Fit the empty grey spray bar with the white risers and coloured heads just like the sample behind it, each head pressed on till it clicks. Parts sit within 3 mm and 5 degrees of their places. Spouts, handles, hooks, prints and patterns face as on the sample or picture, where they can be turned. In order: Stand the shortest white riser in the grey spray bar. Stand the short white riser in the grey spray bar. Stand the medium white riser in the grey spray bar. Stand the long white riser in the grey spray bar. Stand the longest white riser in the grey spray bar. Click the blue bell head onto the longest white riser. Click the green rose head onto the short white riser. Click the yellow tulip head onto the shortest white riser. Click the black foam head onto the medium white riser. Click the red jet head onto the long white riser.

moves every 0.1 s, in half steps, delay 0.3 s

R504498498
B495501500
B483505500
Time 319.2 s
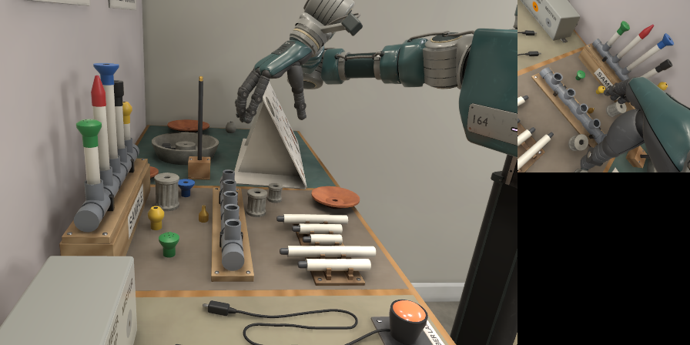C521 R504541440500600500410500457096t515488623i521606624m504606625r487607622l472604602e529527526

B468510500
B454514500
B447516500
B447516500
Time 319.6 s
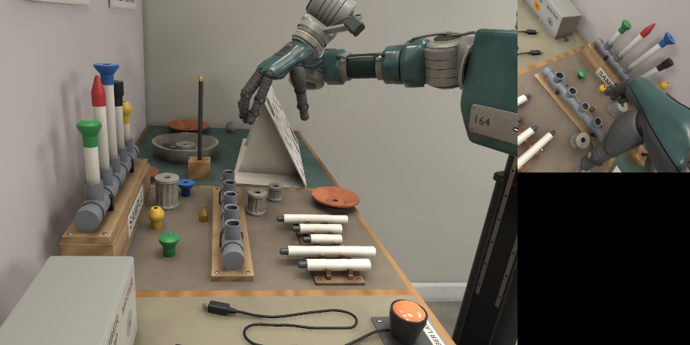C521 R507542441500600500410500457096t515488623i521606624m504606625r487607622l472604602e531527527

R497502499 B455514500
B468510500
B485505501
hold
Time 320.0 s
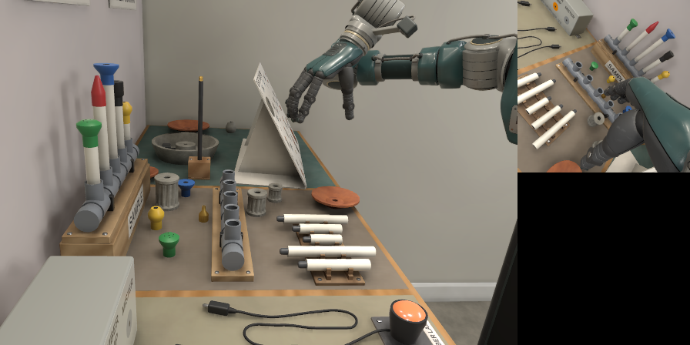C521 R531540444499600500410499457096t515488623i521606624m504606625r487607622l472604602e552527530

hold
hold
hold
hold
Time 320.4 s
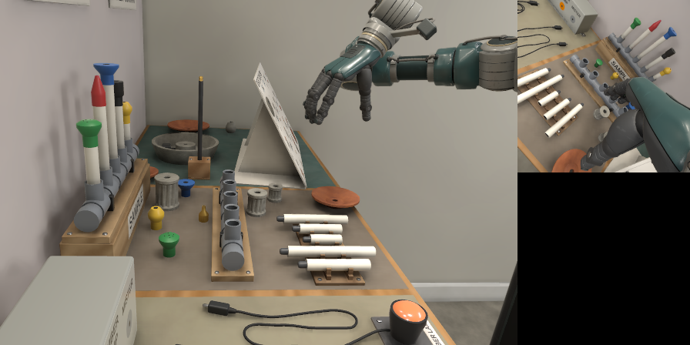C521 R536541445500600500410500457096t515488623i521606624m504606625r487607622l472604602e561527531

hold
hold
hold
hold
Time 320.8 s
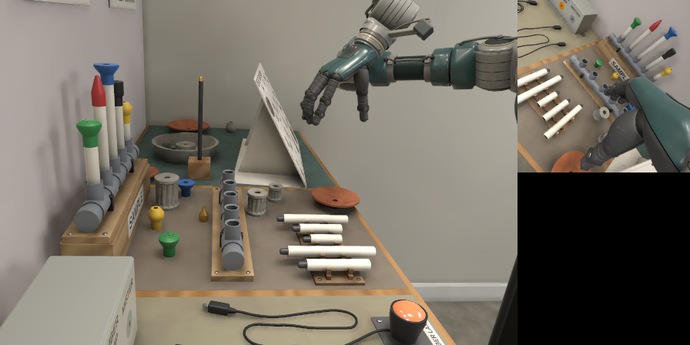C521 R536541445500600500410500457096t515488623i521606624m504606625r487607622l472604602e560527531

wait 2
Ri498500500m500487500r500495501
Ri496500500m500461491r500472499l501485506
Ri495500500m501444468r501440477l505454502
Rm502455454r502443452l507437477
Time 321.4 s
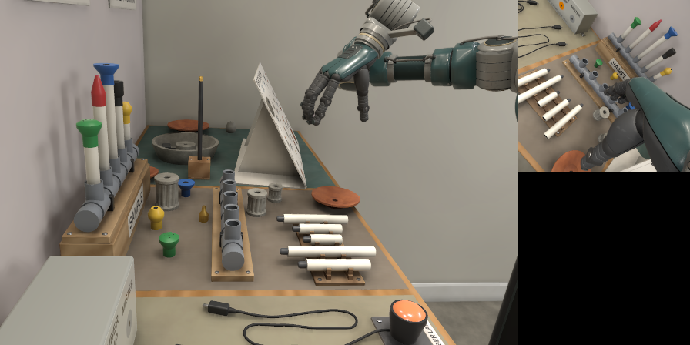C521 R536541445500600500410500457096t515488623i521606624m504606625r487607622l472604602e560527531

Ri498500500m502479461r505469448l506455454
Rm501495480r502494470l504484459
Rr500499493l500500480
Rr500500498l500501494
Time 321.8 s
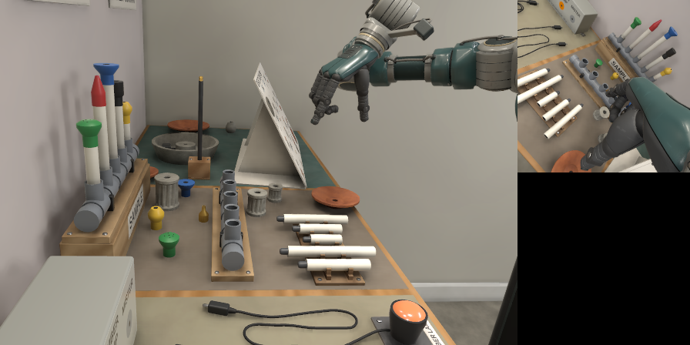C521 R536541445500600500410500457074t515488623i516604624m505549594r489547598l474555602e560527531

R502492495500498500500t500504501i500496501r500500497l501500497
R499474483498492496500t500510501i500490501
R499464470495484493500t500512501i500489501r500500499
R495472457491474489500t500513500i500487500
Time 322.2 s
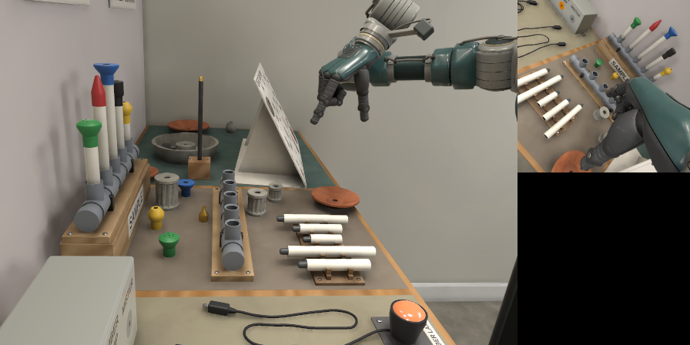C521 R536541445500600500410500457072t515488623i515606624m506544575r490540569l478539561e560527531

R495490452490468487500t500512500i500487500
R495510452489464485500t500513500i500487500
R497526456489464485500t500513500i500487500
R497538460489464485500t500512500i500488500
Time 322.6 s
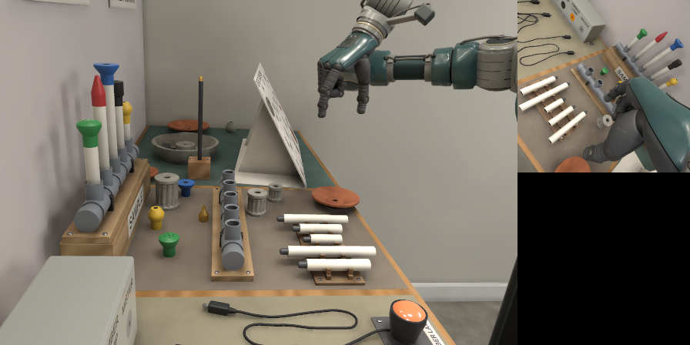C521 R535536439505600497415502448052t515501624i515592625m506544575r490540566l479539559e558526526

R497544467490464487500t500510500i500489500
R499550470490464487500t500509500i500496500
R497552473490466487500t500502500i500496500
R498554475490466487500t500503500
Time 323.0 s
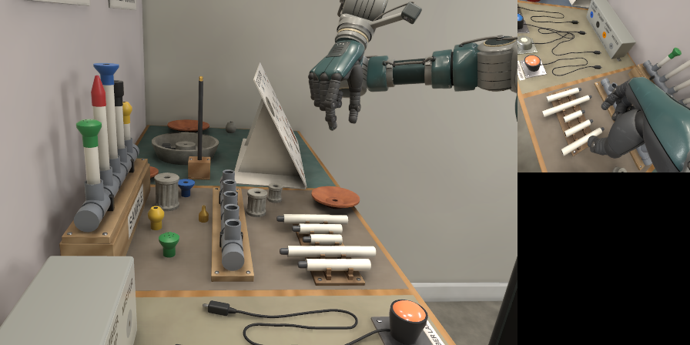C521 R534540430517598493431506427028t515517624i515575625m506544575r490540566l479539559e556531522

R496554476490464487500t500503499i500495499m500500499r500500499
R495556476490462487500t500501500i499500500m500500499r499500500
R493558477492464486500t500503500i500497500r500500499
R493558479493464488500t501510498i501491498m500500498r500500498l500500498
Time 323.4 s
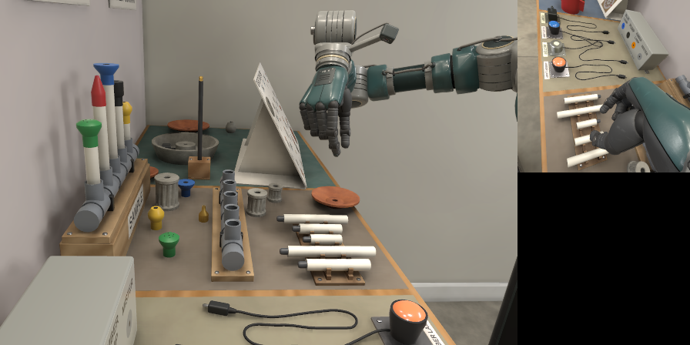C521 R533551424528596492452507412018t515523624i516569625m506544574r490540566l479539559e557538519

R493560479493464488500t500501500i500501500m500500501r501500500l500500501
R492562480493462488500t499497501i499504501r500500501l500500501
R492562482495464487500t499495501
R493558483496470491500
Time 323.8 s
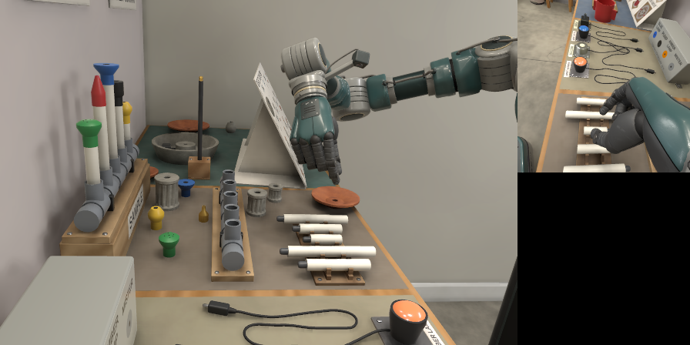C521 R532563420540592495478505403010t515528624i516564625m506543573r490540565l479539559e556545512

R495552487497476493500
R497544493498486496500
R500530496499494498500
R502514499
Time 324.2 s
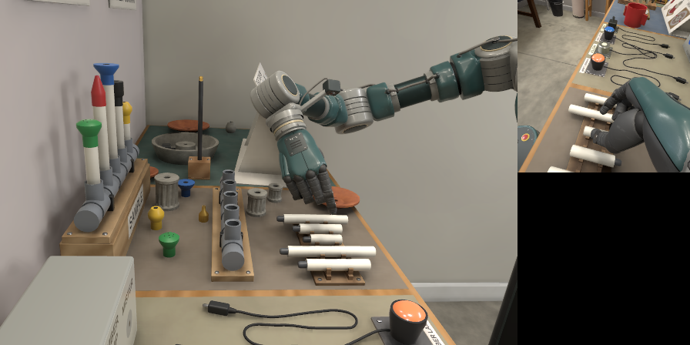C521 R530575416548588502503501400015t515526624i515568626m506543574r490540566l479539560e555550500

hold
hold
hold
hold
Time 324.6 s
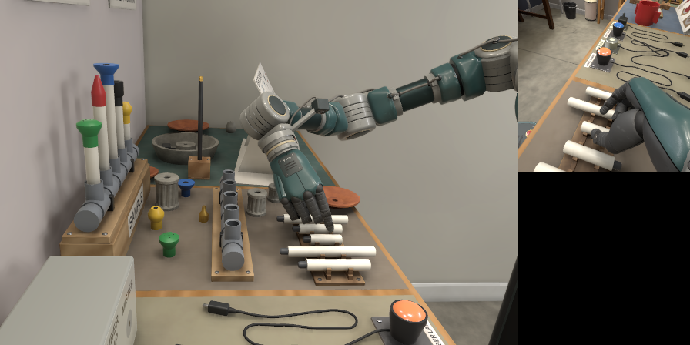C521 R529582416550586505509500400015t515526624i515568626m506543574r490540566l479539560e556552496

hold
R504498500
hold
R504498498
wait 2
R501518502498498501500
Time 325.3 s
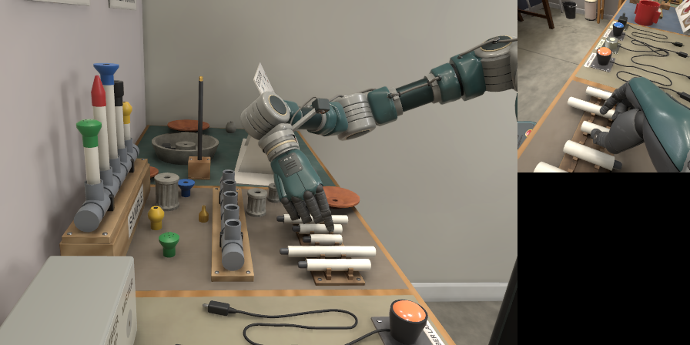C521 R529582416550586505509500400015t515526624i515568626m506543574r490540566l479539560e556552496

R497538503
R499544503
R500536500
R502522499501498502500e501500497
R502512499
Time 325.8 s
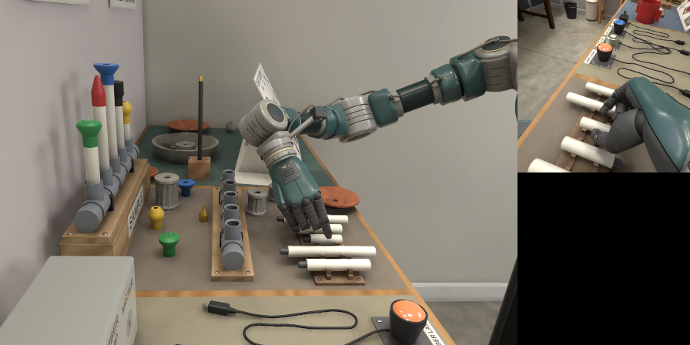C521 R529587416550587504510499401015t515526624i515568626m506543574r490540566l479539560e556553495

hold
R504500500
hold
hold
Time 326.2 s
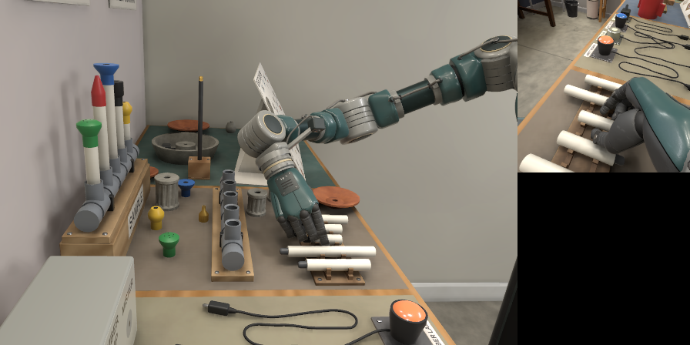C521 R529591416549587505511500401015t515526624i515568626m506543574r490540566l479539560e556554495

Rt500503500i500496500
R502500499t500505500i500494500
Rt500505500i500493500
Rt500504500i501493500
Rt500499500i500497499
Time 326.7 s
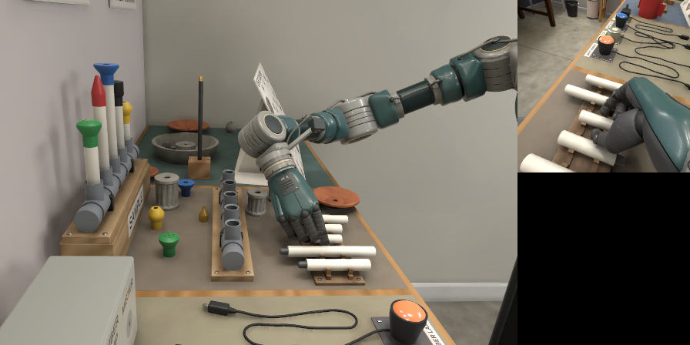C521 R529591416549587505511500401014t515527624i515567626m506543574r490540566l479539560e557554495

Rt500506498i501492497m500500499r500500499l500500499
Rt501513496i502487495m500500497r500500497l501500497
Rt502518494i503484494
R503494501m500500497r500500497l501501497
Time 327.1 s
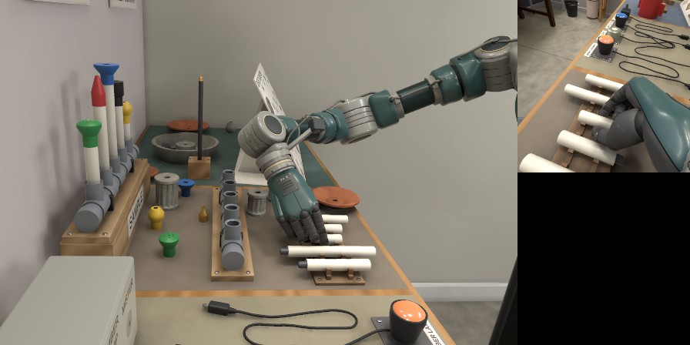C521 R529591416549587505511500401008t515530625i515561626m506543574r490540566l479539560e557554495

R500474504500502506500m500500497r500500497l501500497
R495450513499502513500t501516495i502484494m500500497r500500497l500500498
R488440522499502524500m500500497r500500497l500500498
R484444530499504533500
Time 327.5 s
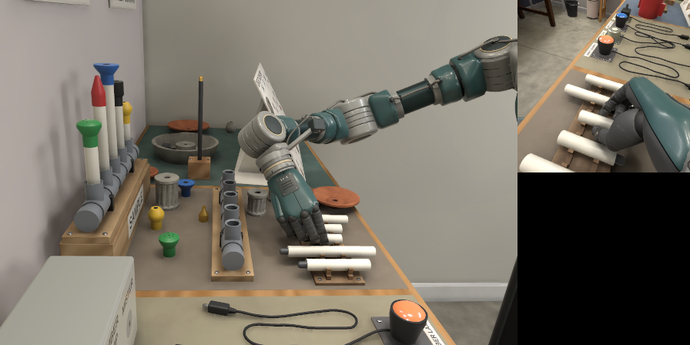C521 R529591416549587505511500401005t515532624i516560625m506544571r490540563l479539557e557554495

R480452534499504539500t502516495m500500497r500501497l500501498
R478458537499504539500
R477462538501504539500m500500497l500501498
R475464539501504539500m500500497r500501499
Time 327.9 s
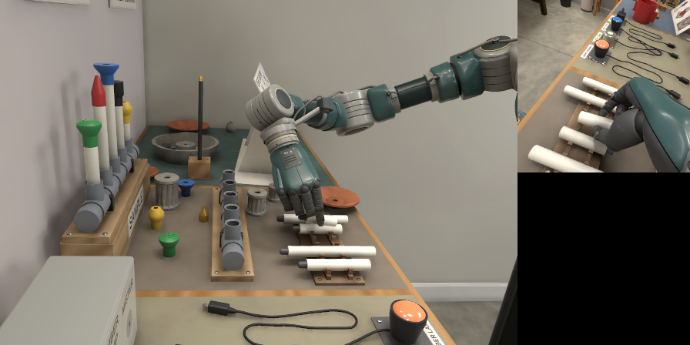C521 R526581420535593504509501400006t515531624i516560625m506544568r490540560l479540554e556550503

R474468541499504539500
R472470542499504539500
R471472540499504539500m500501499r499501499l500501499
R470472538499504539500
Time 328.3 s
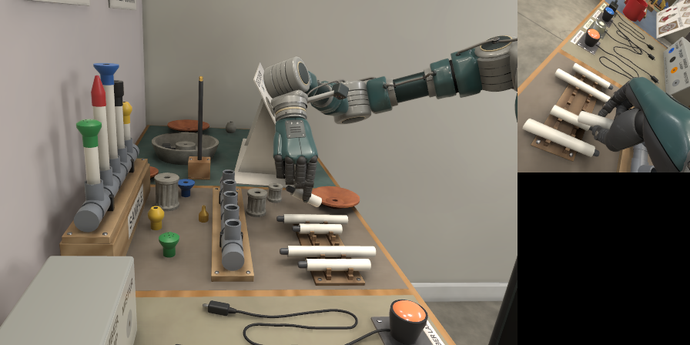C521 R519573428508600503505503400006t515531624i516560625m507544564r490541557l478541552e557545514

R468474539499504539500
R466474538500502541500e519480546
R463478537502502540500
R462480535501504539500
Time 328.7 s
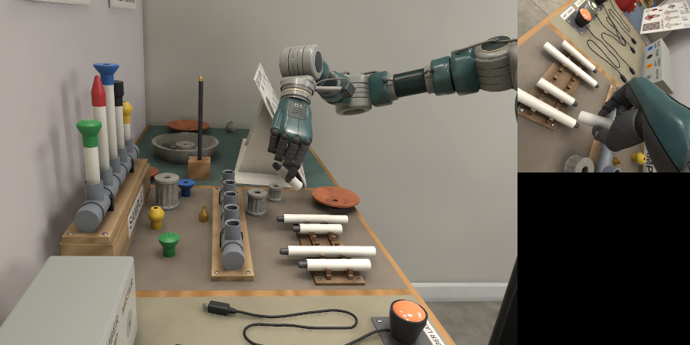C521 R512568437480598503501503400006t515531624i516560625m507545563r490542556l478542551e561542524

R461480536499504539500
R459484536499502539500
R457488537499502539500
R457494537500504541500
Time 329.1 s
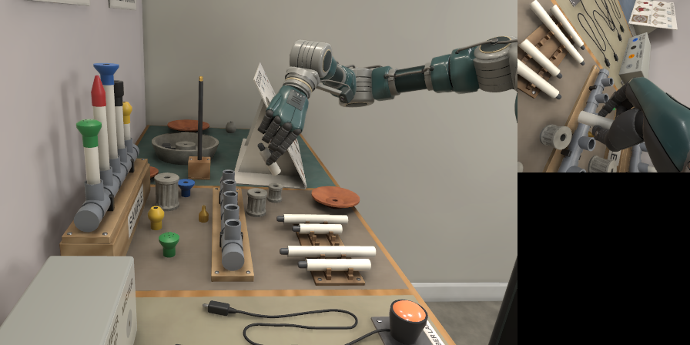C521 R503563445454588504498504400006t515531624i516560625m507545563r490542556l478542551e565539533

R458504539500504541500
R460512540499504539500
R465524540499502535500
R474534537499502529500
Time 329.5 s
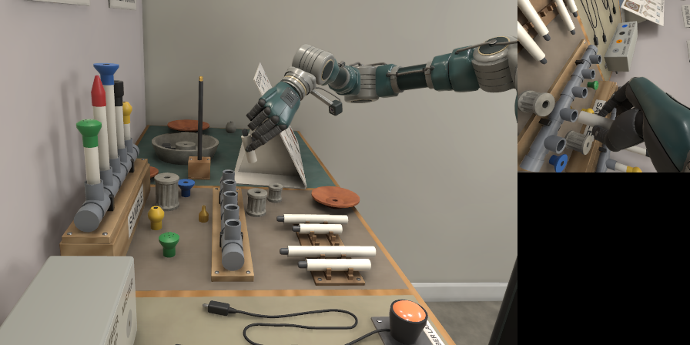C521 R493559453431572505495503400006t515531624i516560625m507545563r490542556l478542551e570537540

R485536526499500518500
R493532514499500509500
R498518505
hold
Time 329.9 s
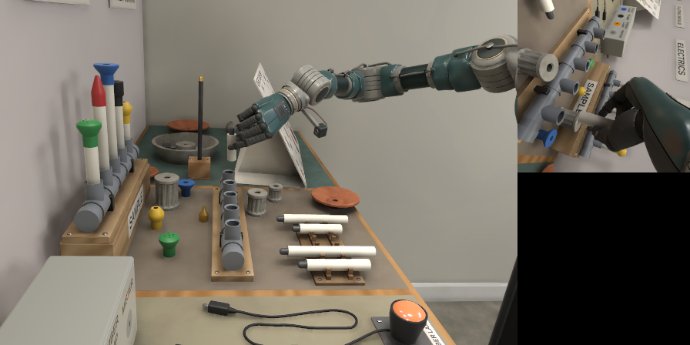C521 R484563461415553506493501400006t515531624i516560625m507545563r490542556l478542551e576538546

R504498498
hold
hold
hold
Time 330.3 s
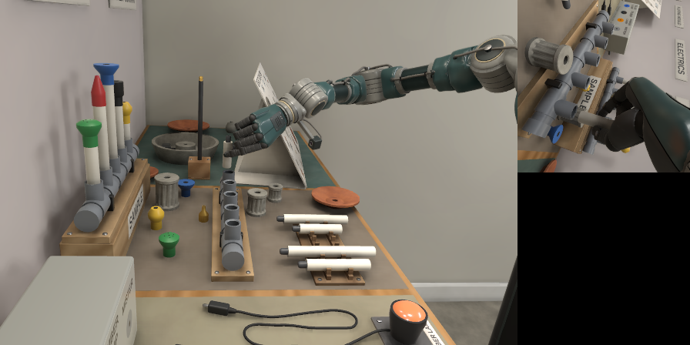C521 R483568463413550506493500400006t515531624i516560625m507545563r490542556l478542551e578539547

R507506497501500497500
R509512496500500496500
R509514496
R506514498
R503514501
R503514501
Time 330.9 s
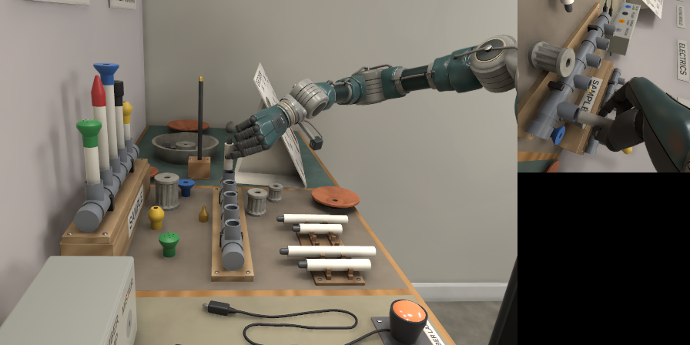C521 R484569463414551506493501400006t515531624i516560625m507545563r490542556l478542551e578540547

R503516503
R503516503
R502512504
R502508504t504516495r500501500
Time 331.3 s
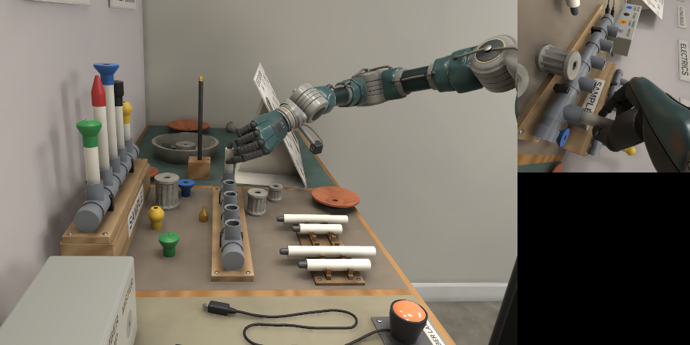C521 R484571463414551506493500400006t515532624i516560625m507545563r490542556l478542551e578541547

R503502501
R501500497
R503500497
R504500498
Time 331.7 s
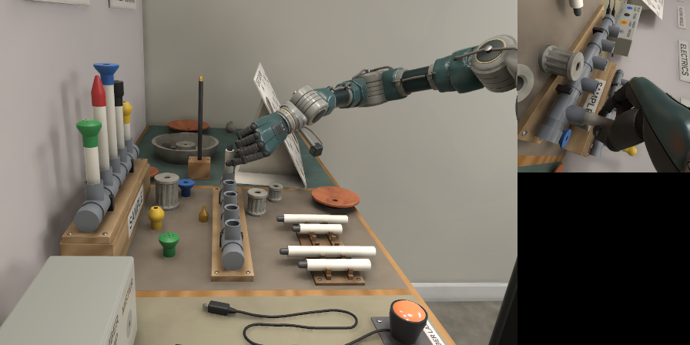C521 R484572463414551506493500400006t514532624i515560625m507545563r490542556l478542551e578541547

hold
hold
R504498498t501508498i501492498
Rt499500500i500499500
R502496499t500499500i500501500
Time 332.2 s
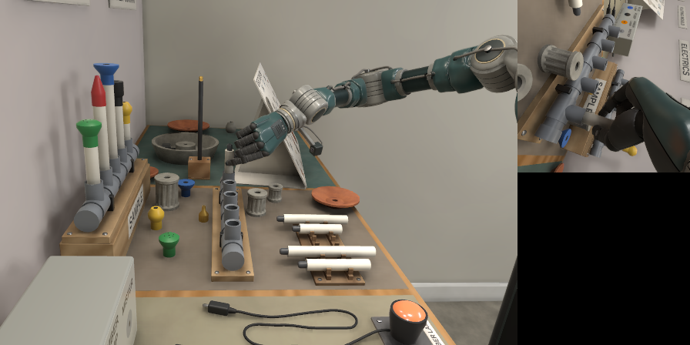C521 R484572463414551506493500400006t515532624i516560625m507545563r490543556l478542551e578541546

Rt500499500i500501500
Rt501498500i500502500
R504498498t500498500i500502500
R508496499t500496500i500504500
R514496498t500498500m500500502r500499502l500499501
R530488494500500494500i500503500m500499505l500498504
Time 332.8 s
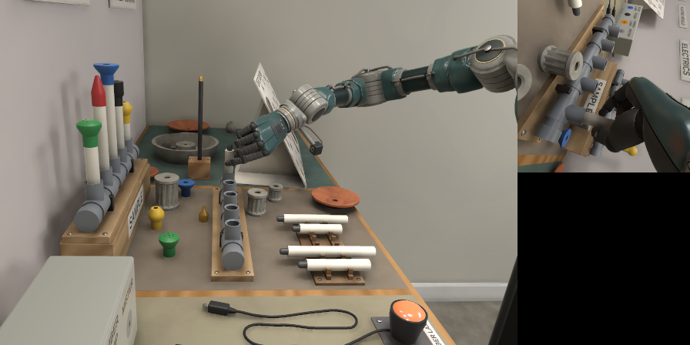C521 R484572463415552506493500400010t515529624i515563626m507545563r490543556l478542551e578541546

R544480491501500487500t500499500m500500506r500498506l501497504
R550474484501498476500r500499504l501499505
R548480480501498467500m500501504
R545484477501498461500m500500502r500500502l500500503
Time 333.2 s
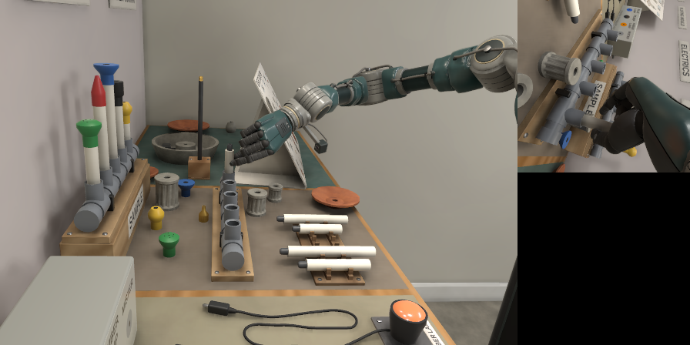C521 R488571462416554506493500400014t515526624i515567626m507544566r490542558l478540553e579540547

R543488474501496461500m500500502r500500502
R542490470501496461500m500500502r500500502l500500502
R541492468501496461500r500500502l501500502
R538494467501498461500r500500502
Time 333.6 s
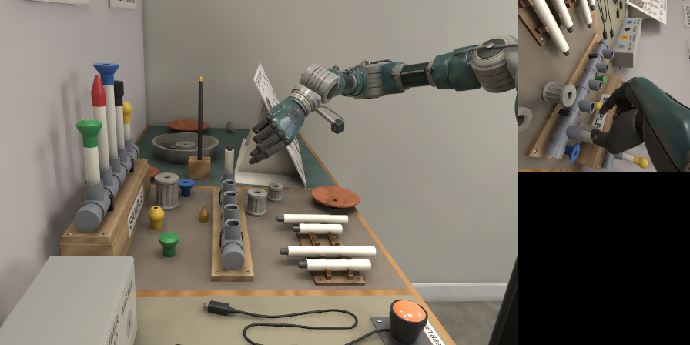C521 R498568458431572506494502400015t515526624i516568626m507545570r490541563l478539558e577536547

R538494465499498461500m499499501
R536494466499498461500r500499501
R536496466501496461500m500499501
R535498464502496462500m500500501
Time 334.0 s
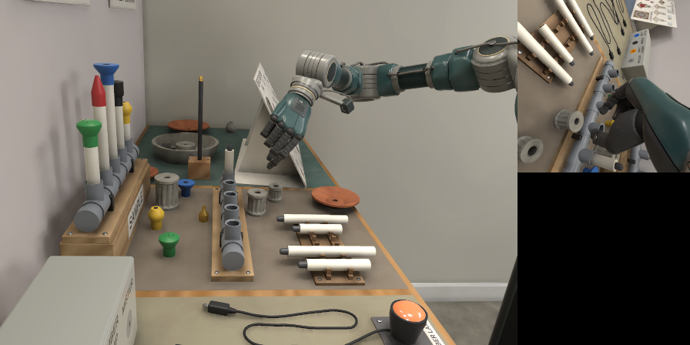C521 R506567452453588504498504400015t515526624i516568626m507545572r490541565l479539560e571537541

R535502464502496462500m500500501
R533506465501498461500
R530510464501498461500
R530514464502496462500
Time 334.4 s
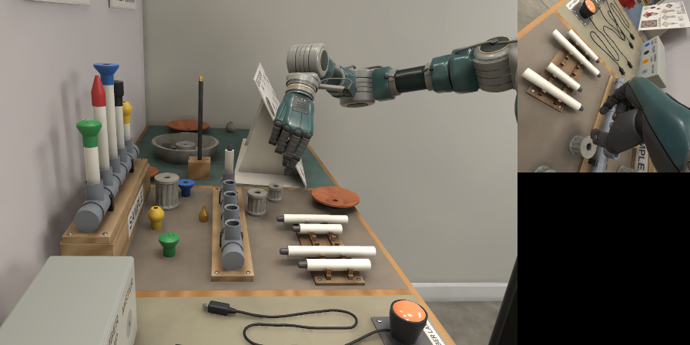C521 R514567445479598504501504400015t515526624i516568626m506544574r490540566l479539560e565539533

R529516464500496463500
R527520467500496463500
R527526467501496461500
R526528468501496461500
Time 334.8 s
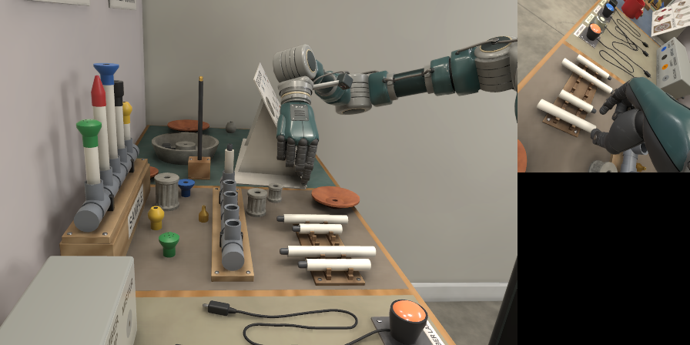C521 R521570437506600504505504400015t515526624i516568626m506544574r490540566l479539560e560542523

R524532469500498463500
R522534474501498467500
R521538476502498473500e496516465
R515536483501498482500
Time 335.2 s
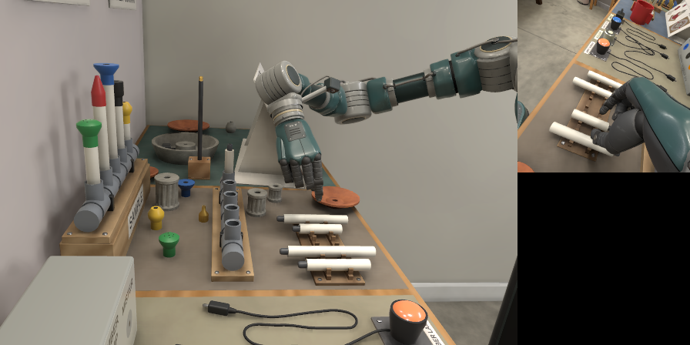C521 R527575431533594504508501400015t515526624i516568626m506544574r490540566l479539560e558546514

R510532492499500492500
R506518498498500496500
R504506498
hold
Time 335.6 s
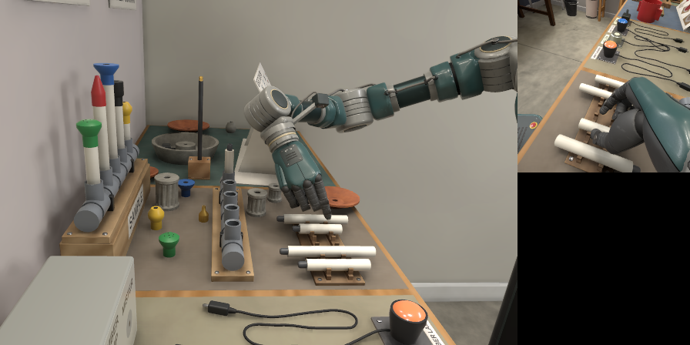C521 R530583427549587505510501400015t515526624i516568626m506544574r490540566l479539560e557550507

hold
R500514500
R500528500501498502500
R500534500
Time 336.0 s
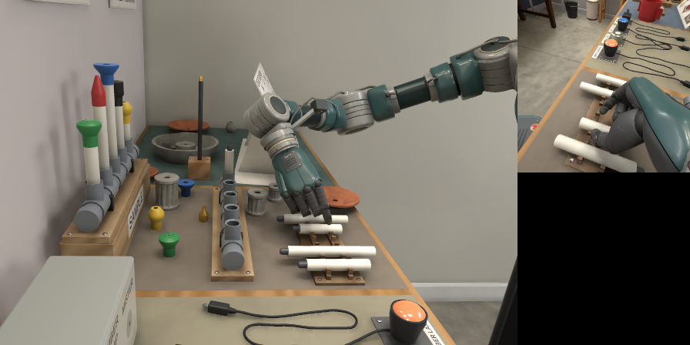C521 R531584426550587505510500400015t515526624i516568626m506544574r490540566l479539560e557551506

R502526499
R502516499
R502508499
R502504499
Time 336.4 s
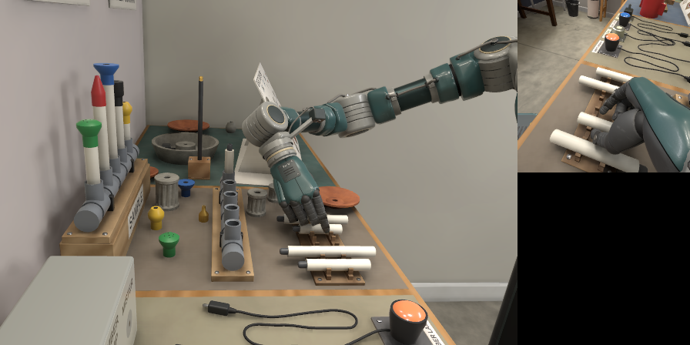C521 R530590427549587505511500401015t515526624i516568626m506544574r490540566l479539560e558553505

hold
hold
hold
Rt500504500i500495500
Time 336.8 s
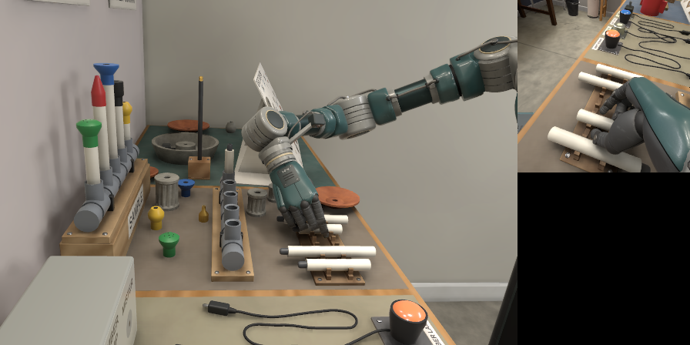C521 R530592427549587505511500401015t515526624i516568626m506544574r490540566l479539560e558554505

hold
Rt500504500i500494500
Rt500504500i500494500
Ri500494500
Rt500502499i500496498
Rt501509497i502490496m500500498r500501498l500500498
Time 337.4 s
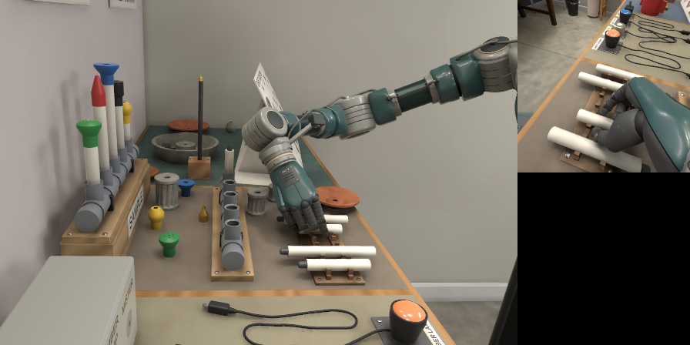C521 R530592427549587505511500401009t515529624i516563626m506544574r490540566l479539560e558554505

Rt501515495i503484494m500500497r500500497
R502486499500500504500t501516495i503484494m500500497r500500497l501500497
R499462498498500510500t501516495i502483494m500500497r500500497
R493446494497500519500m500500497r500500497l501501497
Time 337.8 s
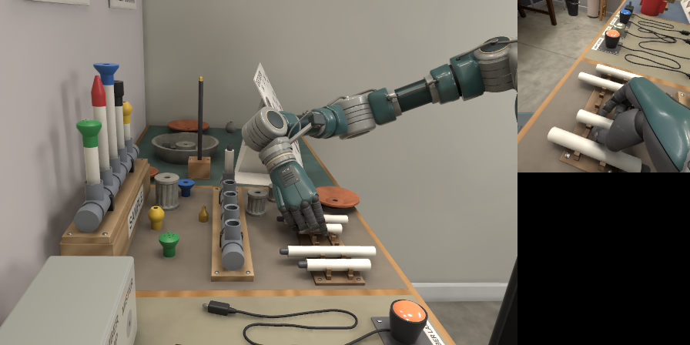C521 R530592426549587505511500401007t515530624i516561625m506544574r490540566l479539559e558554505

R487444490495498530500m500500497r500500497
R482448488494498537500i503484494m500500497r500500497l500500498
R478454488492496538500m500500497r500501497l500500498
R474458485492496538500
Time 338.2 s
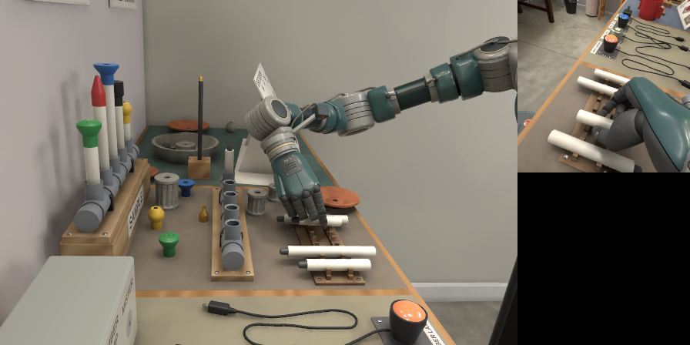C521 R529586426543590504511500401006t515531624i516560625m506544570r490540562l479539556e558552507

R473462483492498538500m500500497r500501498l500501498e494480507
R473464481492498538500e495480509
R473466481492498538500
R473468481493496540500t502516495m500501498r499501499l500501499
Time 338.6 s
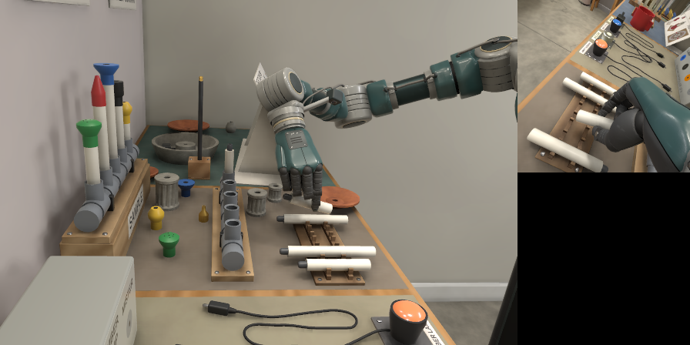C521 R523577424518598501513498401006t515531624i516560625m506544566r490541558l479540553e557548509

R473468481493496540500
R475470480493496540500
R474472478492498538500r500501499
R474472478492498538500
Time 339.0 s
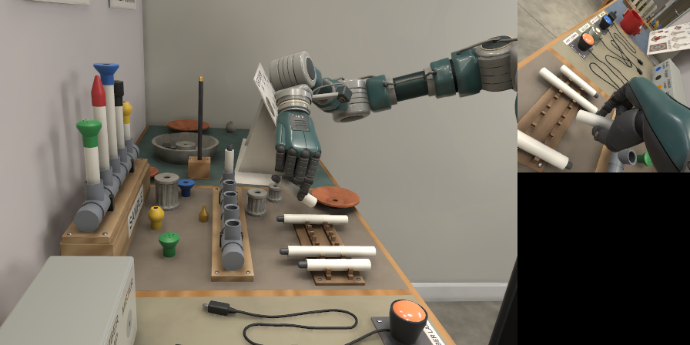C521 R515570420491599495516497401006t515531624i516560625m506545564r490541557l478541552e556544510

R473474477492496538500
R472478475493496540500
R470482475494496539500
R470488475494496537500
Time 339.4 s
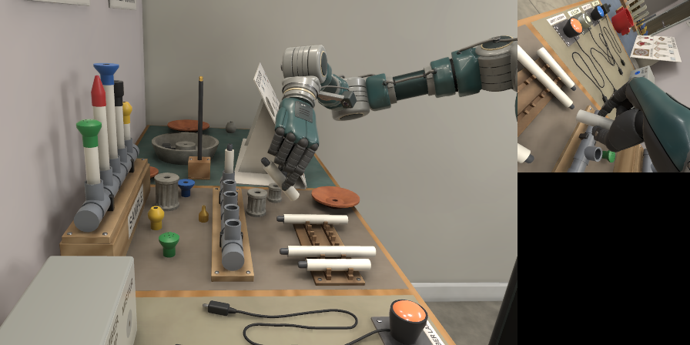C521 R508564415464593490518497402007t515531624i516560625m506545563r490542556l478541551e555543511

R468494474492496538500
R466504475493496540500
R466512475493496540500
R471522477491496536500
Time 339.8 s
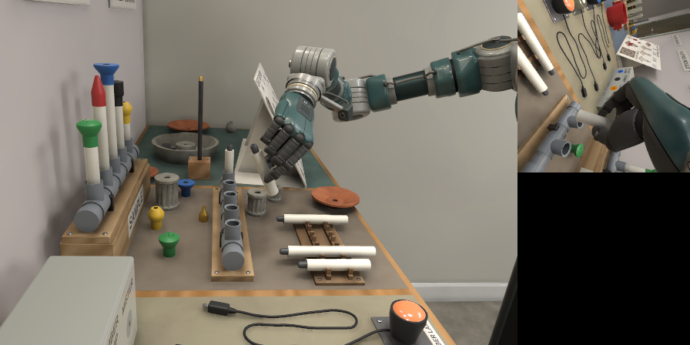C521 R501559410441579485522498403007t515531624i516560625m506545563r490543556l478541551e555544510

R475532482491496532500
R484536487495498524500
R491534493498500516500
R498524496
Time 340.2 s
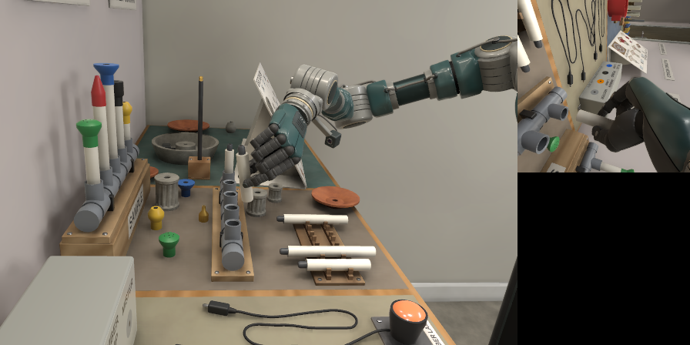C521 R492561405423560479525499403007t515531624i516560625m506545563r490543556l478541551e557549509

R502514499499500503500
hold
hold
hold
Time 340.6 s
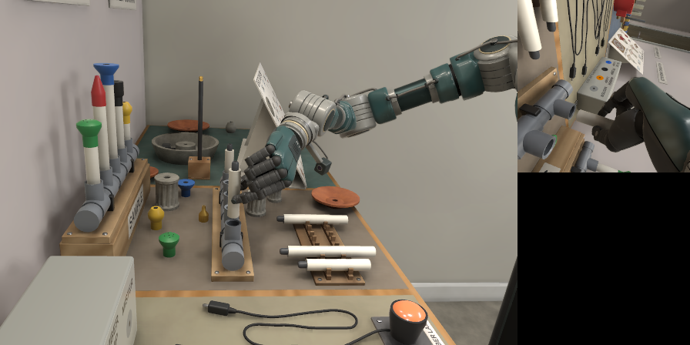C521 R489567404416550477526500403007t515531624i516560625m506545563r490543556l478541551e560554508

R504502498
R506506498
R506510498
R504512498
R502514499
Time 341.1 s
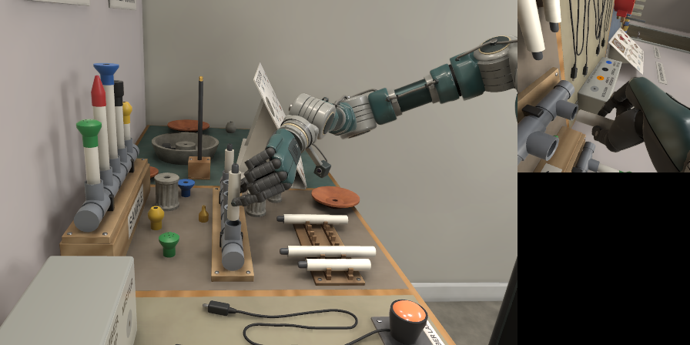C521 R489568404416549477526500403007t515531624i516560625m506545563r490543556l478541551e560554508

R503514501
R503516503
R502516504
R502510504502500499500
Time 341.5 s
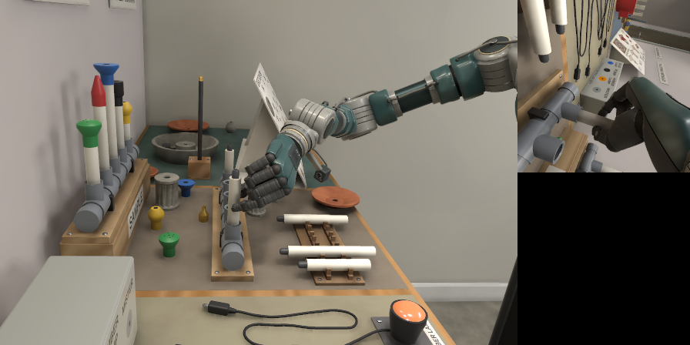C521 R489570403416549477526500404007t515531624i516560625m506545563r490543556l478541551e560555508

R501504502t503516495r500501500
R502498499
R503496497
hold
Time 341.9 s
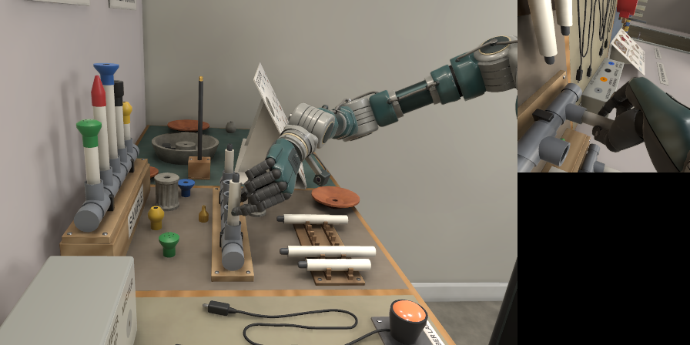C521 R490572404416549477526499404006t515531624i516560625m506545563r490543556l478541551e561556509

R504496498
hold
hold
hold
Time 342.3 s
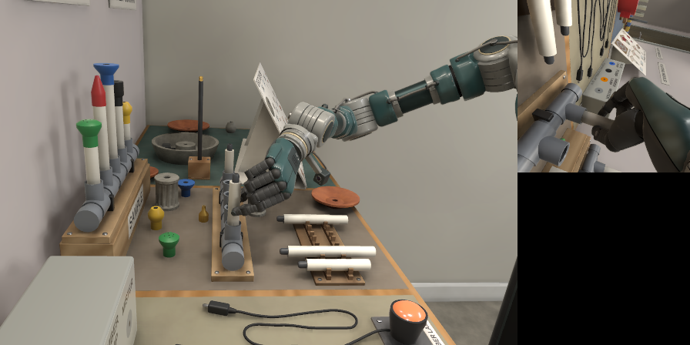C521 R489572403416550477526500404007t516531624i516560625m506545563r490543556l478541551e561556508

hold
R504496498
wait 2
Rt501508498i501492498
R504494500t499500500i499500500
Rt500499500i500501500
Rt500499500i500501500
Rt500498500i500502500
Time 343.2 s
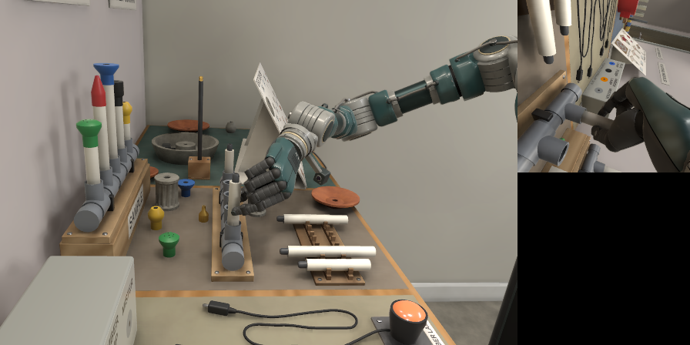C521 R489572403416550477526500404007t516531624i516560626m506545563r490543556l478541551e561556508

R504498498t500498500i500502500
R508498499t500496500i500503500
R513496501t500498500i500504500m500500502r500499502l500499502
R526490506501500493500t499499500i499504500m500498507r500498506l500499503
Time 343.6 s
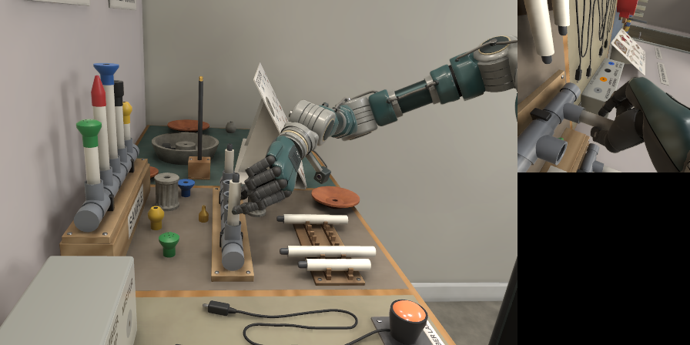C521 R490571404416550477526500404011t516528624i516563626m506545563r490543556l478541551e560556508

R536482509502500484500m500499506r500499504l501497504
R540476507505500474500r500497504l501499505
R539478506506502467500m500499504r500498504
R538480502508502462500m500499504l500501503
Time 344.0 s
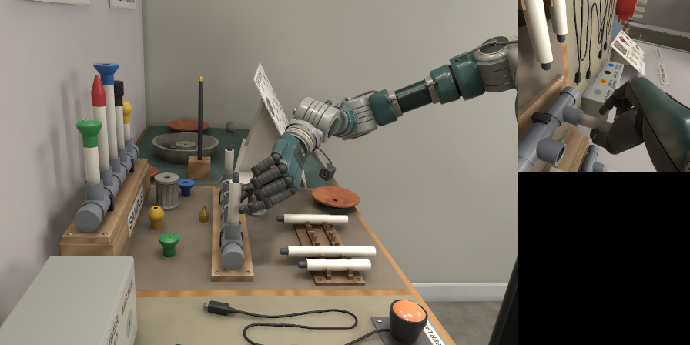C521 R493570404418552477526500404015t516526624i515567626m506544567r490541560l478540554e561556509

R537484500507502460500l500500502
R538486497507502460500m500500502r500500502
R539492495508502462500m500501502r500501501
R537494491508502462500r500501501
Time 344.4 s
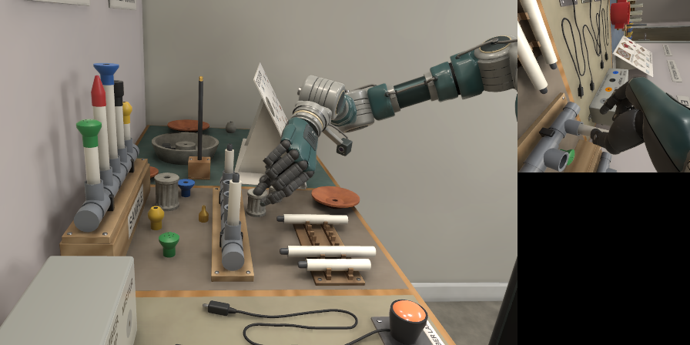C521 R501567405432571480525497403015t516526624i515568626m506543572r490539564l479540558e559551510

R536500487508502462500
R535502486508502462500
R535504486508502462500
R535506486508502462500
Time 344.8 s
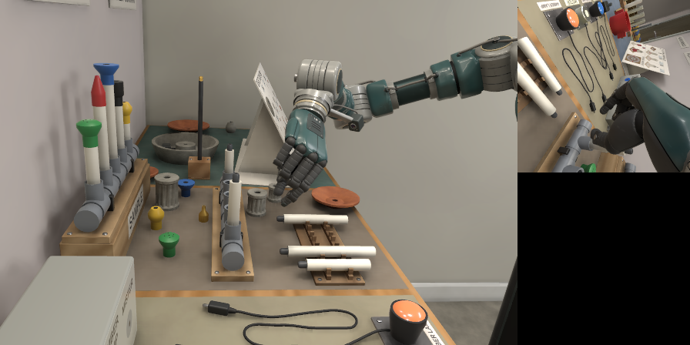C521 R509566404454588485523495403015t516526624i515568626m507544574r490540566l478539559e556548506

R535508486508502462500
R533510486508504462500
R533512486508504462500
R531516487509504464500
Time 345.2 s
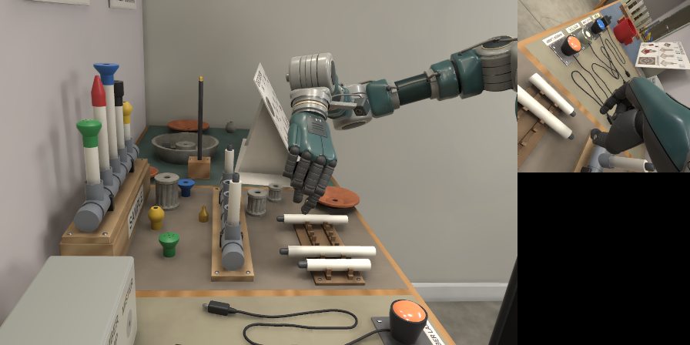C521 R517568402479597491520495402015t516526624i515568626m507544574r490540566l478539559e554547499

R531518487509502464500
R530520488508504462500
R528522489510504461500
R526526489510504461500
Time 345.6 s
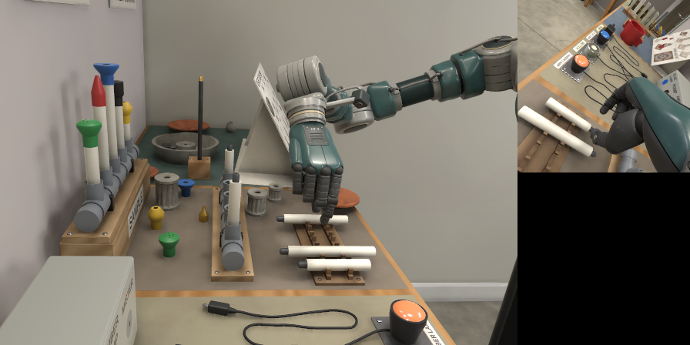C521 R524571399506600496516496401015t516526624i515568626m507544574r490540566l478539559e553547492

R524530490509504464500
R520532492507504469500e505508474
R517534493506504474500
R511532495506502482500
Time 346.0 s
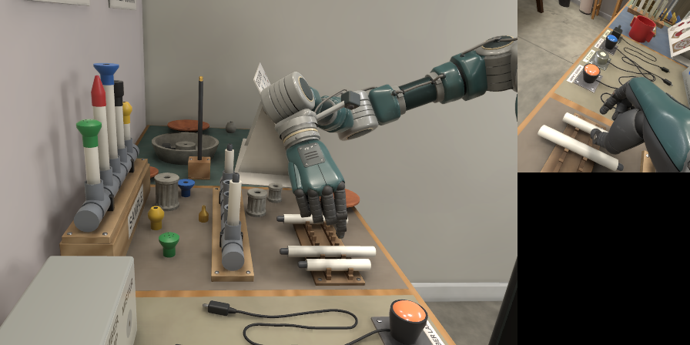C521 R530576397533594502512498401015t516526624i515568626m507544574r490540566l478539559e553549486

R507530497504502490500
R504516498500500496500
hold
hold
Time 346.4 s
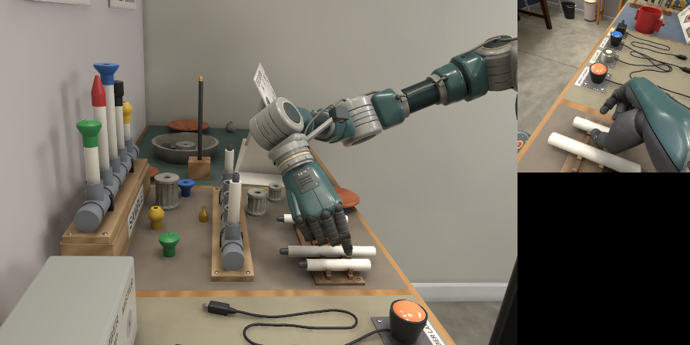C521 R533582396549587505510500401015t515526624i515568626m507544574r490540566l478539559e555551481

R504500500
hold
R502508499
R499522498
R502534499
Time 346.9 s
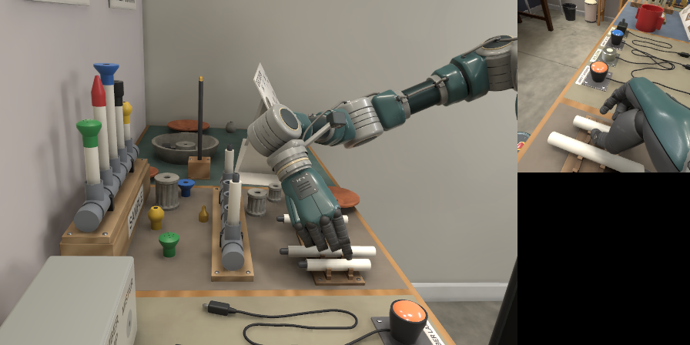C521 R534584396550587505510499401015t515526624i515568626m507544574r490540566l478539559e555552480

R502532499503500501500
R504522498
R504514498
R502508499
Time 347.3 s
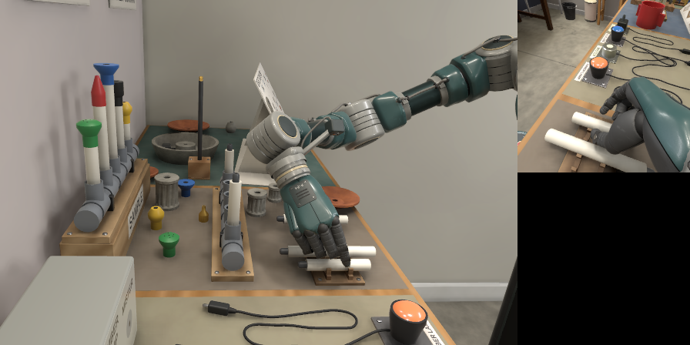C521 R533588396550586505510499401015t515526624i515568626m507544574r490540566l478539559e556553480

hold
hold
hold
hold
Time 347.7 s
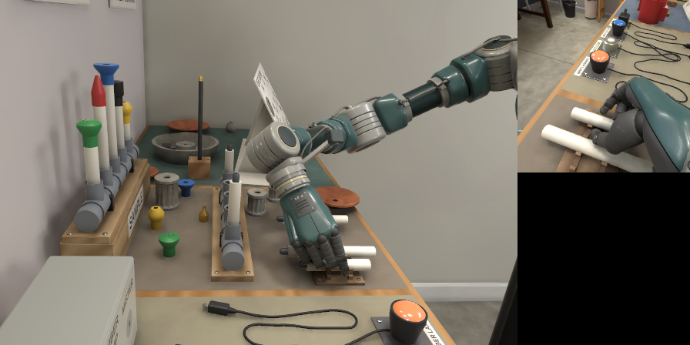C521 R533592396550587506510501401015t515526624i515568626m507544574r490540566l478539559e557554479

hold
R503500501
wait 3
Rt499504500i500493499
hold
Rt500504500
Rt500504500i500498500
Ri500501500
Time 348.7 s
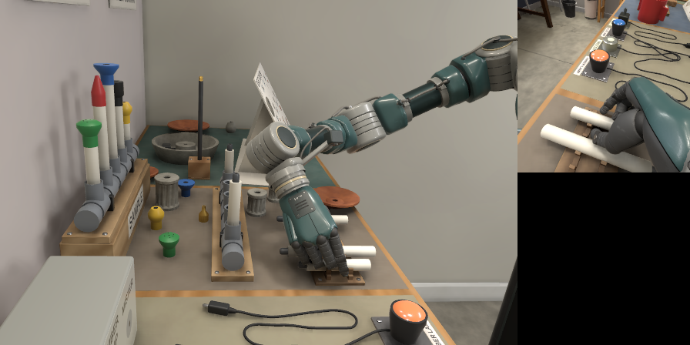C521 R533592396550587506510500401014t515527624i515567626m507544574r490540566l478539559e557554479

Rt500499500i500499500
Rt500505498i501492498m500500499r500500499l500500499
Rt501512496i502486495m500500497r500500497l501500497
Rt502516495i503484494
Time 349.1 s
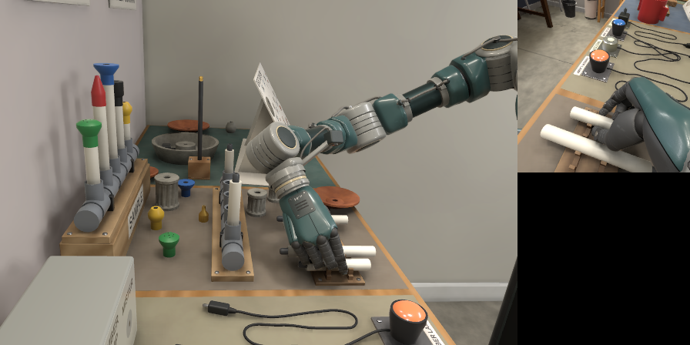C521 R533592396550587506510500401008t515531624i515563625m507544574r490540566l478539559e557554479

Rm500500497r500500497l501501497
R500486504499502503500m500500497r500500497
R496460510499502507500m500500497l500500498
R489440520499502518500i502485495m500500497r500500497l500500498
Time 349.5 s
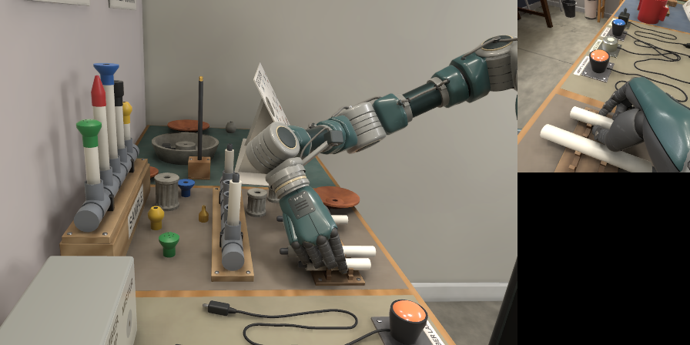C521 R533592396550587506510500401006t515532624i516561625m507544572r490540563l479539557e557554479

R482434529499504529500m500500497l500500498
R477440538500506537500m500500497r500501497l500501498
R474446541501506539500e488470561
R472452542499504539500m500500497l500501498
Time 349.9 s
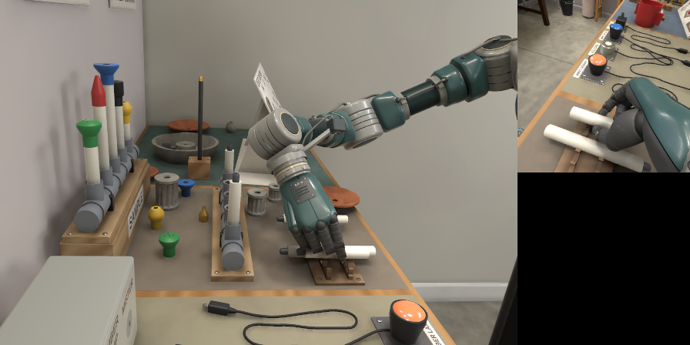C521 R532585398545589504509500400006t515532624i516561625m507544568r490540560l479540554e555553483

R471456545499504539500r499501499
R471458545499504539500
R471460545501504539500
R468462543501504539500m500501499r500501499
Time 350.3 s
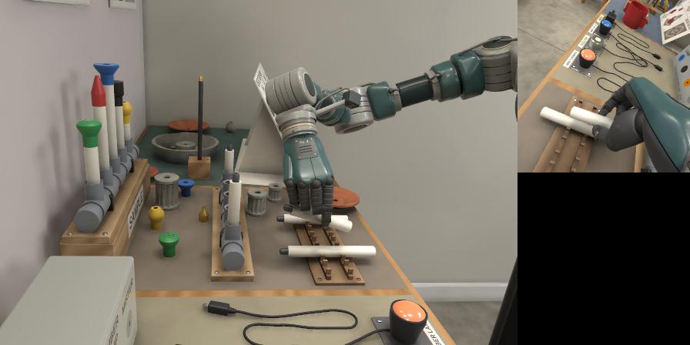C521 R525575407519598503505502400006t515532624i516561625m507544565r490541557l478541552e553547496

R468462543500504541500
R466462544500504541500
R466464542501504539500
R463468541501504539500
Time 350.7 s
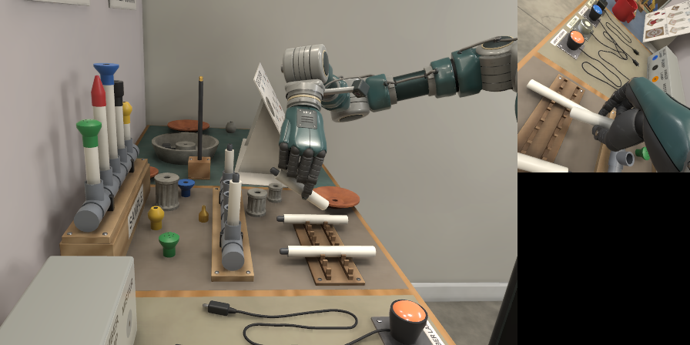C521 R517566416491600503501503400006t515532624i516561625m507544563r490542557l478541551e554543507

R460474540502502540500
R459482543500502541500
R460488545500502541500
R459494547499504539500
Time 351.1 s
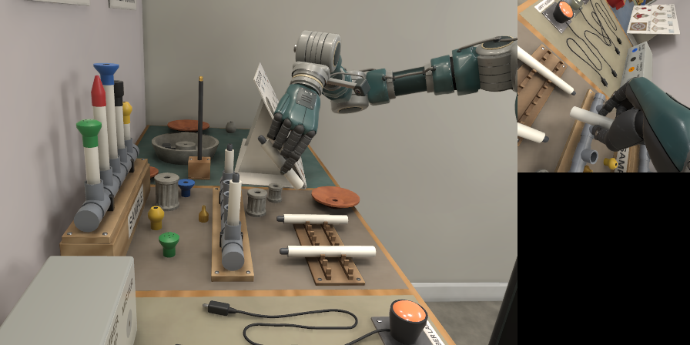C521 R508559425464593504497503400006t515532624i516561625m507545562r490542556l478541551e556540516

R459498547499502539500
R456506546500502541500
R458512545500502541500
R462524544500502537500
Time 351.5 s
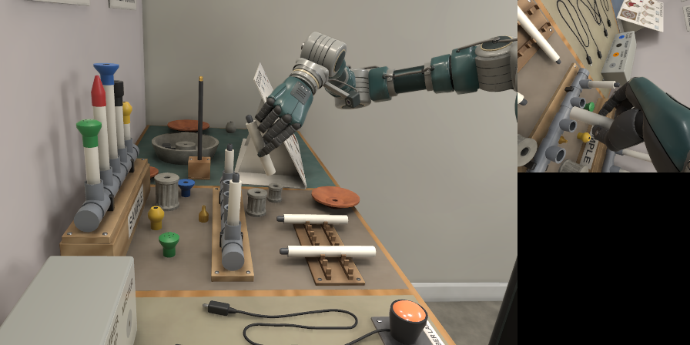C521 R498556435439579505494502400006t515532624i516561625m507545562r490542556l478541551e561539526

R468536539500502532500
R477542527501502523500
R488540513499500513500
R498528505
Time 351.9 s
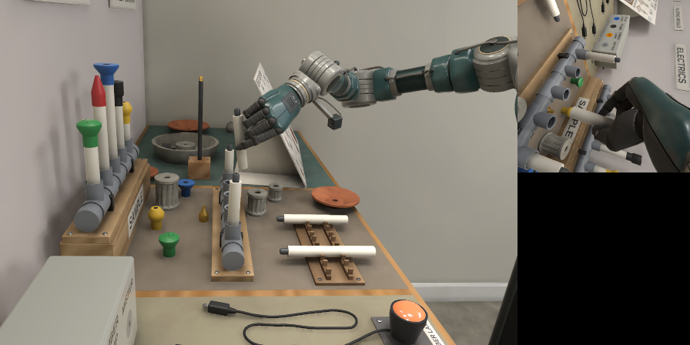C521 R489557444420559506493500400006t515532624i516561625m507545562r490542556l478541551e567540535

R503514501
hold
hold
hold
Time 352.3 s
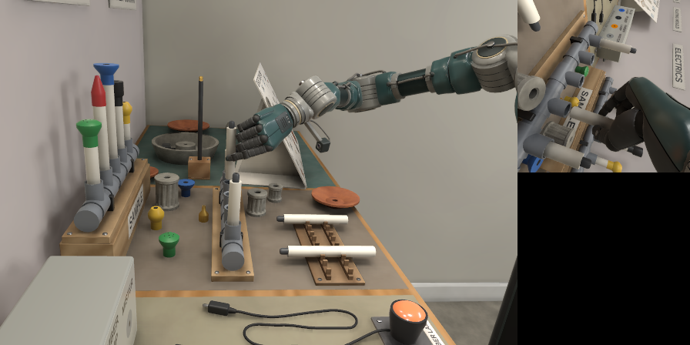C521 R485565448414550506492499400006t515532624i516561625m507545562r490542556l478541551e571544538

R503502497502500499500
R503506497
R504510498
R504514500
R505514502
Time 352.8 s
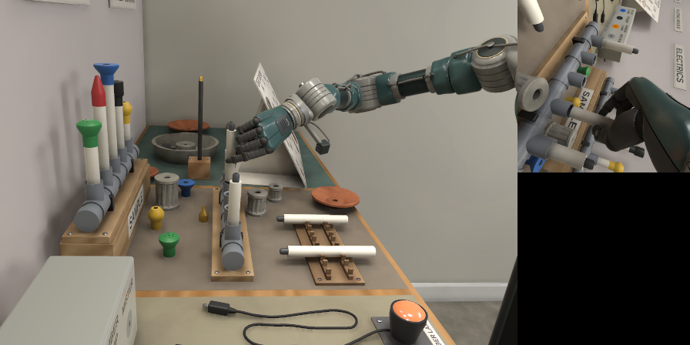C521 R485566448414550507492500400006t515532624i516561625m507545562r490542556l478541551e571544538

R503514503
R501514502
R501512502
R503508501
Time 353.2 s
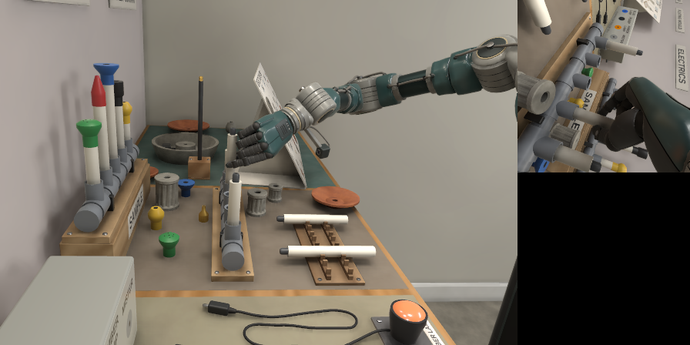C521 R485568449414550507492500400006t515532624i516561625m507545562r490542556l478541551e572545538

R504504498
R503504497
hold
hold
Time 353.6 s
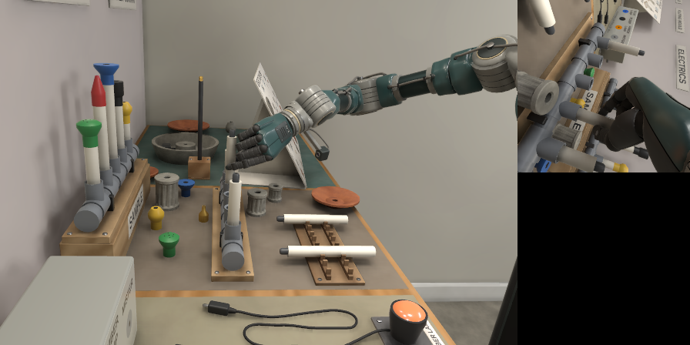C521 R485569449413550506493500400006t515532624i515561625m507545562r490542556l478541551e572546538

hold
R502500499t501507498i501492498
R502498499t500499500i500499500
Ri500501500
Rt500499500i500501500
Rt500498500i500502500
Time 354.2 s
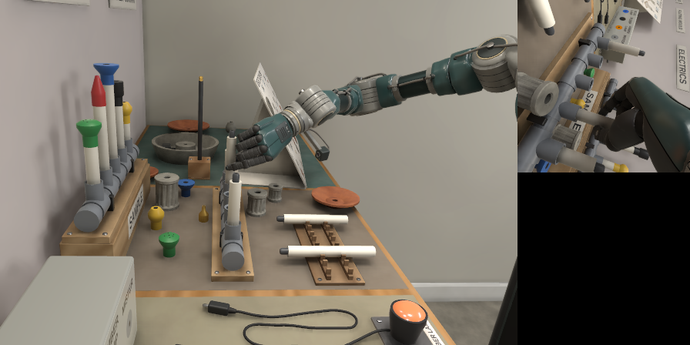C521 R485569448414550507492500400006t515532624i515561625m507545562r490542556l478541551e572546538

R504498498t500497500i500502500
R508496499i500502500e500492504
R514494498i500502500m500500502r500499502l500499501
R529486497500500494500t501499500i500502500m500499507r500499504l500499503
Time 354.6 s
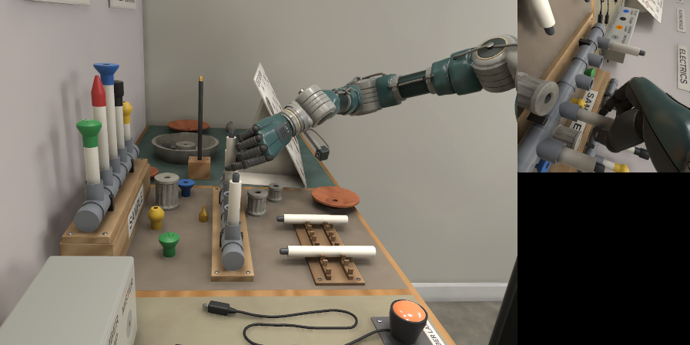C521 R485569448414550507492500400010t514530624i515564625m507545562r490542556l478541551e572546538

R543482493500500485500t501498500i500502500m500498507
R549480493500498474500m499499506r500499506l501499505
R550486490499498466500t500499501m499500505
R547488489499496461500m500500504r500499505l500500503
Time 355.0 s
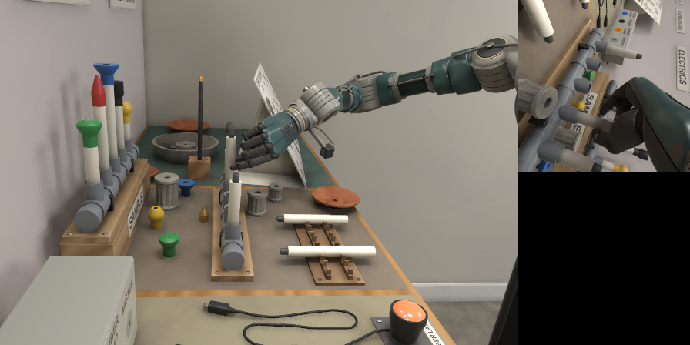C521 R489568448415553507492500400013t515527624i515567625m507544567r490541559l478540553e572544539

R545492488499496461500r500500502l500500502
R545494488499496461500r500500502l500500502
R545498488499496461500
R543500489501496461500
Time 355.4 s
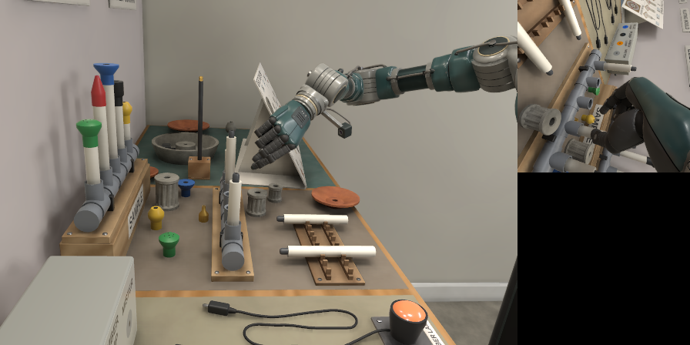C521 R499566446430571505495501400015t515526625i515568625m506543573r490540565l478540557e570539539

R540502488501496461500
R540504488501496461500
R541506490501496461500m500500501
R539506490501496461500
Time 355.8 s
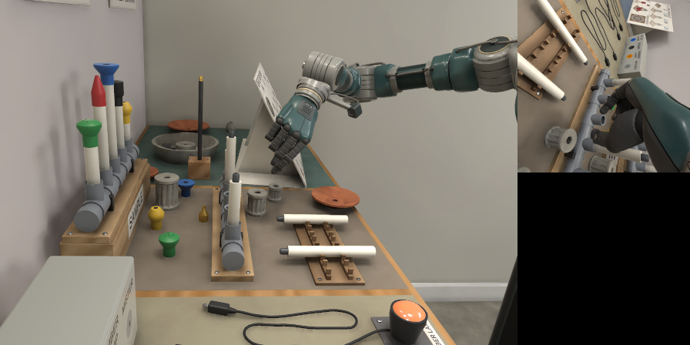C521 R508567444452588503498502400015t515526625i515568625m507543573r490540566l478540559e568537537

R539508490499496461500
R537510491501496461500
R538512493502496462500
R536512492502496462500
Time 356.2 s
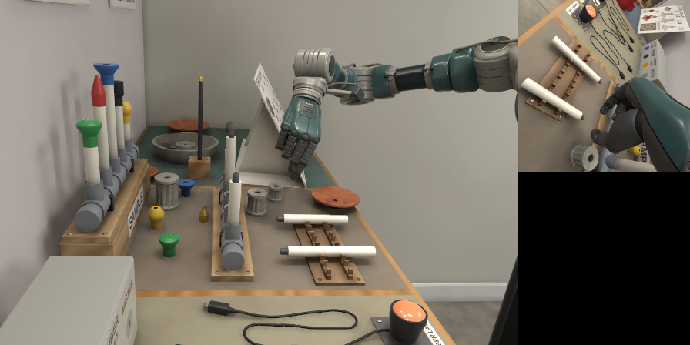C521 R517569441478598502501502400014t515526625i515568625m507543574r490540566l478540559e565538533

R536514492501496461500
R536518492501496461500
R534522493502496462500
R531524491504496462500
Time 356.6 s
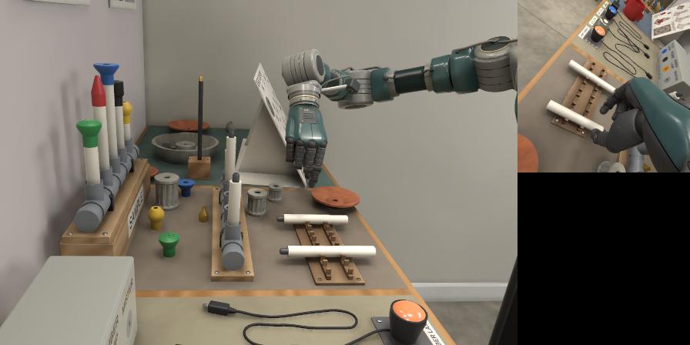C521 R525571440505600502505502400014t515526625i515568625m507543574r490540566l478540559e563540529

R528526490504496462500
R525530492503496466500
R519534494501498471500e498516479
R514534497501498480500
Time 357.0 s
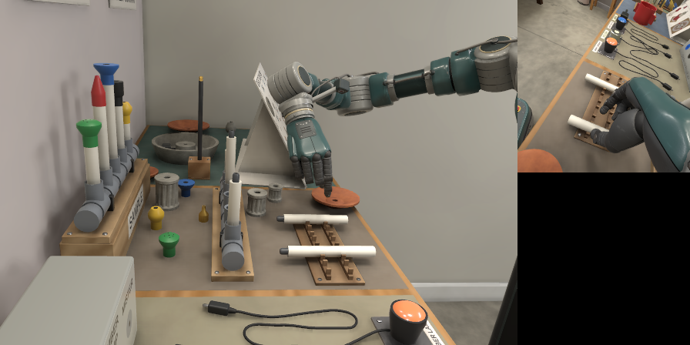C521 R532576438532595504508501400014t515526625i515568625m507543574r490540566l478540559e561544524

R508530499500500489500
R506518498
hold
hold
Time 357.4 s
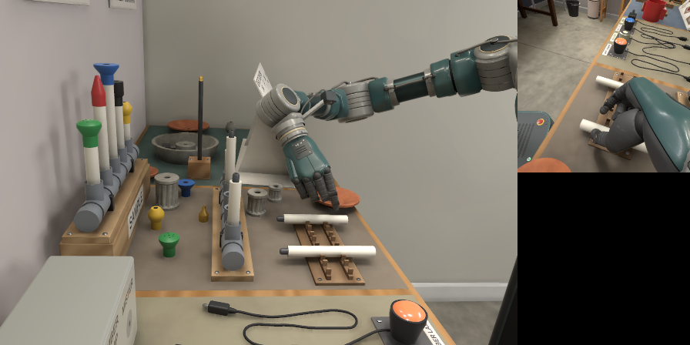C521 R536583437549587505510500400014t515526625i515568625m507543574r490540566l478540559e561547520

hold
R502514499
R500528500501498502500
R500534500
R502526499
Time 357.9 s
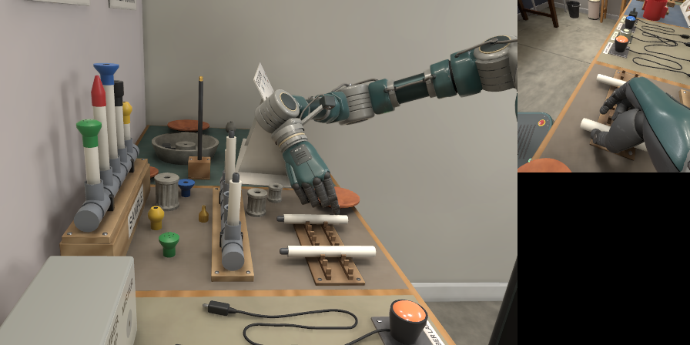C521 R536584437550587505510500400014t515526625i515568625m507543574r490540566l478540559e561548519

R503518501
R503510501
hold
hold
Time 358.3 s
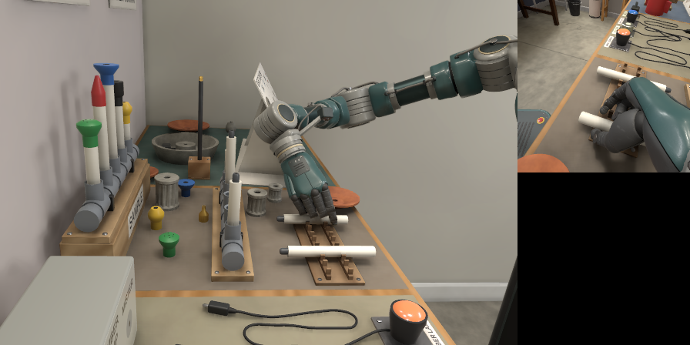C521 R536591437549587505510500401014t515526625i515568625m507543574r490540566l478540559e562550518

hold
R504498498t500506500i500495500
hold
Rt500506500i500495500
Rt500506500i500495500
Rt500503499i500497499
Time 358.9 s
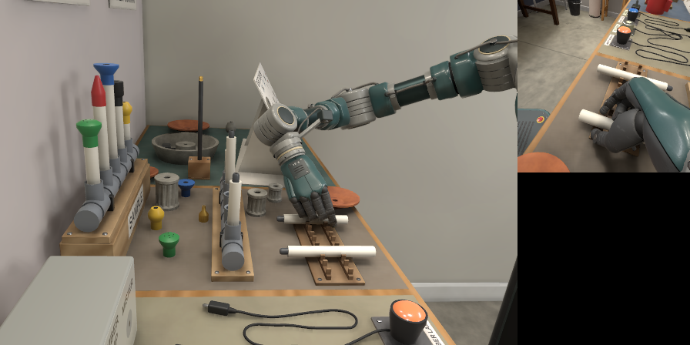C521 R536591438549587505511500401013t515527625i515567625m507543574r490540566l478540559e562551518

Rt501509497i501491497m500500498r500500498l501500499
Rt501515495i502485495m500500497r500500497l501500497
Rt502517494i503484495m500500497r500500497
R499486498499500503500t502518494i503483494m500500497r500500497l500500498
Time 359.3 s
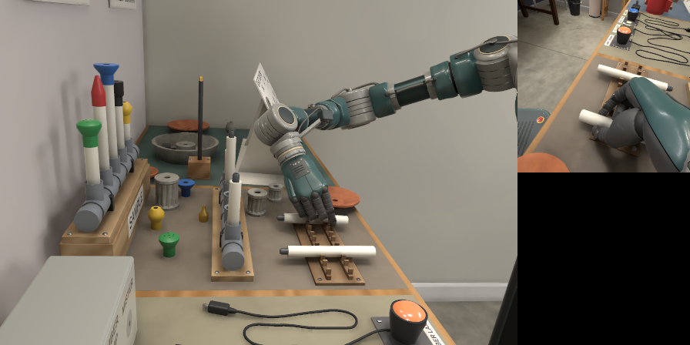C521 R536591438549587505511500401006t515532625i515563626m507543574r490540566l478540559e562551518

R497462497499500509500m500500497r500500497l500500498
R489444494497498519500t501517494m500500497r500500497l500500498
R484442492494496528500m500500497r500500497l501501498
R478448488491496536500
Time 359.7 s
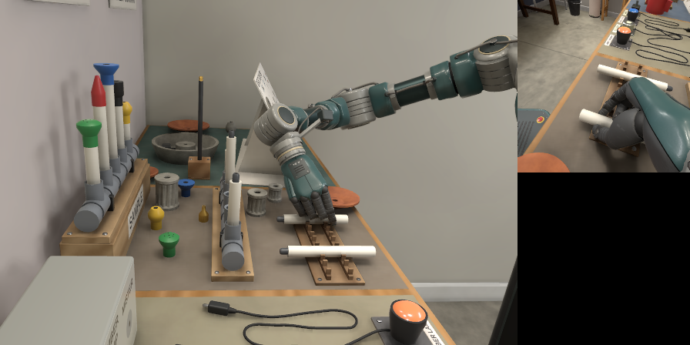C521 R536591438549587505511500401004t515533624i516562625m507543571r490540563l479540556e562551518

R473454487490496539500m500500497r500501497l500501498
R471458486492496538500
R470462484492496538500m500500497l500500498e494478507
R471464482492496538500
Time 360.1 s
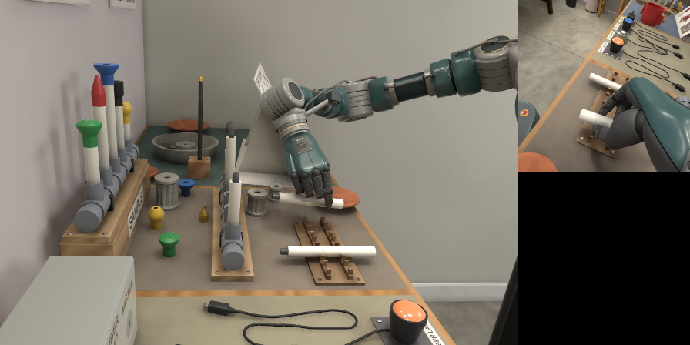C521 R531580436532595503513499401004t515533624i516562625m507543567r490540559l479540554e561546520

R471464482493496540500m500501498r499501499l500501499
R468466481493498540500
R468468481490498539500
R468472481490496539500r500502499
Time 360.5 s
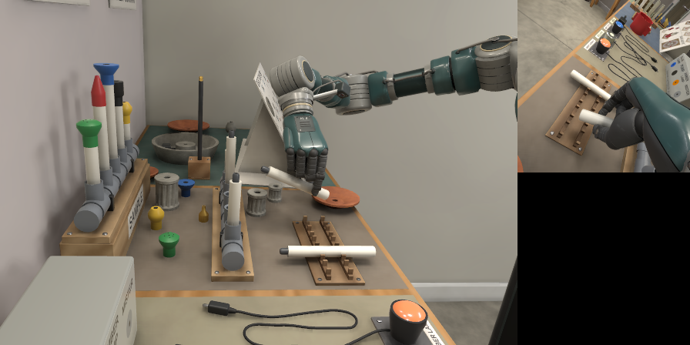C521 R524572433505600498516497401004t515533624i516562625m507543564r490541557l479541552e560542522

R466476481492496538500
R466478481492498538500
R465482482492498538500
R465486482493498540500
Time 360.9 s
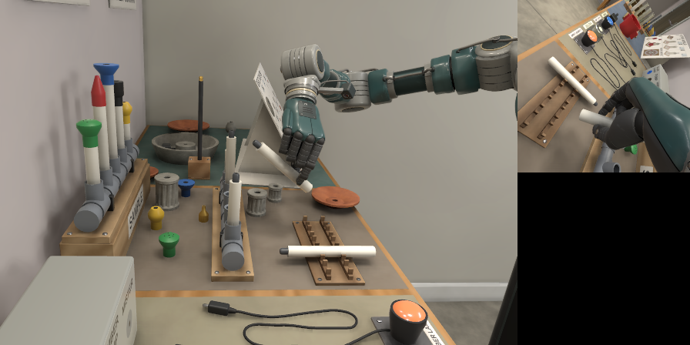C521 R515566429478597492519496402005t515533624i516562625m507544563r490542556l478542551e559541522

R462490481493496540500
R462494481493496540500
R458498483493498540500
R461504484490498539500
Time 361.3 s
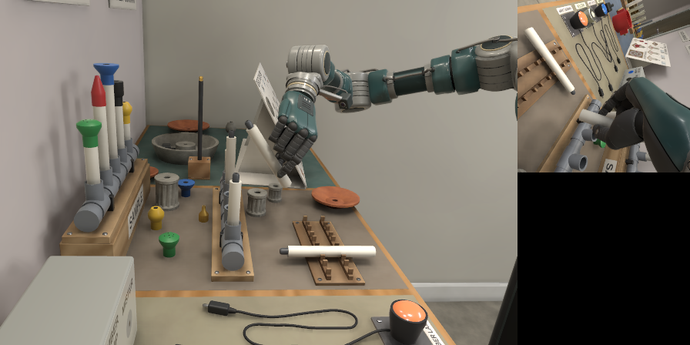C521 R506562425453587486522497402005t515533624i516562625m507544563r490543556l478542551e560541522

R462510486492498538500
R464518487494498537500
R466524486494498533500
R476532488495498524500
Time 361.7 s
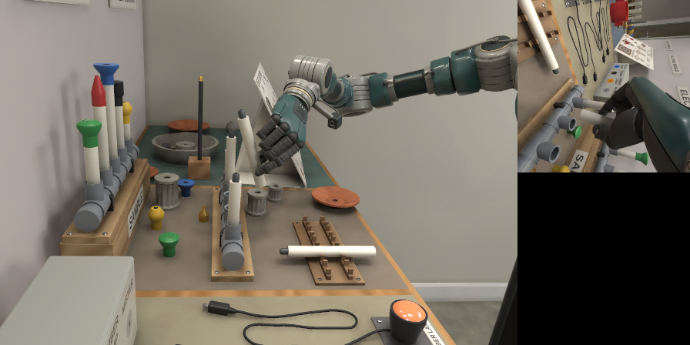C521 R497561421431570481525498403005t515533624i516562625m507544563r490543556l478542551e561544522

R485532495497500514500
R495524498499500507500
R501512497
hold
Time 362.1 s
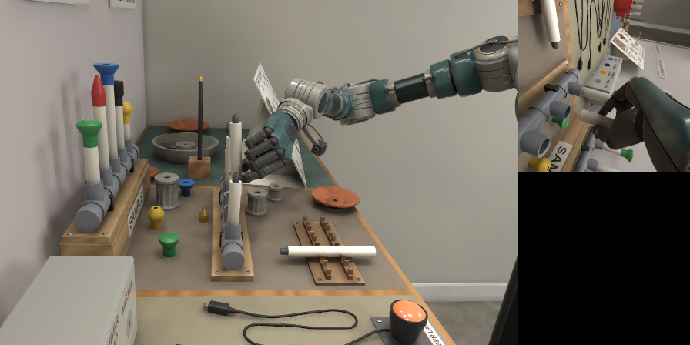C521 R489565419418553477526500404005t515533624i516562625m507544563r490543556l478542551e562549521

hold
hold
hold
R504502500
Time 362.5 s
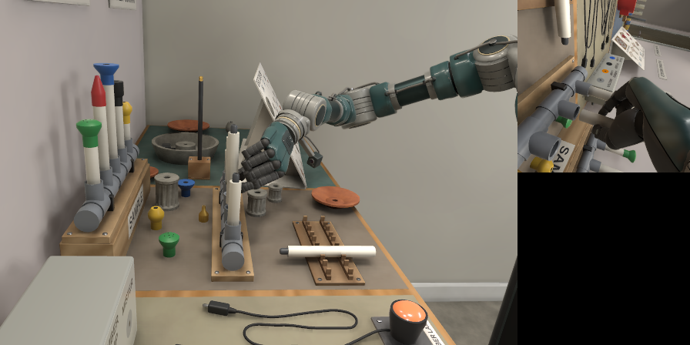C521 R488569419416550477526500404005t515533624i516562625m507544563r490543556l478542551e563551521

R505506502
R505510502
R505512502
R504516500
R503516501
R502516504
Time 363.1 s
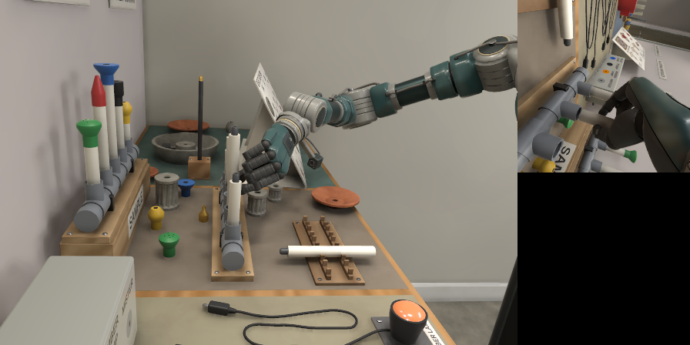C521 R488570419416550477526500404005t515533624i516562625m507544563r490543556l478542551e564551521

R502516504t504516495
R502512504
R501508502
R502504499
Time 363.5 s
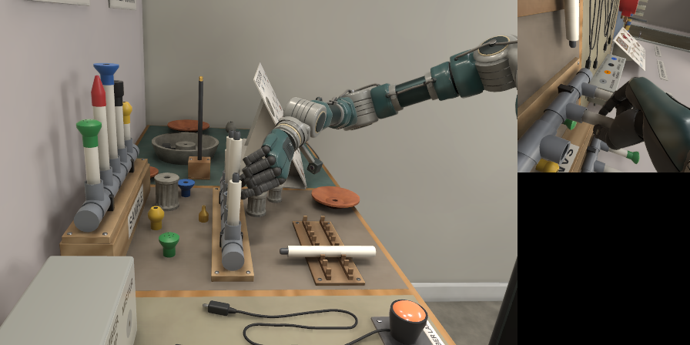C521 R488572419416549477527500404005t514534624i515562625m507544563r490543556l478542551e564552522

hold
R504502498
hold
hold
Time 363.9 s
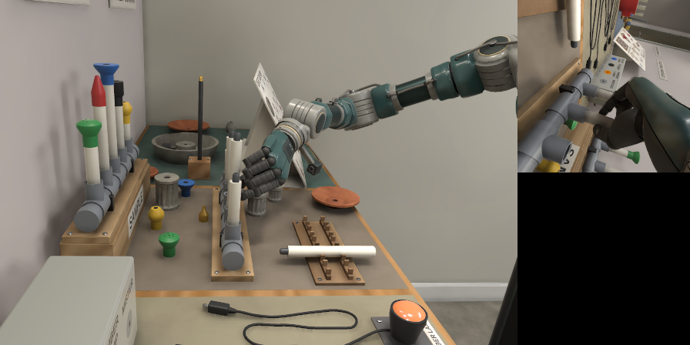C521 R488573419416549477527500404005t515534624i515562625m507544563r490543556l478542551e564552521

Rt501508498i501491498
R504500498t499500500i500500501
R502498499t500499500i500501500
R502498499t500499500i500501500
Rt501498500i500502499
R504498500t500497500
R506496500t500494500i500504500m500500503r500498504l501498502
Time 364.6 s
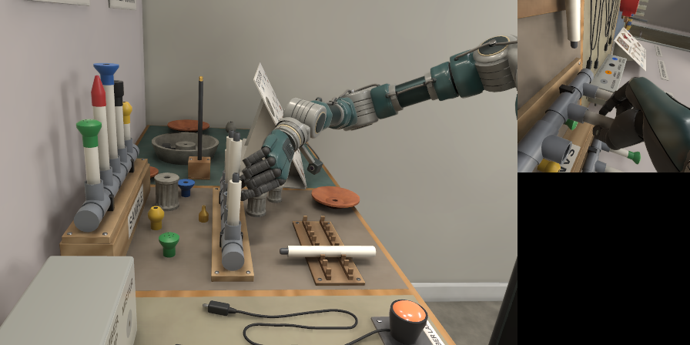C521 R488572419416550477526500404007t514532624i515564626m507544563r490543556l478542551e564552521

R513494501t500495500m500499506r500499503l501498503
R529488503502500495500i500501500m499500506r500498507l501498506
R544484506503502486500m499500506r500499505
R549482504505504474500m500500502r500500504l500499503
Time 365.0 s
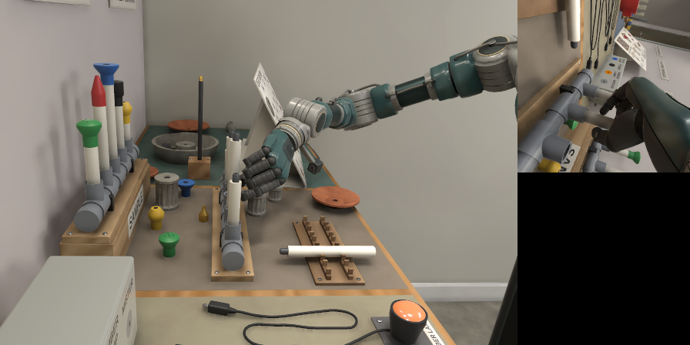C521 R488572419416550477526500404013t514528624i515568625m507544565r490542558l479541552e564552522

R547484498506504467500m500500502r500500502l500500502
R545488494506504463500m500500502r500500502l500500502
R546492492508504462500m500500503
R546494490508504462500
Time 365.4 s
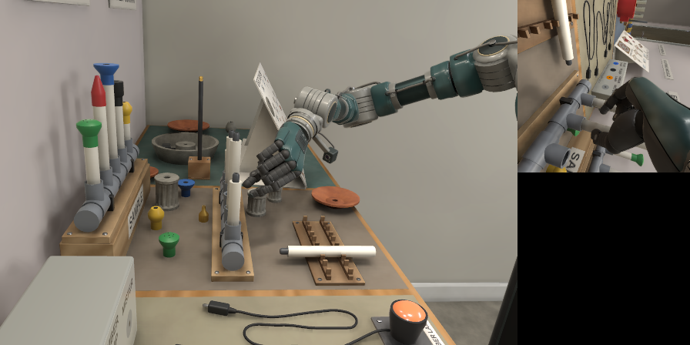C521 R497570420423561480525499403015t514526624i515568625m506544571r490541564l479539557e565551524

R543494489508504462500m500500502r500499501
R541496490507504460500
R541496485507502460500
R541498483508502462500
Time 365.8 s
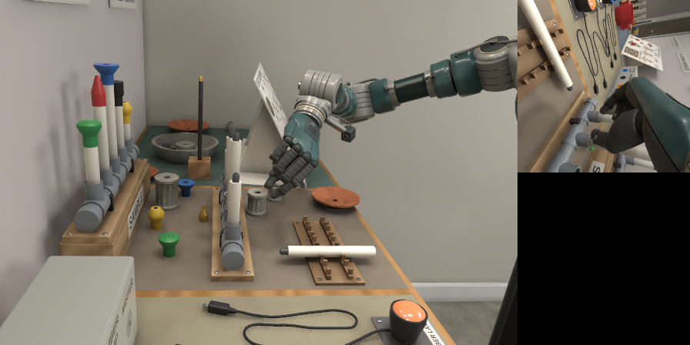C521 R506569419441580485521497402015t514526624i515568625m507543573r490541565l479539559e562548521

R540498481508504462500
R538500482506504463500
R538502482506504463500
R536506483508504462500
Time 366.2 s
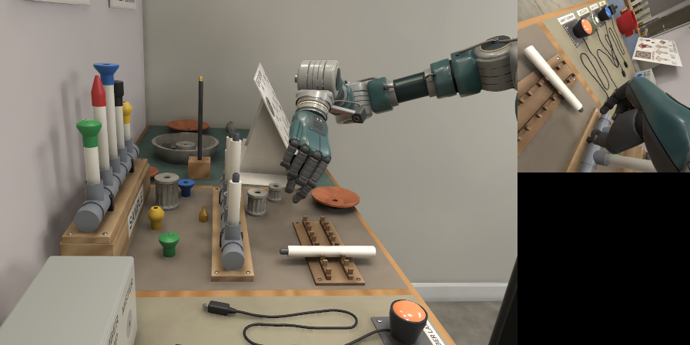C521 R515570416465593490519497402015t514526624i515568625m507543574r490540566l479539559e558547515

R537508480508502462500e489498468
R536510483506502463500
R535512486506504463500
R535514486507504460500
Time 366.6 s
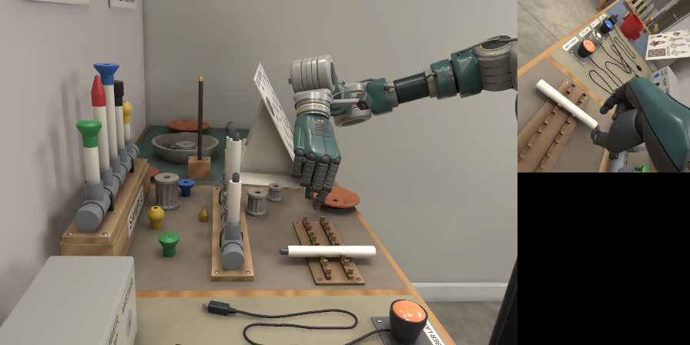C521 R523571413492600496515497401015t514526624i515568625m507543574r490540566l479539559e556547508

R535518486507502460500
R533522484506502463500
R531526487507502465500
R526530489508502466500
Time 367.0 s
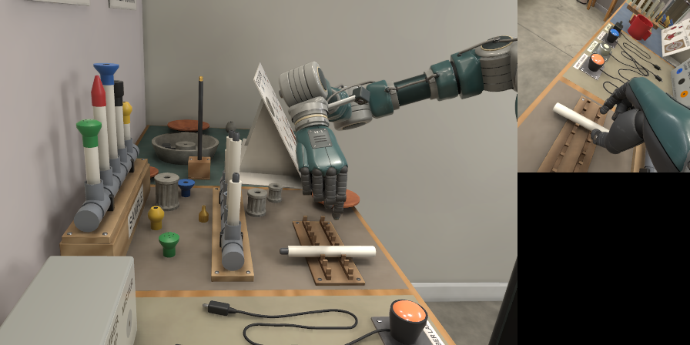C521 R531574410519598500512498401015t514526624i515568625m507543574r490540566l479539559e555548502

R522532491506502472500
R515534494503502481500
R510530498502500490500
R506518500
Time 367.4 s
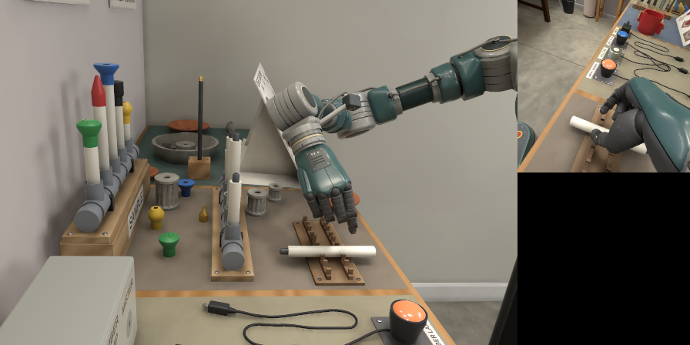C521 R538579407543590504510499401015t514526624i515568625m507543574r490540566l479539559e555551497

R504506498500500500500
hold
hold
R500514500500500500500
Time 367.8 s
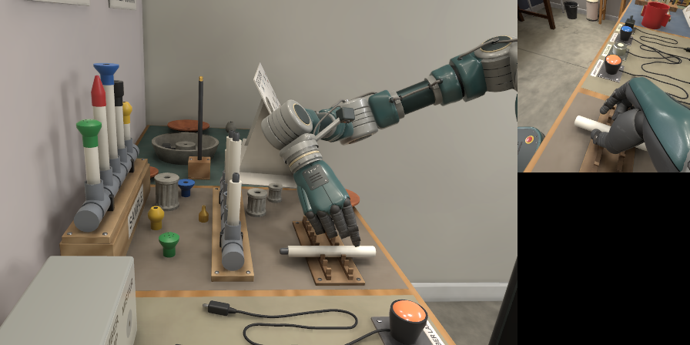C521 R539584407549587505510500400015t514526624i515568625m507543574r490540566l479539559e557554494

R500530500
R502536499
R502528499
R502518499
R502508499
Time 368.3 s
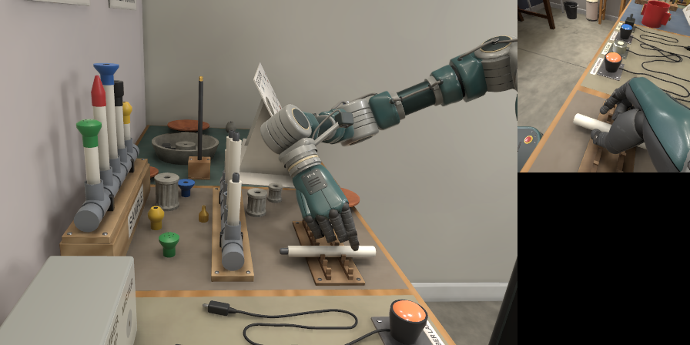C521 R539587407550587505510500400015t514526624i515568625m507543574r490540566l479539559e557555494

hold
R502500499
hold
hold
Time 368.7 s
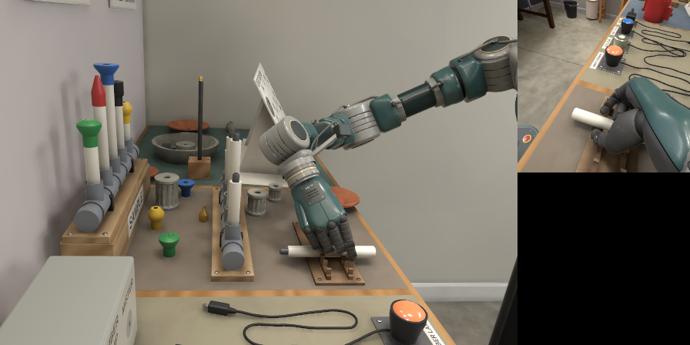C521 R539591407550587505510500400015t514526624i515568625m507543574r490540566l479539559e558557494

Rt500505500i500495500
hold
Rt500505500i500495500
Rt500504500i500495500
Rt500504500i500495500
Rt501503499i501496499
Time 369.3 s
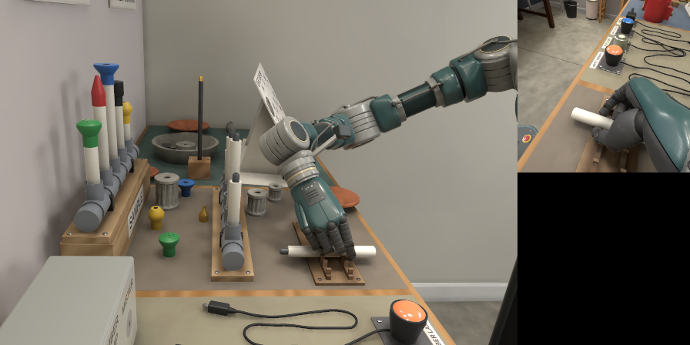C521 R539592407549587505510500400009t515530624i515564625m506543574r490540566l479539559e558557494

Rt501510497i502491497m500500498r500501498l500500499
Rt502516494i503485494m500500497r500500497l501500497
R503486501499500503500t501517494i502484494m500500497r500500497
R499462503499500509500t501517494i502483494m500500497r500500497l501501497
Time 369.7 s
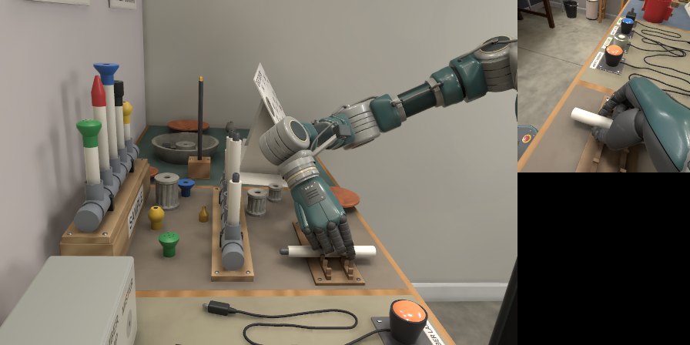C521 R539591407549587505510500400007t515531625i515562626m506543574r490540566l479539559e558557494

R492442508497500519500m500500497r500500497
R486438512495498530500t502517495m500500497r500500497l500500498e487466531
R480444519496498536500m500500497r500500497l500500498
R476448521494500539500
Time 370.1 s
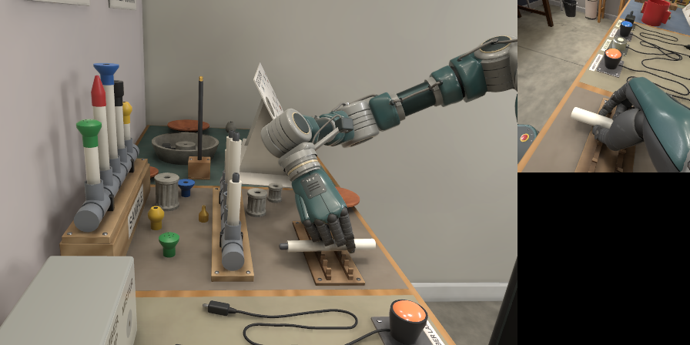C521 R538587407546589504510500400005t515532624i515561625m507544570r490540562l479540556e558556495

R472454522494500539500m500500497r500501497l500501498
R471458523494498539500
R469464524494496539500m500500497l500501498
R467466525493496540500r499501499
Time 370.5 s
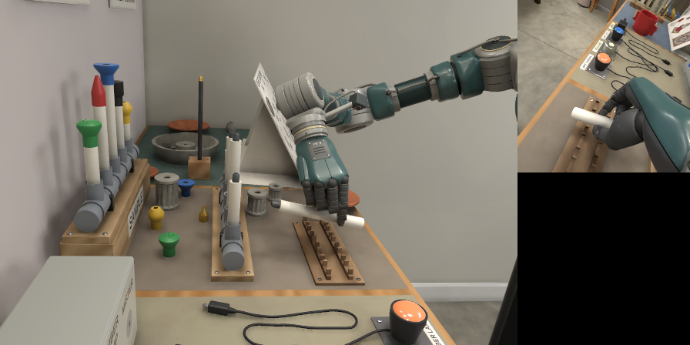C521 R532576411522598501511499401005t515533624i515561625m507544567r490540559l479540553e556549502

R465466525492498538500
R465468525494498537500m500501499r500501499l500501499
R463470526494496539500
R463470526494496539500
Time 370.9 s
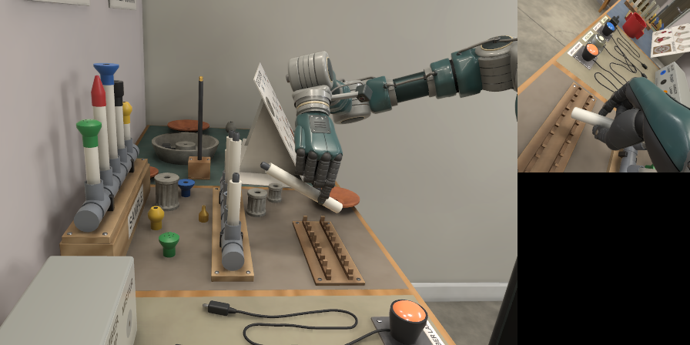C521 R524569416494600497513498401005t515533624i515561625m507544564r490541557l478541551e556545509

R461470525493496540500r499501500
R461474525493496540500
R458478524493496540500
R455482523494494539500
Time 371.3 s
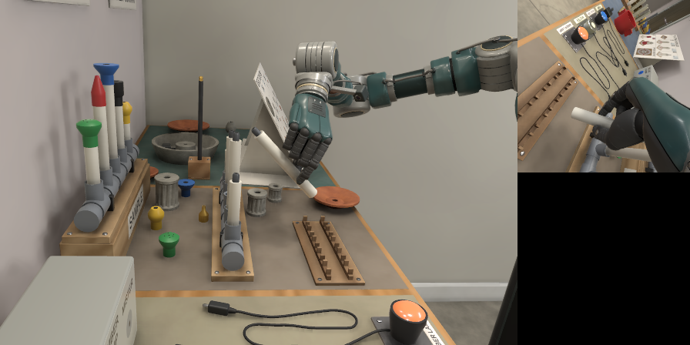C521 R515562422467594492516498401006t515533624i515561625m507545563r490542556l478542550e557543517

R453488522494494539500
R453498522492494538500
R451504522492494538500
R450512521492494538500
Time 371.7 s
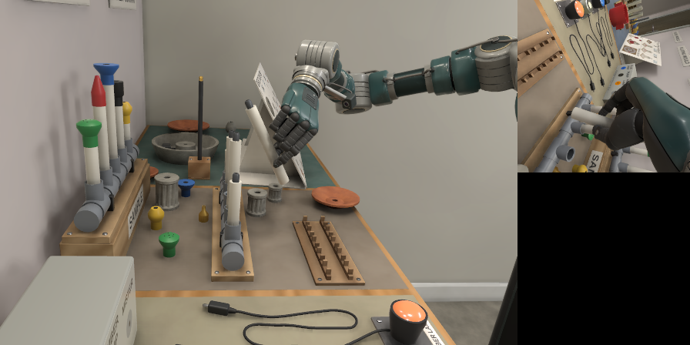C521 R504557427443581487520498402006t515533624i515561625m507545563r489543556l478542550e560542524

R452520520491496536500
R457530516491496532500
R467534514495496524500
R482534508497498514500
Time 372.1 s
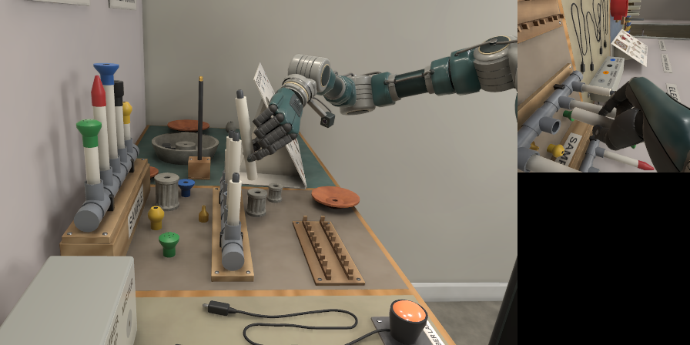C521 R493558431424562480525499403006t515533624i515561625m507545563r489543556l478542550e564544529

R494524502
R502512499
hold
hold
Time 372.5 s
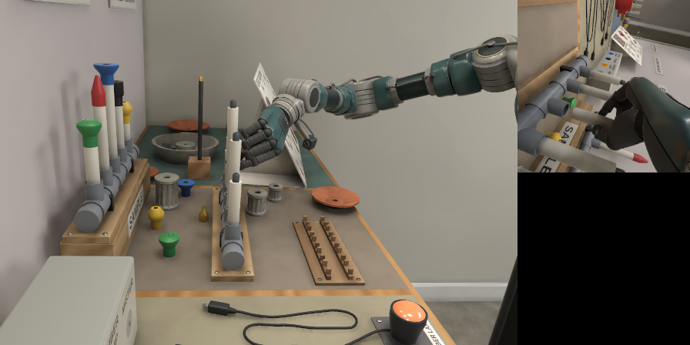C521 R486565434417550477527500404006t515533624i515561625m507545563r489543556l478542550e568547532

hold
R504502500502500499500
R506506500
R506508500502500499500
R506512500
R504514500
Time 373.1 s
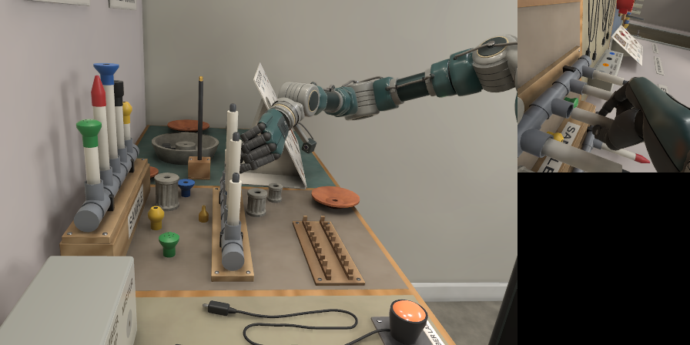C521 R486566434417550477527500404006t515533624i515561625m507545563r489543556l478542550e568548532

R503514501
R501514502
R501516502
hold
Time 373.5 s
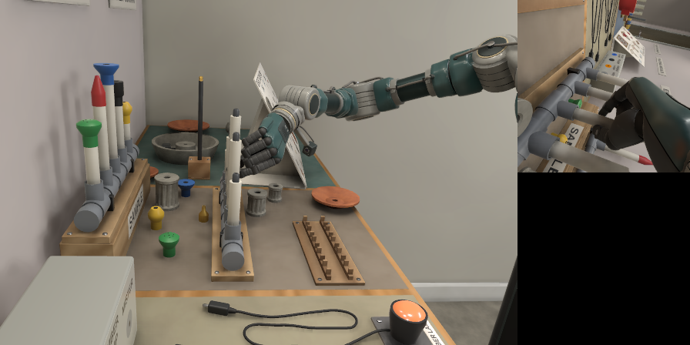C521 R487568434417551477527500404005t515533624i515561625m507545563r489543556l478542550e569548532

R503506501
R504500498
R504496498
hold
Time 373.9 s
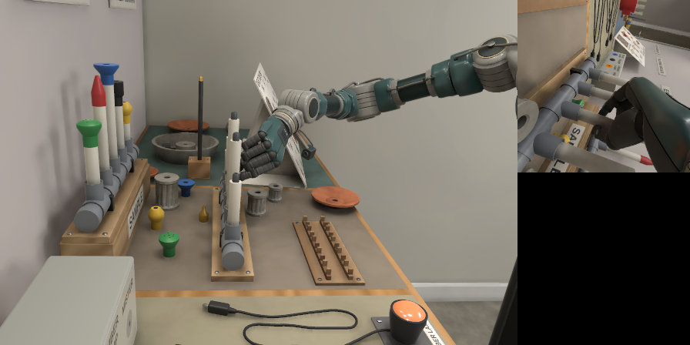C521 R487570434417550477527500404005t515533624i515562625m507545563r489543556l478542550e569549532

R504496498
hold
hold
hold
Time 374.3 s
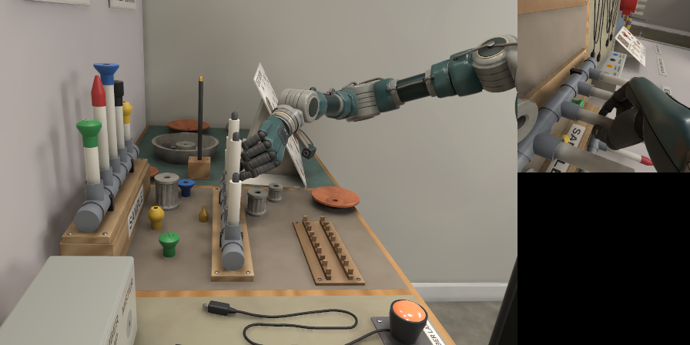C521 R487570434417551477527500404005t515533624i515562625m507545563r489543556l478542550e569549532

hold
R506496498
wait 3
R504496498t501508498i502491498
R504494498t499500500i500499500
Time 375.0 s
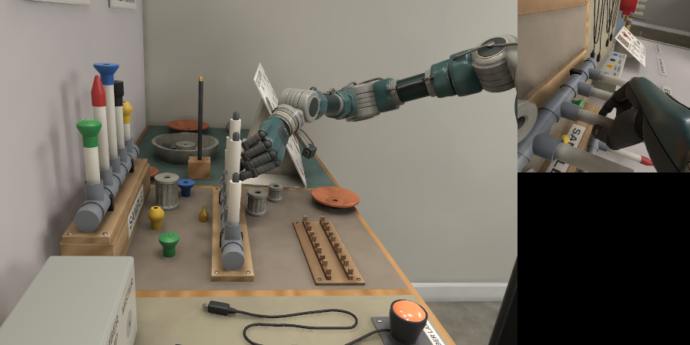C521 R487569434417551477527500404006t516533624i515561625m507545563r489543556l478542550e569549532

Rt500499500i500501500
Rt499499500i499502500
Rt500499499i500502499
Rt500498500i500503500
R506498500t500495500i500504500m500498503r500499502l500498503e500492504
R512496502499500498500m500497505r500498506l500499503
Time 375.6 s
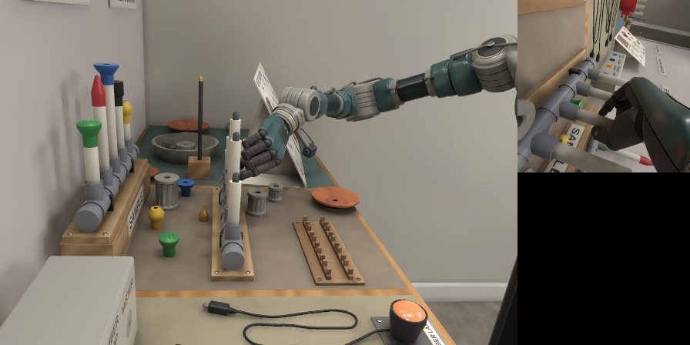C521 R487569434417551477527500404009t516530625i515564626m507545563r489543556l478542550e569549532

R524482510498506496500m500498507r500500505l501498506
R535470518496512491500m499500506r500500503l501499503
R535456522493522488500m500500503r500500502
R525454524491530482500m500500502r500500502l500500502
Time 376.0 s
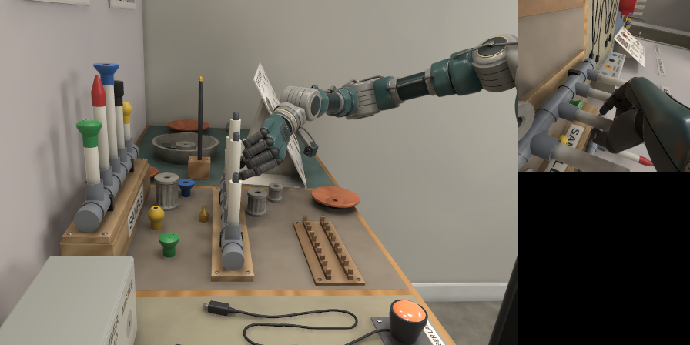C521 R488568434417551477526500404014t515526624i515568626m507542567r490541560l478541553e569547533

R515452526490534480500m500500502
R507452527490534480500r500500502
R501452530488534481500l501500502
R495450530488534481500m500501501
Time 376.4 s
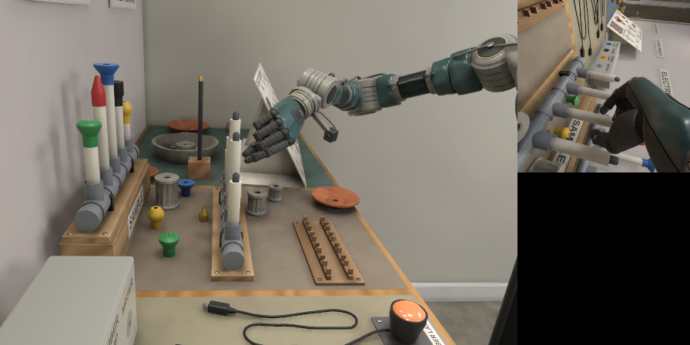C521 R494560440420558488510493401015t515525624i515568626m507542572r490541563l478540557e571546537

R491450530489536483500r500499501
R485450528487536484500m500501501
R479452528488536486500r500499501
R471454529488536486500
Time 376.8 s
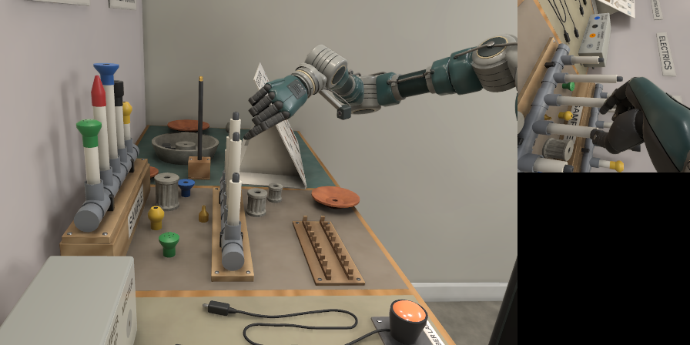C521 R493551447427568501484484403015t515525624i515568626m507543573r490541565l479539559e571545537

R465456525488536486500
R461456520486536486500
R459456515485536489500
R456456509485536489500
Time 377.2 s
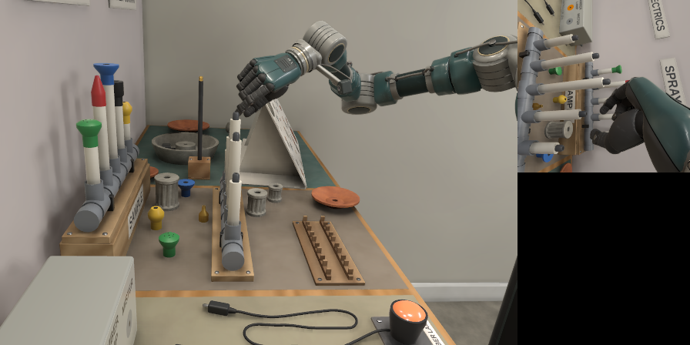C521 R489542453437577512458479412015t515525624i515568626m507543574r490540566l479539559e567543533

R456454503485534489500
R458450498483534490500
R461450494484530493500
R466452492487526495500
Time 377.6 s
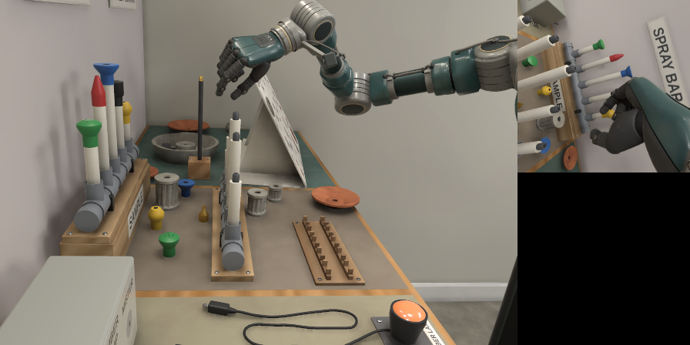C521 R480533457448584517435474428015t515525624i515568626m507543574r490540566l479539559e561542524

R473460492492516497500
R482468492497508499500
R492480497
hold
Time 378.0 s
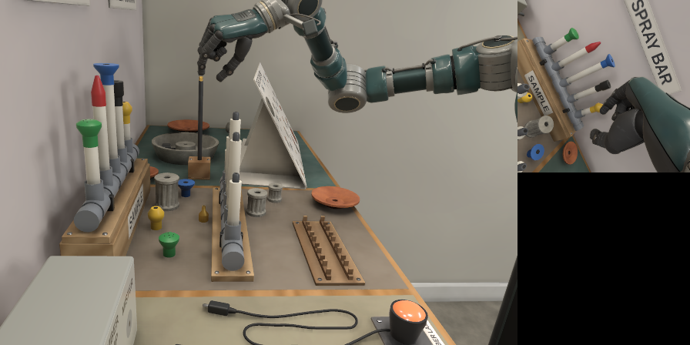C521 R472524456457588518421472446015t515525624i515568626m507543574r490540566l479539559e554537513

hold
hold
hold
hold
R502500499
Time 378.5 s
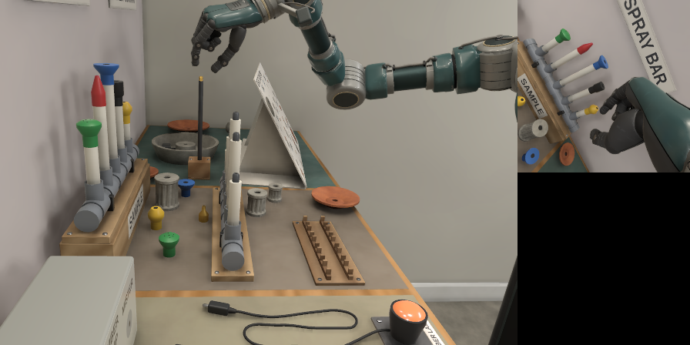C521 R470521455457589518420472448015t515525624i515568626m507543574r490540566l479539559e552534509

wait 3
Rt499499500i500502500m500500501
Rt499492502i500511502m499501510
Rt499478502i501523502m498514535
Rt500470499i504530499m498542547
Rt501472497i507524497m500554538
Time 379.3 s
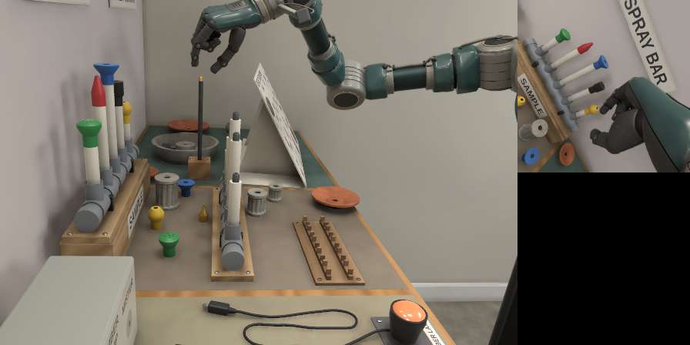C521 R469521455457589518420472448016t515525624i515569626m507543574r490540566l479539559e552534509

Ri507514497m502546516
Rm502526501
hold
hold
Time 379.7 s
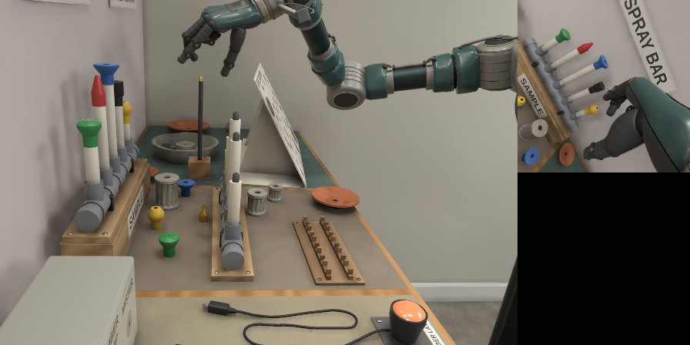C521 R469521455457589518420472448079t515496625i519600626m504580624r490540566l479539559e552534509

hold
hold
hold
hold
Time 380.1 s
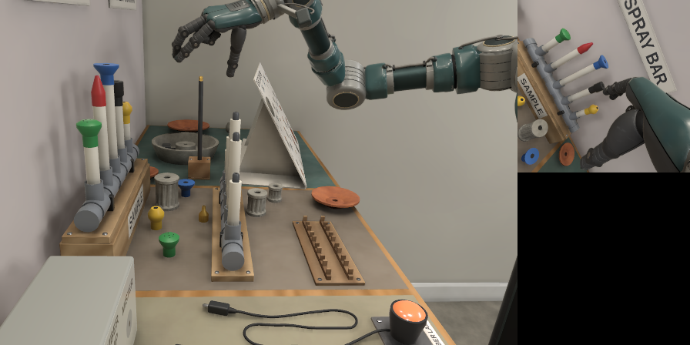C521 R469521455457589518420472448096t515488623i524606624m506606625r490540566l479539559e552534509

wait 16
R496488517497504499500t500506501i500496501m500497500
R488484535497510497500t500511501i500490501m500492500
R478502552494518496500t499515501i500486501m500487501
R474536556492524492500t499513500i500488500m500487500
R473564546491528489500t500512500i500489500m500488500
R476578531491530489500t500506500i500489500m500488500
R481588517492530486500t500507500i500496500m500495500
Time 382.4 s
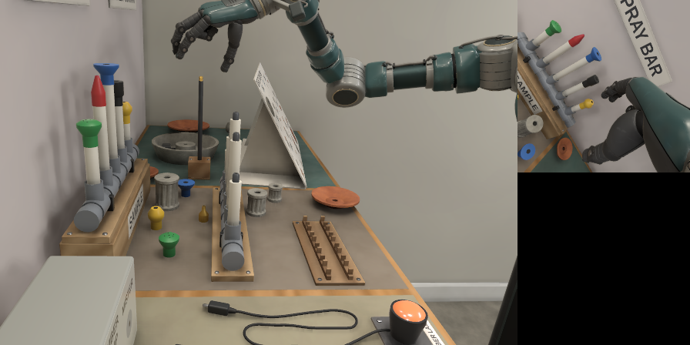C521 R467520462460590519416472454082t515499624i523595626m506598625r490540566l479539559e552533510

R484590509492528486500t500504500i500496500m500495500
R486592503494526485500i500499500m500499500
R489594505493526483500t500507500i500496500m500496500r500500498l500500499
R489594505493526483500t500501500i500499500m500499500r501500500l500499500
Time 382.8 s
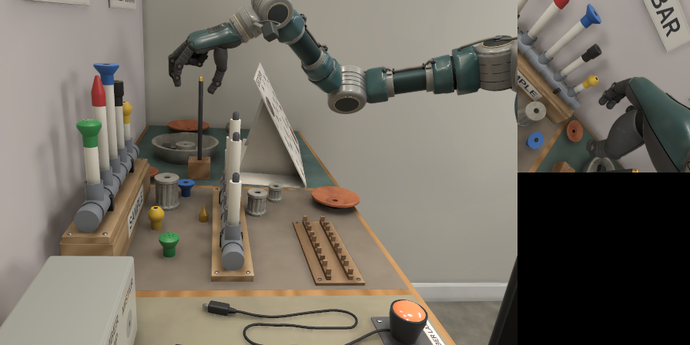C521 R462536470472594519406478474058t515510624i523582626m506584625r490540566l479539559e553538510

R489594505495526483500t500506499i500496499m500496499r500500499l500500499e497512473
R492594506495522483500t500497500i500501500m500499500r500500501l500500501
R493592509496520484500
R497586508497512488500
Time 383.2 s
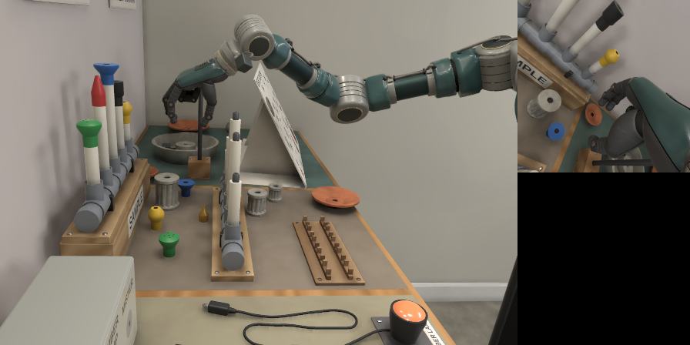C521 R459555471487598518401488493049t515516624i523580626m506581625r490540565l479539559e554543505

R500572506m500501500
R503552501500502500500
R504536498
R503516497
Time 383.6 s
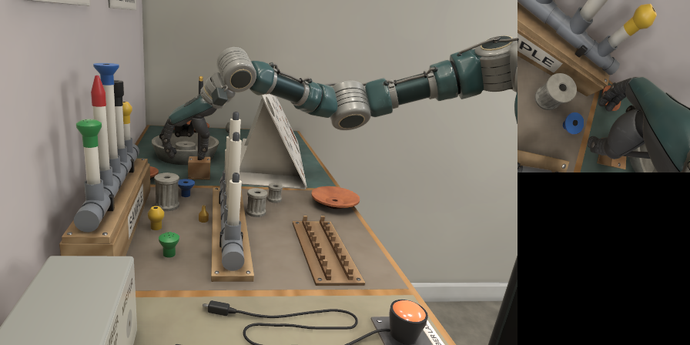C521 R457575472501599516400500507051t515514624i523580626m506580625r490540566l478539560e554546501

hold
R504498498
hold
R502500499499500498500
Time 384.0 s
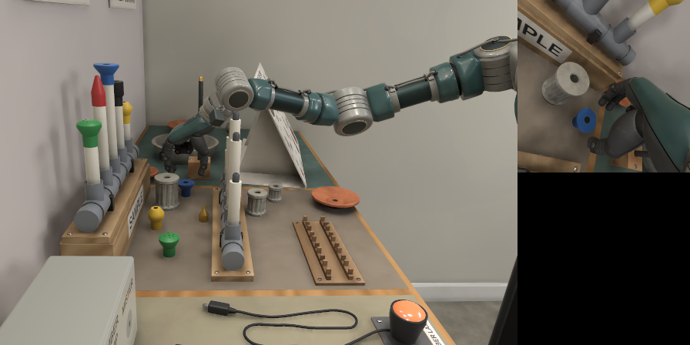C521 R457584472501599516400500508052t515513624i523580626m506581625r490540566l478539560e555549500

R498506496502506490500
R497516493506512482500
R499524487506512482500
R502528488505508485500
R505528491503504492500
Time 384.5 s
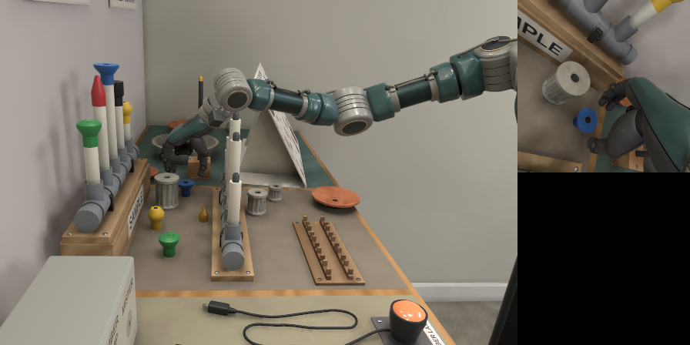C521 R457584472504599516400503509052t515513624i523580626m506581625r490540566l478539560e554548498

R506522493
R507516495
R505508496
hold
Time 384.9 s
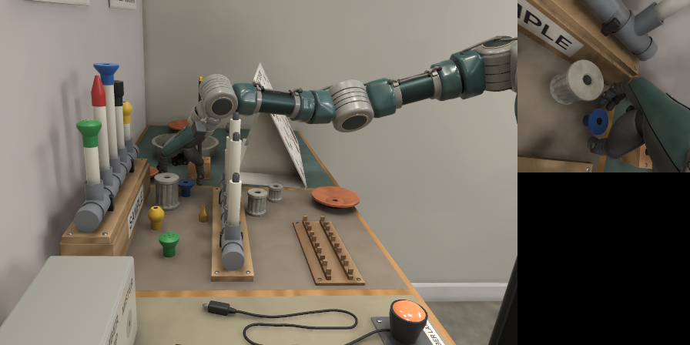C521 R457590470516597518402513516052t515513624i523580626m506581625r490540566l478539560e551544488

hold
hold
hold
hold
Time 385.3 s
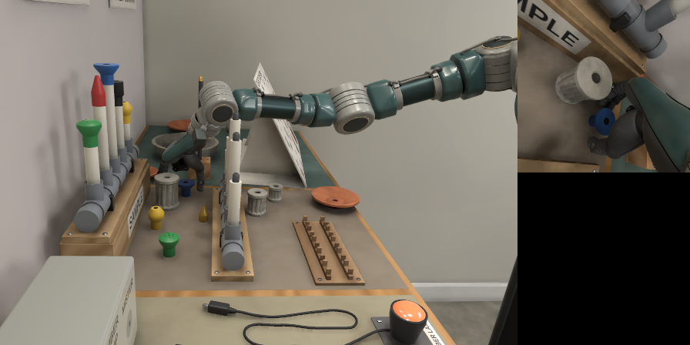C521 R457593469516597519402513516052t515513624i523580626m506581625r490540566l478539560e552545488

hold
R504496500
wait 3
Rt500505500i500495500m500495500
hold
Rt500505500i500495500m500495500
Rt500504500i500494500m500495500
Rt500504500i500494500m500495500
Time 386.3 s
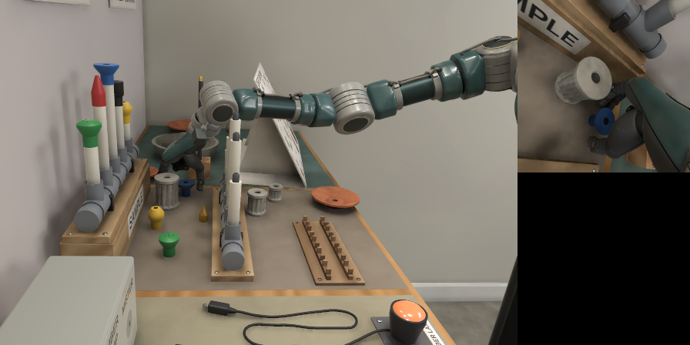C521 R457593469516597519402513516047t515516624i523578626m506578625r490540566l478539560e552545488

Rt500504500i500494500m500495500
Rt500504500i500494500m500495500
Rt500504500i500494500m500495500
Rt500505500i500494500m500495500
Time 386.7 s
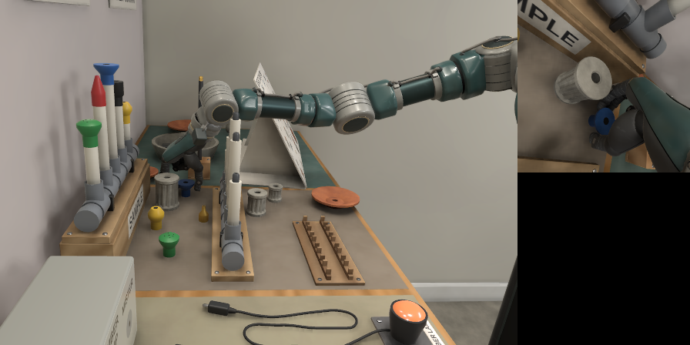C521 R457593469516597519402513516035t515521624i523571626m506572625r490540566l478539560e552545488

Rt500505500i500494500m500495500
Rt500501500i500498500m500499500
Rt501514496i499493497m500495497r500500499l501500499
Rt502527491i498488495m500489495r500500497l501500497
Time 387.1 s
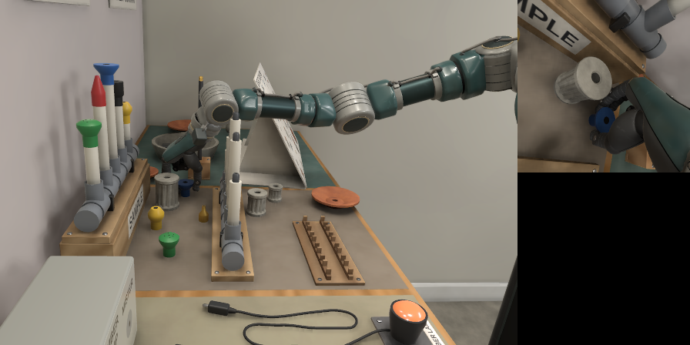C521 R457593469516597519402513516026t515524625i524564626m506567626r490540566l478539560e552545488

Rt503534486i498483493m499485493
R504484500t503530488m499484493r500500497l501500497
R506458500t503526490i497483494m499484493r500500497l501500498
R511428495499494503500l500500498
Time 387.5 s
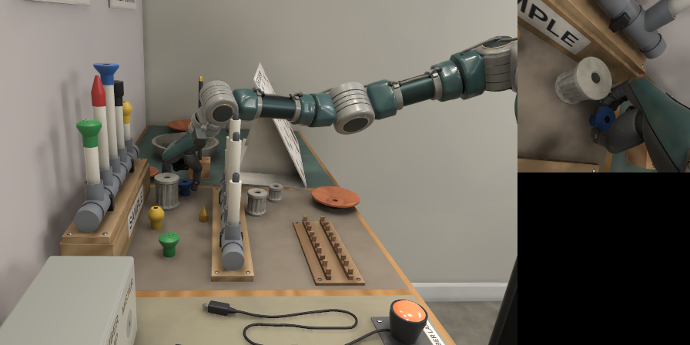C521 R457593469516597519402513516020t515529623i524563625m506566625r490540564l479539558e552545488

R517406484497486503500r500500497l500500498
R523396473497478503500
R528394463498474505500r500501497l500501498
R533396458498474505500e493476516
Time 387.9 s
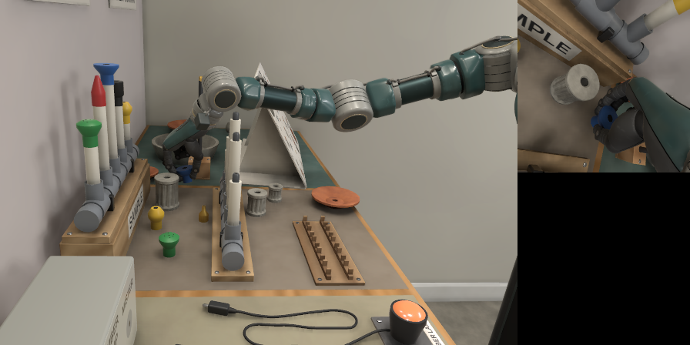C521 R458583469514597519402512513013t515533622i524561624m505563624r490540561l479539555e552544490

R535398460498474505500
R538398461498474505500t504523491i497484494r500501499l500501498
R539400458498472505500
R542402455500472504500
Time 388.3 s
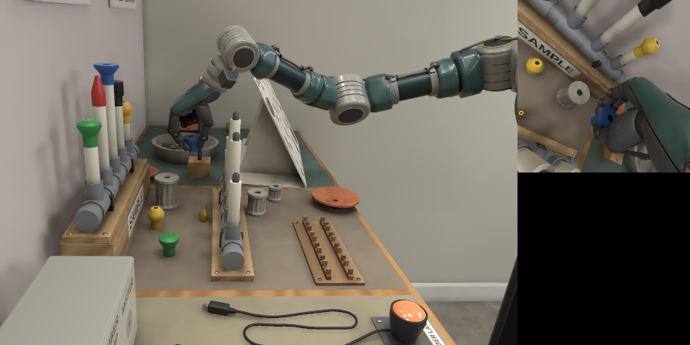C521 R463562461507598519400508495014t515533622i524561625m505563624r490541558l479540553e551541494

R546406453500474504500r499501499l500501499
R551414444500474504500
R556426436502472504500
R555446430502476504500
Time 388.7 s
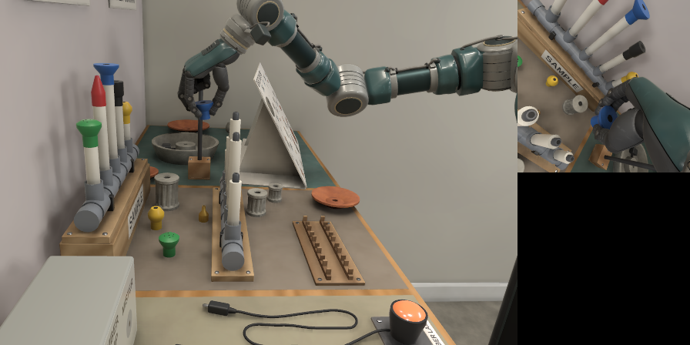C521 R471542453499598519403504476014t516533622i523561624m505563624r490541557l478541551e549536495

R552472431501482502500
R542496444501490502500
R527512465
R514516481
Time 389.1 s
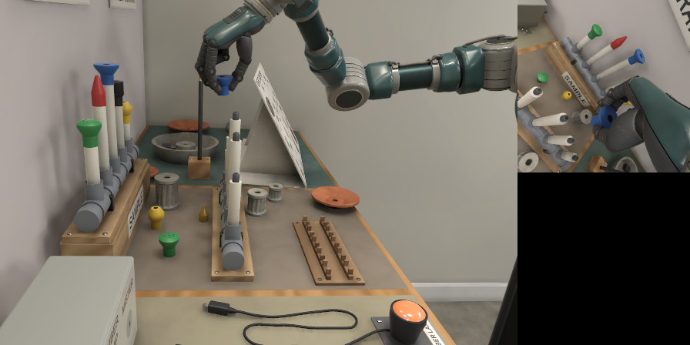C521 R481528440493598519409501459014t516533622i523561624m505563624r490542556l478542550e548531490

hold
hold
hold
R508508503495500504500t502523492r500501499
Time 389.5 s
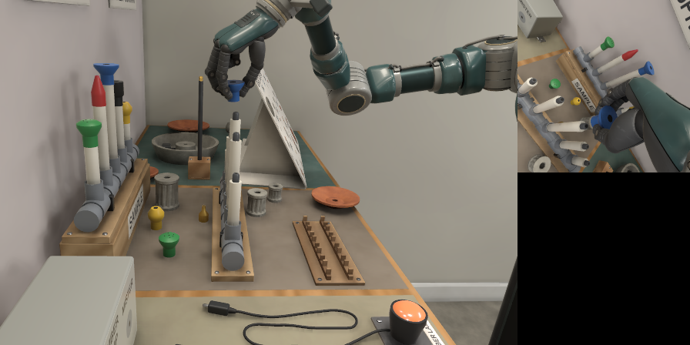C521 R485530433492598519410501457014t516533622i523561624m505563624r490542556l478542550e548533487

R513518505491500510500
R514520507490500513500
R511516506492500512500
R508516503
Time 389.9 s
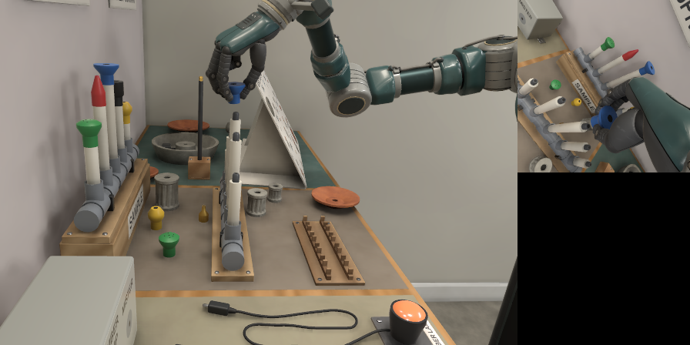C521 R486532433490598517410498457014t515533622i523561624m505563624r490543556l478542550e549534487

R504518498
R501518497
R500522496
R500524496
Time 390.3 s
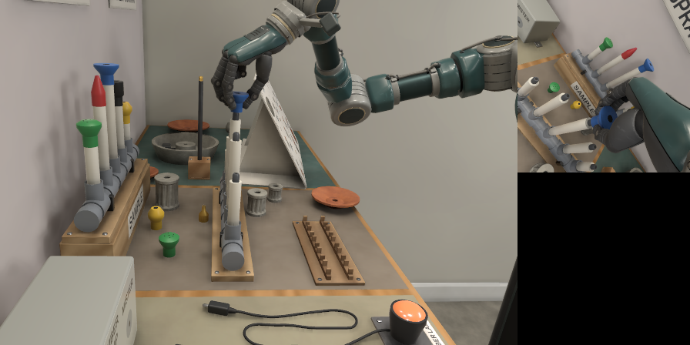C521 R487535434483598513410490457014t515533623i523560624m505563624r490543556l478542550e551541493

R500528496
R503530497
R506526498
R506514500
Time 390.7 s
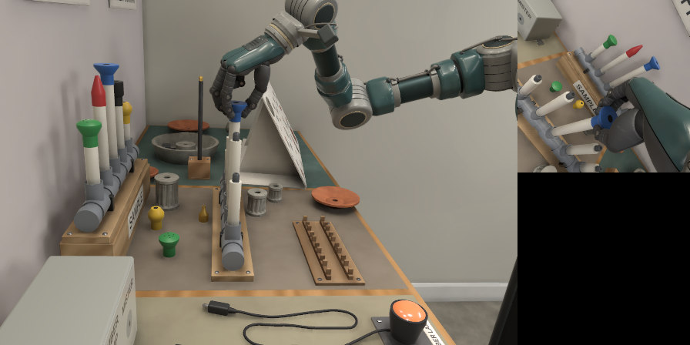C521 R486540434484598513410491457014t515533623i523560624m505563624r490543556l478542550e552544493

hold
R500514500
hold
Rt503517494i498488495m500489495
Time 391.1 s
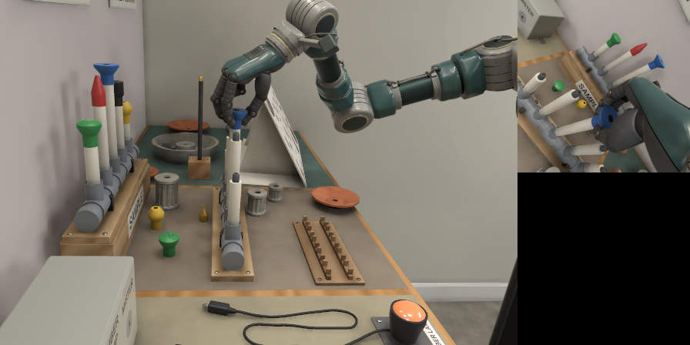C521 R487543433483598512410489457013t514533622i523560624m505562624r490543556l478542550e553546494

R502510499t501506499i499496499m500496499
R500506500t500499500i500501500m500501500
R500502500t500499500i500501500m500501500
R502500499t500499500i500502500m500502500
R504496498t500498500i500502500m500503500
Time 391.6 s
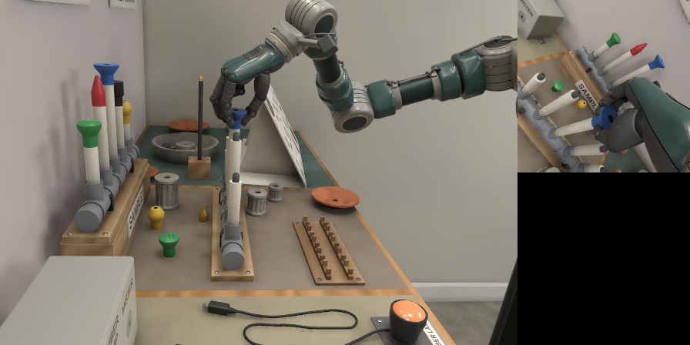C521 R486543433483598512410490457014t514533622i523560624m505563624r490543556l478542550e553546494

Rt500494500i500507500m500506500r500499501l500499501
R504494500t501487501i500513501m500512501r500499502l501497503
R504492500t501485501i500515501m501513501r500500505l500499504
R504488498r500499504l501498504
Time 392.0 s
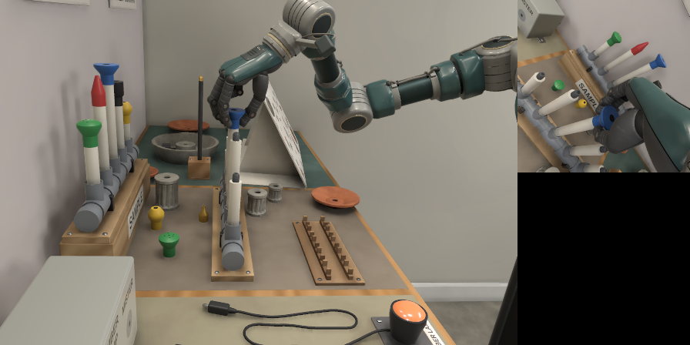C521 R486543433484598513410491457018t514531623i523563624m505565624r490543556l478542550e553546494

R504484498t500494501r500499507l501499505
R504472498
R502462499m500501500r500499504l500501503e490474498
R504466498497506503500l500500502
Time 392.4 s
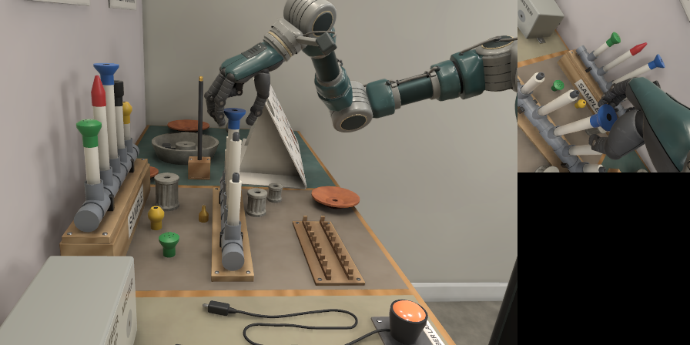C521 R486542433484598513410491457048t515516624i523578625m506579625r490542560l478540554e552545494

R504474500495510509500
R504470498493510509500
R502458499496508506500
R502460499500500500500
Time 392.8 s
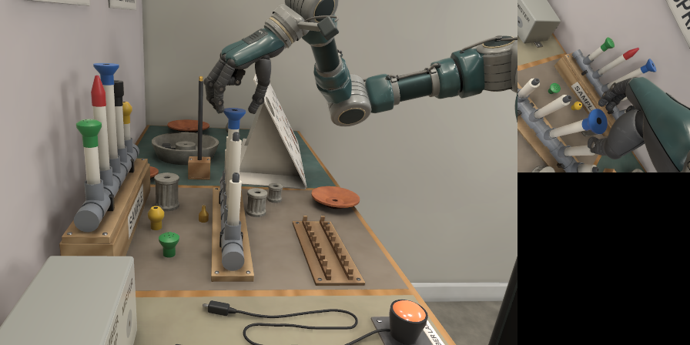C521 R486536433483598512410490458051t515513624i523579625m506580625r490540565l478539559e551541493

R504472498506492493500
R504482498506488493500
R502486499504492494500
R502492499503496497500
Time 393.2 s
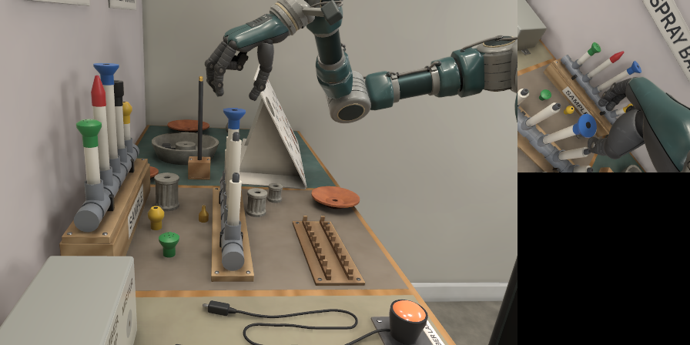C521 R486529433480597510408485463052t515513624i523579625m506580625r490540566l478539559e550538492

hold
hold
hold
hold
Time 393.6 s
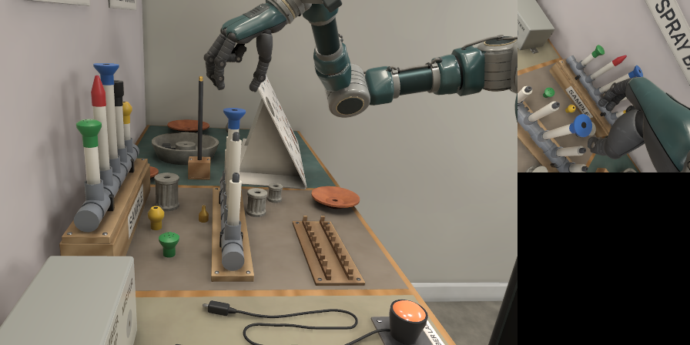C521 R486526433484598512410490457052t515513624i523579625m506580625r490540566l478539559e549535490

hold
hold
R502500499
hold
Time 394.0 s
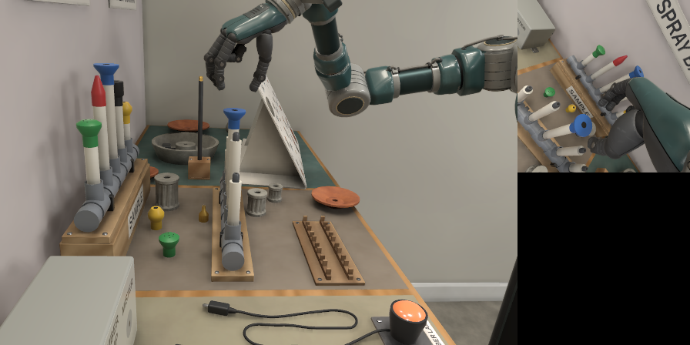C521 R486526433484598513410491457052t515513624i523579625m506580625r490540566l478539559e549535490

hold
hold
hold
B504500496
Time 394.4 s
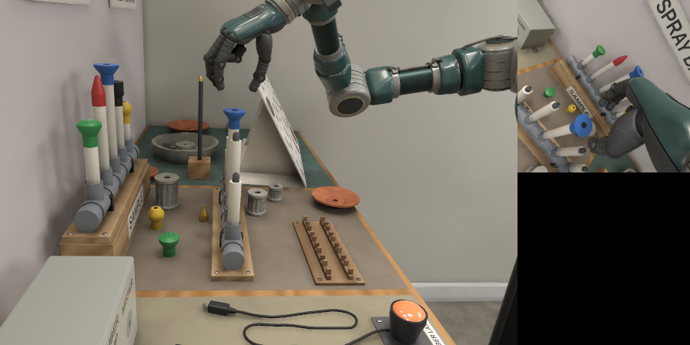C521 R486526433484598513410491457052t515513624i523579625m506580625r490540566l478539559e549535490

B514499487
B526498476
B536496466
B542495461
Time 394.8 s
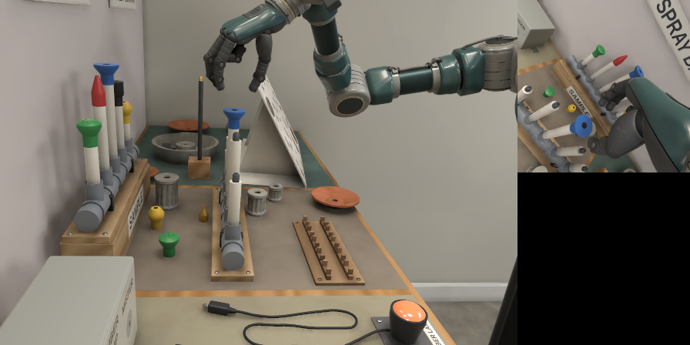C521 R486526433484598513410491457052t515513624i523579625m506580625r490540566l478539559e549535490

B544495459
B541496462
B533497468
B522498478
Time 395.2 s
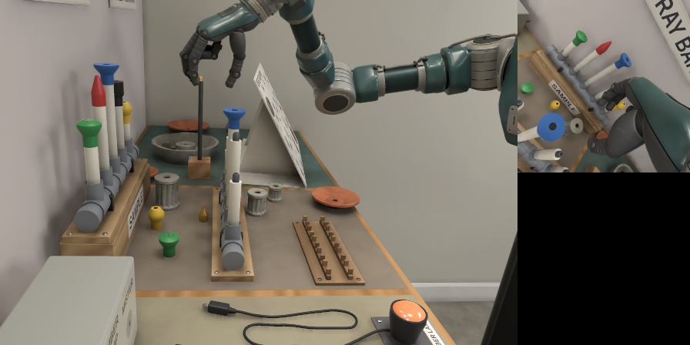C521 R472527444485598514407491465052t515513624i523579625m506580625r490540566l478539559e540535495

B510499490
hold
hold
hold
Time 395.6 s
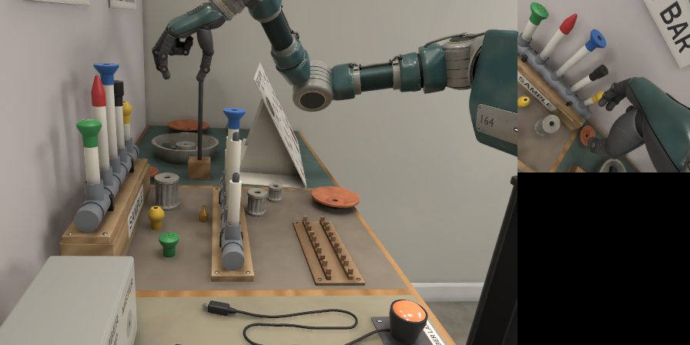C521 R458527458486598515404491474052t515513624i523579625m506580625r490540566l478539559e530535502

hold
hold
hold
hold
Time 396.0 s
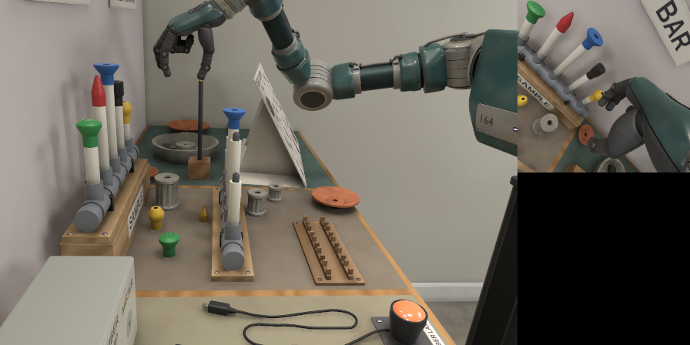C521 R459526458486598515404490474052t515513624i523579625m506580625r490540566l478539559e530535502

hold
R502486478t500501500
R500478452t501507500i500497500m500497500
R501486419504504498500t500502500i501498500m500498500
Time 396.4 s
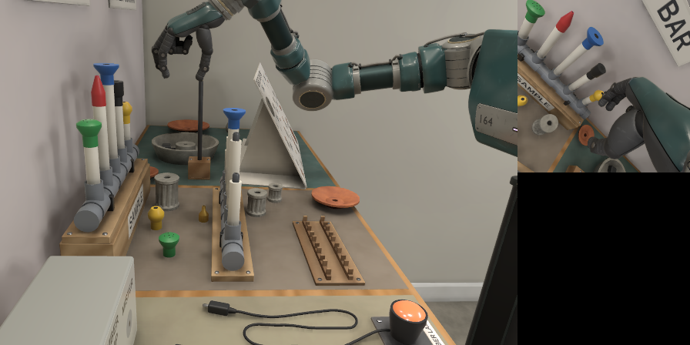C521 R458527458486598515404491474052t515513624i523579625m506580625r490540566l478539559e530535502

R503510402508510494500t500505500i500497500m500498500
R506538400512516493500t500499500i501500500
R510560409514522492500
R514576423514524492500i500501500
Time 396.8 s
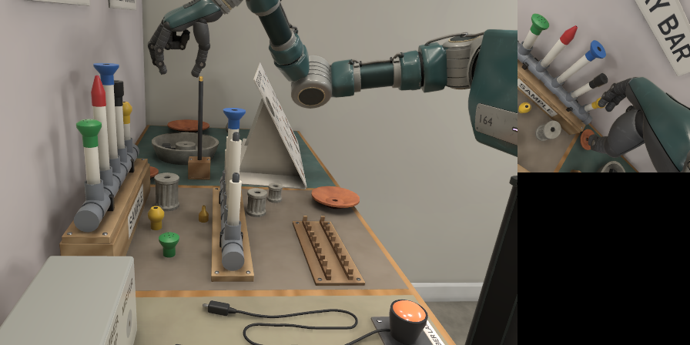C521 R457524450487598516404491475046t515517625i523578625m506578625r490540566l478539559e528532495

R516586433512524493500e504504446
R514592440511524495500e505506450
R512592445508524499500
R511596443506524500500
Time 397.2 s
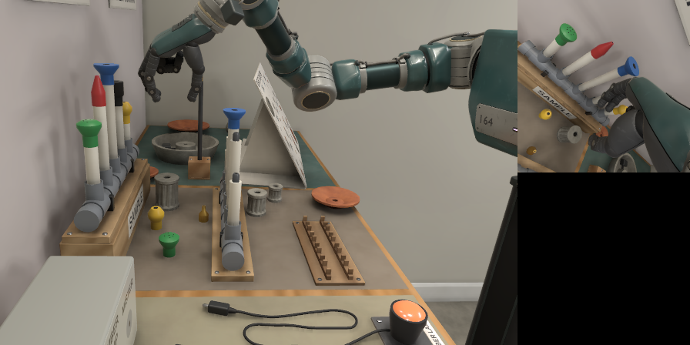C521 R459535431496596526401499488046t515517625i524578625m506578625r490540566l478539559e527531478

R509596444504524500500
R508596445501524502500
R506592446499522503500e525510435
R504584453498518505500e518498445
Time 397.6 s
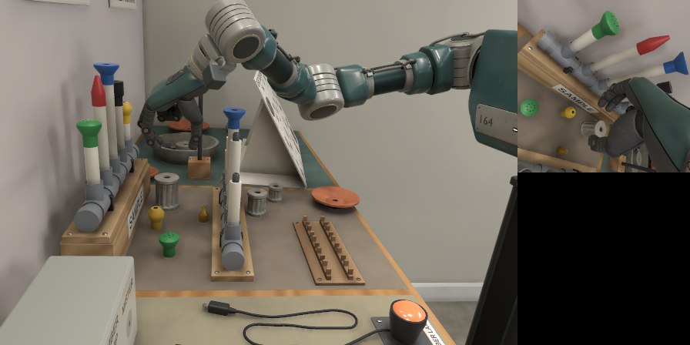C521 R461554420504595532400502506046t515516625i524578625m506578625r490540566l478539559e529535467

R501570461498514505500e517486456
R500552474497508503500e510484468
R500534485e507488480
R502516495
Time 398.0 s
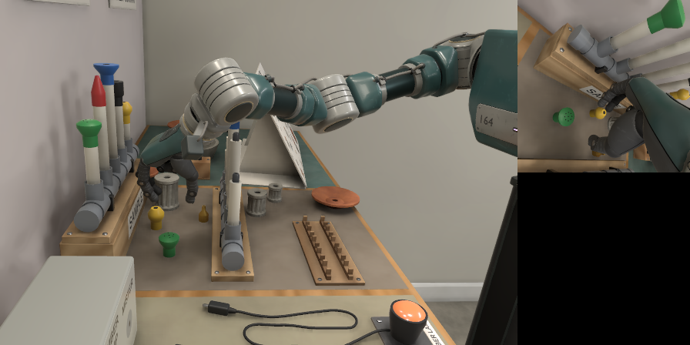C521 R462574409508594532402501521046t515516625i524578625m506578625r490540566l478539559e534537454

hold
hold
hold
hold
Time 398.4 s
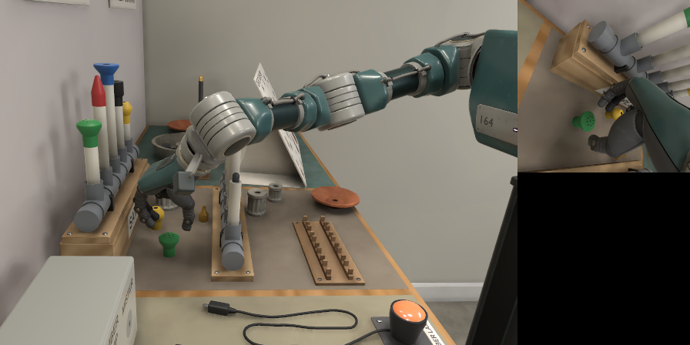C521 R461582405508595531403500525046t515516625i524578625m506578625r490540566l478539559e535535450

R504500500
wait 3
R503514501
R501528502498502501500e502500495
R501534502e502498495
R501526502e502498495
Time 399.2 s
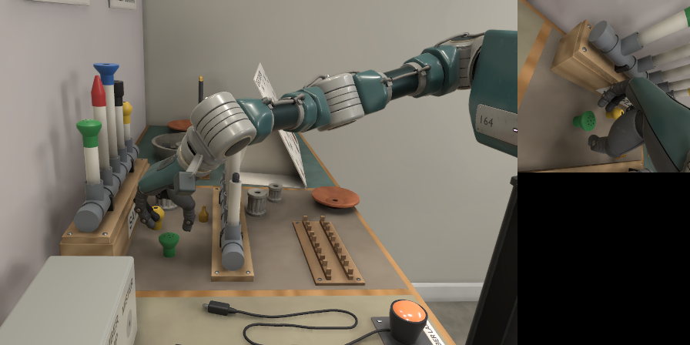C521 R461582405508595530403500525046t515516625i524578625m506578625r490540566l478539559e535536450

R504520500e503500492
R504512500e501498493
R504504498
hold
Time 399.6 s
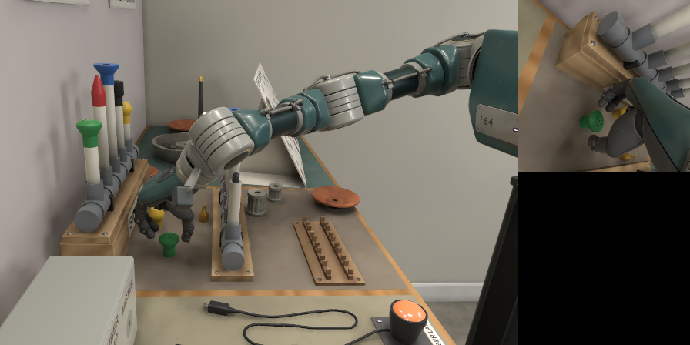C521 R461588405508595530403500525046t515516625i524578625m506578625r490540566l478539559e535536450

hold
hold
Rt500505500i500495500m500495500
hold
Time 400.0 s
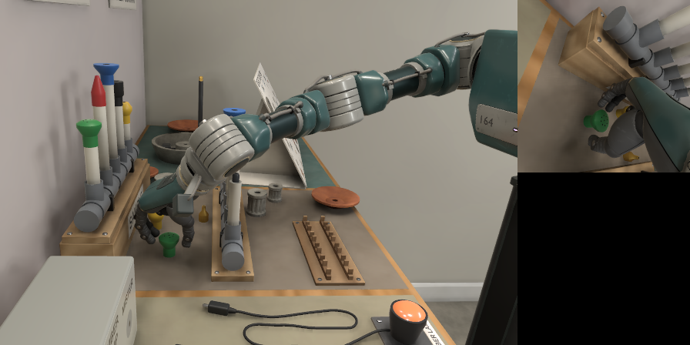C521 R461590405508595530403500525046t515516625i524578625m506578625r490540566l478539559e535536449

Rt500505500i500495500m500495500
Rt500505500i500495500m500495500
Rt500504500i500495500m500495500
Rt500505500i500495500m500495500
Rt500500499i500495500m500501500
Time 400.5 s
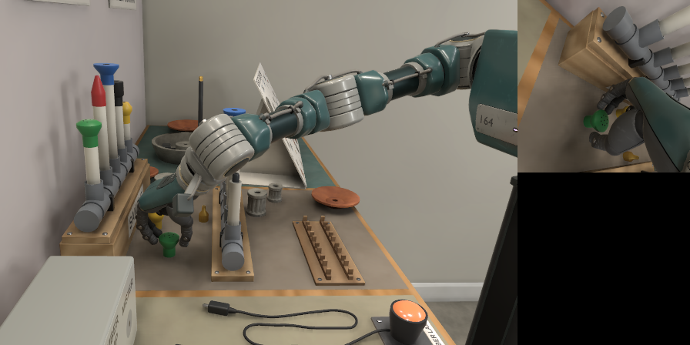C521 R461590405508595530403500525036t515521625i524572625m506572625r490540566l478539559e535536449

Rt500501500i500499500m500499500
Rt501514497i499495499m500494498r500500499l500500499
Rt502525493i499490497m500489496r500500497l501500497
R504484500500498500500t502522494
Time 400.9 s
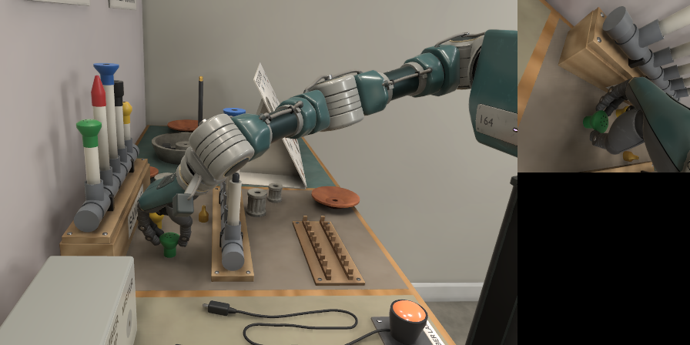C521 R461590405508595530403500525031t515523625i524567626m506570625r490540566l478539559e535536449

R504460500500494500500t502523493i498488497m499488496r500500497l501501497e487474516
R510430498499488503500r500500497l501501497e474454537
R518408497499480503500t502525492i498488497e471452551
R527400493498474501500i499488496r500500497l500500498e475456554
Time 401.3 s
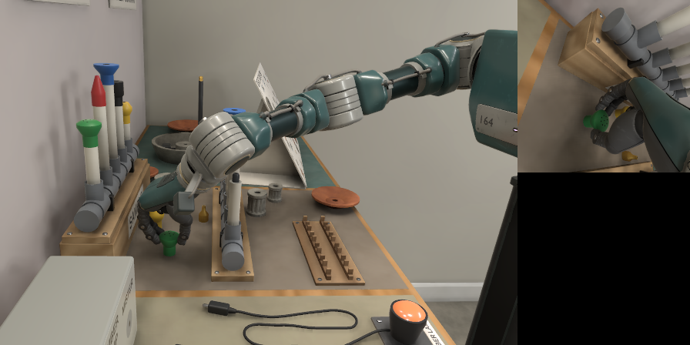C521 R461588405507595530403500524027t515526624i524567625m506569625r490540563l479539557e535536450

R530396490500472500500t502528490i498487495m500487495l500500498e482454544
R532396489500472500500t503531488i498485495m500485494r500501497
R533394491500472500500t503533487m500484494l500501498
R546404496502474499500i498484495
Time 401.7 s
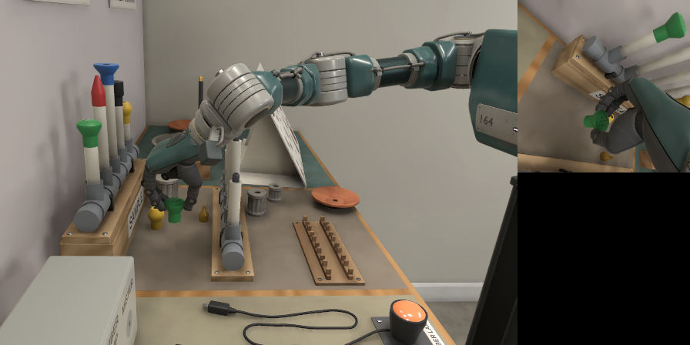C521 R464570404501596529400499510026t515526624i524566625m505568625r490540560l479540554e529527460

R568422498502474499500t503532488r500501499l500501499
R582446499501478497500
R582466499503482497500e496484528
R567486500503488497500r499501499l500501500e497482519
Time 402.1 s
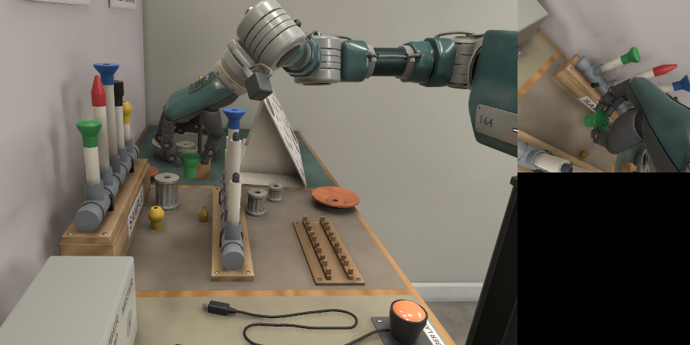C521 R472550403495595530401498490026t515527624i524566625m505568625r490541557l479541551e527518468

R548504500e497486514
R528512499e499494507
Re501500502
hold
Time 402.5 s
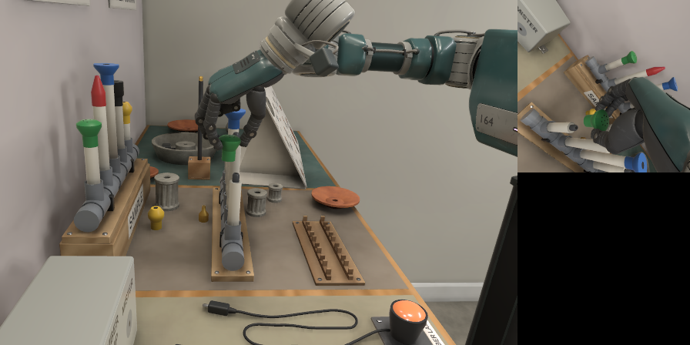C521 R487544403493595530402499478026t515527624i524566625m505568625r490542556l478542551e526514474

hold
hold
hold
hold
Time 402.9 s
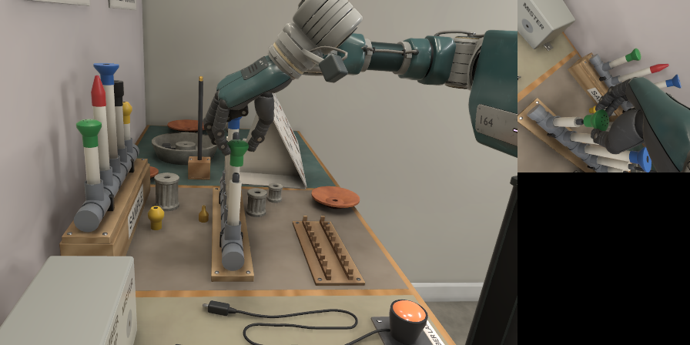C521 R489545403493595530402500479026t515527624i524566625m505568625r490542556l478542551e526514475

R503502497
hold
R501500497
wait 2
R504510498502502499500
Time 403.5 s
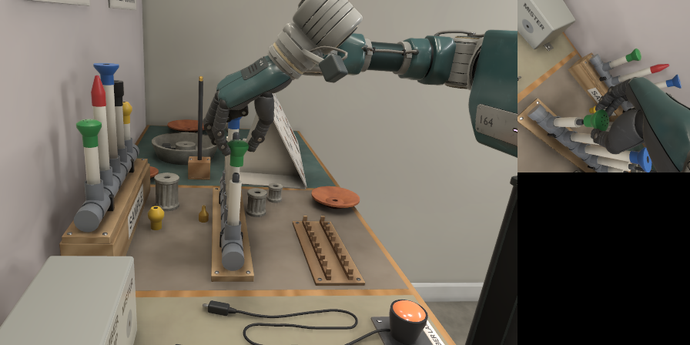C521 R489546403494595530402500479026t515527624i524566625m505568625r490542556l478542551e526514475

R503520501504506500500
R503524501
R502520499
R504520498
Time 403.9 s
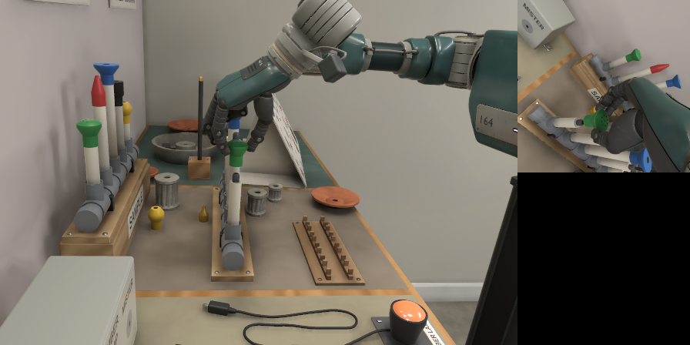C521 R489546403494595530402500479026t515527624i524566625m505568625r490542556l478542551e526514475

R503520497
R502520495
R502520495
R501522497
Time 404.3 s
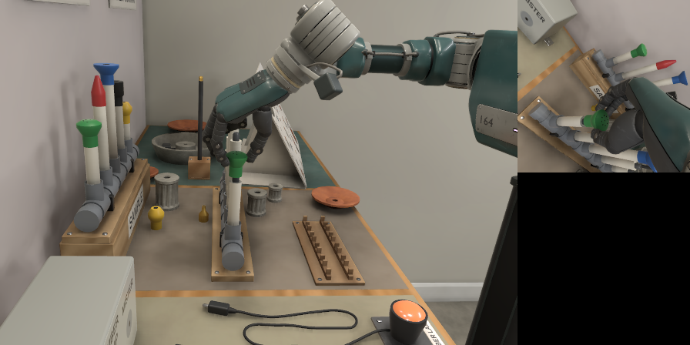C521 R489551403494595532402501481026t515527624i524566625m505568625r490542556l478542551e526516474

R502520499
R504518500
R506516500500500500500t505532487m500484493r500501499e500502500
R504514500
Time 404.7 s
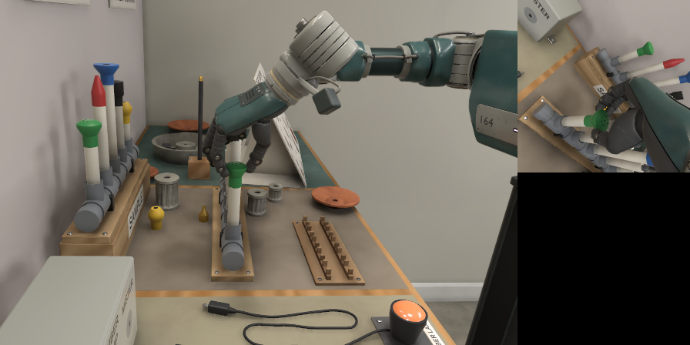C521 R489555402494595532402501481026t514527624i524566625m505568625r490542556l478542551e526519474

hold
R502512499
hold
Rt504524492i498488496m500488496
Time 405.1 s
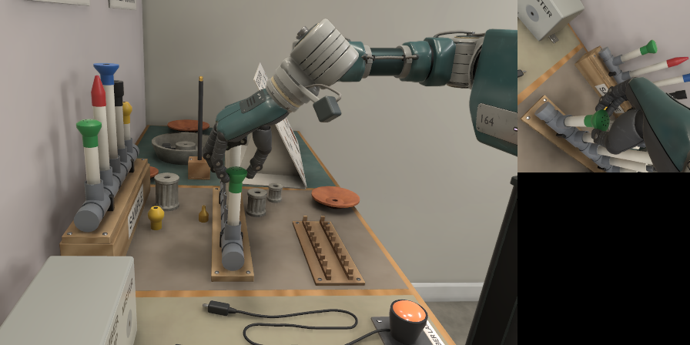C521 R489557402494595532402500481025t514527624i524566625m506568625r490543556l478542551e526519474

R504508500t501508498i499496499m500496499
R502504499t500499500i500501500m500501500
R502502499i500502500m500501500
R502498499t500499500i500502500m500502500
Rt501499500i500503500m500502500
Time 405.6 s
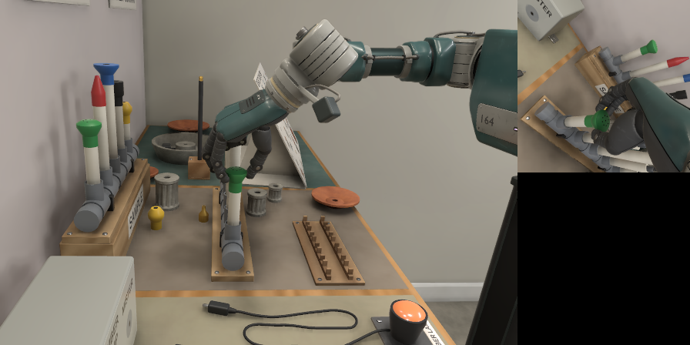C521 R489557402494595532402500481027t514525624i524566625m505569624r490543556l478542551e526519474

R502492499t501494500i500505500m500506500r500499501l500499501
R496476502501494497500t501491500i500508500m500509500r500499502l500500503
R486460503500486496500t500493500m501506500r500498506l500499504
R475458508501476491500m501502500r500499504l501497504
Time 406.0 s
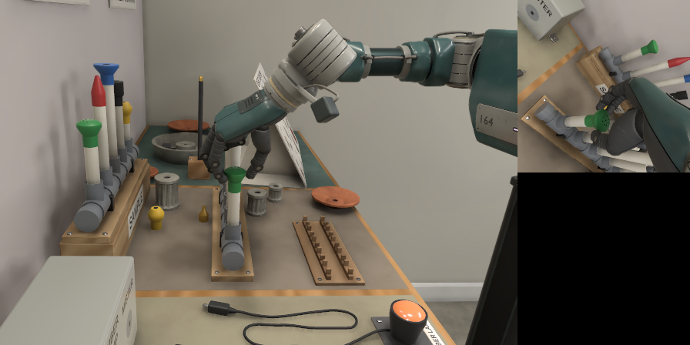C521 R489557402495595532402501481032t514524624i524569625m505572625r490543556l478542551e526519474

R468466511500466489500l501498505
R464474513500462489500r500500502
R464480513501462491500m500499501
R463486515499462492500r500500502l501500502
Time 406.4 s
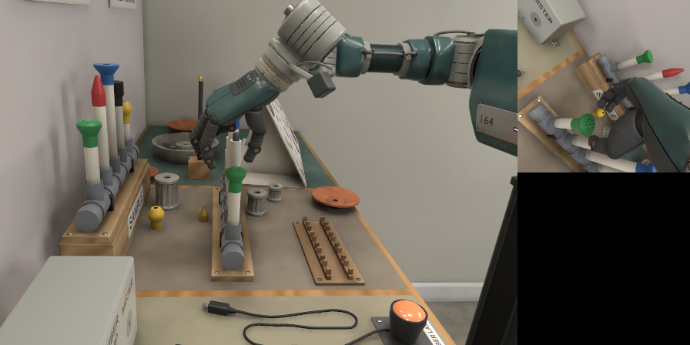C521 R485550404495595532405505469047t515516624i524577625m506578625r490541561l478539556e525516476

R461492516499462492500t500501500r500500502
R463498520499462492500r500500502
R465500519500462494500r500500502
R466506523498462494500
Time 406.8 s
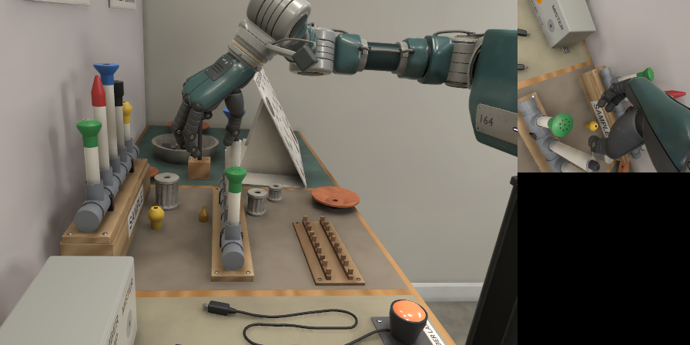C521 R476547407493595530417511445047t515516624i524577625m506578625r490541563l479539559e525514482

R467510525498462496500
R468516526497460497500r500500501e500508522
R471520525497460497500e501510519
R477524527497462499500
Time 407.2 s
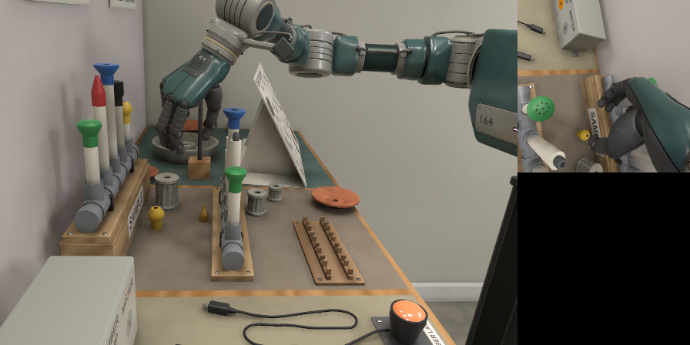C521 R468547411490596527436515425046t515516624i524577625m506577626r490541565l479539560e525516487

R480526525497462499500
R480528525498460501500
R480530525498460501500
R484534524499460503500
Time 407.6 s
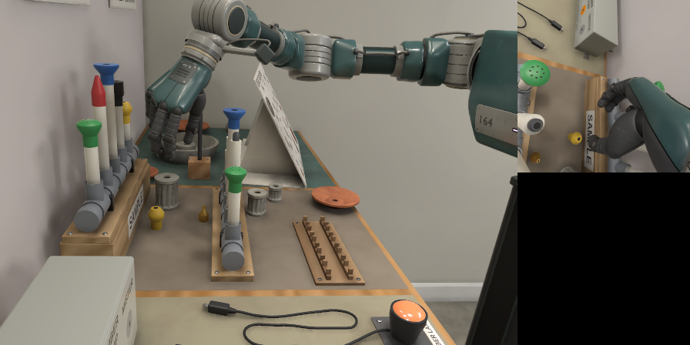C521 R462552417485596522460514410046t515516624i524577625m506577626r490541566l479539560e526518492

R485534521499460503500
R486536519500460504500
R486536514500462504500
R487540512502462504500
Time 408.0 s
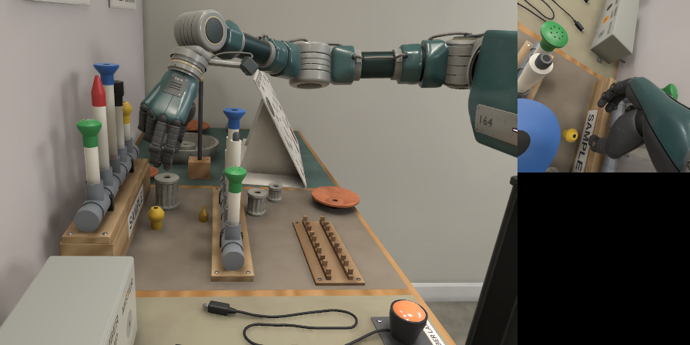C521 R458559422479597515486513402046t515516624i524577625m506577626r490541566l479539560e526523493

R489540511502462506500
R490542508503460507500
R492542508501462508500
R496542506503466507500
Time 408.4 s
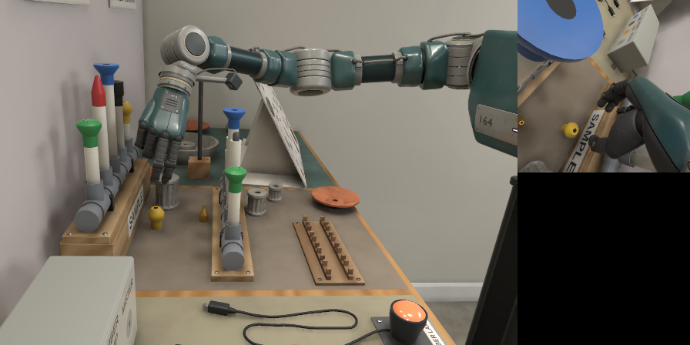C521 R454567425473596509513513402046t515516624i524577625m506577626r490541566l479539560e526527491

R499542507503472507500
R500538504502480506500
R500534504
R501518502501496502500
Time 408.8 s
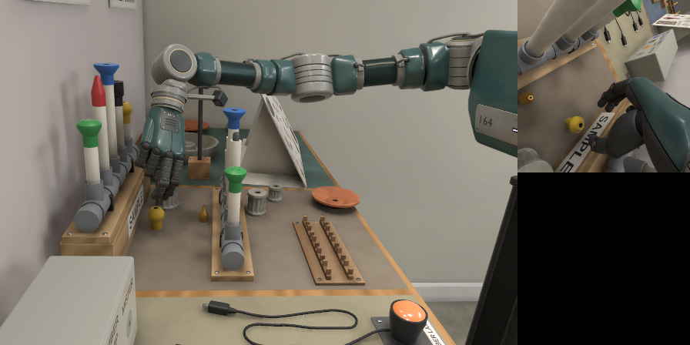C521 R452576426467594503537516408046t515516624i524577625m506577626r490541566l479539560e526529486

hold
R504498498500500500500
hold
hold
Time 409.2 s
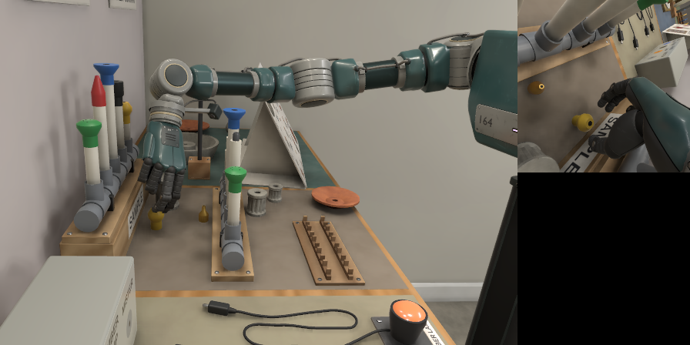C521 R451582427465594501543517411046t515516624i524577625m506577626r490541566l479539560e527531483

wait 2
R504496500
hold
R504496500
hold
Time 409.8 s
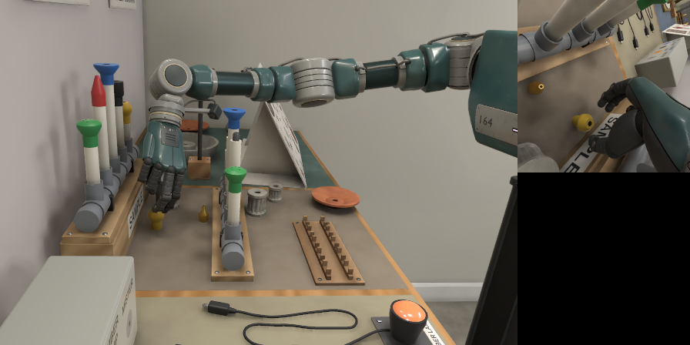C521 R451582427465594501543517411046t515516624i524577625m506577626r490541566l479539560e527531482

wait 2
R503518503501500502500
R503536507
R501542508
R502534506
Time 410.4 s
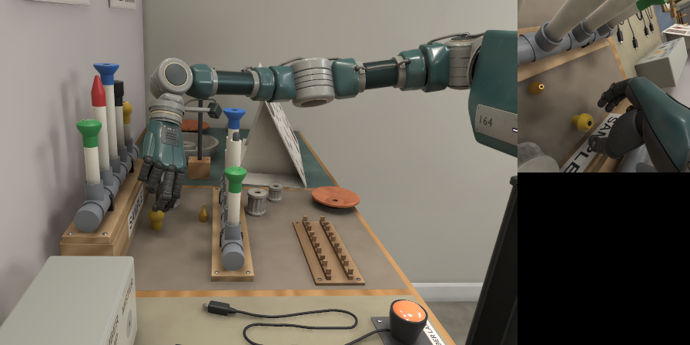C521 R451581427465594501543517411046t515516624i524577625m506577626r490541566l479539560e527531483

R503524503
R503516503
hold
hold
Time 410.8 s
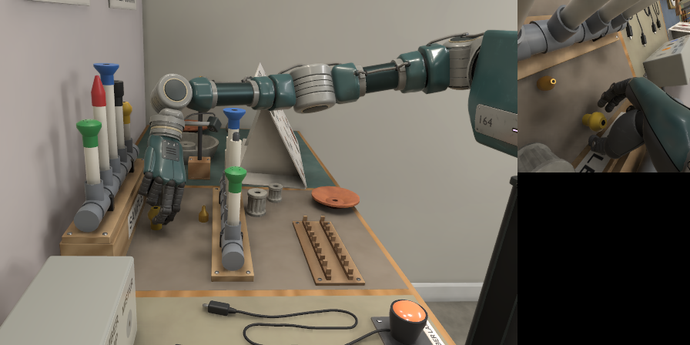C521 R451589429465594501543517411046t515516624i524577625m506577626r490541566l479539560e528534482

hold
Rt500502501i499498501m500497500
Rt500505501i499496501m500495500
Rt500505500i500495500m500494500
Rt500505500i500494500m500494500
Rt500505500i500494500m500494500
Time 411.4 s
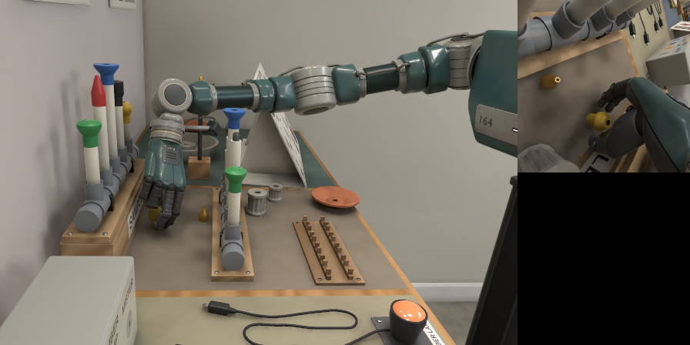C521 R451591429465594501543517411045t515517624i524576625m506577626r490541566l479539560e528535482

Rt500505500i500494500m500494500
Rt500505500i500494500m500494500
Rt500501500i500494500m500499500
Ri500494499m500500499
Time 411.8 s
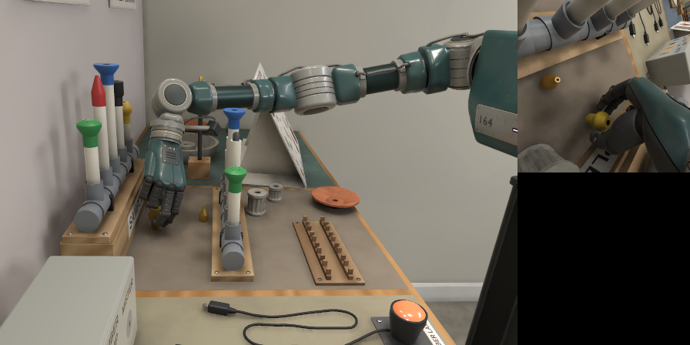C521 R451591429465594501543517411031t515523625i524569626m506569626r490541566l479539560e528535482

Rt500503499i500498499m500497499
Rt501517496i499494498m500491497r500500499l500500499
Rt503527492i498490497m499487496r500500497l500500497
R506494498t503527491i498488496m499487495l501500497
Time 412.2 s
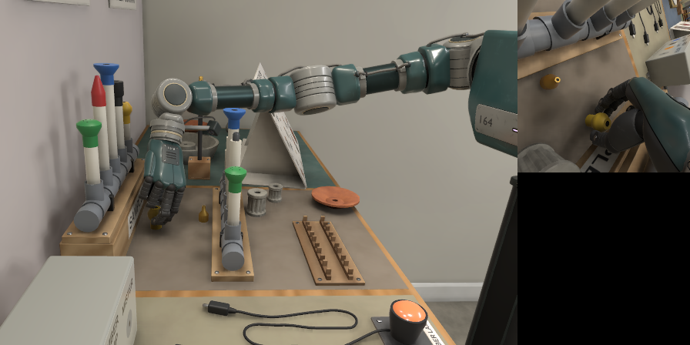C521 R451591429465594501543517411026t515524625i524563626m506567626r490541566l479539560e528535482

R506472498502506499500r500500497
R506446498502514499500t502526491i498487495m500486494r500500497l501501497e492474518
R504430498501524497500
R504428500501534497500t503527491r500500497l500500498
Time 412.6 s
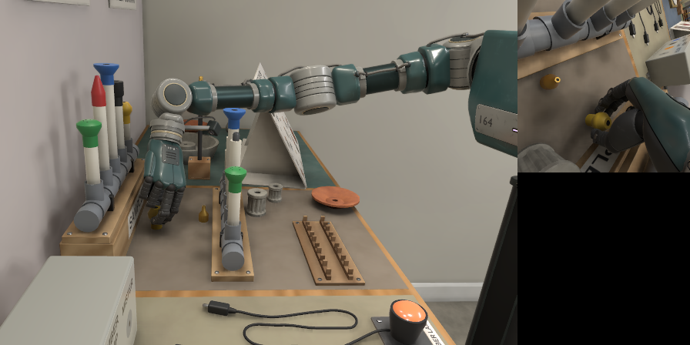C521 R451591429465594501543517411022t515527624i524563625m506565626r490541563l479539557e528535482

R507430506501538497500i498487496m499485494r500501497l500500498
R507432512501540497500t503528490i498486496l500500498
R511436517501540497500t503529489i497486495m499485493r500501497l500501498
R515440520504540498500m500484493l500501498
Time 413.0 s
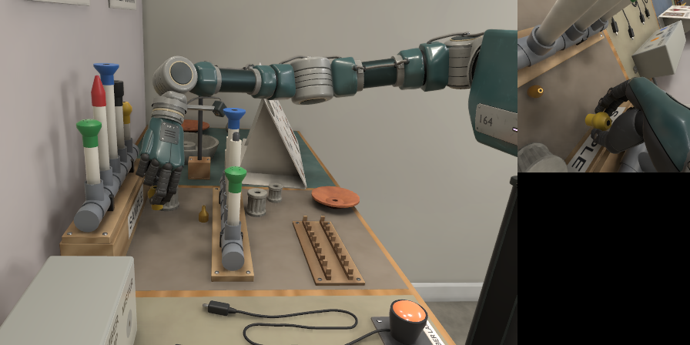C521 R451579429467594508529518406022t515527624i524563625m506565626r490540560l479540555e527530488

R519442525504540498500t503530489i497485495r499501498
R524446527502540499500t504533487i498483494m500483492l500501499
R527450530502542499500r500502499
R530454531502542499500
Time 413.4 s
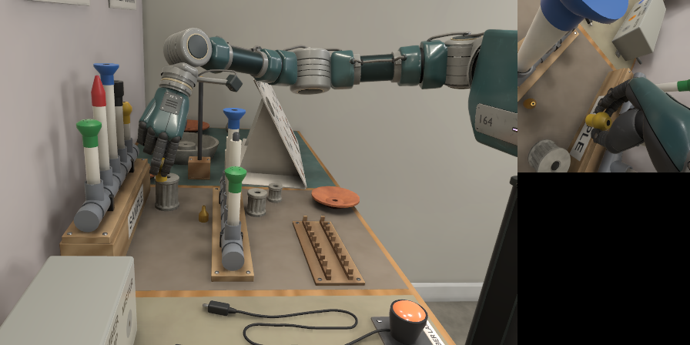C521 R453565433472594518501519402022t515527624i523563625m505565625r490541557l479541552e527526496

R533456532502540499500m499482492r500501500e511476543
R535460533502540499500
R536464535503540501500
R536468535503540501500
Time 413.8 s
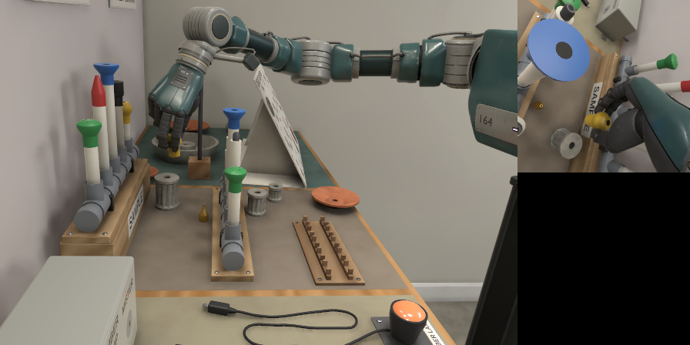C521 R458555440479594526473520406021t515527624i525562625m506565625r490543556l478542551e529522506

R538472534501540502500
R540476535501540502500
R543480536501540502500
R546484537501540502500
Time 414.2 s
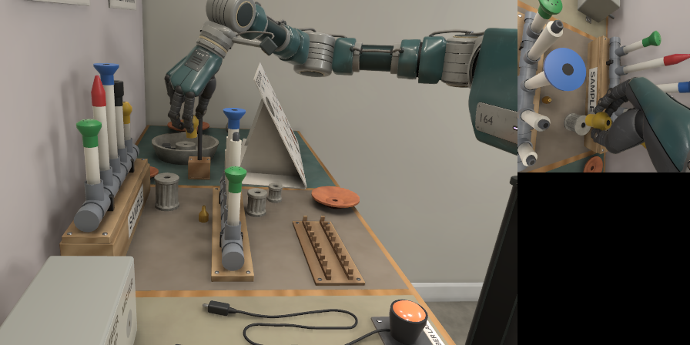C521 R465548447486594532448521417021t515527624i525562625m506565625r490543556l478542551e531518514

R545494536501540502500
R545502536502540504500
R541520531501536502500e517502532
R534532525499530503500
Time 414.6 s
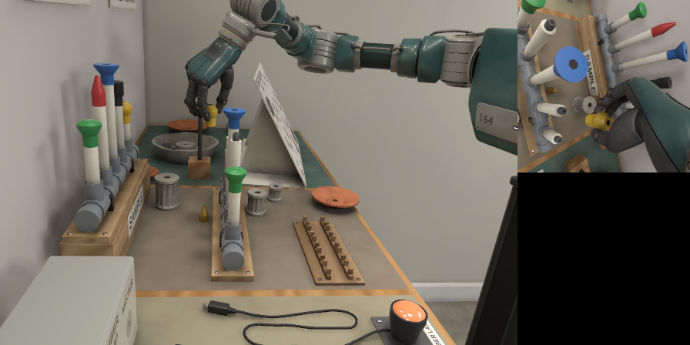C521 R474544455494594535426520436021t515527624i525562625m506565625r490543556l478542551e534516521

R521536515500518500500
R511532506500508500500
R506520500
hold
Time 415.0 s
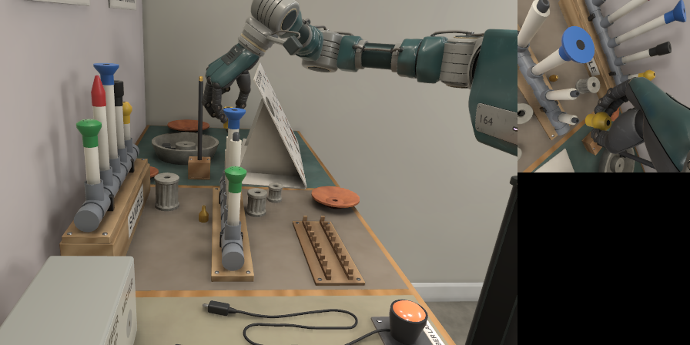C521 R482547462501594535412518456021t515527624i525562625m506565625r490543556l478542551e538517527

hold
hold
hold
hold
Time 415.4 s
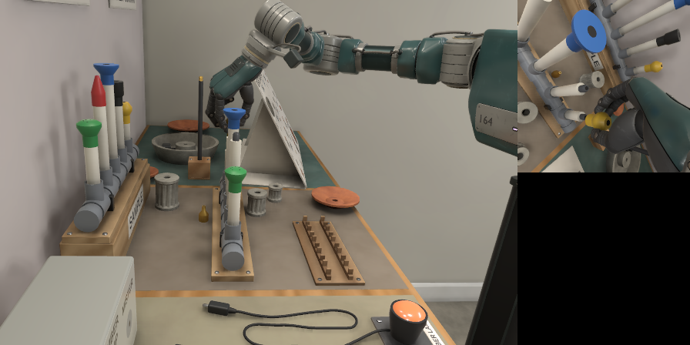C521 R483552463503594535410518459021t515527624i525562625m506565625r490543556l478542551e539519529

R499498498
Ri496483493
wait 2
R503512497502502506500
R502524495502502510500
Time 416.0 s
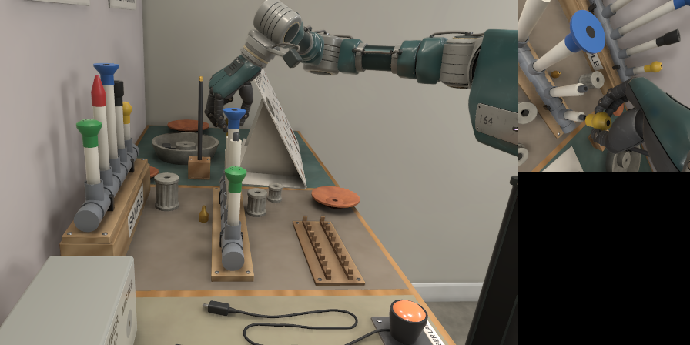C521 R483552463503594535410518459021t515527624i524562625m506565625r490543556l478542551e539519528

R502528495
R504522498502500504500
R504518500
R504518498
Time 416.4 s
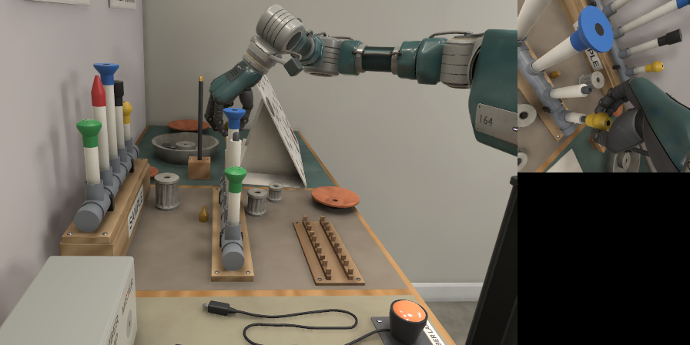C521 R482555462499593536409514460021t515527624i524562625m505565625r490543556l478542551e539520529

R502520499
R502522499
R502524499
R502522499
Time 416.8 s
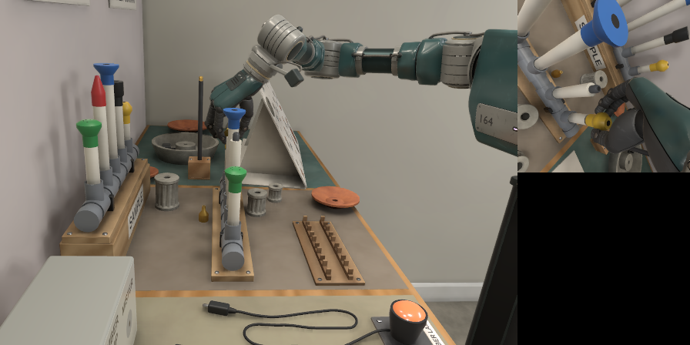C521 R482559462498593536409514460021t515527624i524562625m505565625r490543556l478542551e539522529

R504518500
R506516500
R506514500
hold
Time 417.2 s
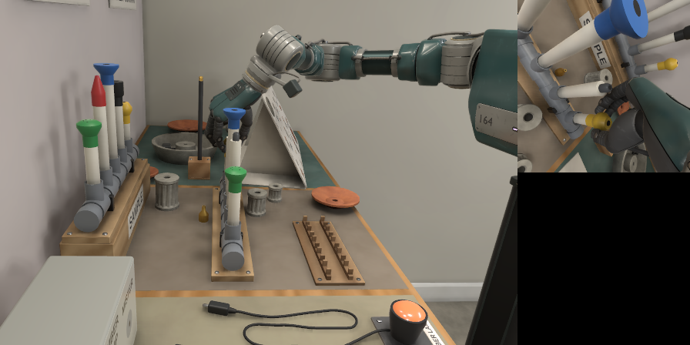C521 R482564462498593536409514460021t515527624i524562625m505565625r490543556l478542551e540524529

hold
R503510501t504526491i498488496m500486494
R503504501t502509498i499496499m500495498
R502502499t501500500i500501500m500501500
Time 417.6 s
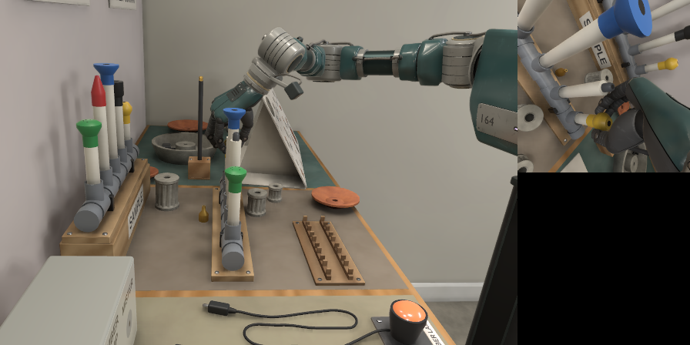C521 R483564462498593536409513460021t514527624i523561625m505565625r490543556l478542551e540524529

R502500499t501499500i500502500
Rt501499500i500502500m500502500
R504492500t501499500i500503500m500502500
R504470498t501496500i500506500m500506500r500499501l500499501
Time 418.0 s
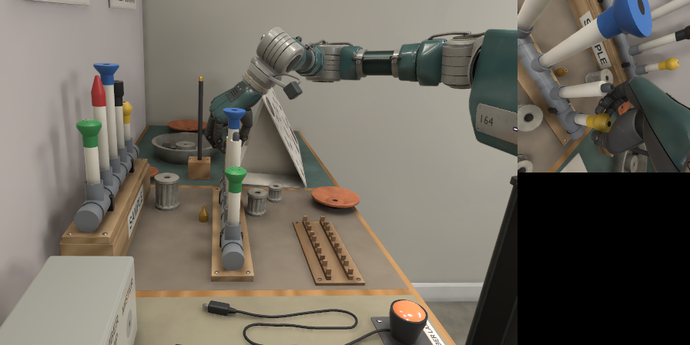C521 R482564462498593536409514460025t513524624i523562625m505566625r490543556l478542551e540524529

R502440499t501493500i500510500m500509500r500500503
R502412504t501495500i500509500m501507500r500499504l501498505e496460500
R503394512r500497505l501499504
R501384523r500498506l501498503
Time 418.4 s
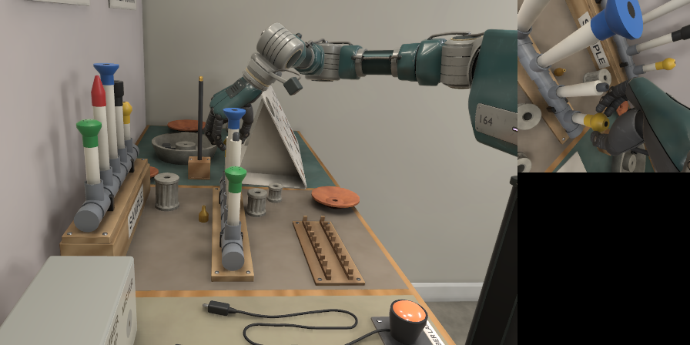C521 R482560463498593536409514460032t514522624i523568625m505570625r490543557l478541552e540523529

R500388532l501499503
R499398550
R499410565r500500502l500500502
R498428585
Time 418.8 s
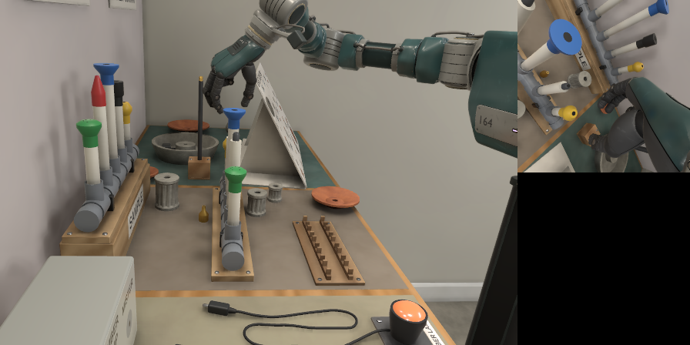C521 R482539466498593536409514460043t515518624i524575625m506576625r490540563l479539556e539515529

R499448598501502502500l500500501e540486550
R501470608500504504500l500501501e550496559
R503484611499506507500e558504563
R503498613499508507500e565508562
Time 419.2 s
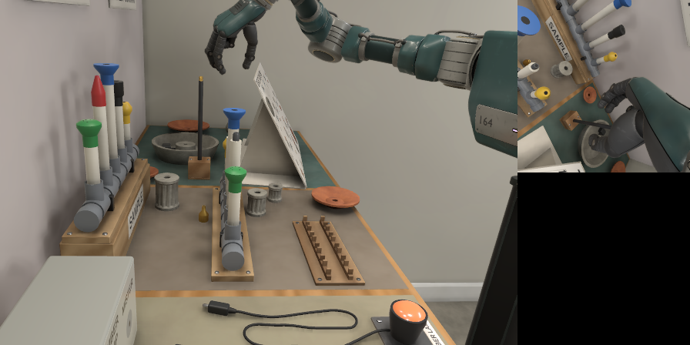C521 R482522481498593536409514460043t515518624i524575625m506576625r490540566l479538558e543509534

R506502614499510507500
R508502614498510505500
R510500613498508505500
R512494612498508505500
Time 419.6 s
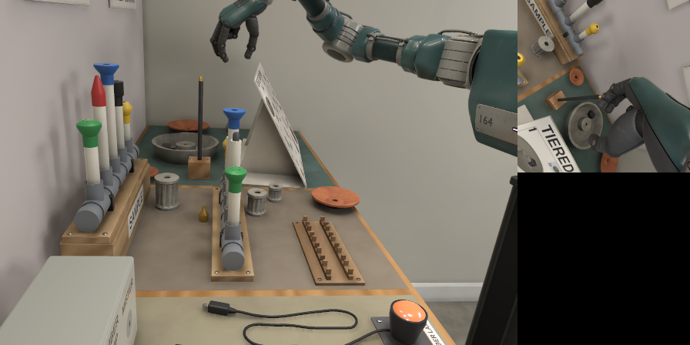C521 R482520504496593535407509465043t515518624i524575625m506576625r490540566l478539559e555509547

R516488612498508505500
R520482611497508503500
R522478610497508503500
R522476610499508503500
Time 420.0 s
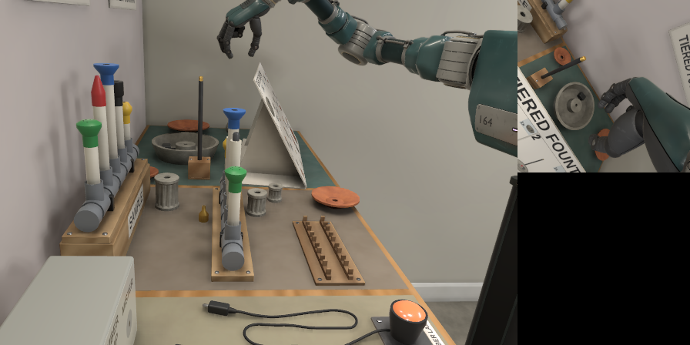C521 R484519528495594534405505470043t515518624i524575625m506576625r490540566l478539559e568511557

R522476610498508501500
R522476610496508502500
R522482610496506502500
R520490611497506499500
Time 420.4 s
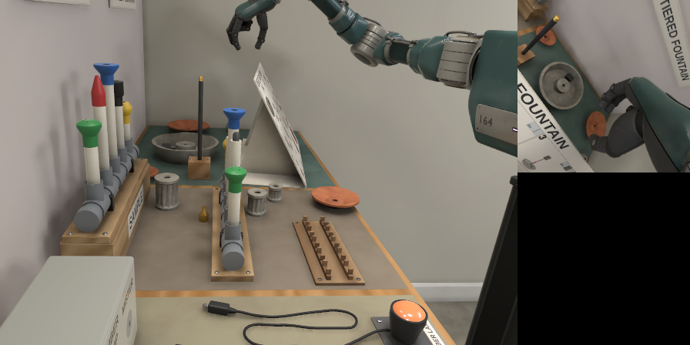C521 R488515551495594532403503476043t515518624i524575625m506576625r490540566l478539559e579511562

R515502611497506497500
R510518608497506497500
R507534605497506497500
R504552598497506497500
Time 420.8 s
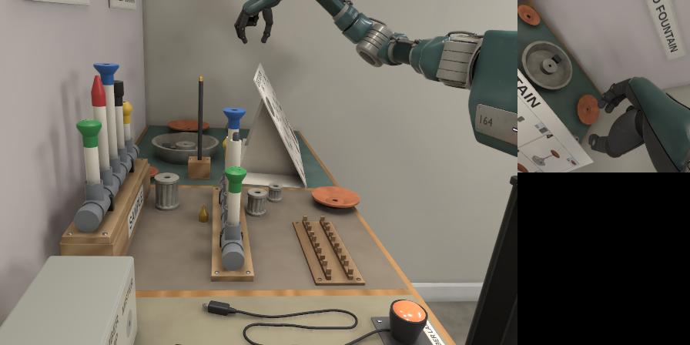C521 R492513574497596529402503480043t515518624i524575625m506576625r490540566l478539559e583511563

R502566590497506497500
R503580576496506495500
R503588566497506493500
R505598554497506493500
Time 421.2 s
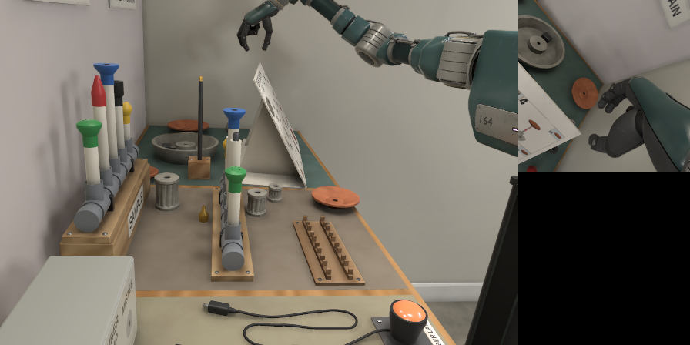C521 R493521596500597526401505484043t515518624i524575625m506576625r490540566l478539559e582511563

R508602544497506493500
R513606536495506493500
R513608527494504492500
R515610520496504491500
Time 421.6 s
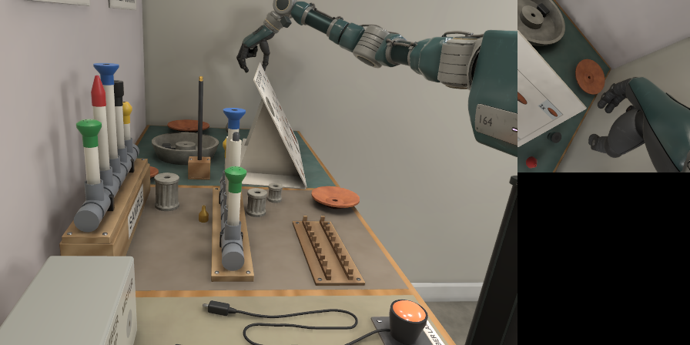C521 R493541609506597523401509488043t515518624i524575625m506576625r490540566l478539559e581513562

R515608515497504493500e476516490
R516596508498502494500e481516491
R517580504e484516493
R514560498
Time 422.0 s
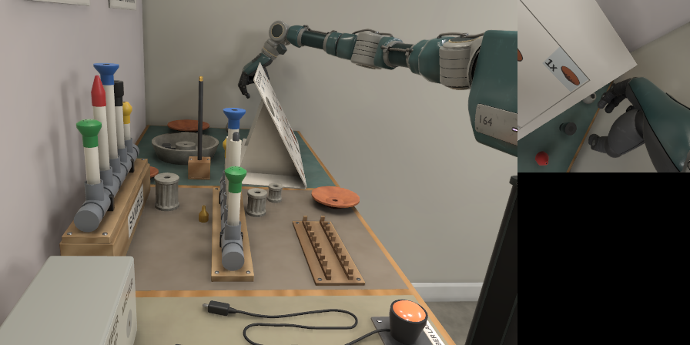C521 R496564615513597519402515490043t515518624i524575625m506576625r490540566l478539559e578515561

R512540497500502500500
R507518497
R505504496500500500500
hold
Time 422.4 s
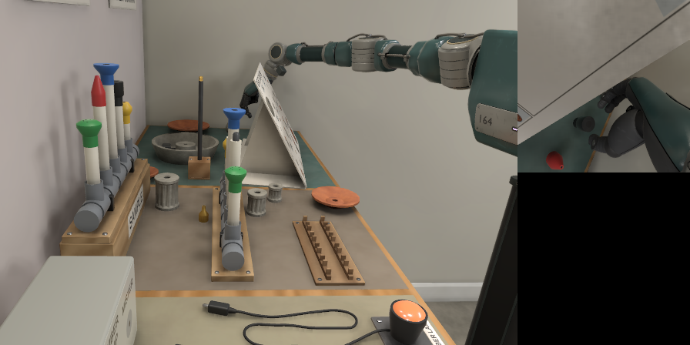C521 R498579617515597518402517491043t515518624i524575625m506576625r490540566l478539559e577518561

hold
hold
hold
R504496494
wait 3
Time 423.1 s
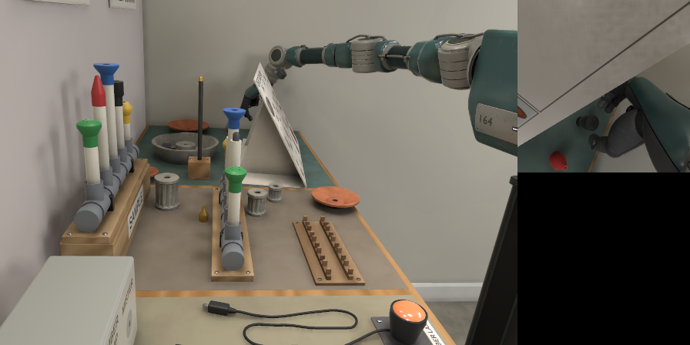C521 R498581617516597518402517491043t515518624i524575625m506576625r490540566l478539559e577518561

R507512495t500502500m500499500
R509526496t501508499i500497500m500496499r500500499l500500499
R510532498t500502500i500500501m500499500r500500501l501500500
R508526499t500507499i500497500m500496499r500500499l501500499
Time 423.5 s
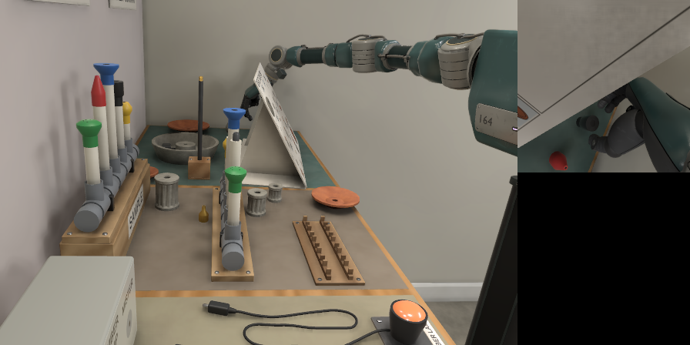C521 R498581616515597518402517491043t515518624i524575625m506576625r490540566l478539559e577518561

R507518497t499498500i500499500m500500501r500500501l500500501
R507510495
R505504496500498500500i500501500
Rm500501500
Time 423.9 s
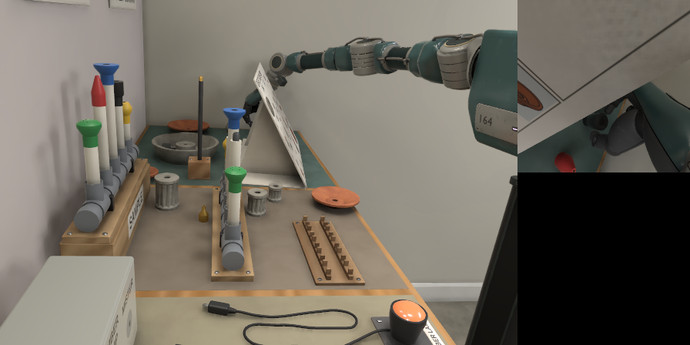C521 R499587617516597517402517491034t515524624i524573625m506572625r490540565l479539559e577520561

hold
hold
R505496496t500502500i500498500m500496499
Rt500504500i500495500m500494499
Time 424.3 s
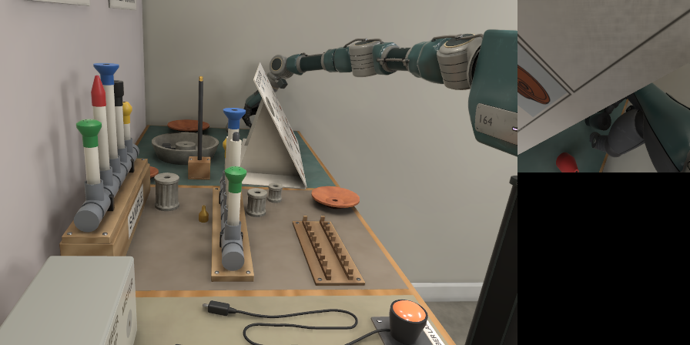C521 R500589617516597517402517490038t515521624i524573625m506574626r490540566l478539560e576520560

Rm500495500
Rt500504500i500495500m500496500
Ri500495500m500496500
Rt500503500i500495500m500495500
Rt500503500i500495500m500496500
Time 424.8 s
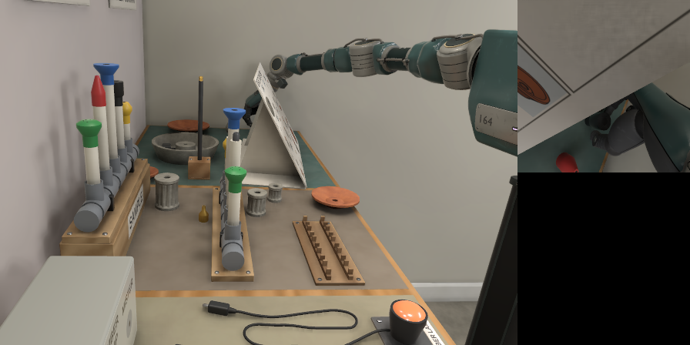C521 R500589617515597517402517490030t515524624i524569625m506569625r490540566l478539560e576520560

Rt500499500i500495500m500498500
Rt501506499i500497499m500497499r500500499
Rt502520494i499492497m500492496r500500497l501500498
Rt503526492i498491496m499490495
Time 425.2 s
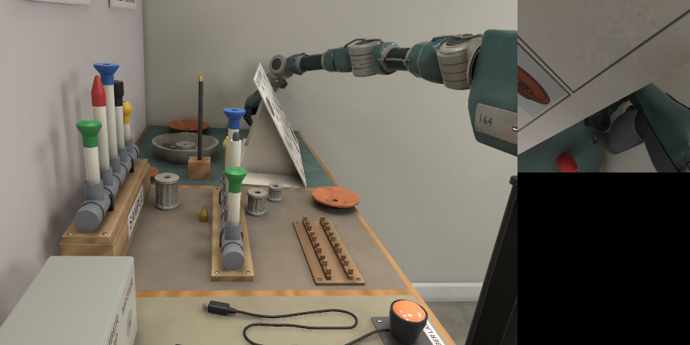C521 R500589617516597517402517490024t515526624i524564626m506564625r490540566l478539560e576520560

Rt502523493i498490497r500500497l501500497
R505492496i498488496m499489495r500500497
R500470496500502500500r500500497l501500497
R495442493499502503500m500489496r500500497
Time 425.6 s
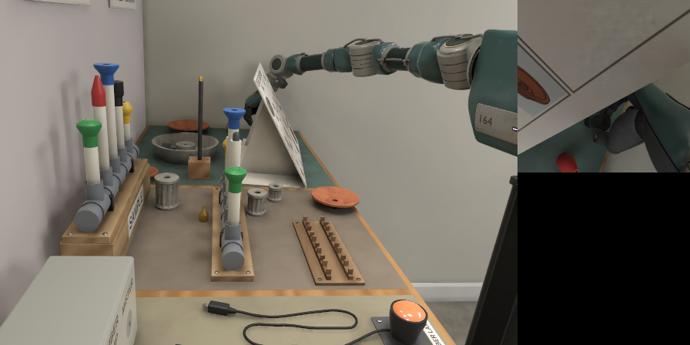C521 R500589617516597517402517490020t515528624i524563625m506563625r490540564l479539558e576520560

R487414488498504505500
R478398483496508506500r500500497l500500498
R468394474497510508500
R458400467495512509500t502524492m500488495r500501498l500500498
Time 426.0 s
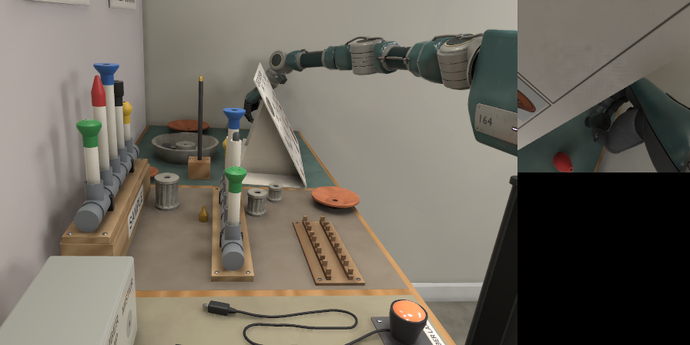C521 R499583616515597517402517491020t515528624i524563625m505563625r490540561l479539555e577519561

R449408460495512509500t503527490i498486495m500486494l500501498
R443416452495512509500t503528490i498485495r499501499
R439424441497510508500t503530488m500485493r499501499
R438432433498508505500i497484494l500501499
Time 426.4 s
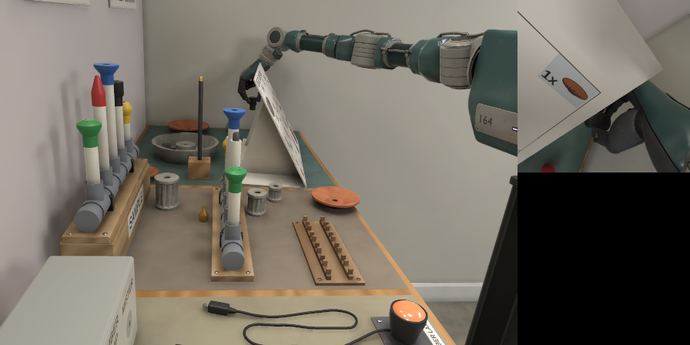C521 R492563612511598513401511497020t515528624i524563625m506563625r491540558l479540553e577515561

R438442424498506505500m499484493r500501499
R440450417498506505500t504530488r500501499e460484476
R448454411498506505500e469488483
R455456406e475488482
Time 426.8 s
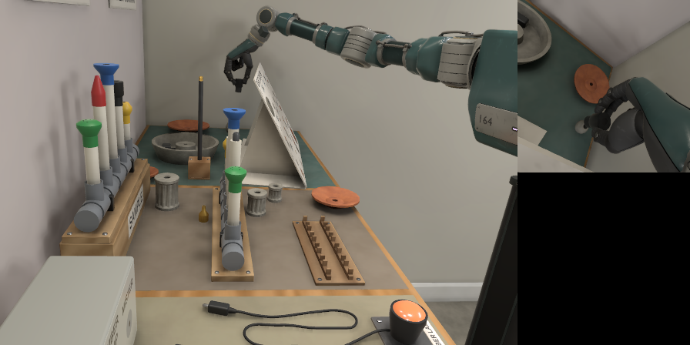C521 R479547602507599510400506504019t515529624i525562625m507563625r490541557l479541551e569513557

R465460400499502503500
R474462396
R485464391
R494464390
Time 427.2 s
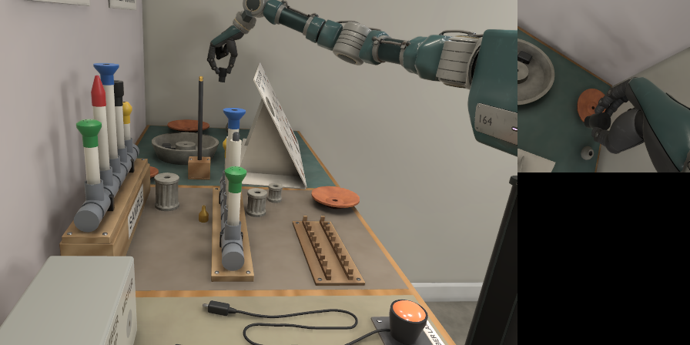C521 R467538584504600508400504508019t515529624i524563625m506563625r490542556l478541551e563511554

R503466391501498497500
R511466390501496497500
R515468390500494496500
R520470390502494495500e484486487
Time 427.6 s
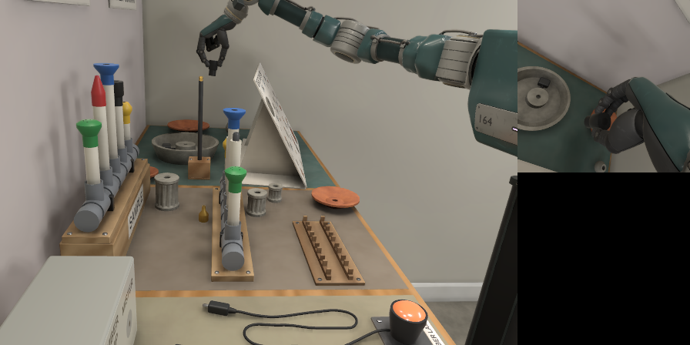C521 R462531563504600508400503508019t515529624i524563625m506563625r490542556l478541551e561510552

R523472389504494494500
R526472390504492494500
R529476391503490492500
R529478391502490490500
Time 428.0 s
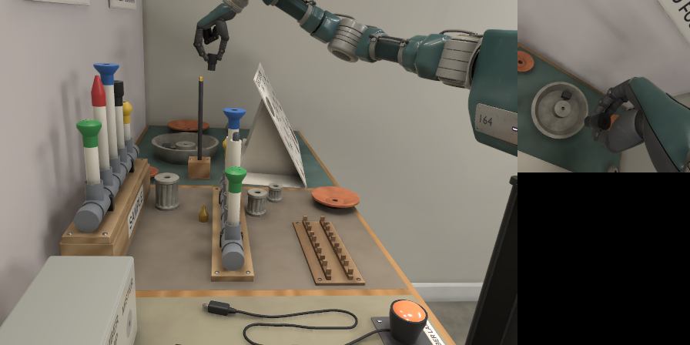C521 R464524540506599509400506505019t515529624i524563625m506563625r490542556l478541551e559508550

R532478389502490490500
R532480389504488490500e468482465
R533484391505490491500e467478462
R533486391504492494500
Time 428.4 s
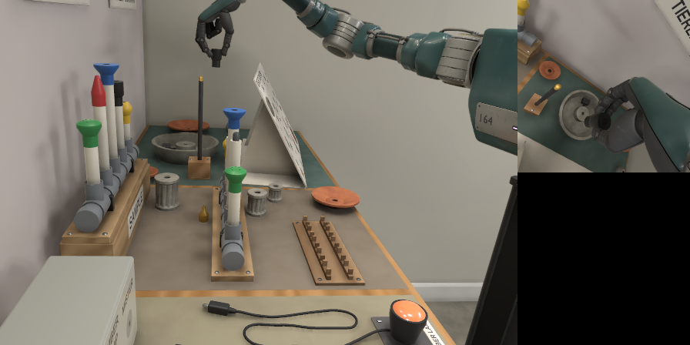C521 R469520518510599513401510499019t515529624i524563625m506563625r490542556l478541551e554506546

R532490389
R531494387501498497500
R530500388
R528506389
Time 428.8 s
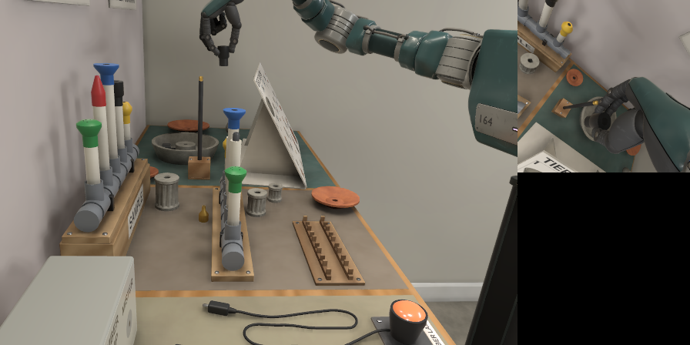C521 R475516496515597517402516493019t515529624i524563625m506563625r490542556l478541551e547502538

R524516391e470494449
R520528392
R517544400
R515560411
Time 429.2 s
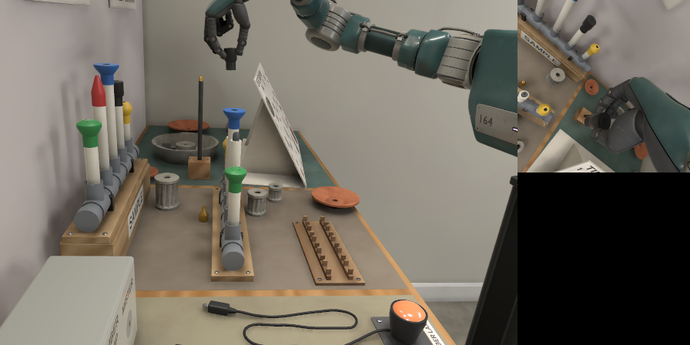C521 R480516473516597517402517492019t515529624i524563625m506563625r490542556l478541551e539501528

R511572437
R508570462
R504556483
R503538492
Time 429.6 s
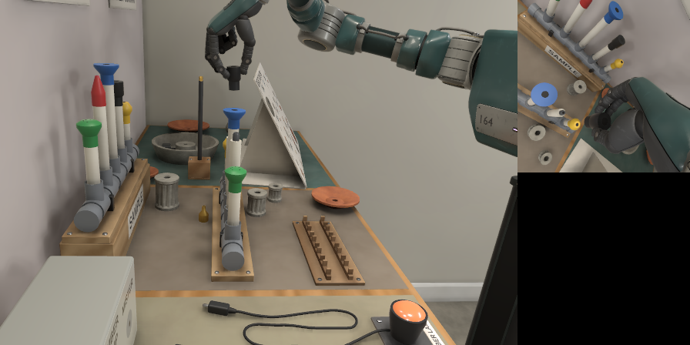C521 R483525453516597518402517492019t515529624i524563625m506563625r490542556l478541551e533502516

R503520497
hold
hold
hold
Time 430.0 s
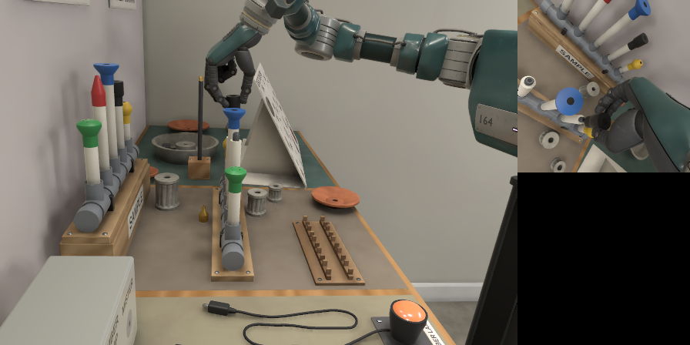C521 R484537448516597517402517492019t515529624i524563625m506563625r490542556l478541551e532508515

hold
hold
R503500501
hold
R503500501
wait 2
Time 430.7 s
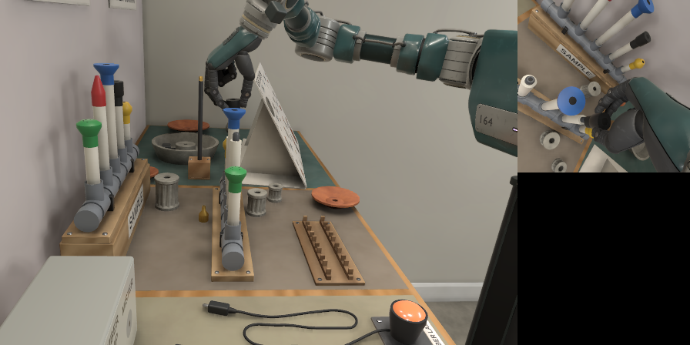C521 R484538448516597517402517492019t515529624i524563625m506563625r490542556l478541551e532508515

R504510498499500507500
R504522498497500514500e508506518
R504526498498500512500e507508517
R504520498
R503518497
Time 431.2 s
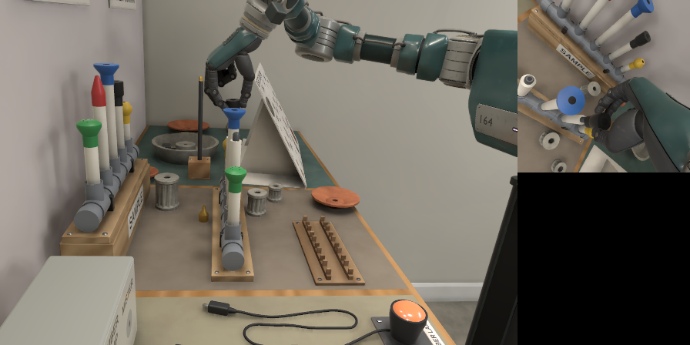C521 R484539448514598517402516492019t515529624i524563625m506563625r490542556l478541551e532509516

R501520497
R504524498
R504530500
R504532500
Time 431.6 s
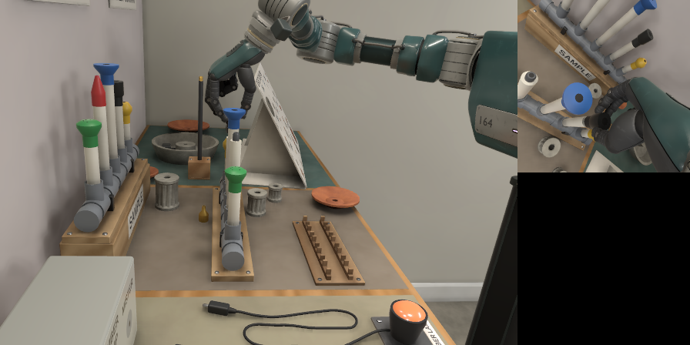C521 R484544448509598516401511492019t515529624i524563625m506563625r490542556l478541551e533510518

R506532500
R506522498
hold
Rt505531488i497483494r500501500
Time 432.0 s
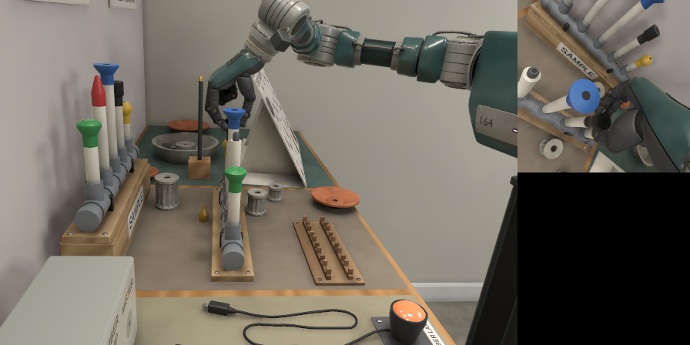C521 R484548448509598516401510492019t515529624i524562625m506563625r490542556l478541551e533513519

R504512500
Rt504524492i497487496m500488495
R503508501t501508498i499496499m500496499
R502504499t500499500i500501500m500501500r500499500
R502502499t500499500
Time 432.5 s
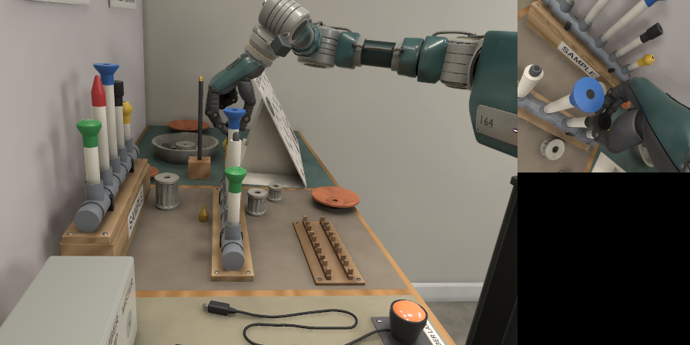C521 R484549448509598516401510492019t514529624i524562625m506563625r490543556l478541551e533513519

R504500498t500499500i500502500m500502500
R504498498t500499500i500503500m500503500
R504494498t500496500i500507500m500506500r500500501l500499501
R508478499499498503500t501490500i500512500m500511500r500499502l500499503
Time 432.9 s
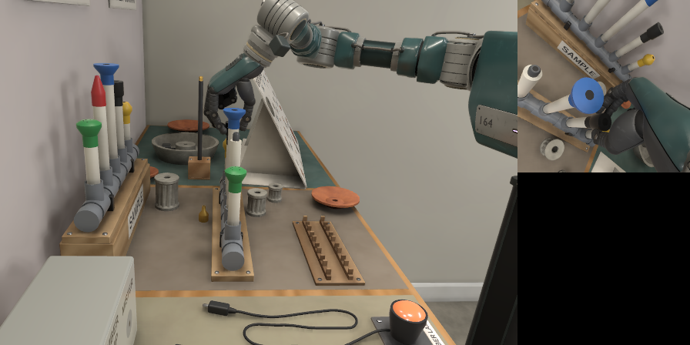C521 R484549448509598516401511492023t514526624i524564625m506565625r490542556l478541551e533513519

R515458500498496505500t501490500i500511500m500511500r500499506l500499503
R535444505499496507500r500499504l501499506
R554442510499496507500
R567446511499498503500r500500502l500500503
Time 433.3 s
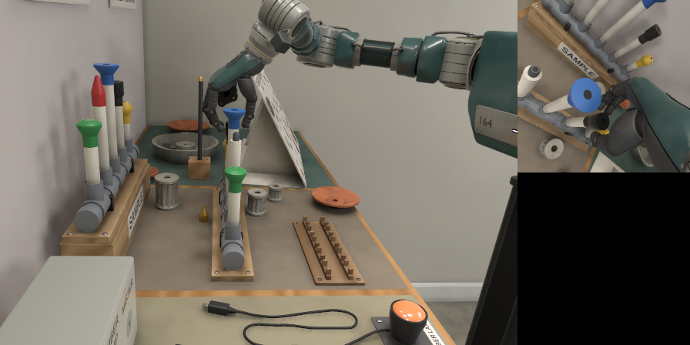C521 R484547448508598516401510491039t515520624i524574625m506574625r490541558l478540553e533513519

R568450509501502497500l500500502e509476516
R564460502502504495500r500500502e504474505
R555468497503504492500r500500502e504464498
R544480497r500500502l500500501e504472500
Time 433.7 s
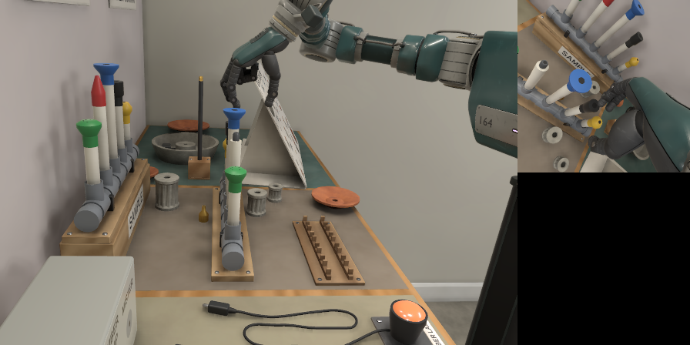C521 R495536450504599515401506489048t515515624i524578625m506579625r490541562l478539558e536509523

R530484499r500500502e506476504
R517492499
hold
hold
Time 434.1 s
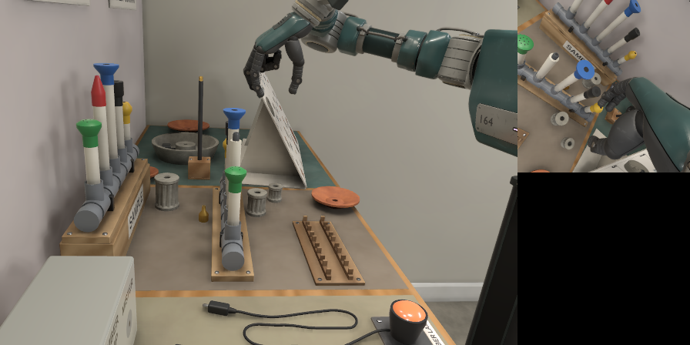C521 R505530450508598516401510491049t515515624i524578625m506579625r490541565l478539559e536503523

hold
hold
R505494524t500503500i500497500m500497500e520484527
R511490552501502502500t500505500i500495500m500495500e536486555
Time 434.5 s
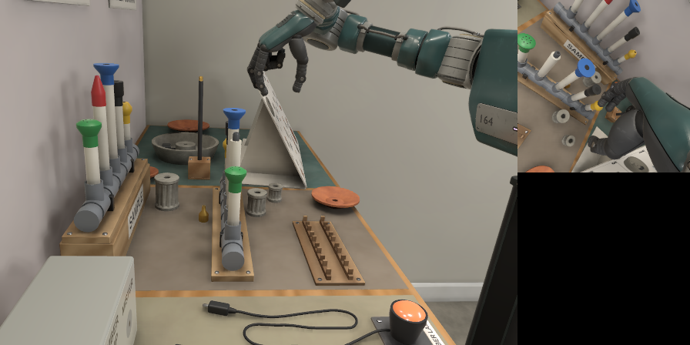C521 R506529450509598516401510491049t515515624i524578625m506579625r490541566l478539559e537501524

R515492585500504504500i500495500e553502580
R518502601498504505500t500504500i500495500m500495500e566520592
R518506607497506508500t500504500
R520508606496506510500
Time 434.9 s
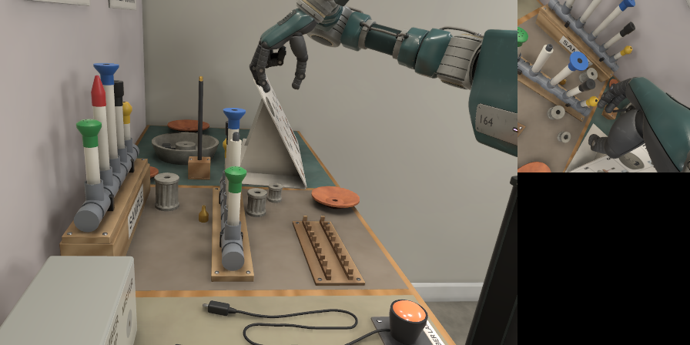C521 R507528457508598516401509492042t515518624i524574625m506575625r490541566l478539559e540499528

R520510606496506510500i500498500m500499500
R521510608498508510500t500508499i499495499m500496499r500500498l501500498
R523510607498508510500t500501500i500499500m500499500r500499500l501500500
R525508607497508508500i500502500r500500501
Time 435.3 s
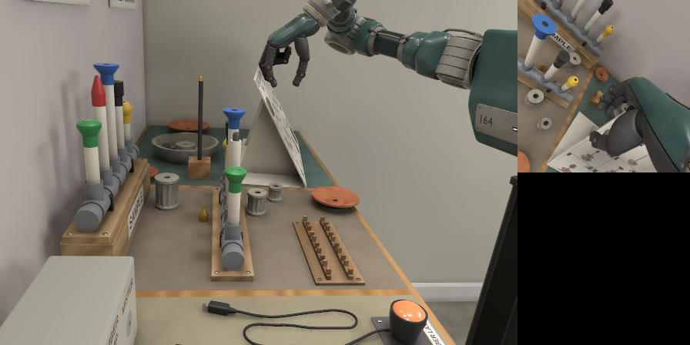C521 R510530479502599513400503496034t515522624i524571625m506571625r490541566l478539560e556504547

R525510607497506508500
R525510607499506507500
R525508607499508507500
R526508606498508505500
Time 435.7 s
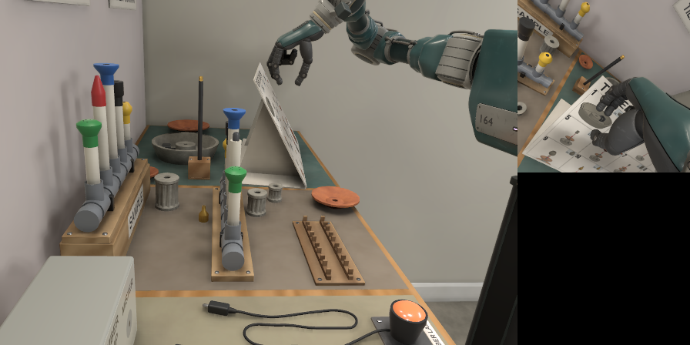C521 R515532501497599511400497501030t515524624i524570625m506570625r490540566l479539559e579511562

R528508605498506505500e615530507
R530508604499506503500
R530508604499506503500
R528510605499508503500
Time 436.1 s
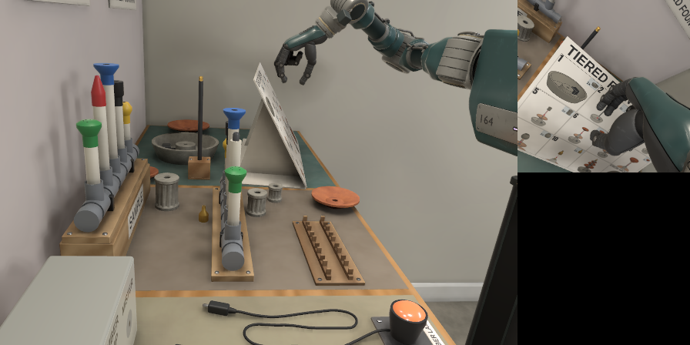C521 R520534524493599509400492506032t515524624i524571625m506570625r490541566l479539559e604516568

R526510606501508502500e571524488
R526512604500506500500e557520487
R522516606500506500500e547516487
R519518605502506499500e535512490
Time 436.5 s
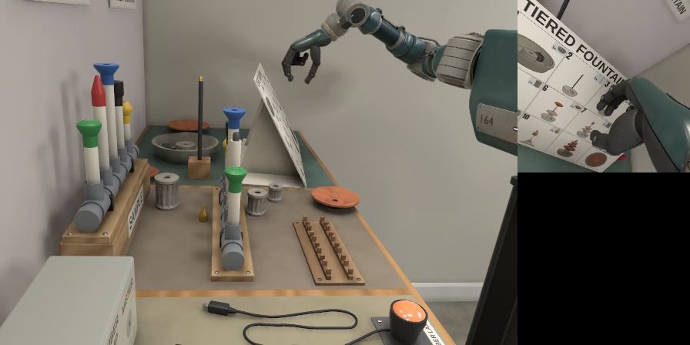C521 R526536546491599509401491511032t515524624i524571625m506570625r490541566l479539559e624521566

R515522604502506499500e523510493
R508528603503506497500e507506497
R501534601503506497500e500502500
R493542598503506497500e484500504
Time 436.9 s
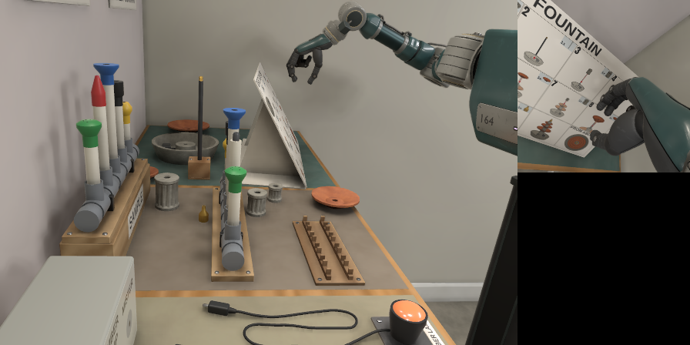C521 R531540568492599509402491515032t515524624i524571625m506570625r490541566l479539559e634524564

R482548594505506496500e471500508
R476554588505506496500
R469562582504506494500
R464568575506506493500
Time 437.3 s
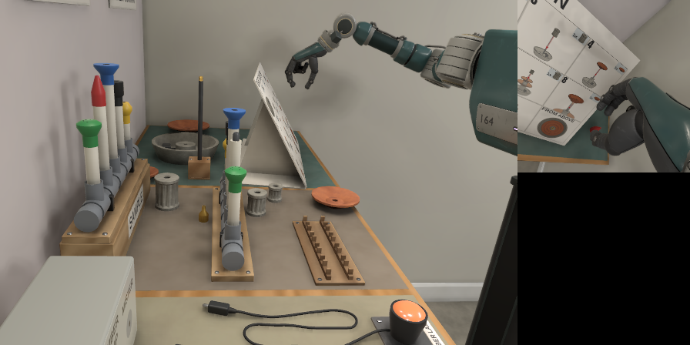C521 R531547589495599510402493519032t515524624i524571625m506570625r490541566l479539559e634525564

R461574568506506493500
R462578559506504493500
R468576543505504496500
R475568528504502498500e455508501
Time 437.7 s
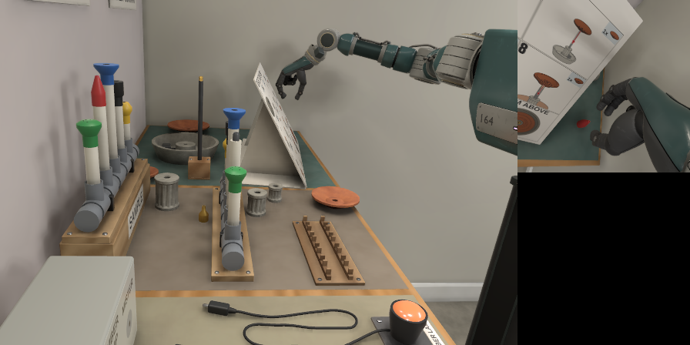C521 R525561607500599513403497522032t515524624i524571625m506570625r490541566l479539559e625524566

R486552514e470506501
R493536505e479502502
R499520498e489502500
hold
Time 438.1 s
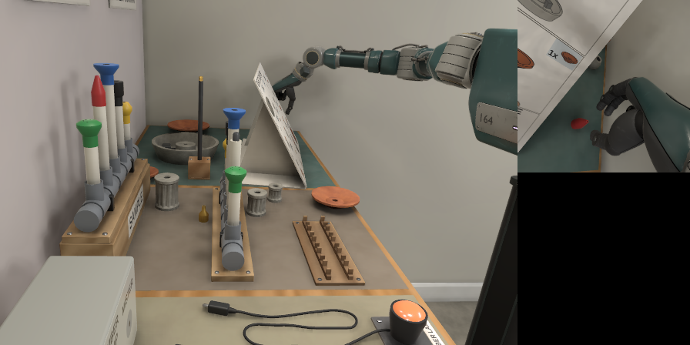C521 R519576616504599515403500524032t515524624i524571625m506570625r490541566l479539560e615523567

hold
hold
hold
hold
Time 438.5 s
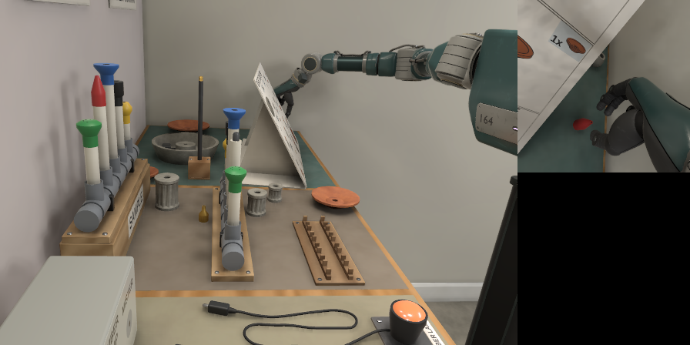C521 R518580616503599515403500524032t515524624i524571625m506570625r490541566l479539559e613524567

hold
R500498496
hold
R500498496
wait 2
R501508497
R501518497
R501528497502502499500
R501536497
R501542497
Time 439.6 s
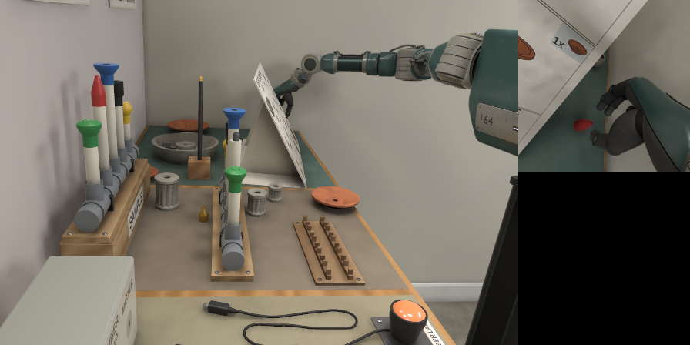C521 R518580616503599515403500524032t515524624i524571625m506570625r490541566l479539559e613524567

R501542497
R501532497
R501520497
hold
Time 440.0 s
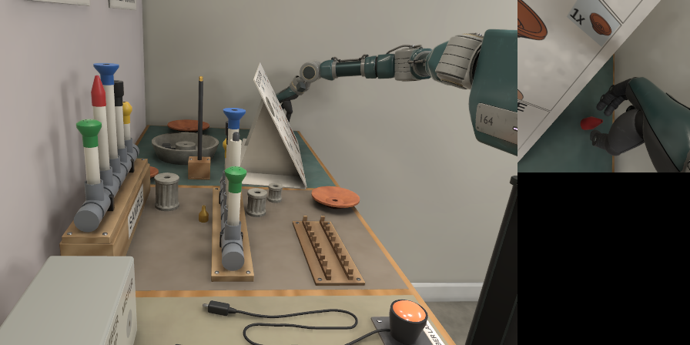C521 R518588616504599516403500525032t515524624i524571625m506570625r490541566l479539560e612524567

hold
R503498497
hold
hold
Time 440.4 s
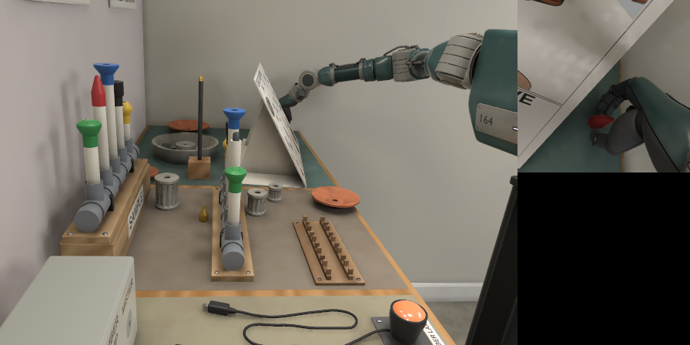C521 R518593616504599516403500525032t515524624i524571625m506570625r490541566l479539559e611524567

hold
Rt500504500i500496500m500496500
hold
Ri500496500m500495500
Rt500503500i500496500m500495500
Rt500503500i500496500m500495500
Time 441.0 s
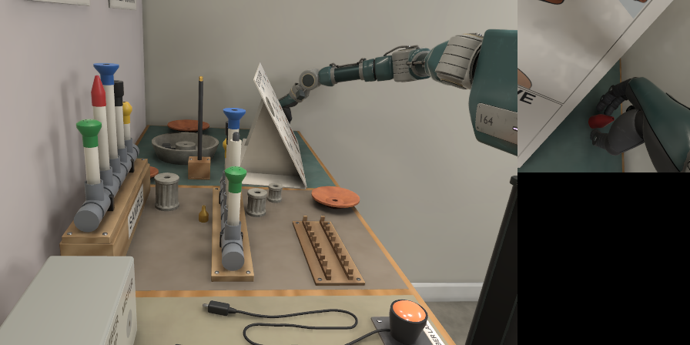C521 R518593616504599516403500525028t515525624i524569625m506568625r490541566l479539559e611524567

Rt500503500i500496500m500495500
Rt500503500i500495500m500495500
Rt500499500i500495500m501500500
Ri500495500
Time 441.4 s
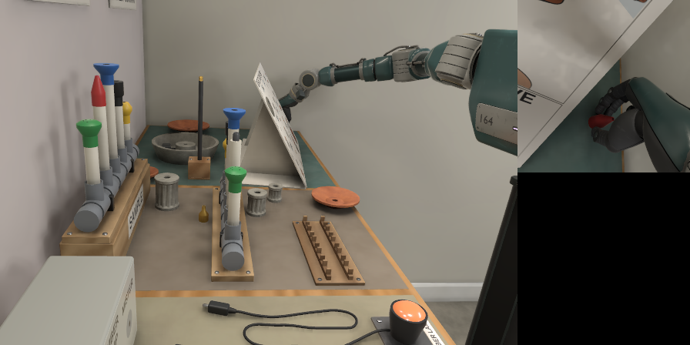C521 R518593616504599516403500525019t515529624i524564625m506562625r490541566l479539559e611524567

Rt500508498i499498499m500496498
Rt502521494i498494497m499490496r500500497l500500498
Rt502522493i498493497m499490496
R502484495t502522493i499490497m499489496r500500497l501500497
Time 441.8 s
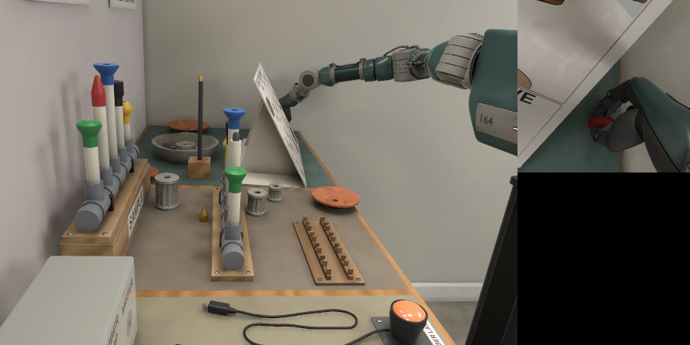C521 R518593616504599516403500525017t515528624i524559626m507561625r490541566l479539559e611524567

R506458493500498500500t502522492i499489496m500488495r500500497
R518434486500496500500t502523491i498488495m500487494l501500498e530504499
R538418476500494500500r500500497l500500498e552508496
R552416459503492501500t502525490i497487495m499486493l500500498
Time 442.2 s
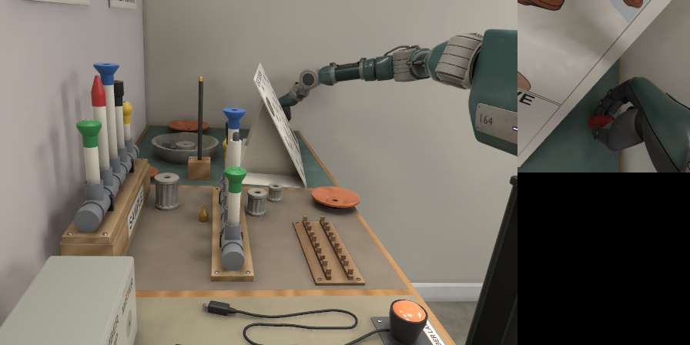C521 R518591616504599516403500525013t516532624i524560625m506560625r490540563l479539557e611524567

R558424441505488502500t502528488i497486494m498485492r500500497l500500498
R553434424505486502500t503531487i497484494m498483492l500500498
R543442411504484500500r499501498l500501498
R527448402504482500500m501484492r499501498e549502486
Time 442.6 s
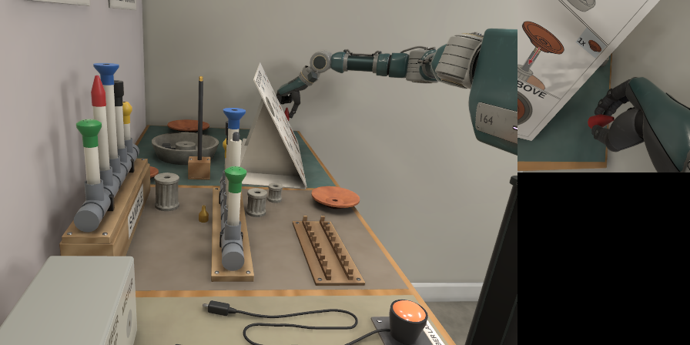C521 R526575610502598518402499520013t516532624i524560625m507559625r491540560l479539554e622524566

R514450397504482500500e535500490
R503450397503482501500t501531486m500485492r500501499l500501499e519498494
R496450396502482499500e500492500
R490450396502482499500e491492504
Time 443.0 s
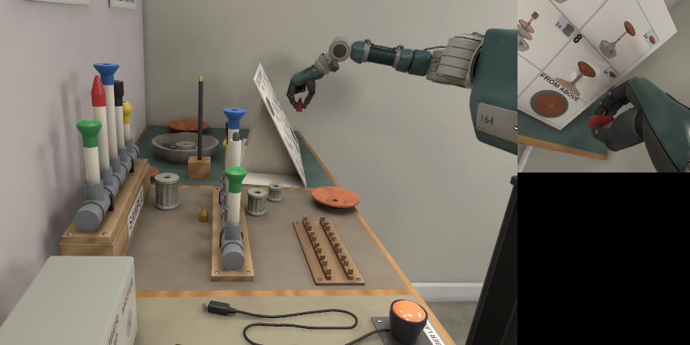C521 R533563593499598522400497509012t517532624i523560625m506558625r490541557l479540552e637524563

R485452396504482498500r500502499e482490508
R481452395504482498500e468492511
R479454396502482499500
R477456397502484499500t500530487
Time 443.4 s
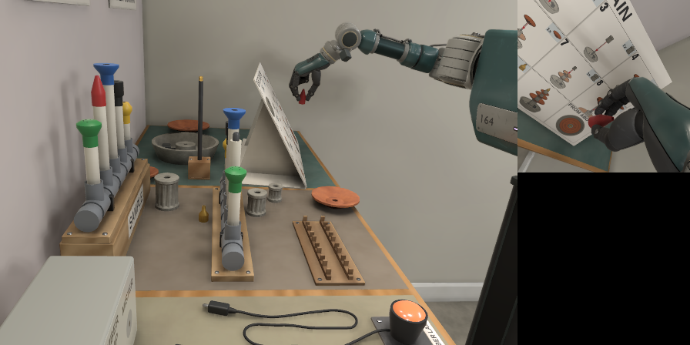C521 R532553572496597525400497496012t517532624i523560625m505558625r490542556l478541551e639523562

R477458397502484499500
R474458396502484499500e430488514
R474460396501484497500e421492513
R472460397501484497500
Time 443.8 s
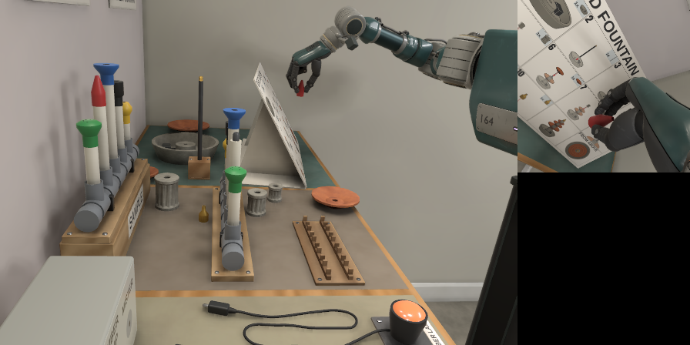C521 R528543552493596526401497484012t516532624i523560625m505558625r490543556l478541551e632520565

R472462397501482497500
R472466395501482497500
R472468395499484498500t499530487
R472470395499484498500
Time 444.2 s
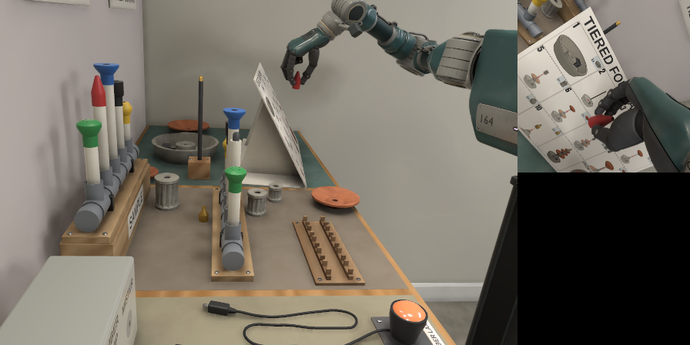C521 R522535531491596526404499473012t516532624i523560625m505558625r490543556l478541551e615517568

R470470396499484498500
R469474394499484498500
R471476393499486498500
R471480393499486498500
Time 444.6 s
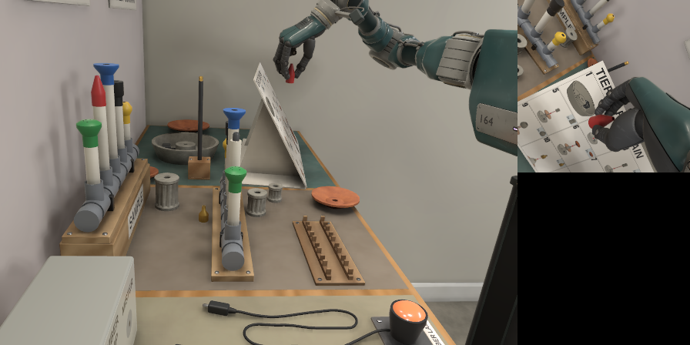C521 R515529510490596525408500462012t515532624i523560625m505559625r490543556l478541551e594513566

R471482393497484499500e409478447
R471486393497484499500e419474445
R474488394497484499500
R473492392495486498500
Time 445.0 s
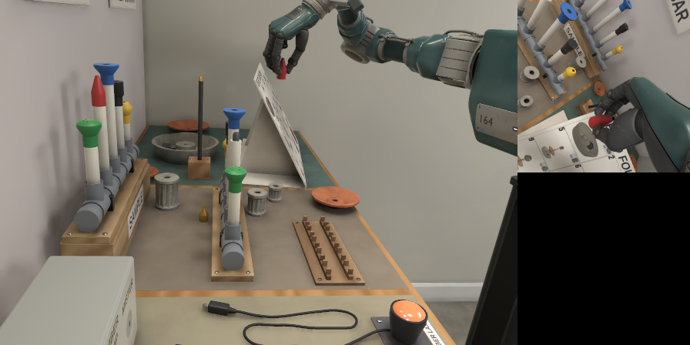C521 R508524488489596524412502452012t515532624i523560625m505559625r490543556l478541551e570510558

R471494393495486498500
R471498393495486498500
R471502393495484498500m500483491
R471506393495484498500
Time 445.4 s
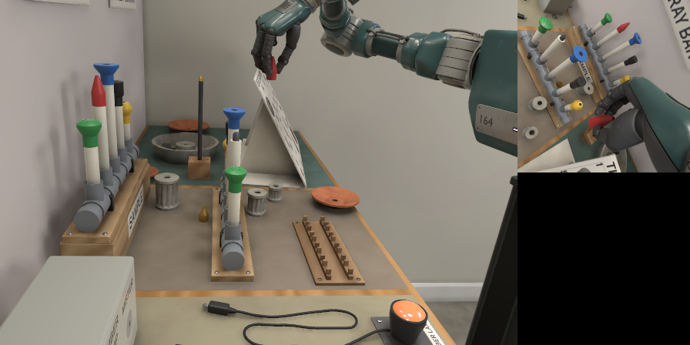C521 R502522466488597520418502443012t515532624i523560625m505559625r490543556l478541551e553505545

R472510395495486498500
R472516395495488498500e459498426
R472524397496490500500
R476528404494492502500
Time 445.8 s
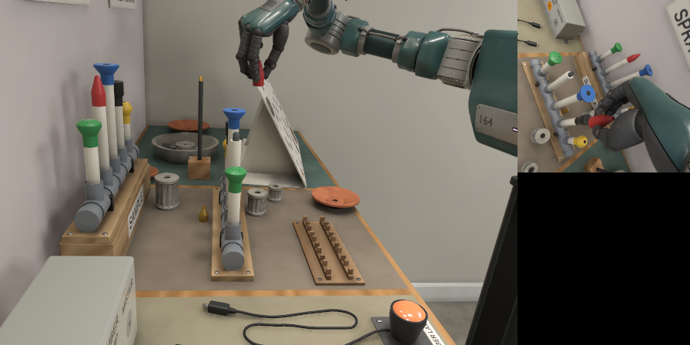C521 R495523444489598516425502434012t515532624i523560625m506559625r490543556l478541551e540504529

R481536421496494502500
R486538445
R494536470
R500524485498500501500
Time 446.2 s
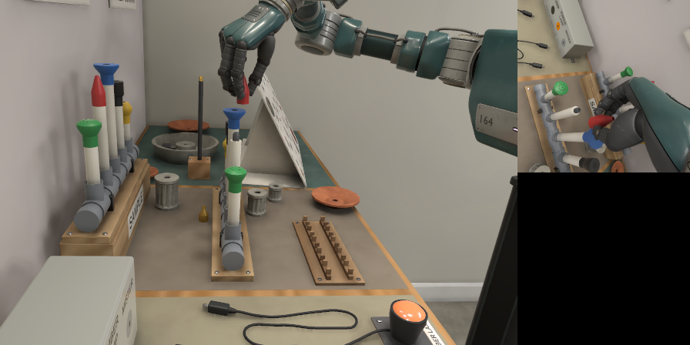C521 R489529423489599512429500429012t515532624i523560625m506559625r490543556l478541551e531504513

R502510495
hold
hold
hold
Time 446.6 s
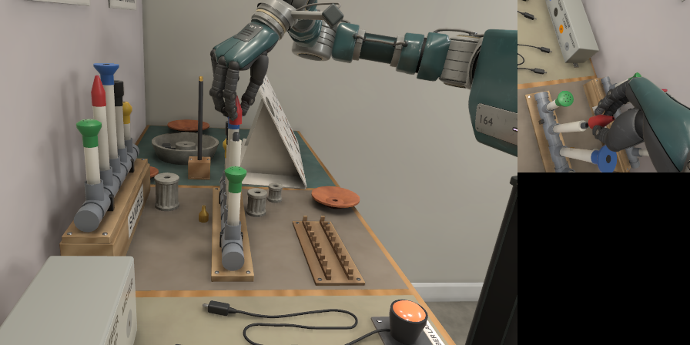C521 R487535418489599511430500429012t515532624i523560625m506559625r490543556l478541551e529507507

hold
R505500502
hold
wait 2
R506510500497500503500
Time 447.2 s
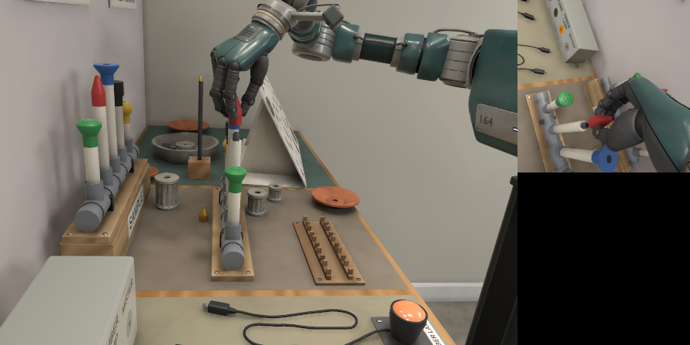C521 R487535418489599511430500429012t515532624i523560625m506559625r490543556l478541551e529508507

R507520501496500506500
R507524501496500506500
R504520500
R503520497
R501520497
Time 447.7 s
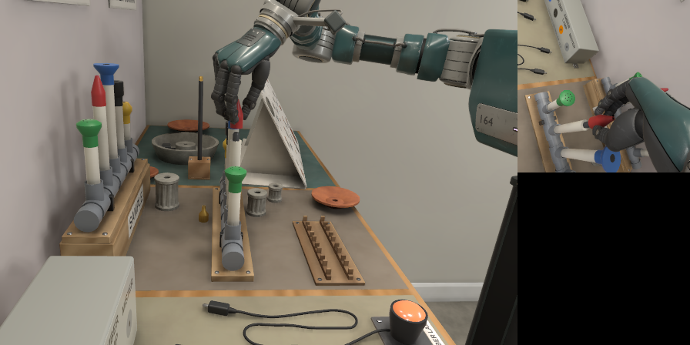C521 R487537418487599509430497429012t515532624i523560625m506559625r490543556l478541551e530509509

R500520496
R501522497
R501524497
R502522499
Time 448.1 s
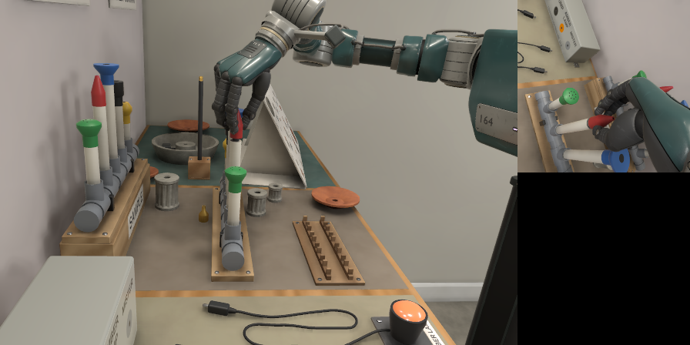C521 R487541418485599508430496429012t515532624i523560625m506559625r490543556l478541551e530512510

R504520500e500504504
R506518500
R506514500
hold
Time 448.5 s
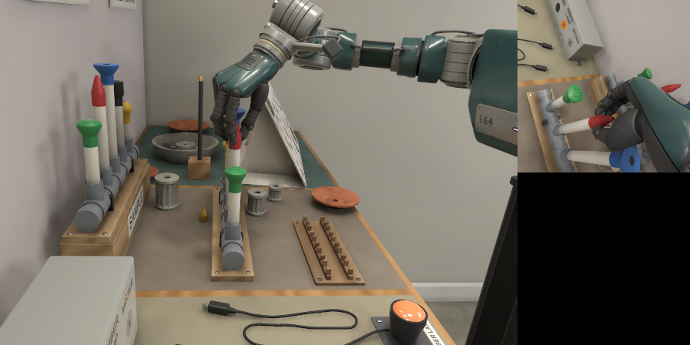C521 R487546418485599509430496429012t515532624i523560625m506559625r490543556l478541551e530514510

R502512499
hold
Rt501523492i498488496m499486493
R502508499t500508498i499496499m500495498
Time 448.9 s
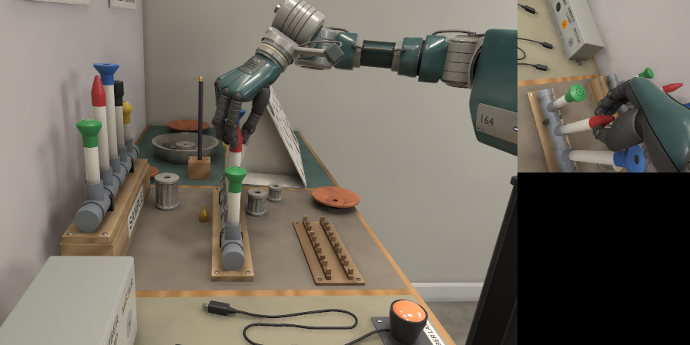C521 R488547418484598508430495429012t514532624i523560625m506559625r490543556l478541551e530514511

R502504499t500499500i500501500m501500500
R501502497t500499500i500501500m501501500
R501500497t500499500i500502500m500502500
R504498498t500499500i500502500m500502500
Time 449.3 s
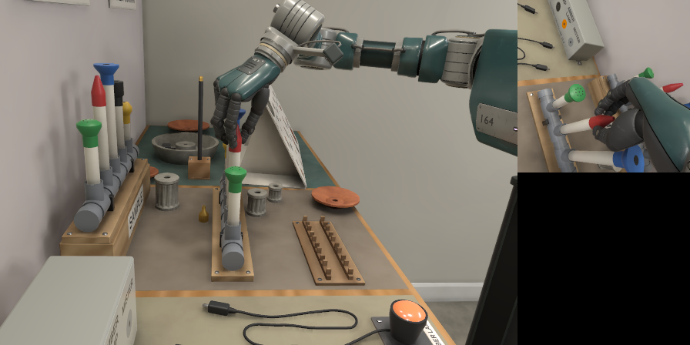C521 R487547418485599508430495429014t514531624i523560625m506560625r490543556l478541551e530514511

R504494498t500495500i500506500m500507500r500499501l500499501
R506476498t500489500i500511500m500514500r500499502l501498503
R512456497t501489500i500512500m500513500r500498506l500498505
R529438497501498502500t501493500m500507500r500499504
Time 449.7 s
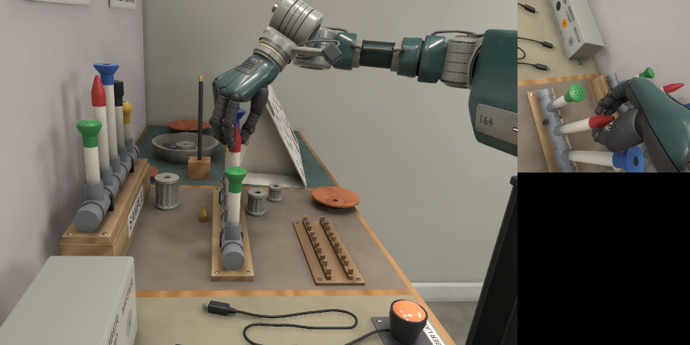C521 R487547418485599509430496429019t514529624i523563625m506562625r490543556l478541551e530514511

R545432499t501498500r500497504l500500502
R563438500r500498503l501500502
R571450505r500499503e506470510
R570466508499502498500e507474512
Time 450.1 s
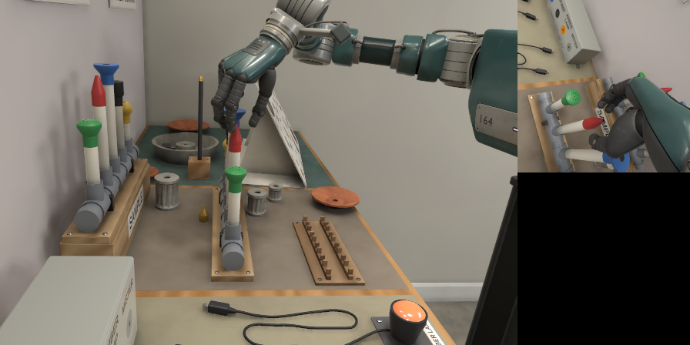C521 R490538418485598509431495428042t515518624i523575625m506576625r490541561l478539556e530511510

R562476509r500500502l500500502
R549484508r500501502
R533490506502500499500
R519496503
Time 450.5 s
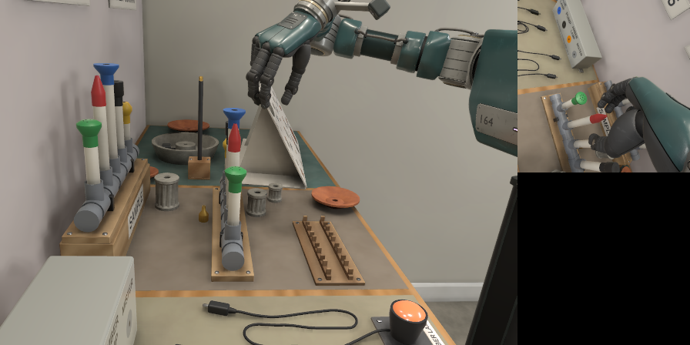C521 R504529419485599508430495429043t515518624i523576625m506576625r490539564l479539558e531504512

hold
hold
hold
hold
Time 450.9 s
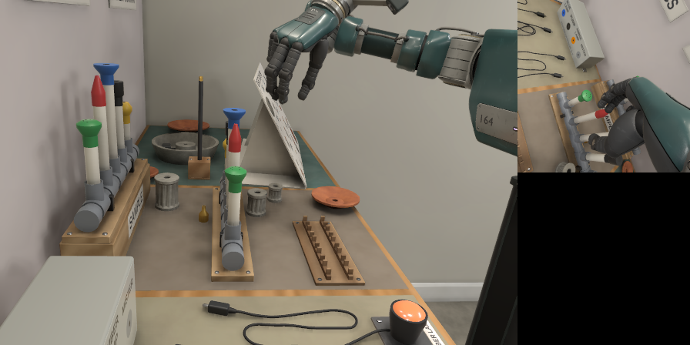C521 R510527420485598509430496429043t515518624i523576625m506576625r490540566l479539559e532503513

hold
hold
hold
hold
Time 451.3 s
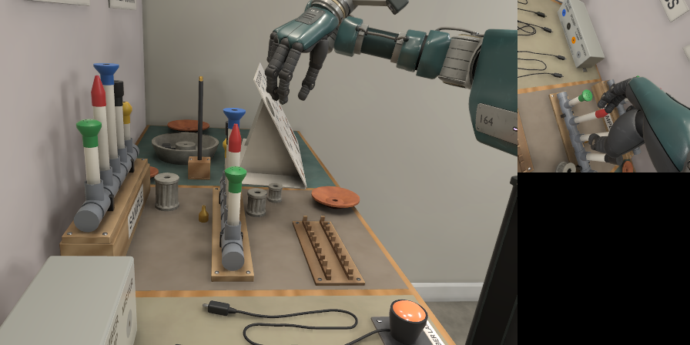C521 R510527420485599509430496429043t515518624i523576625m506576625r490540566l479539559e532503513

hold
hold
hold
hold
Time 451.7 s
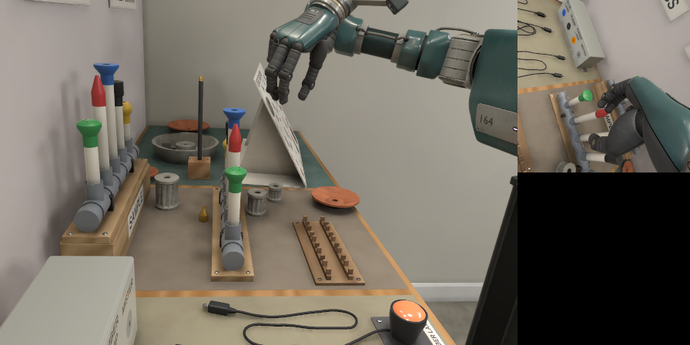C521 R509527420485599509430496429043t515518624i523576625m506576625r490540566l479539559e532503513

hold
hold
hold
hold
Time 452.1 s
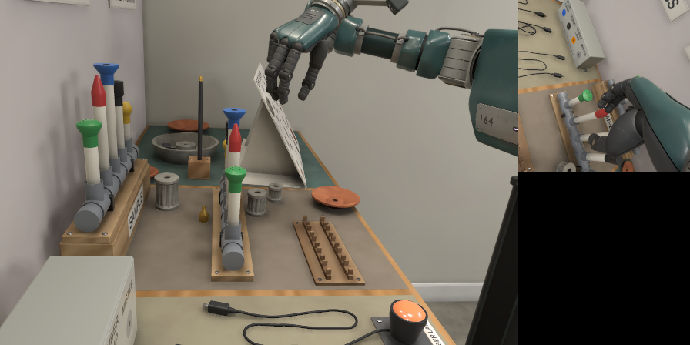C521 R509527420485599509430496429043t515518624i523576625m506576625r490540566l479539559e532503513

done
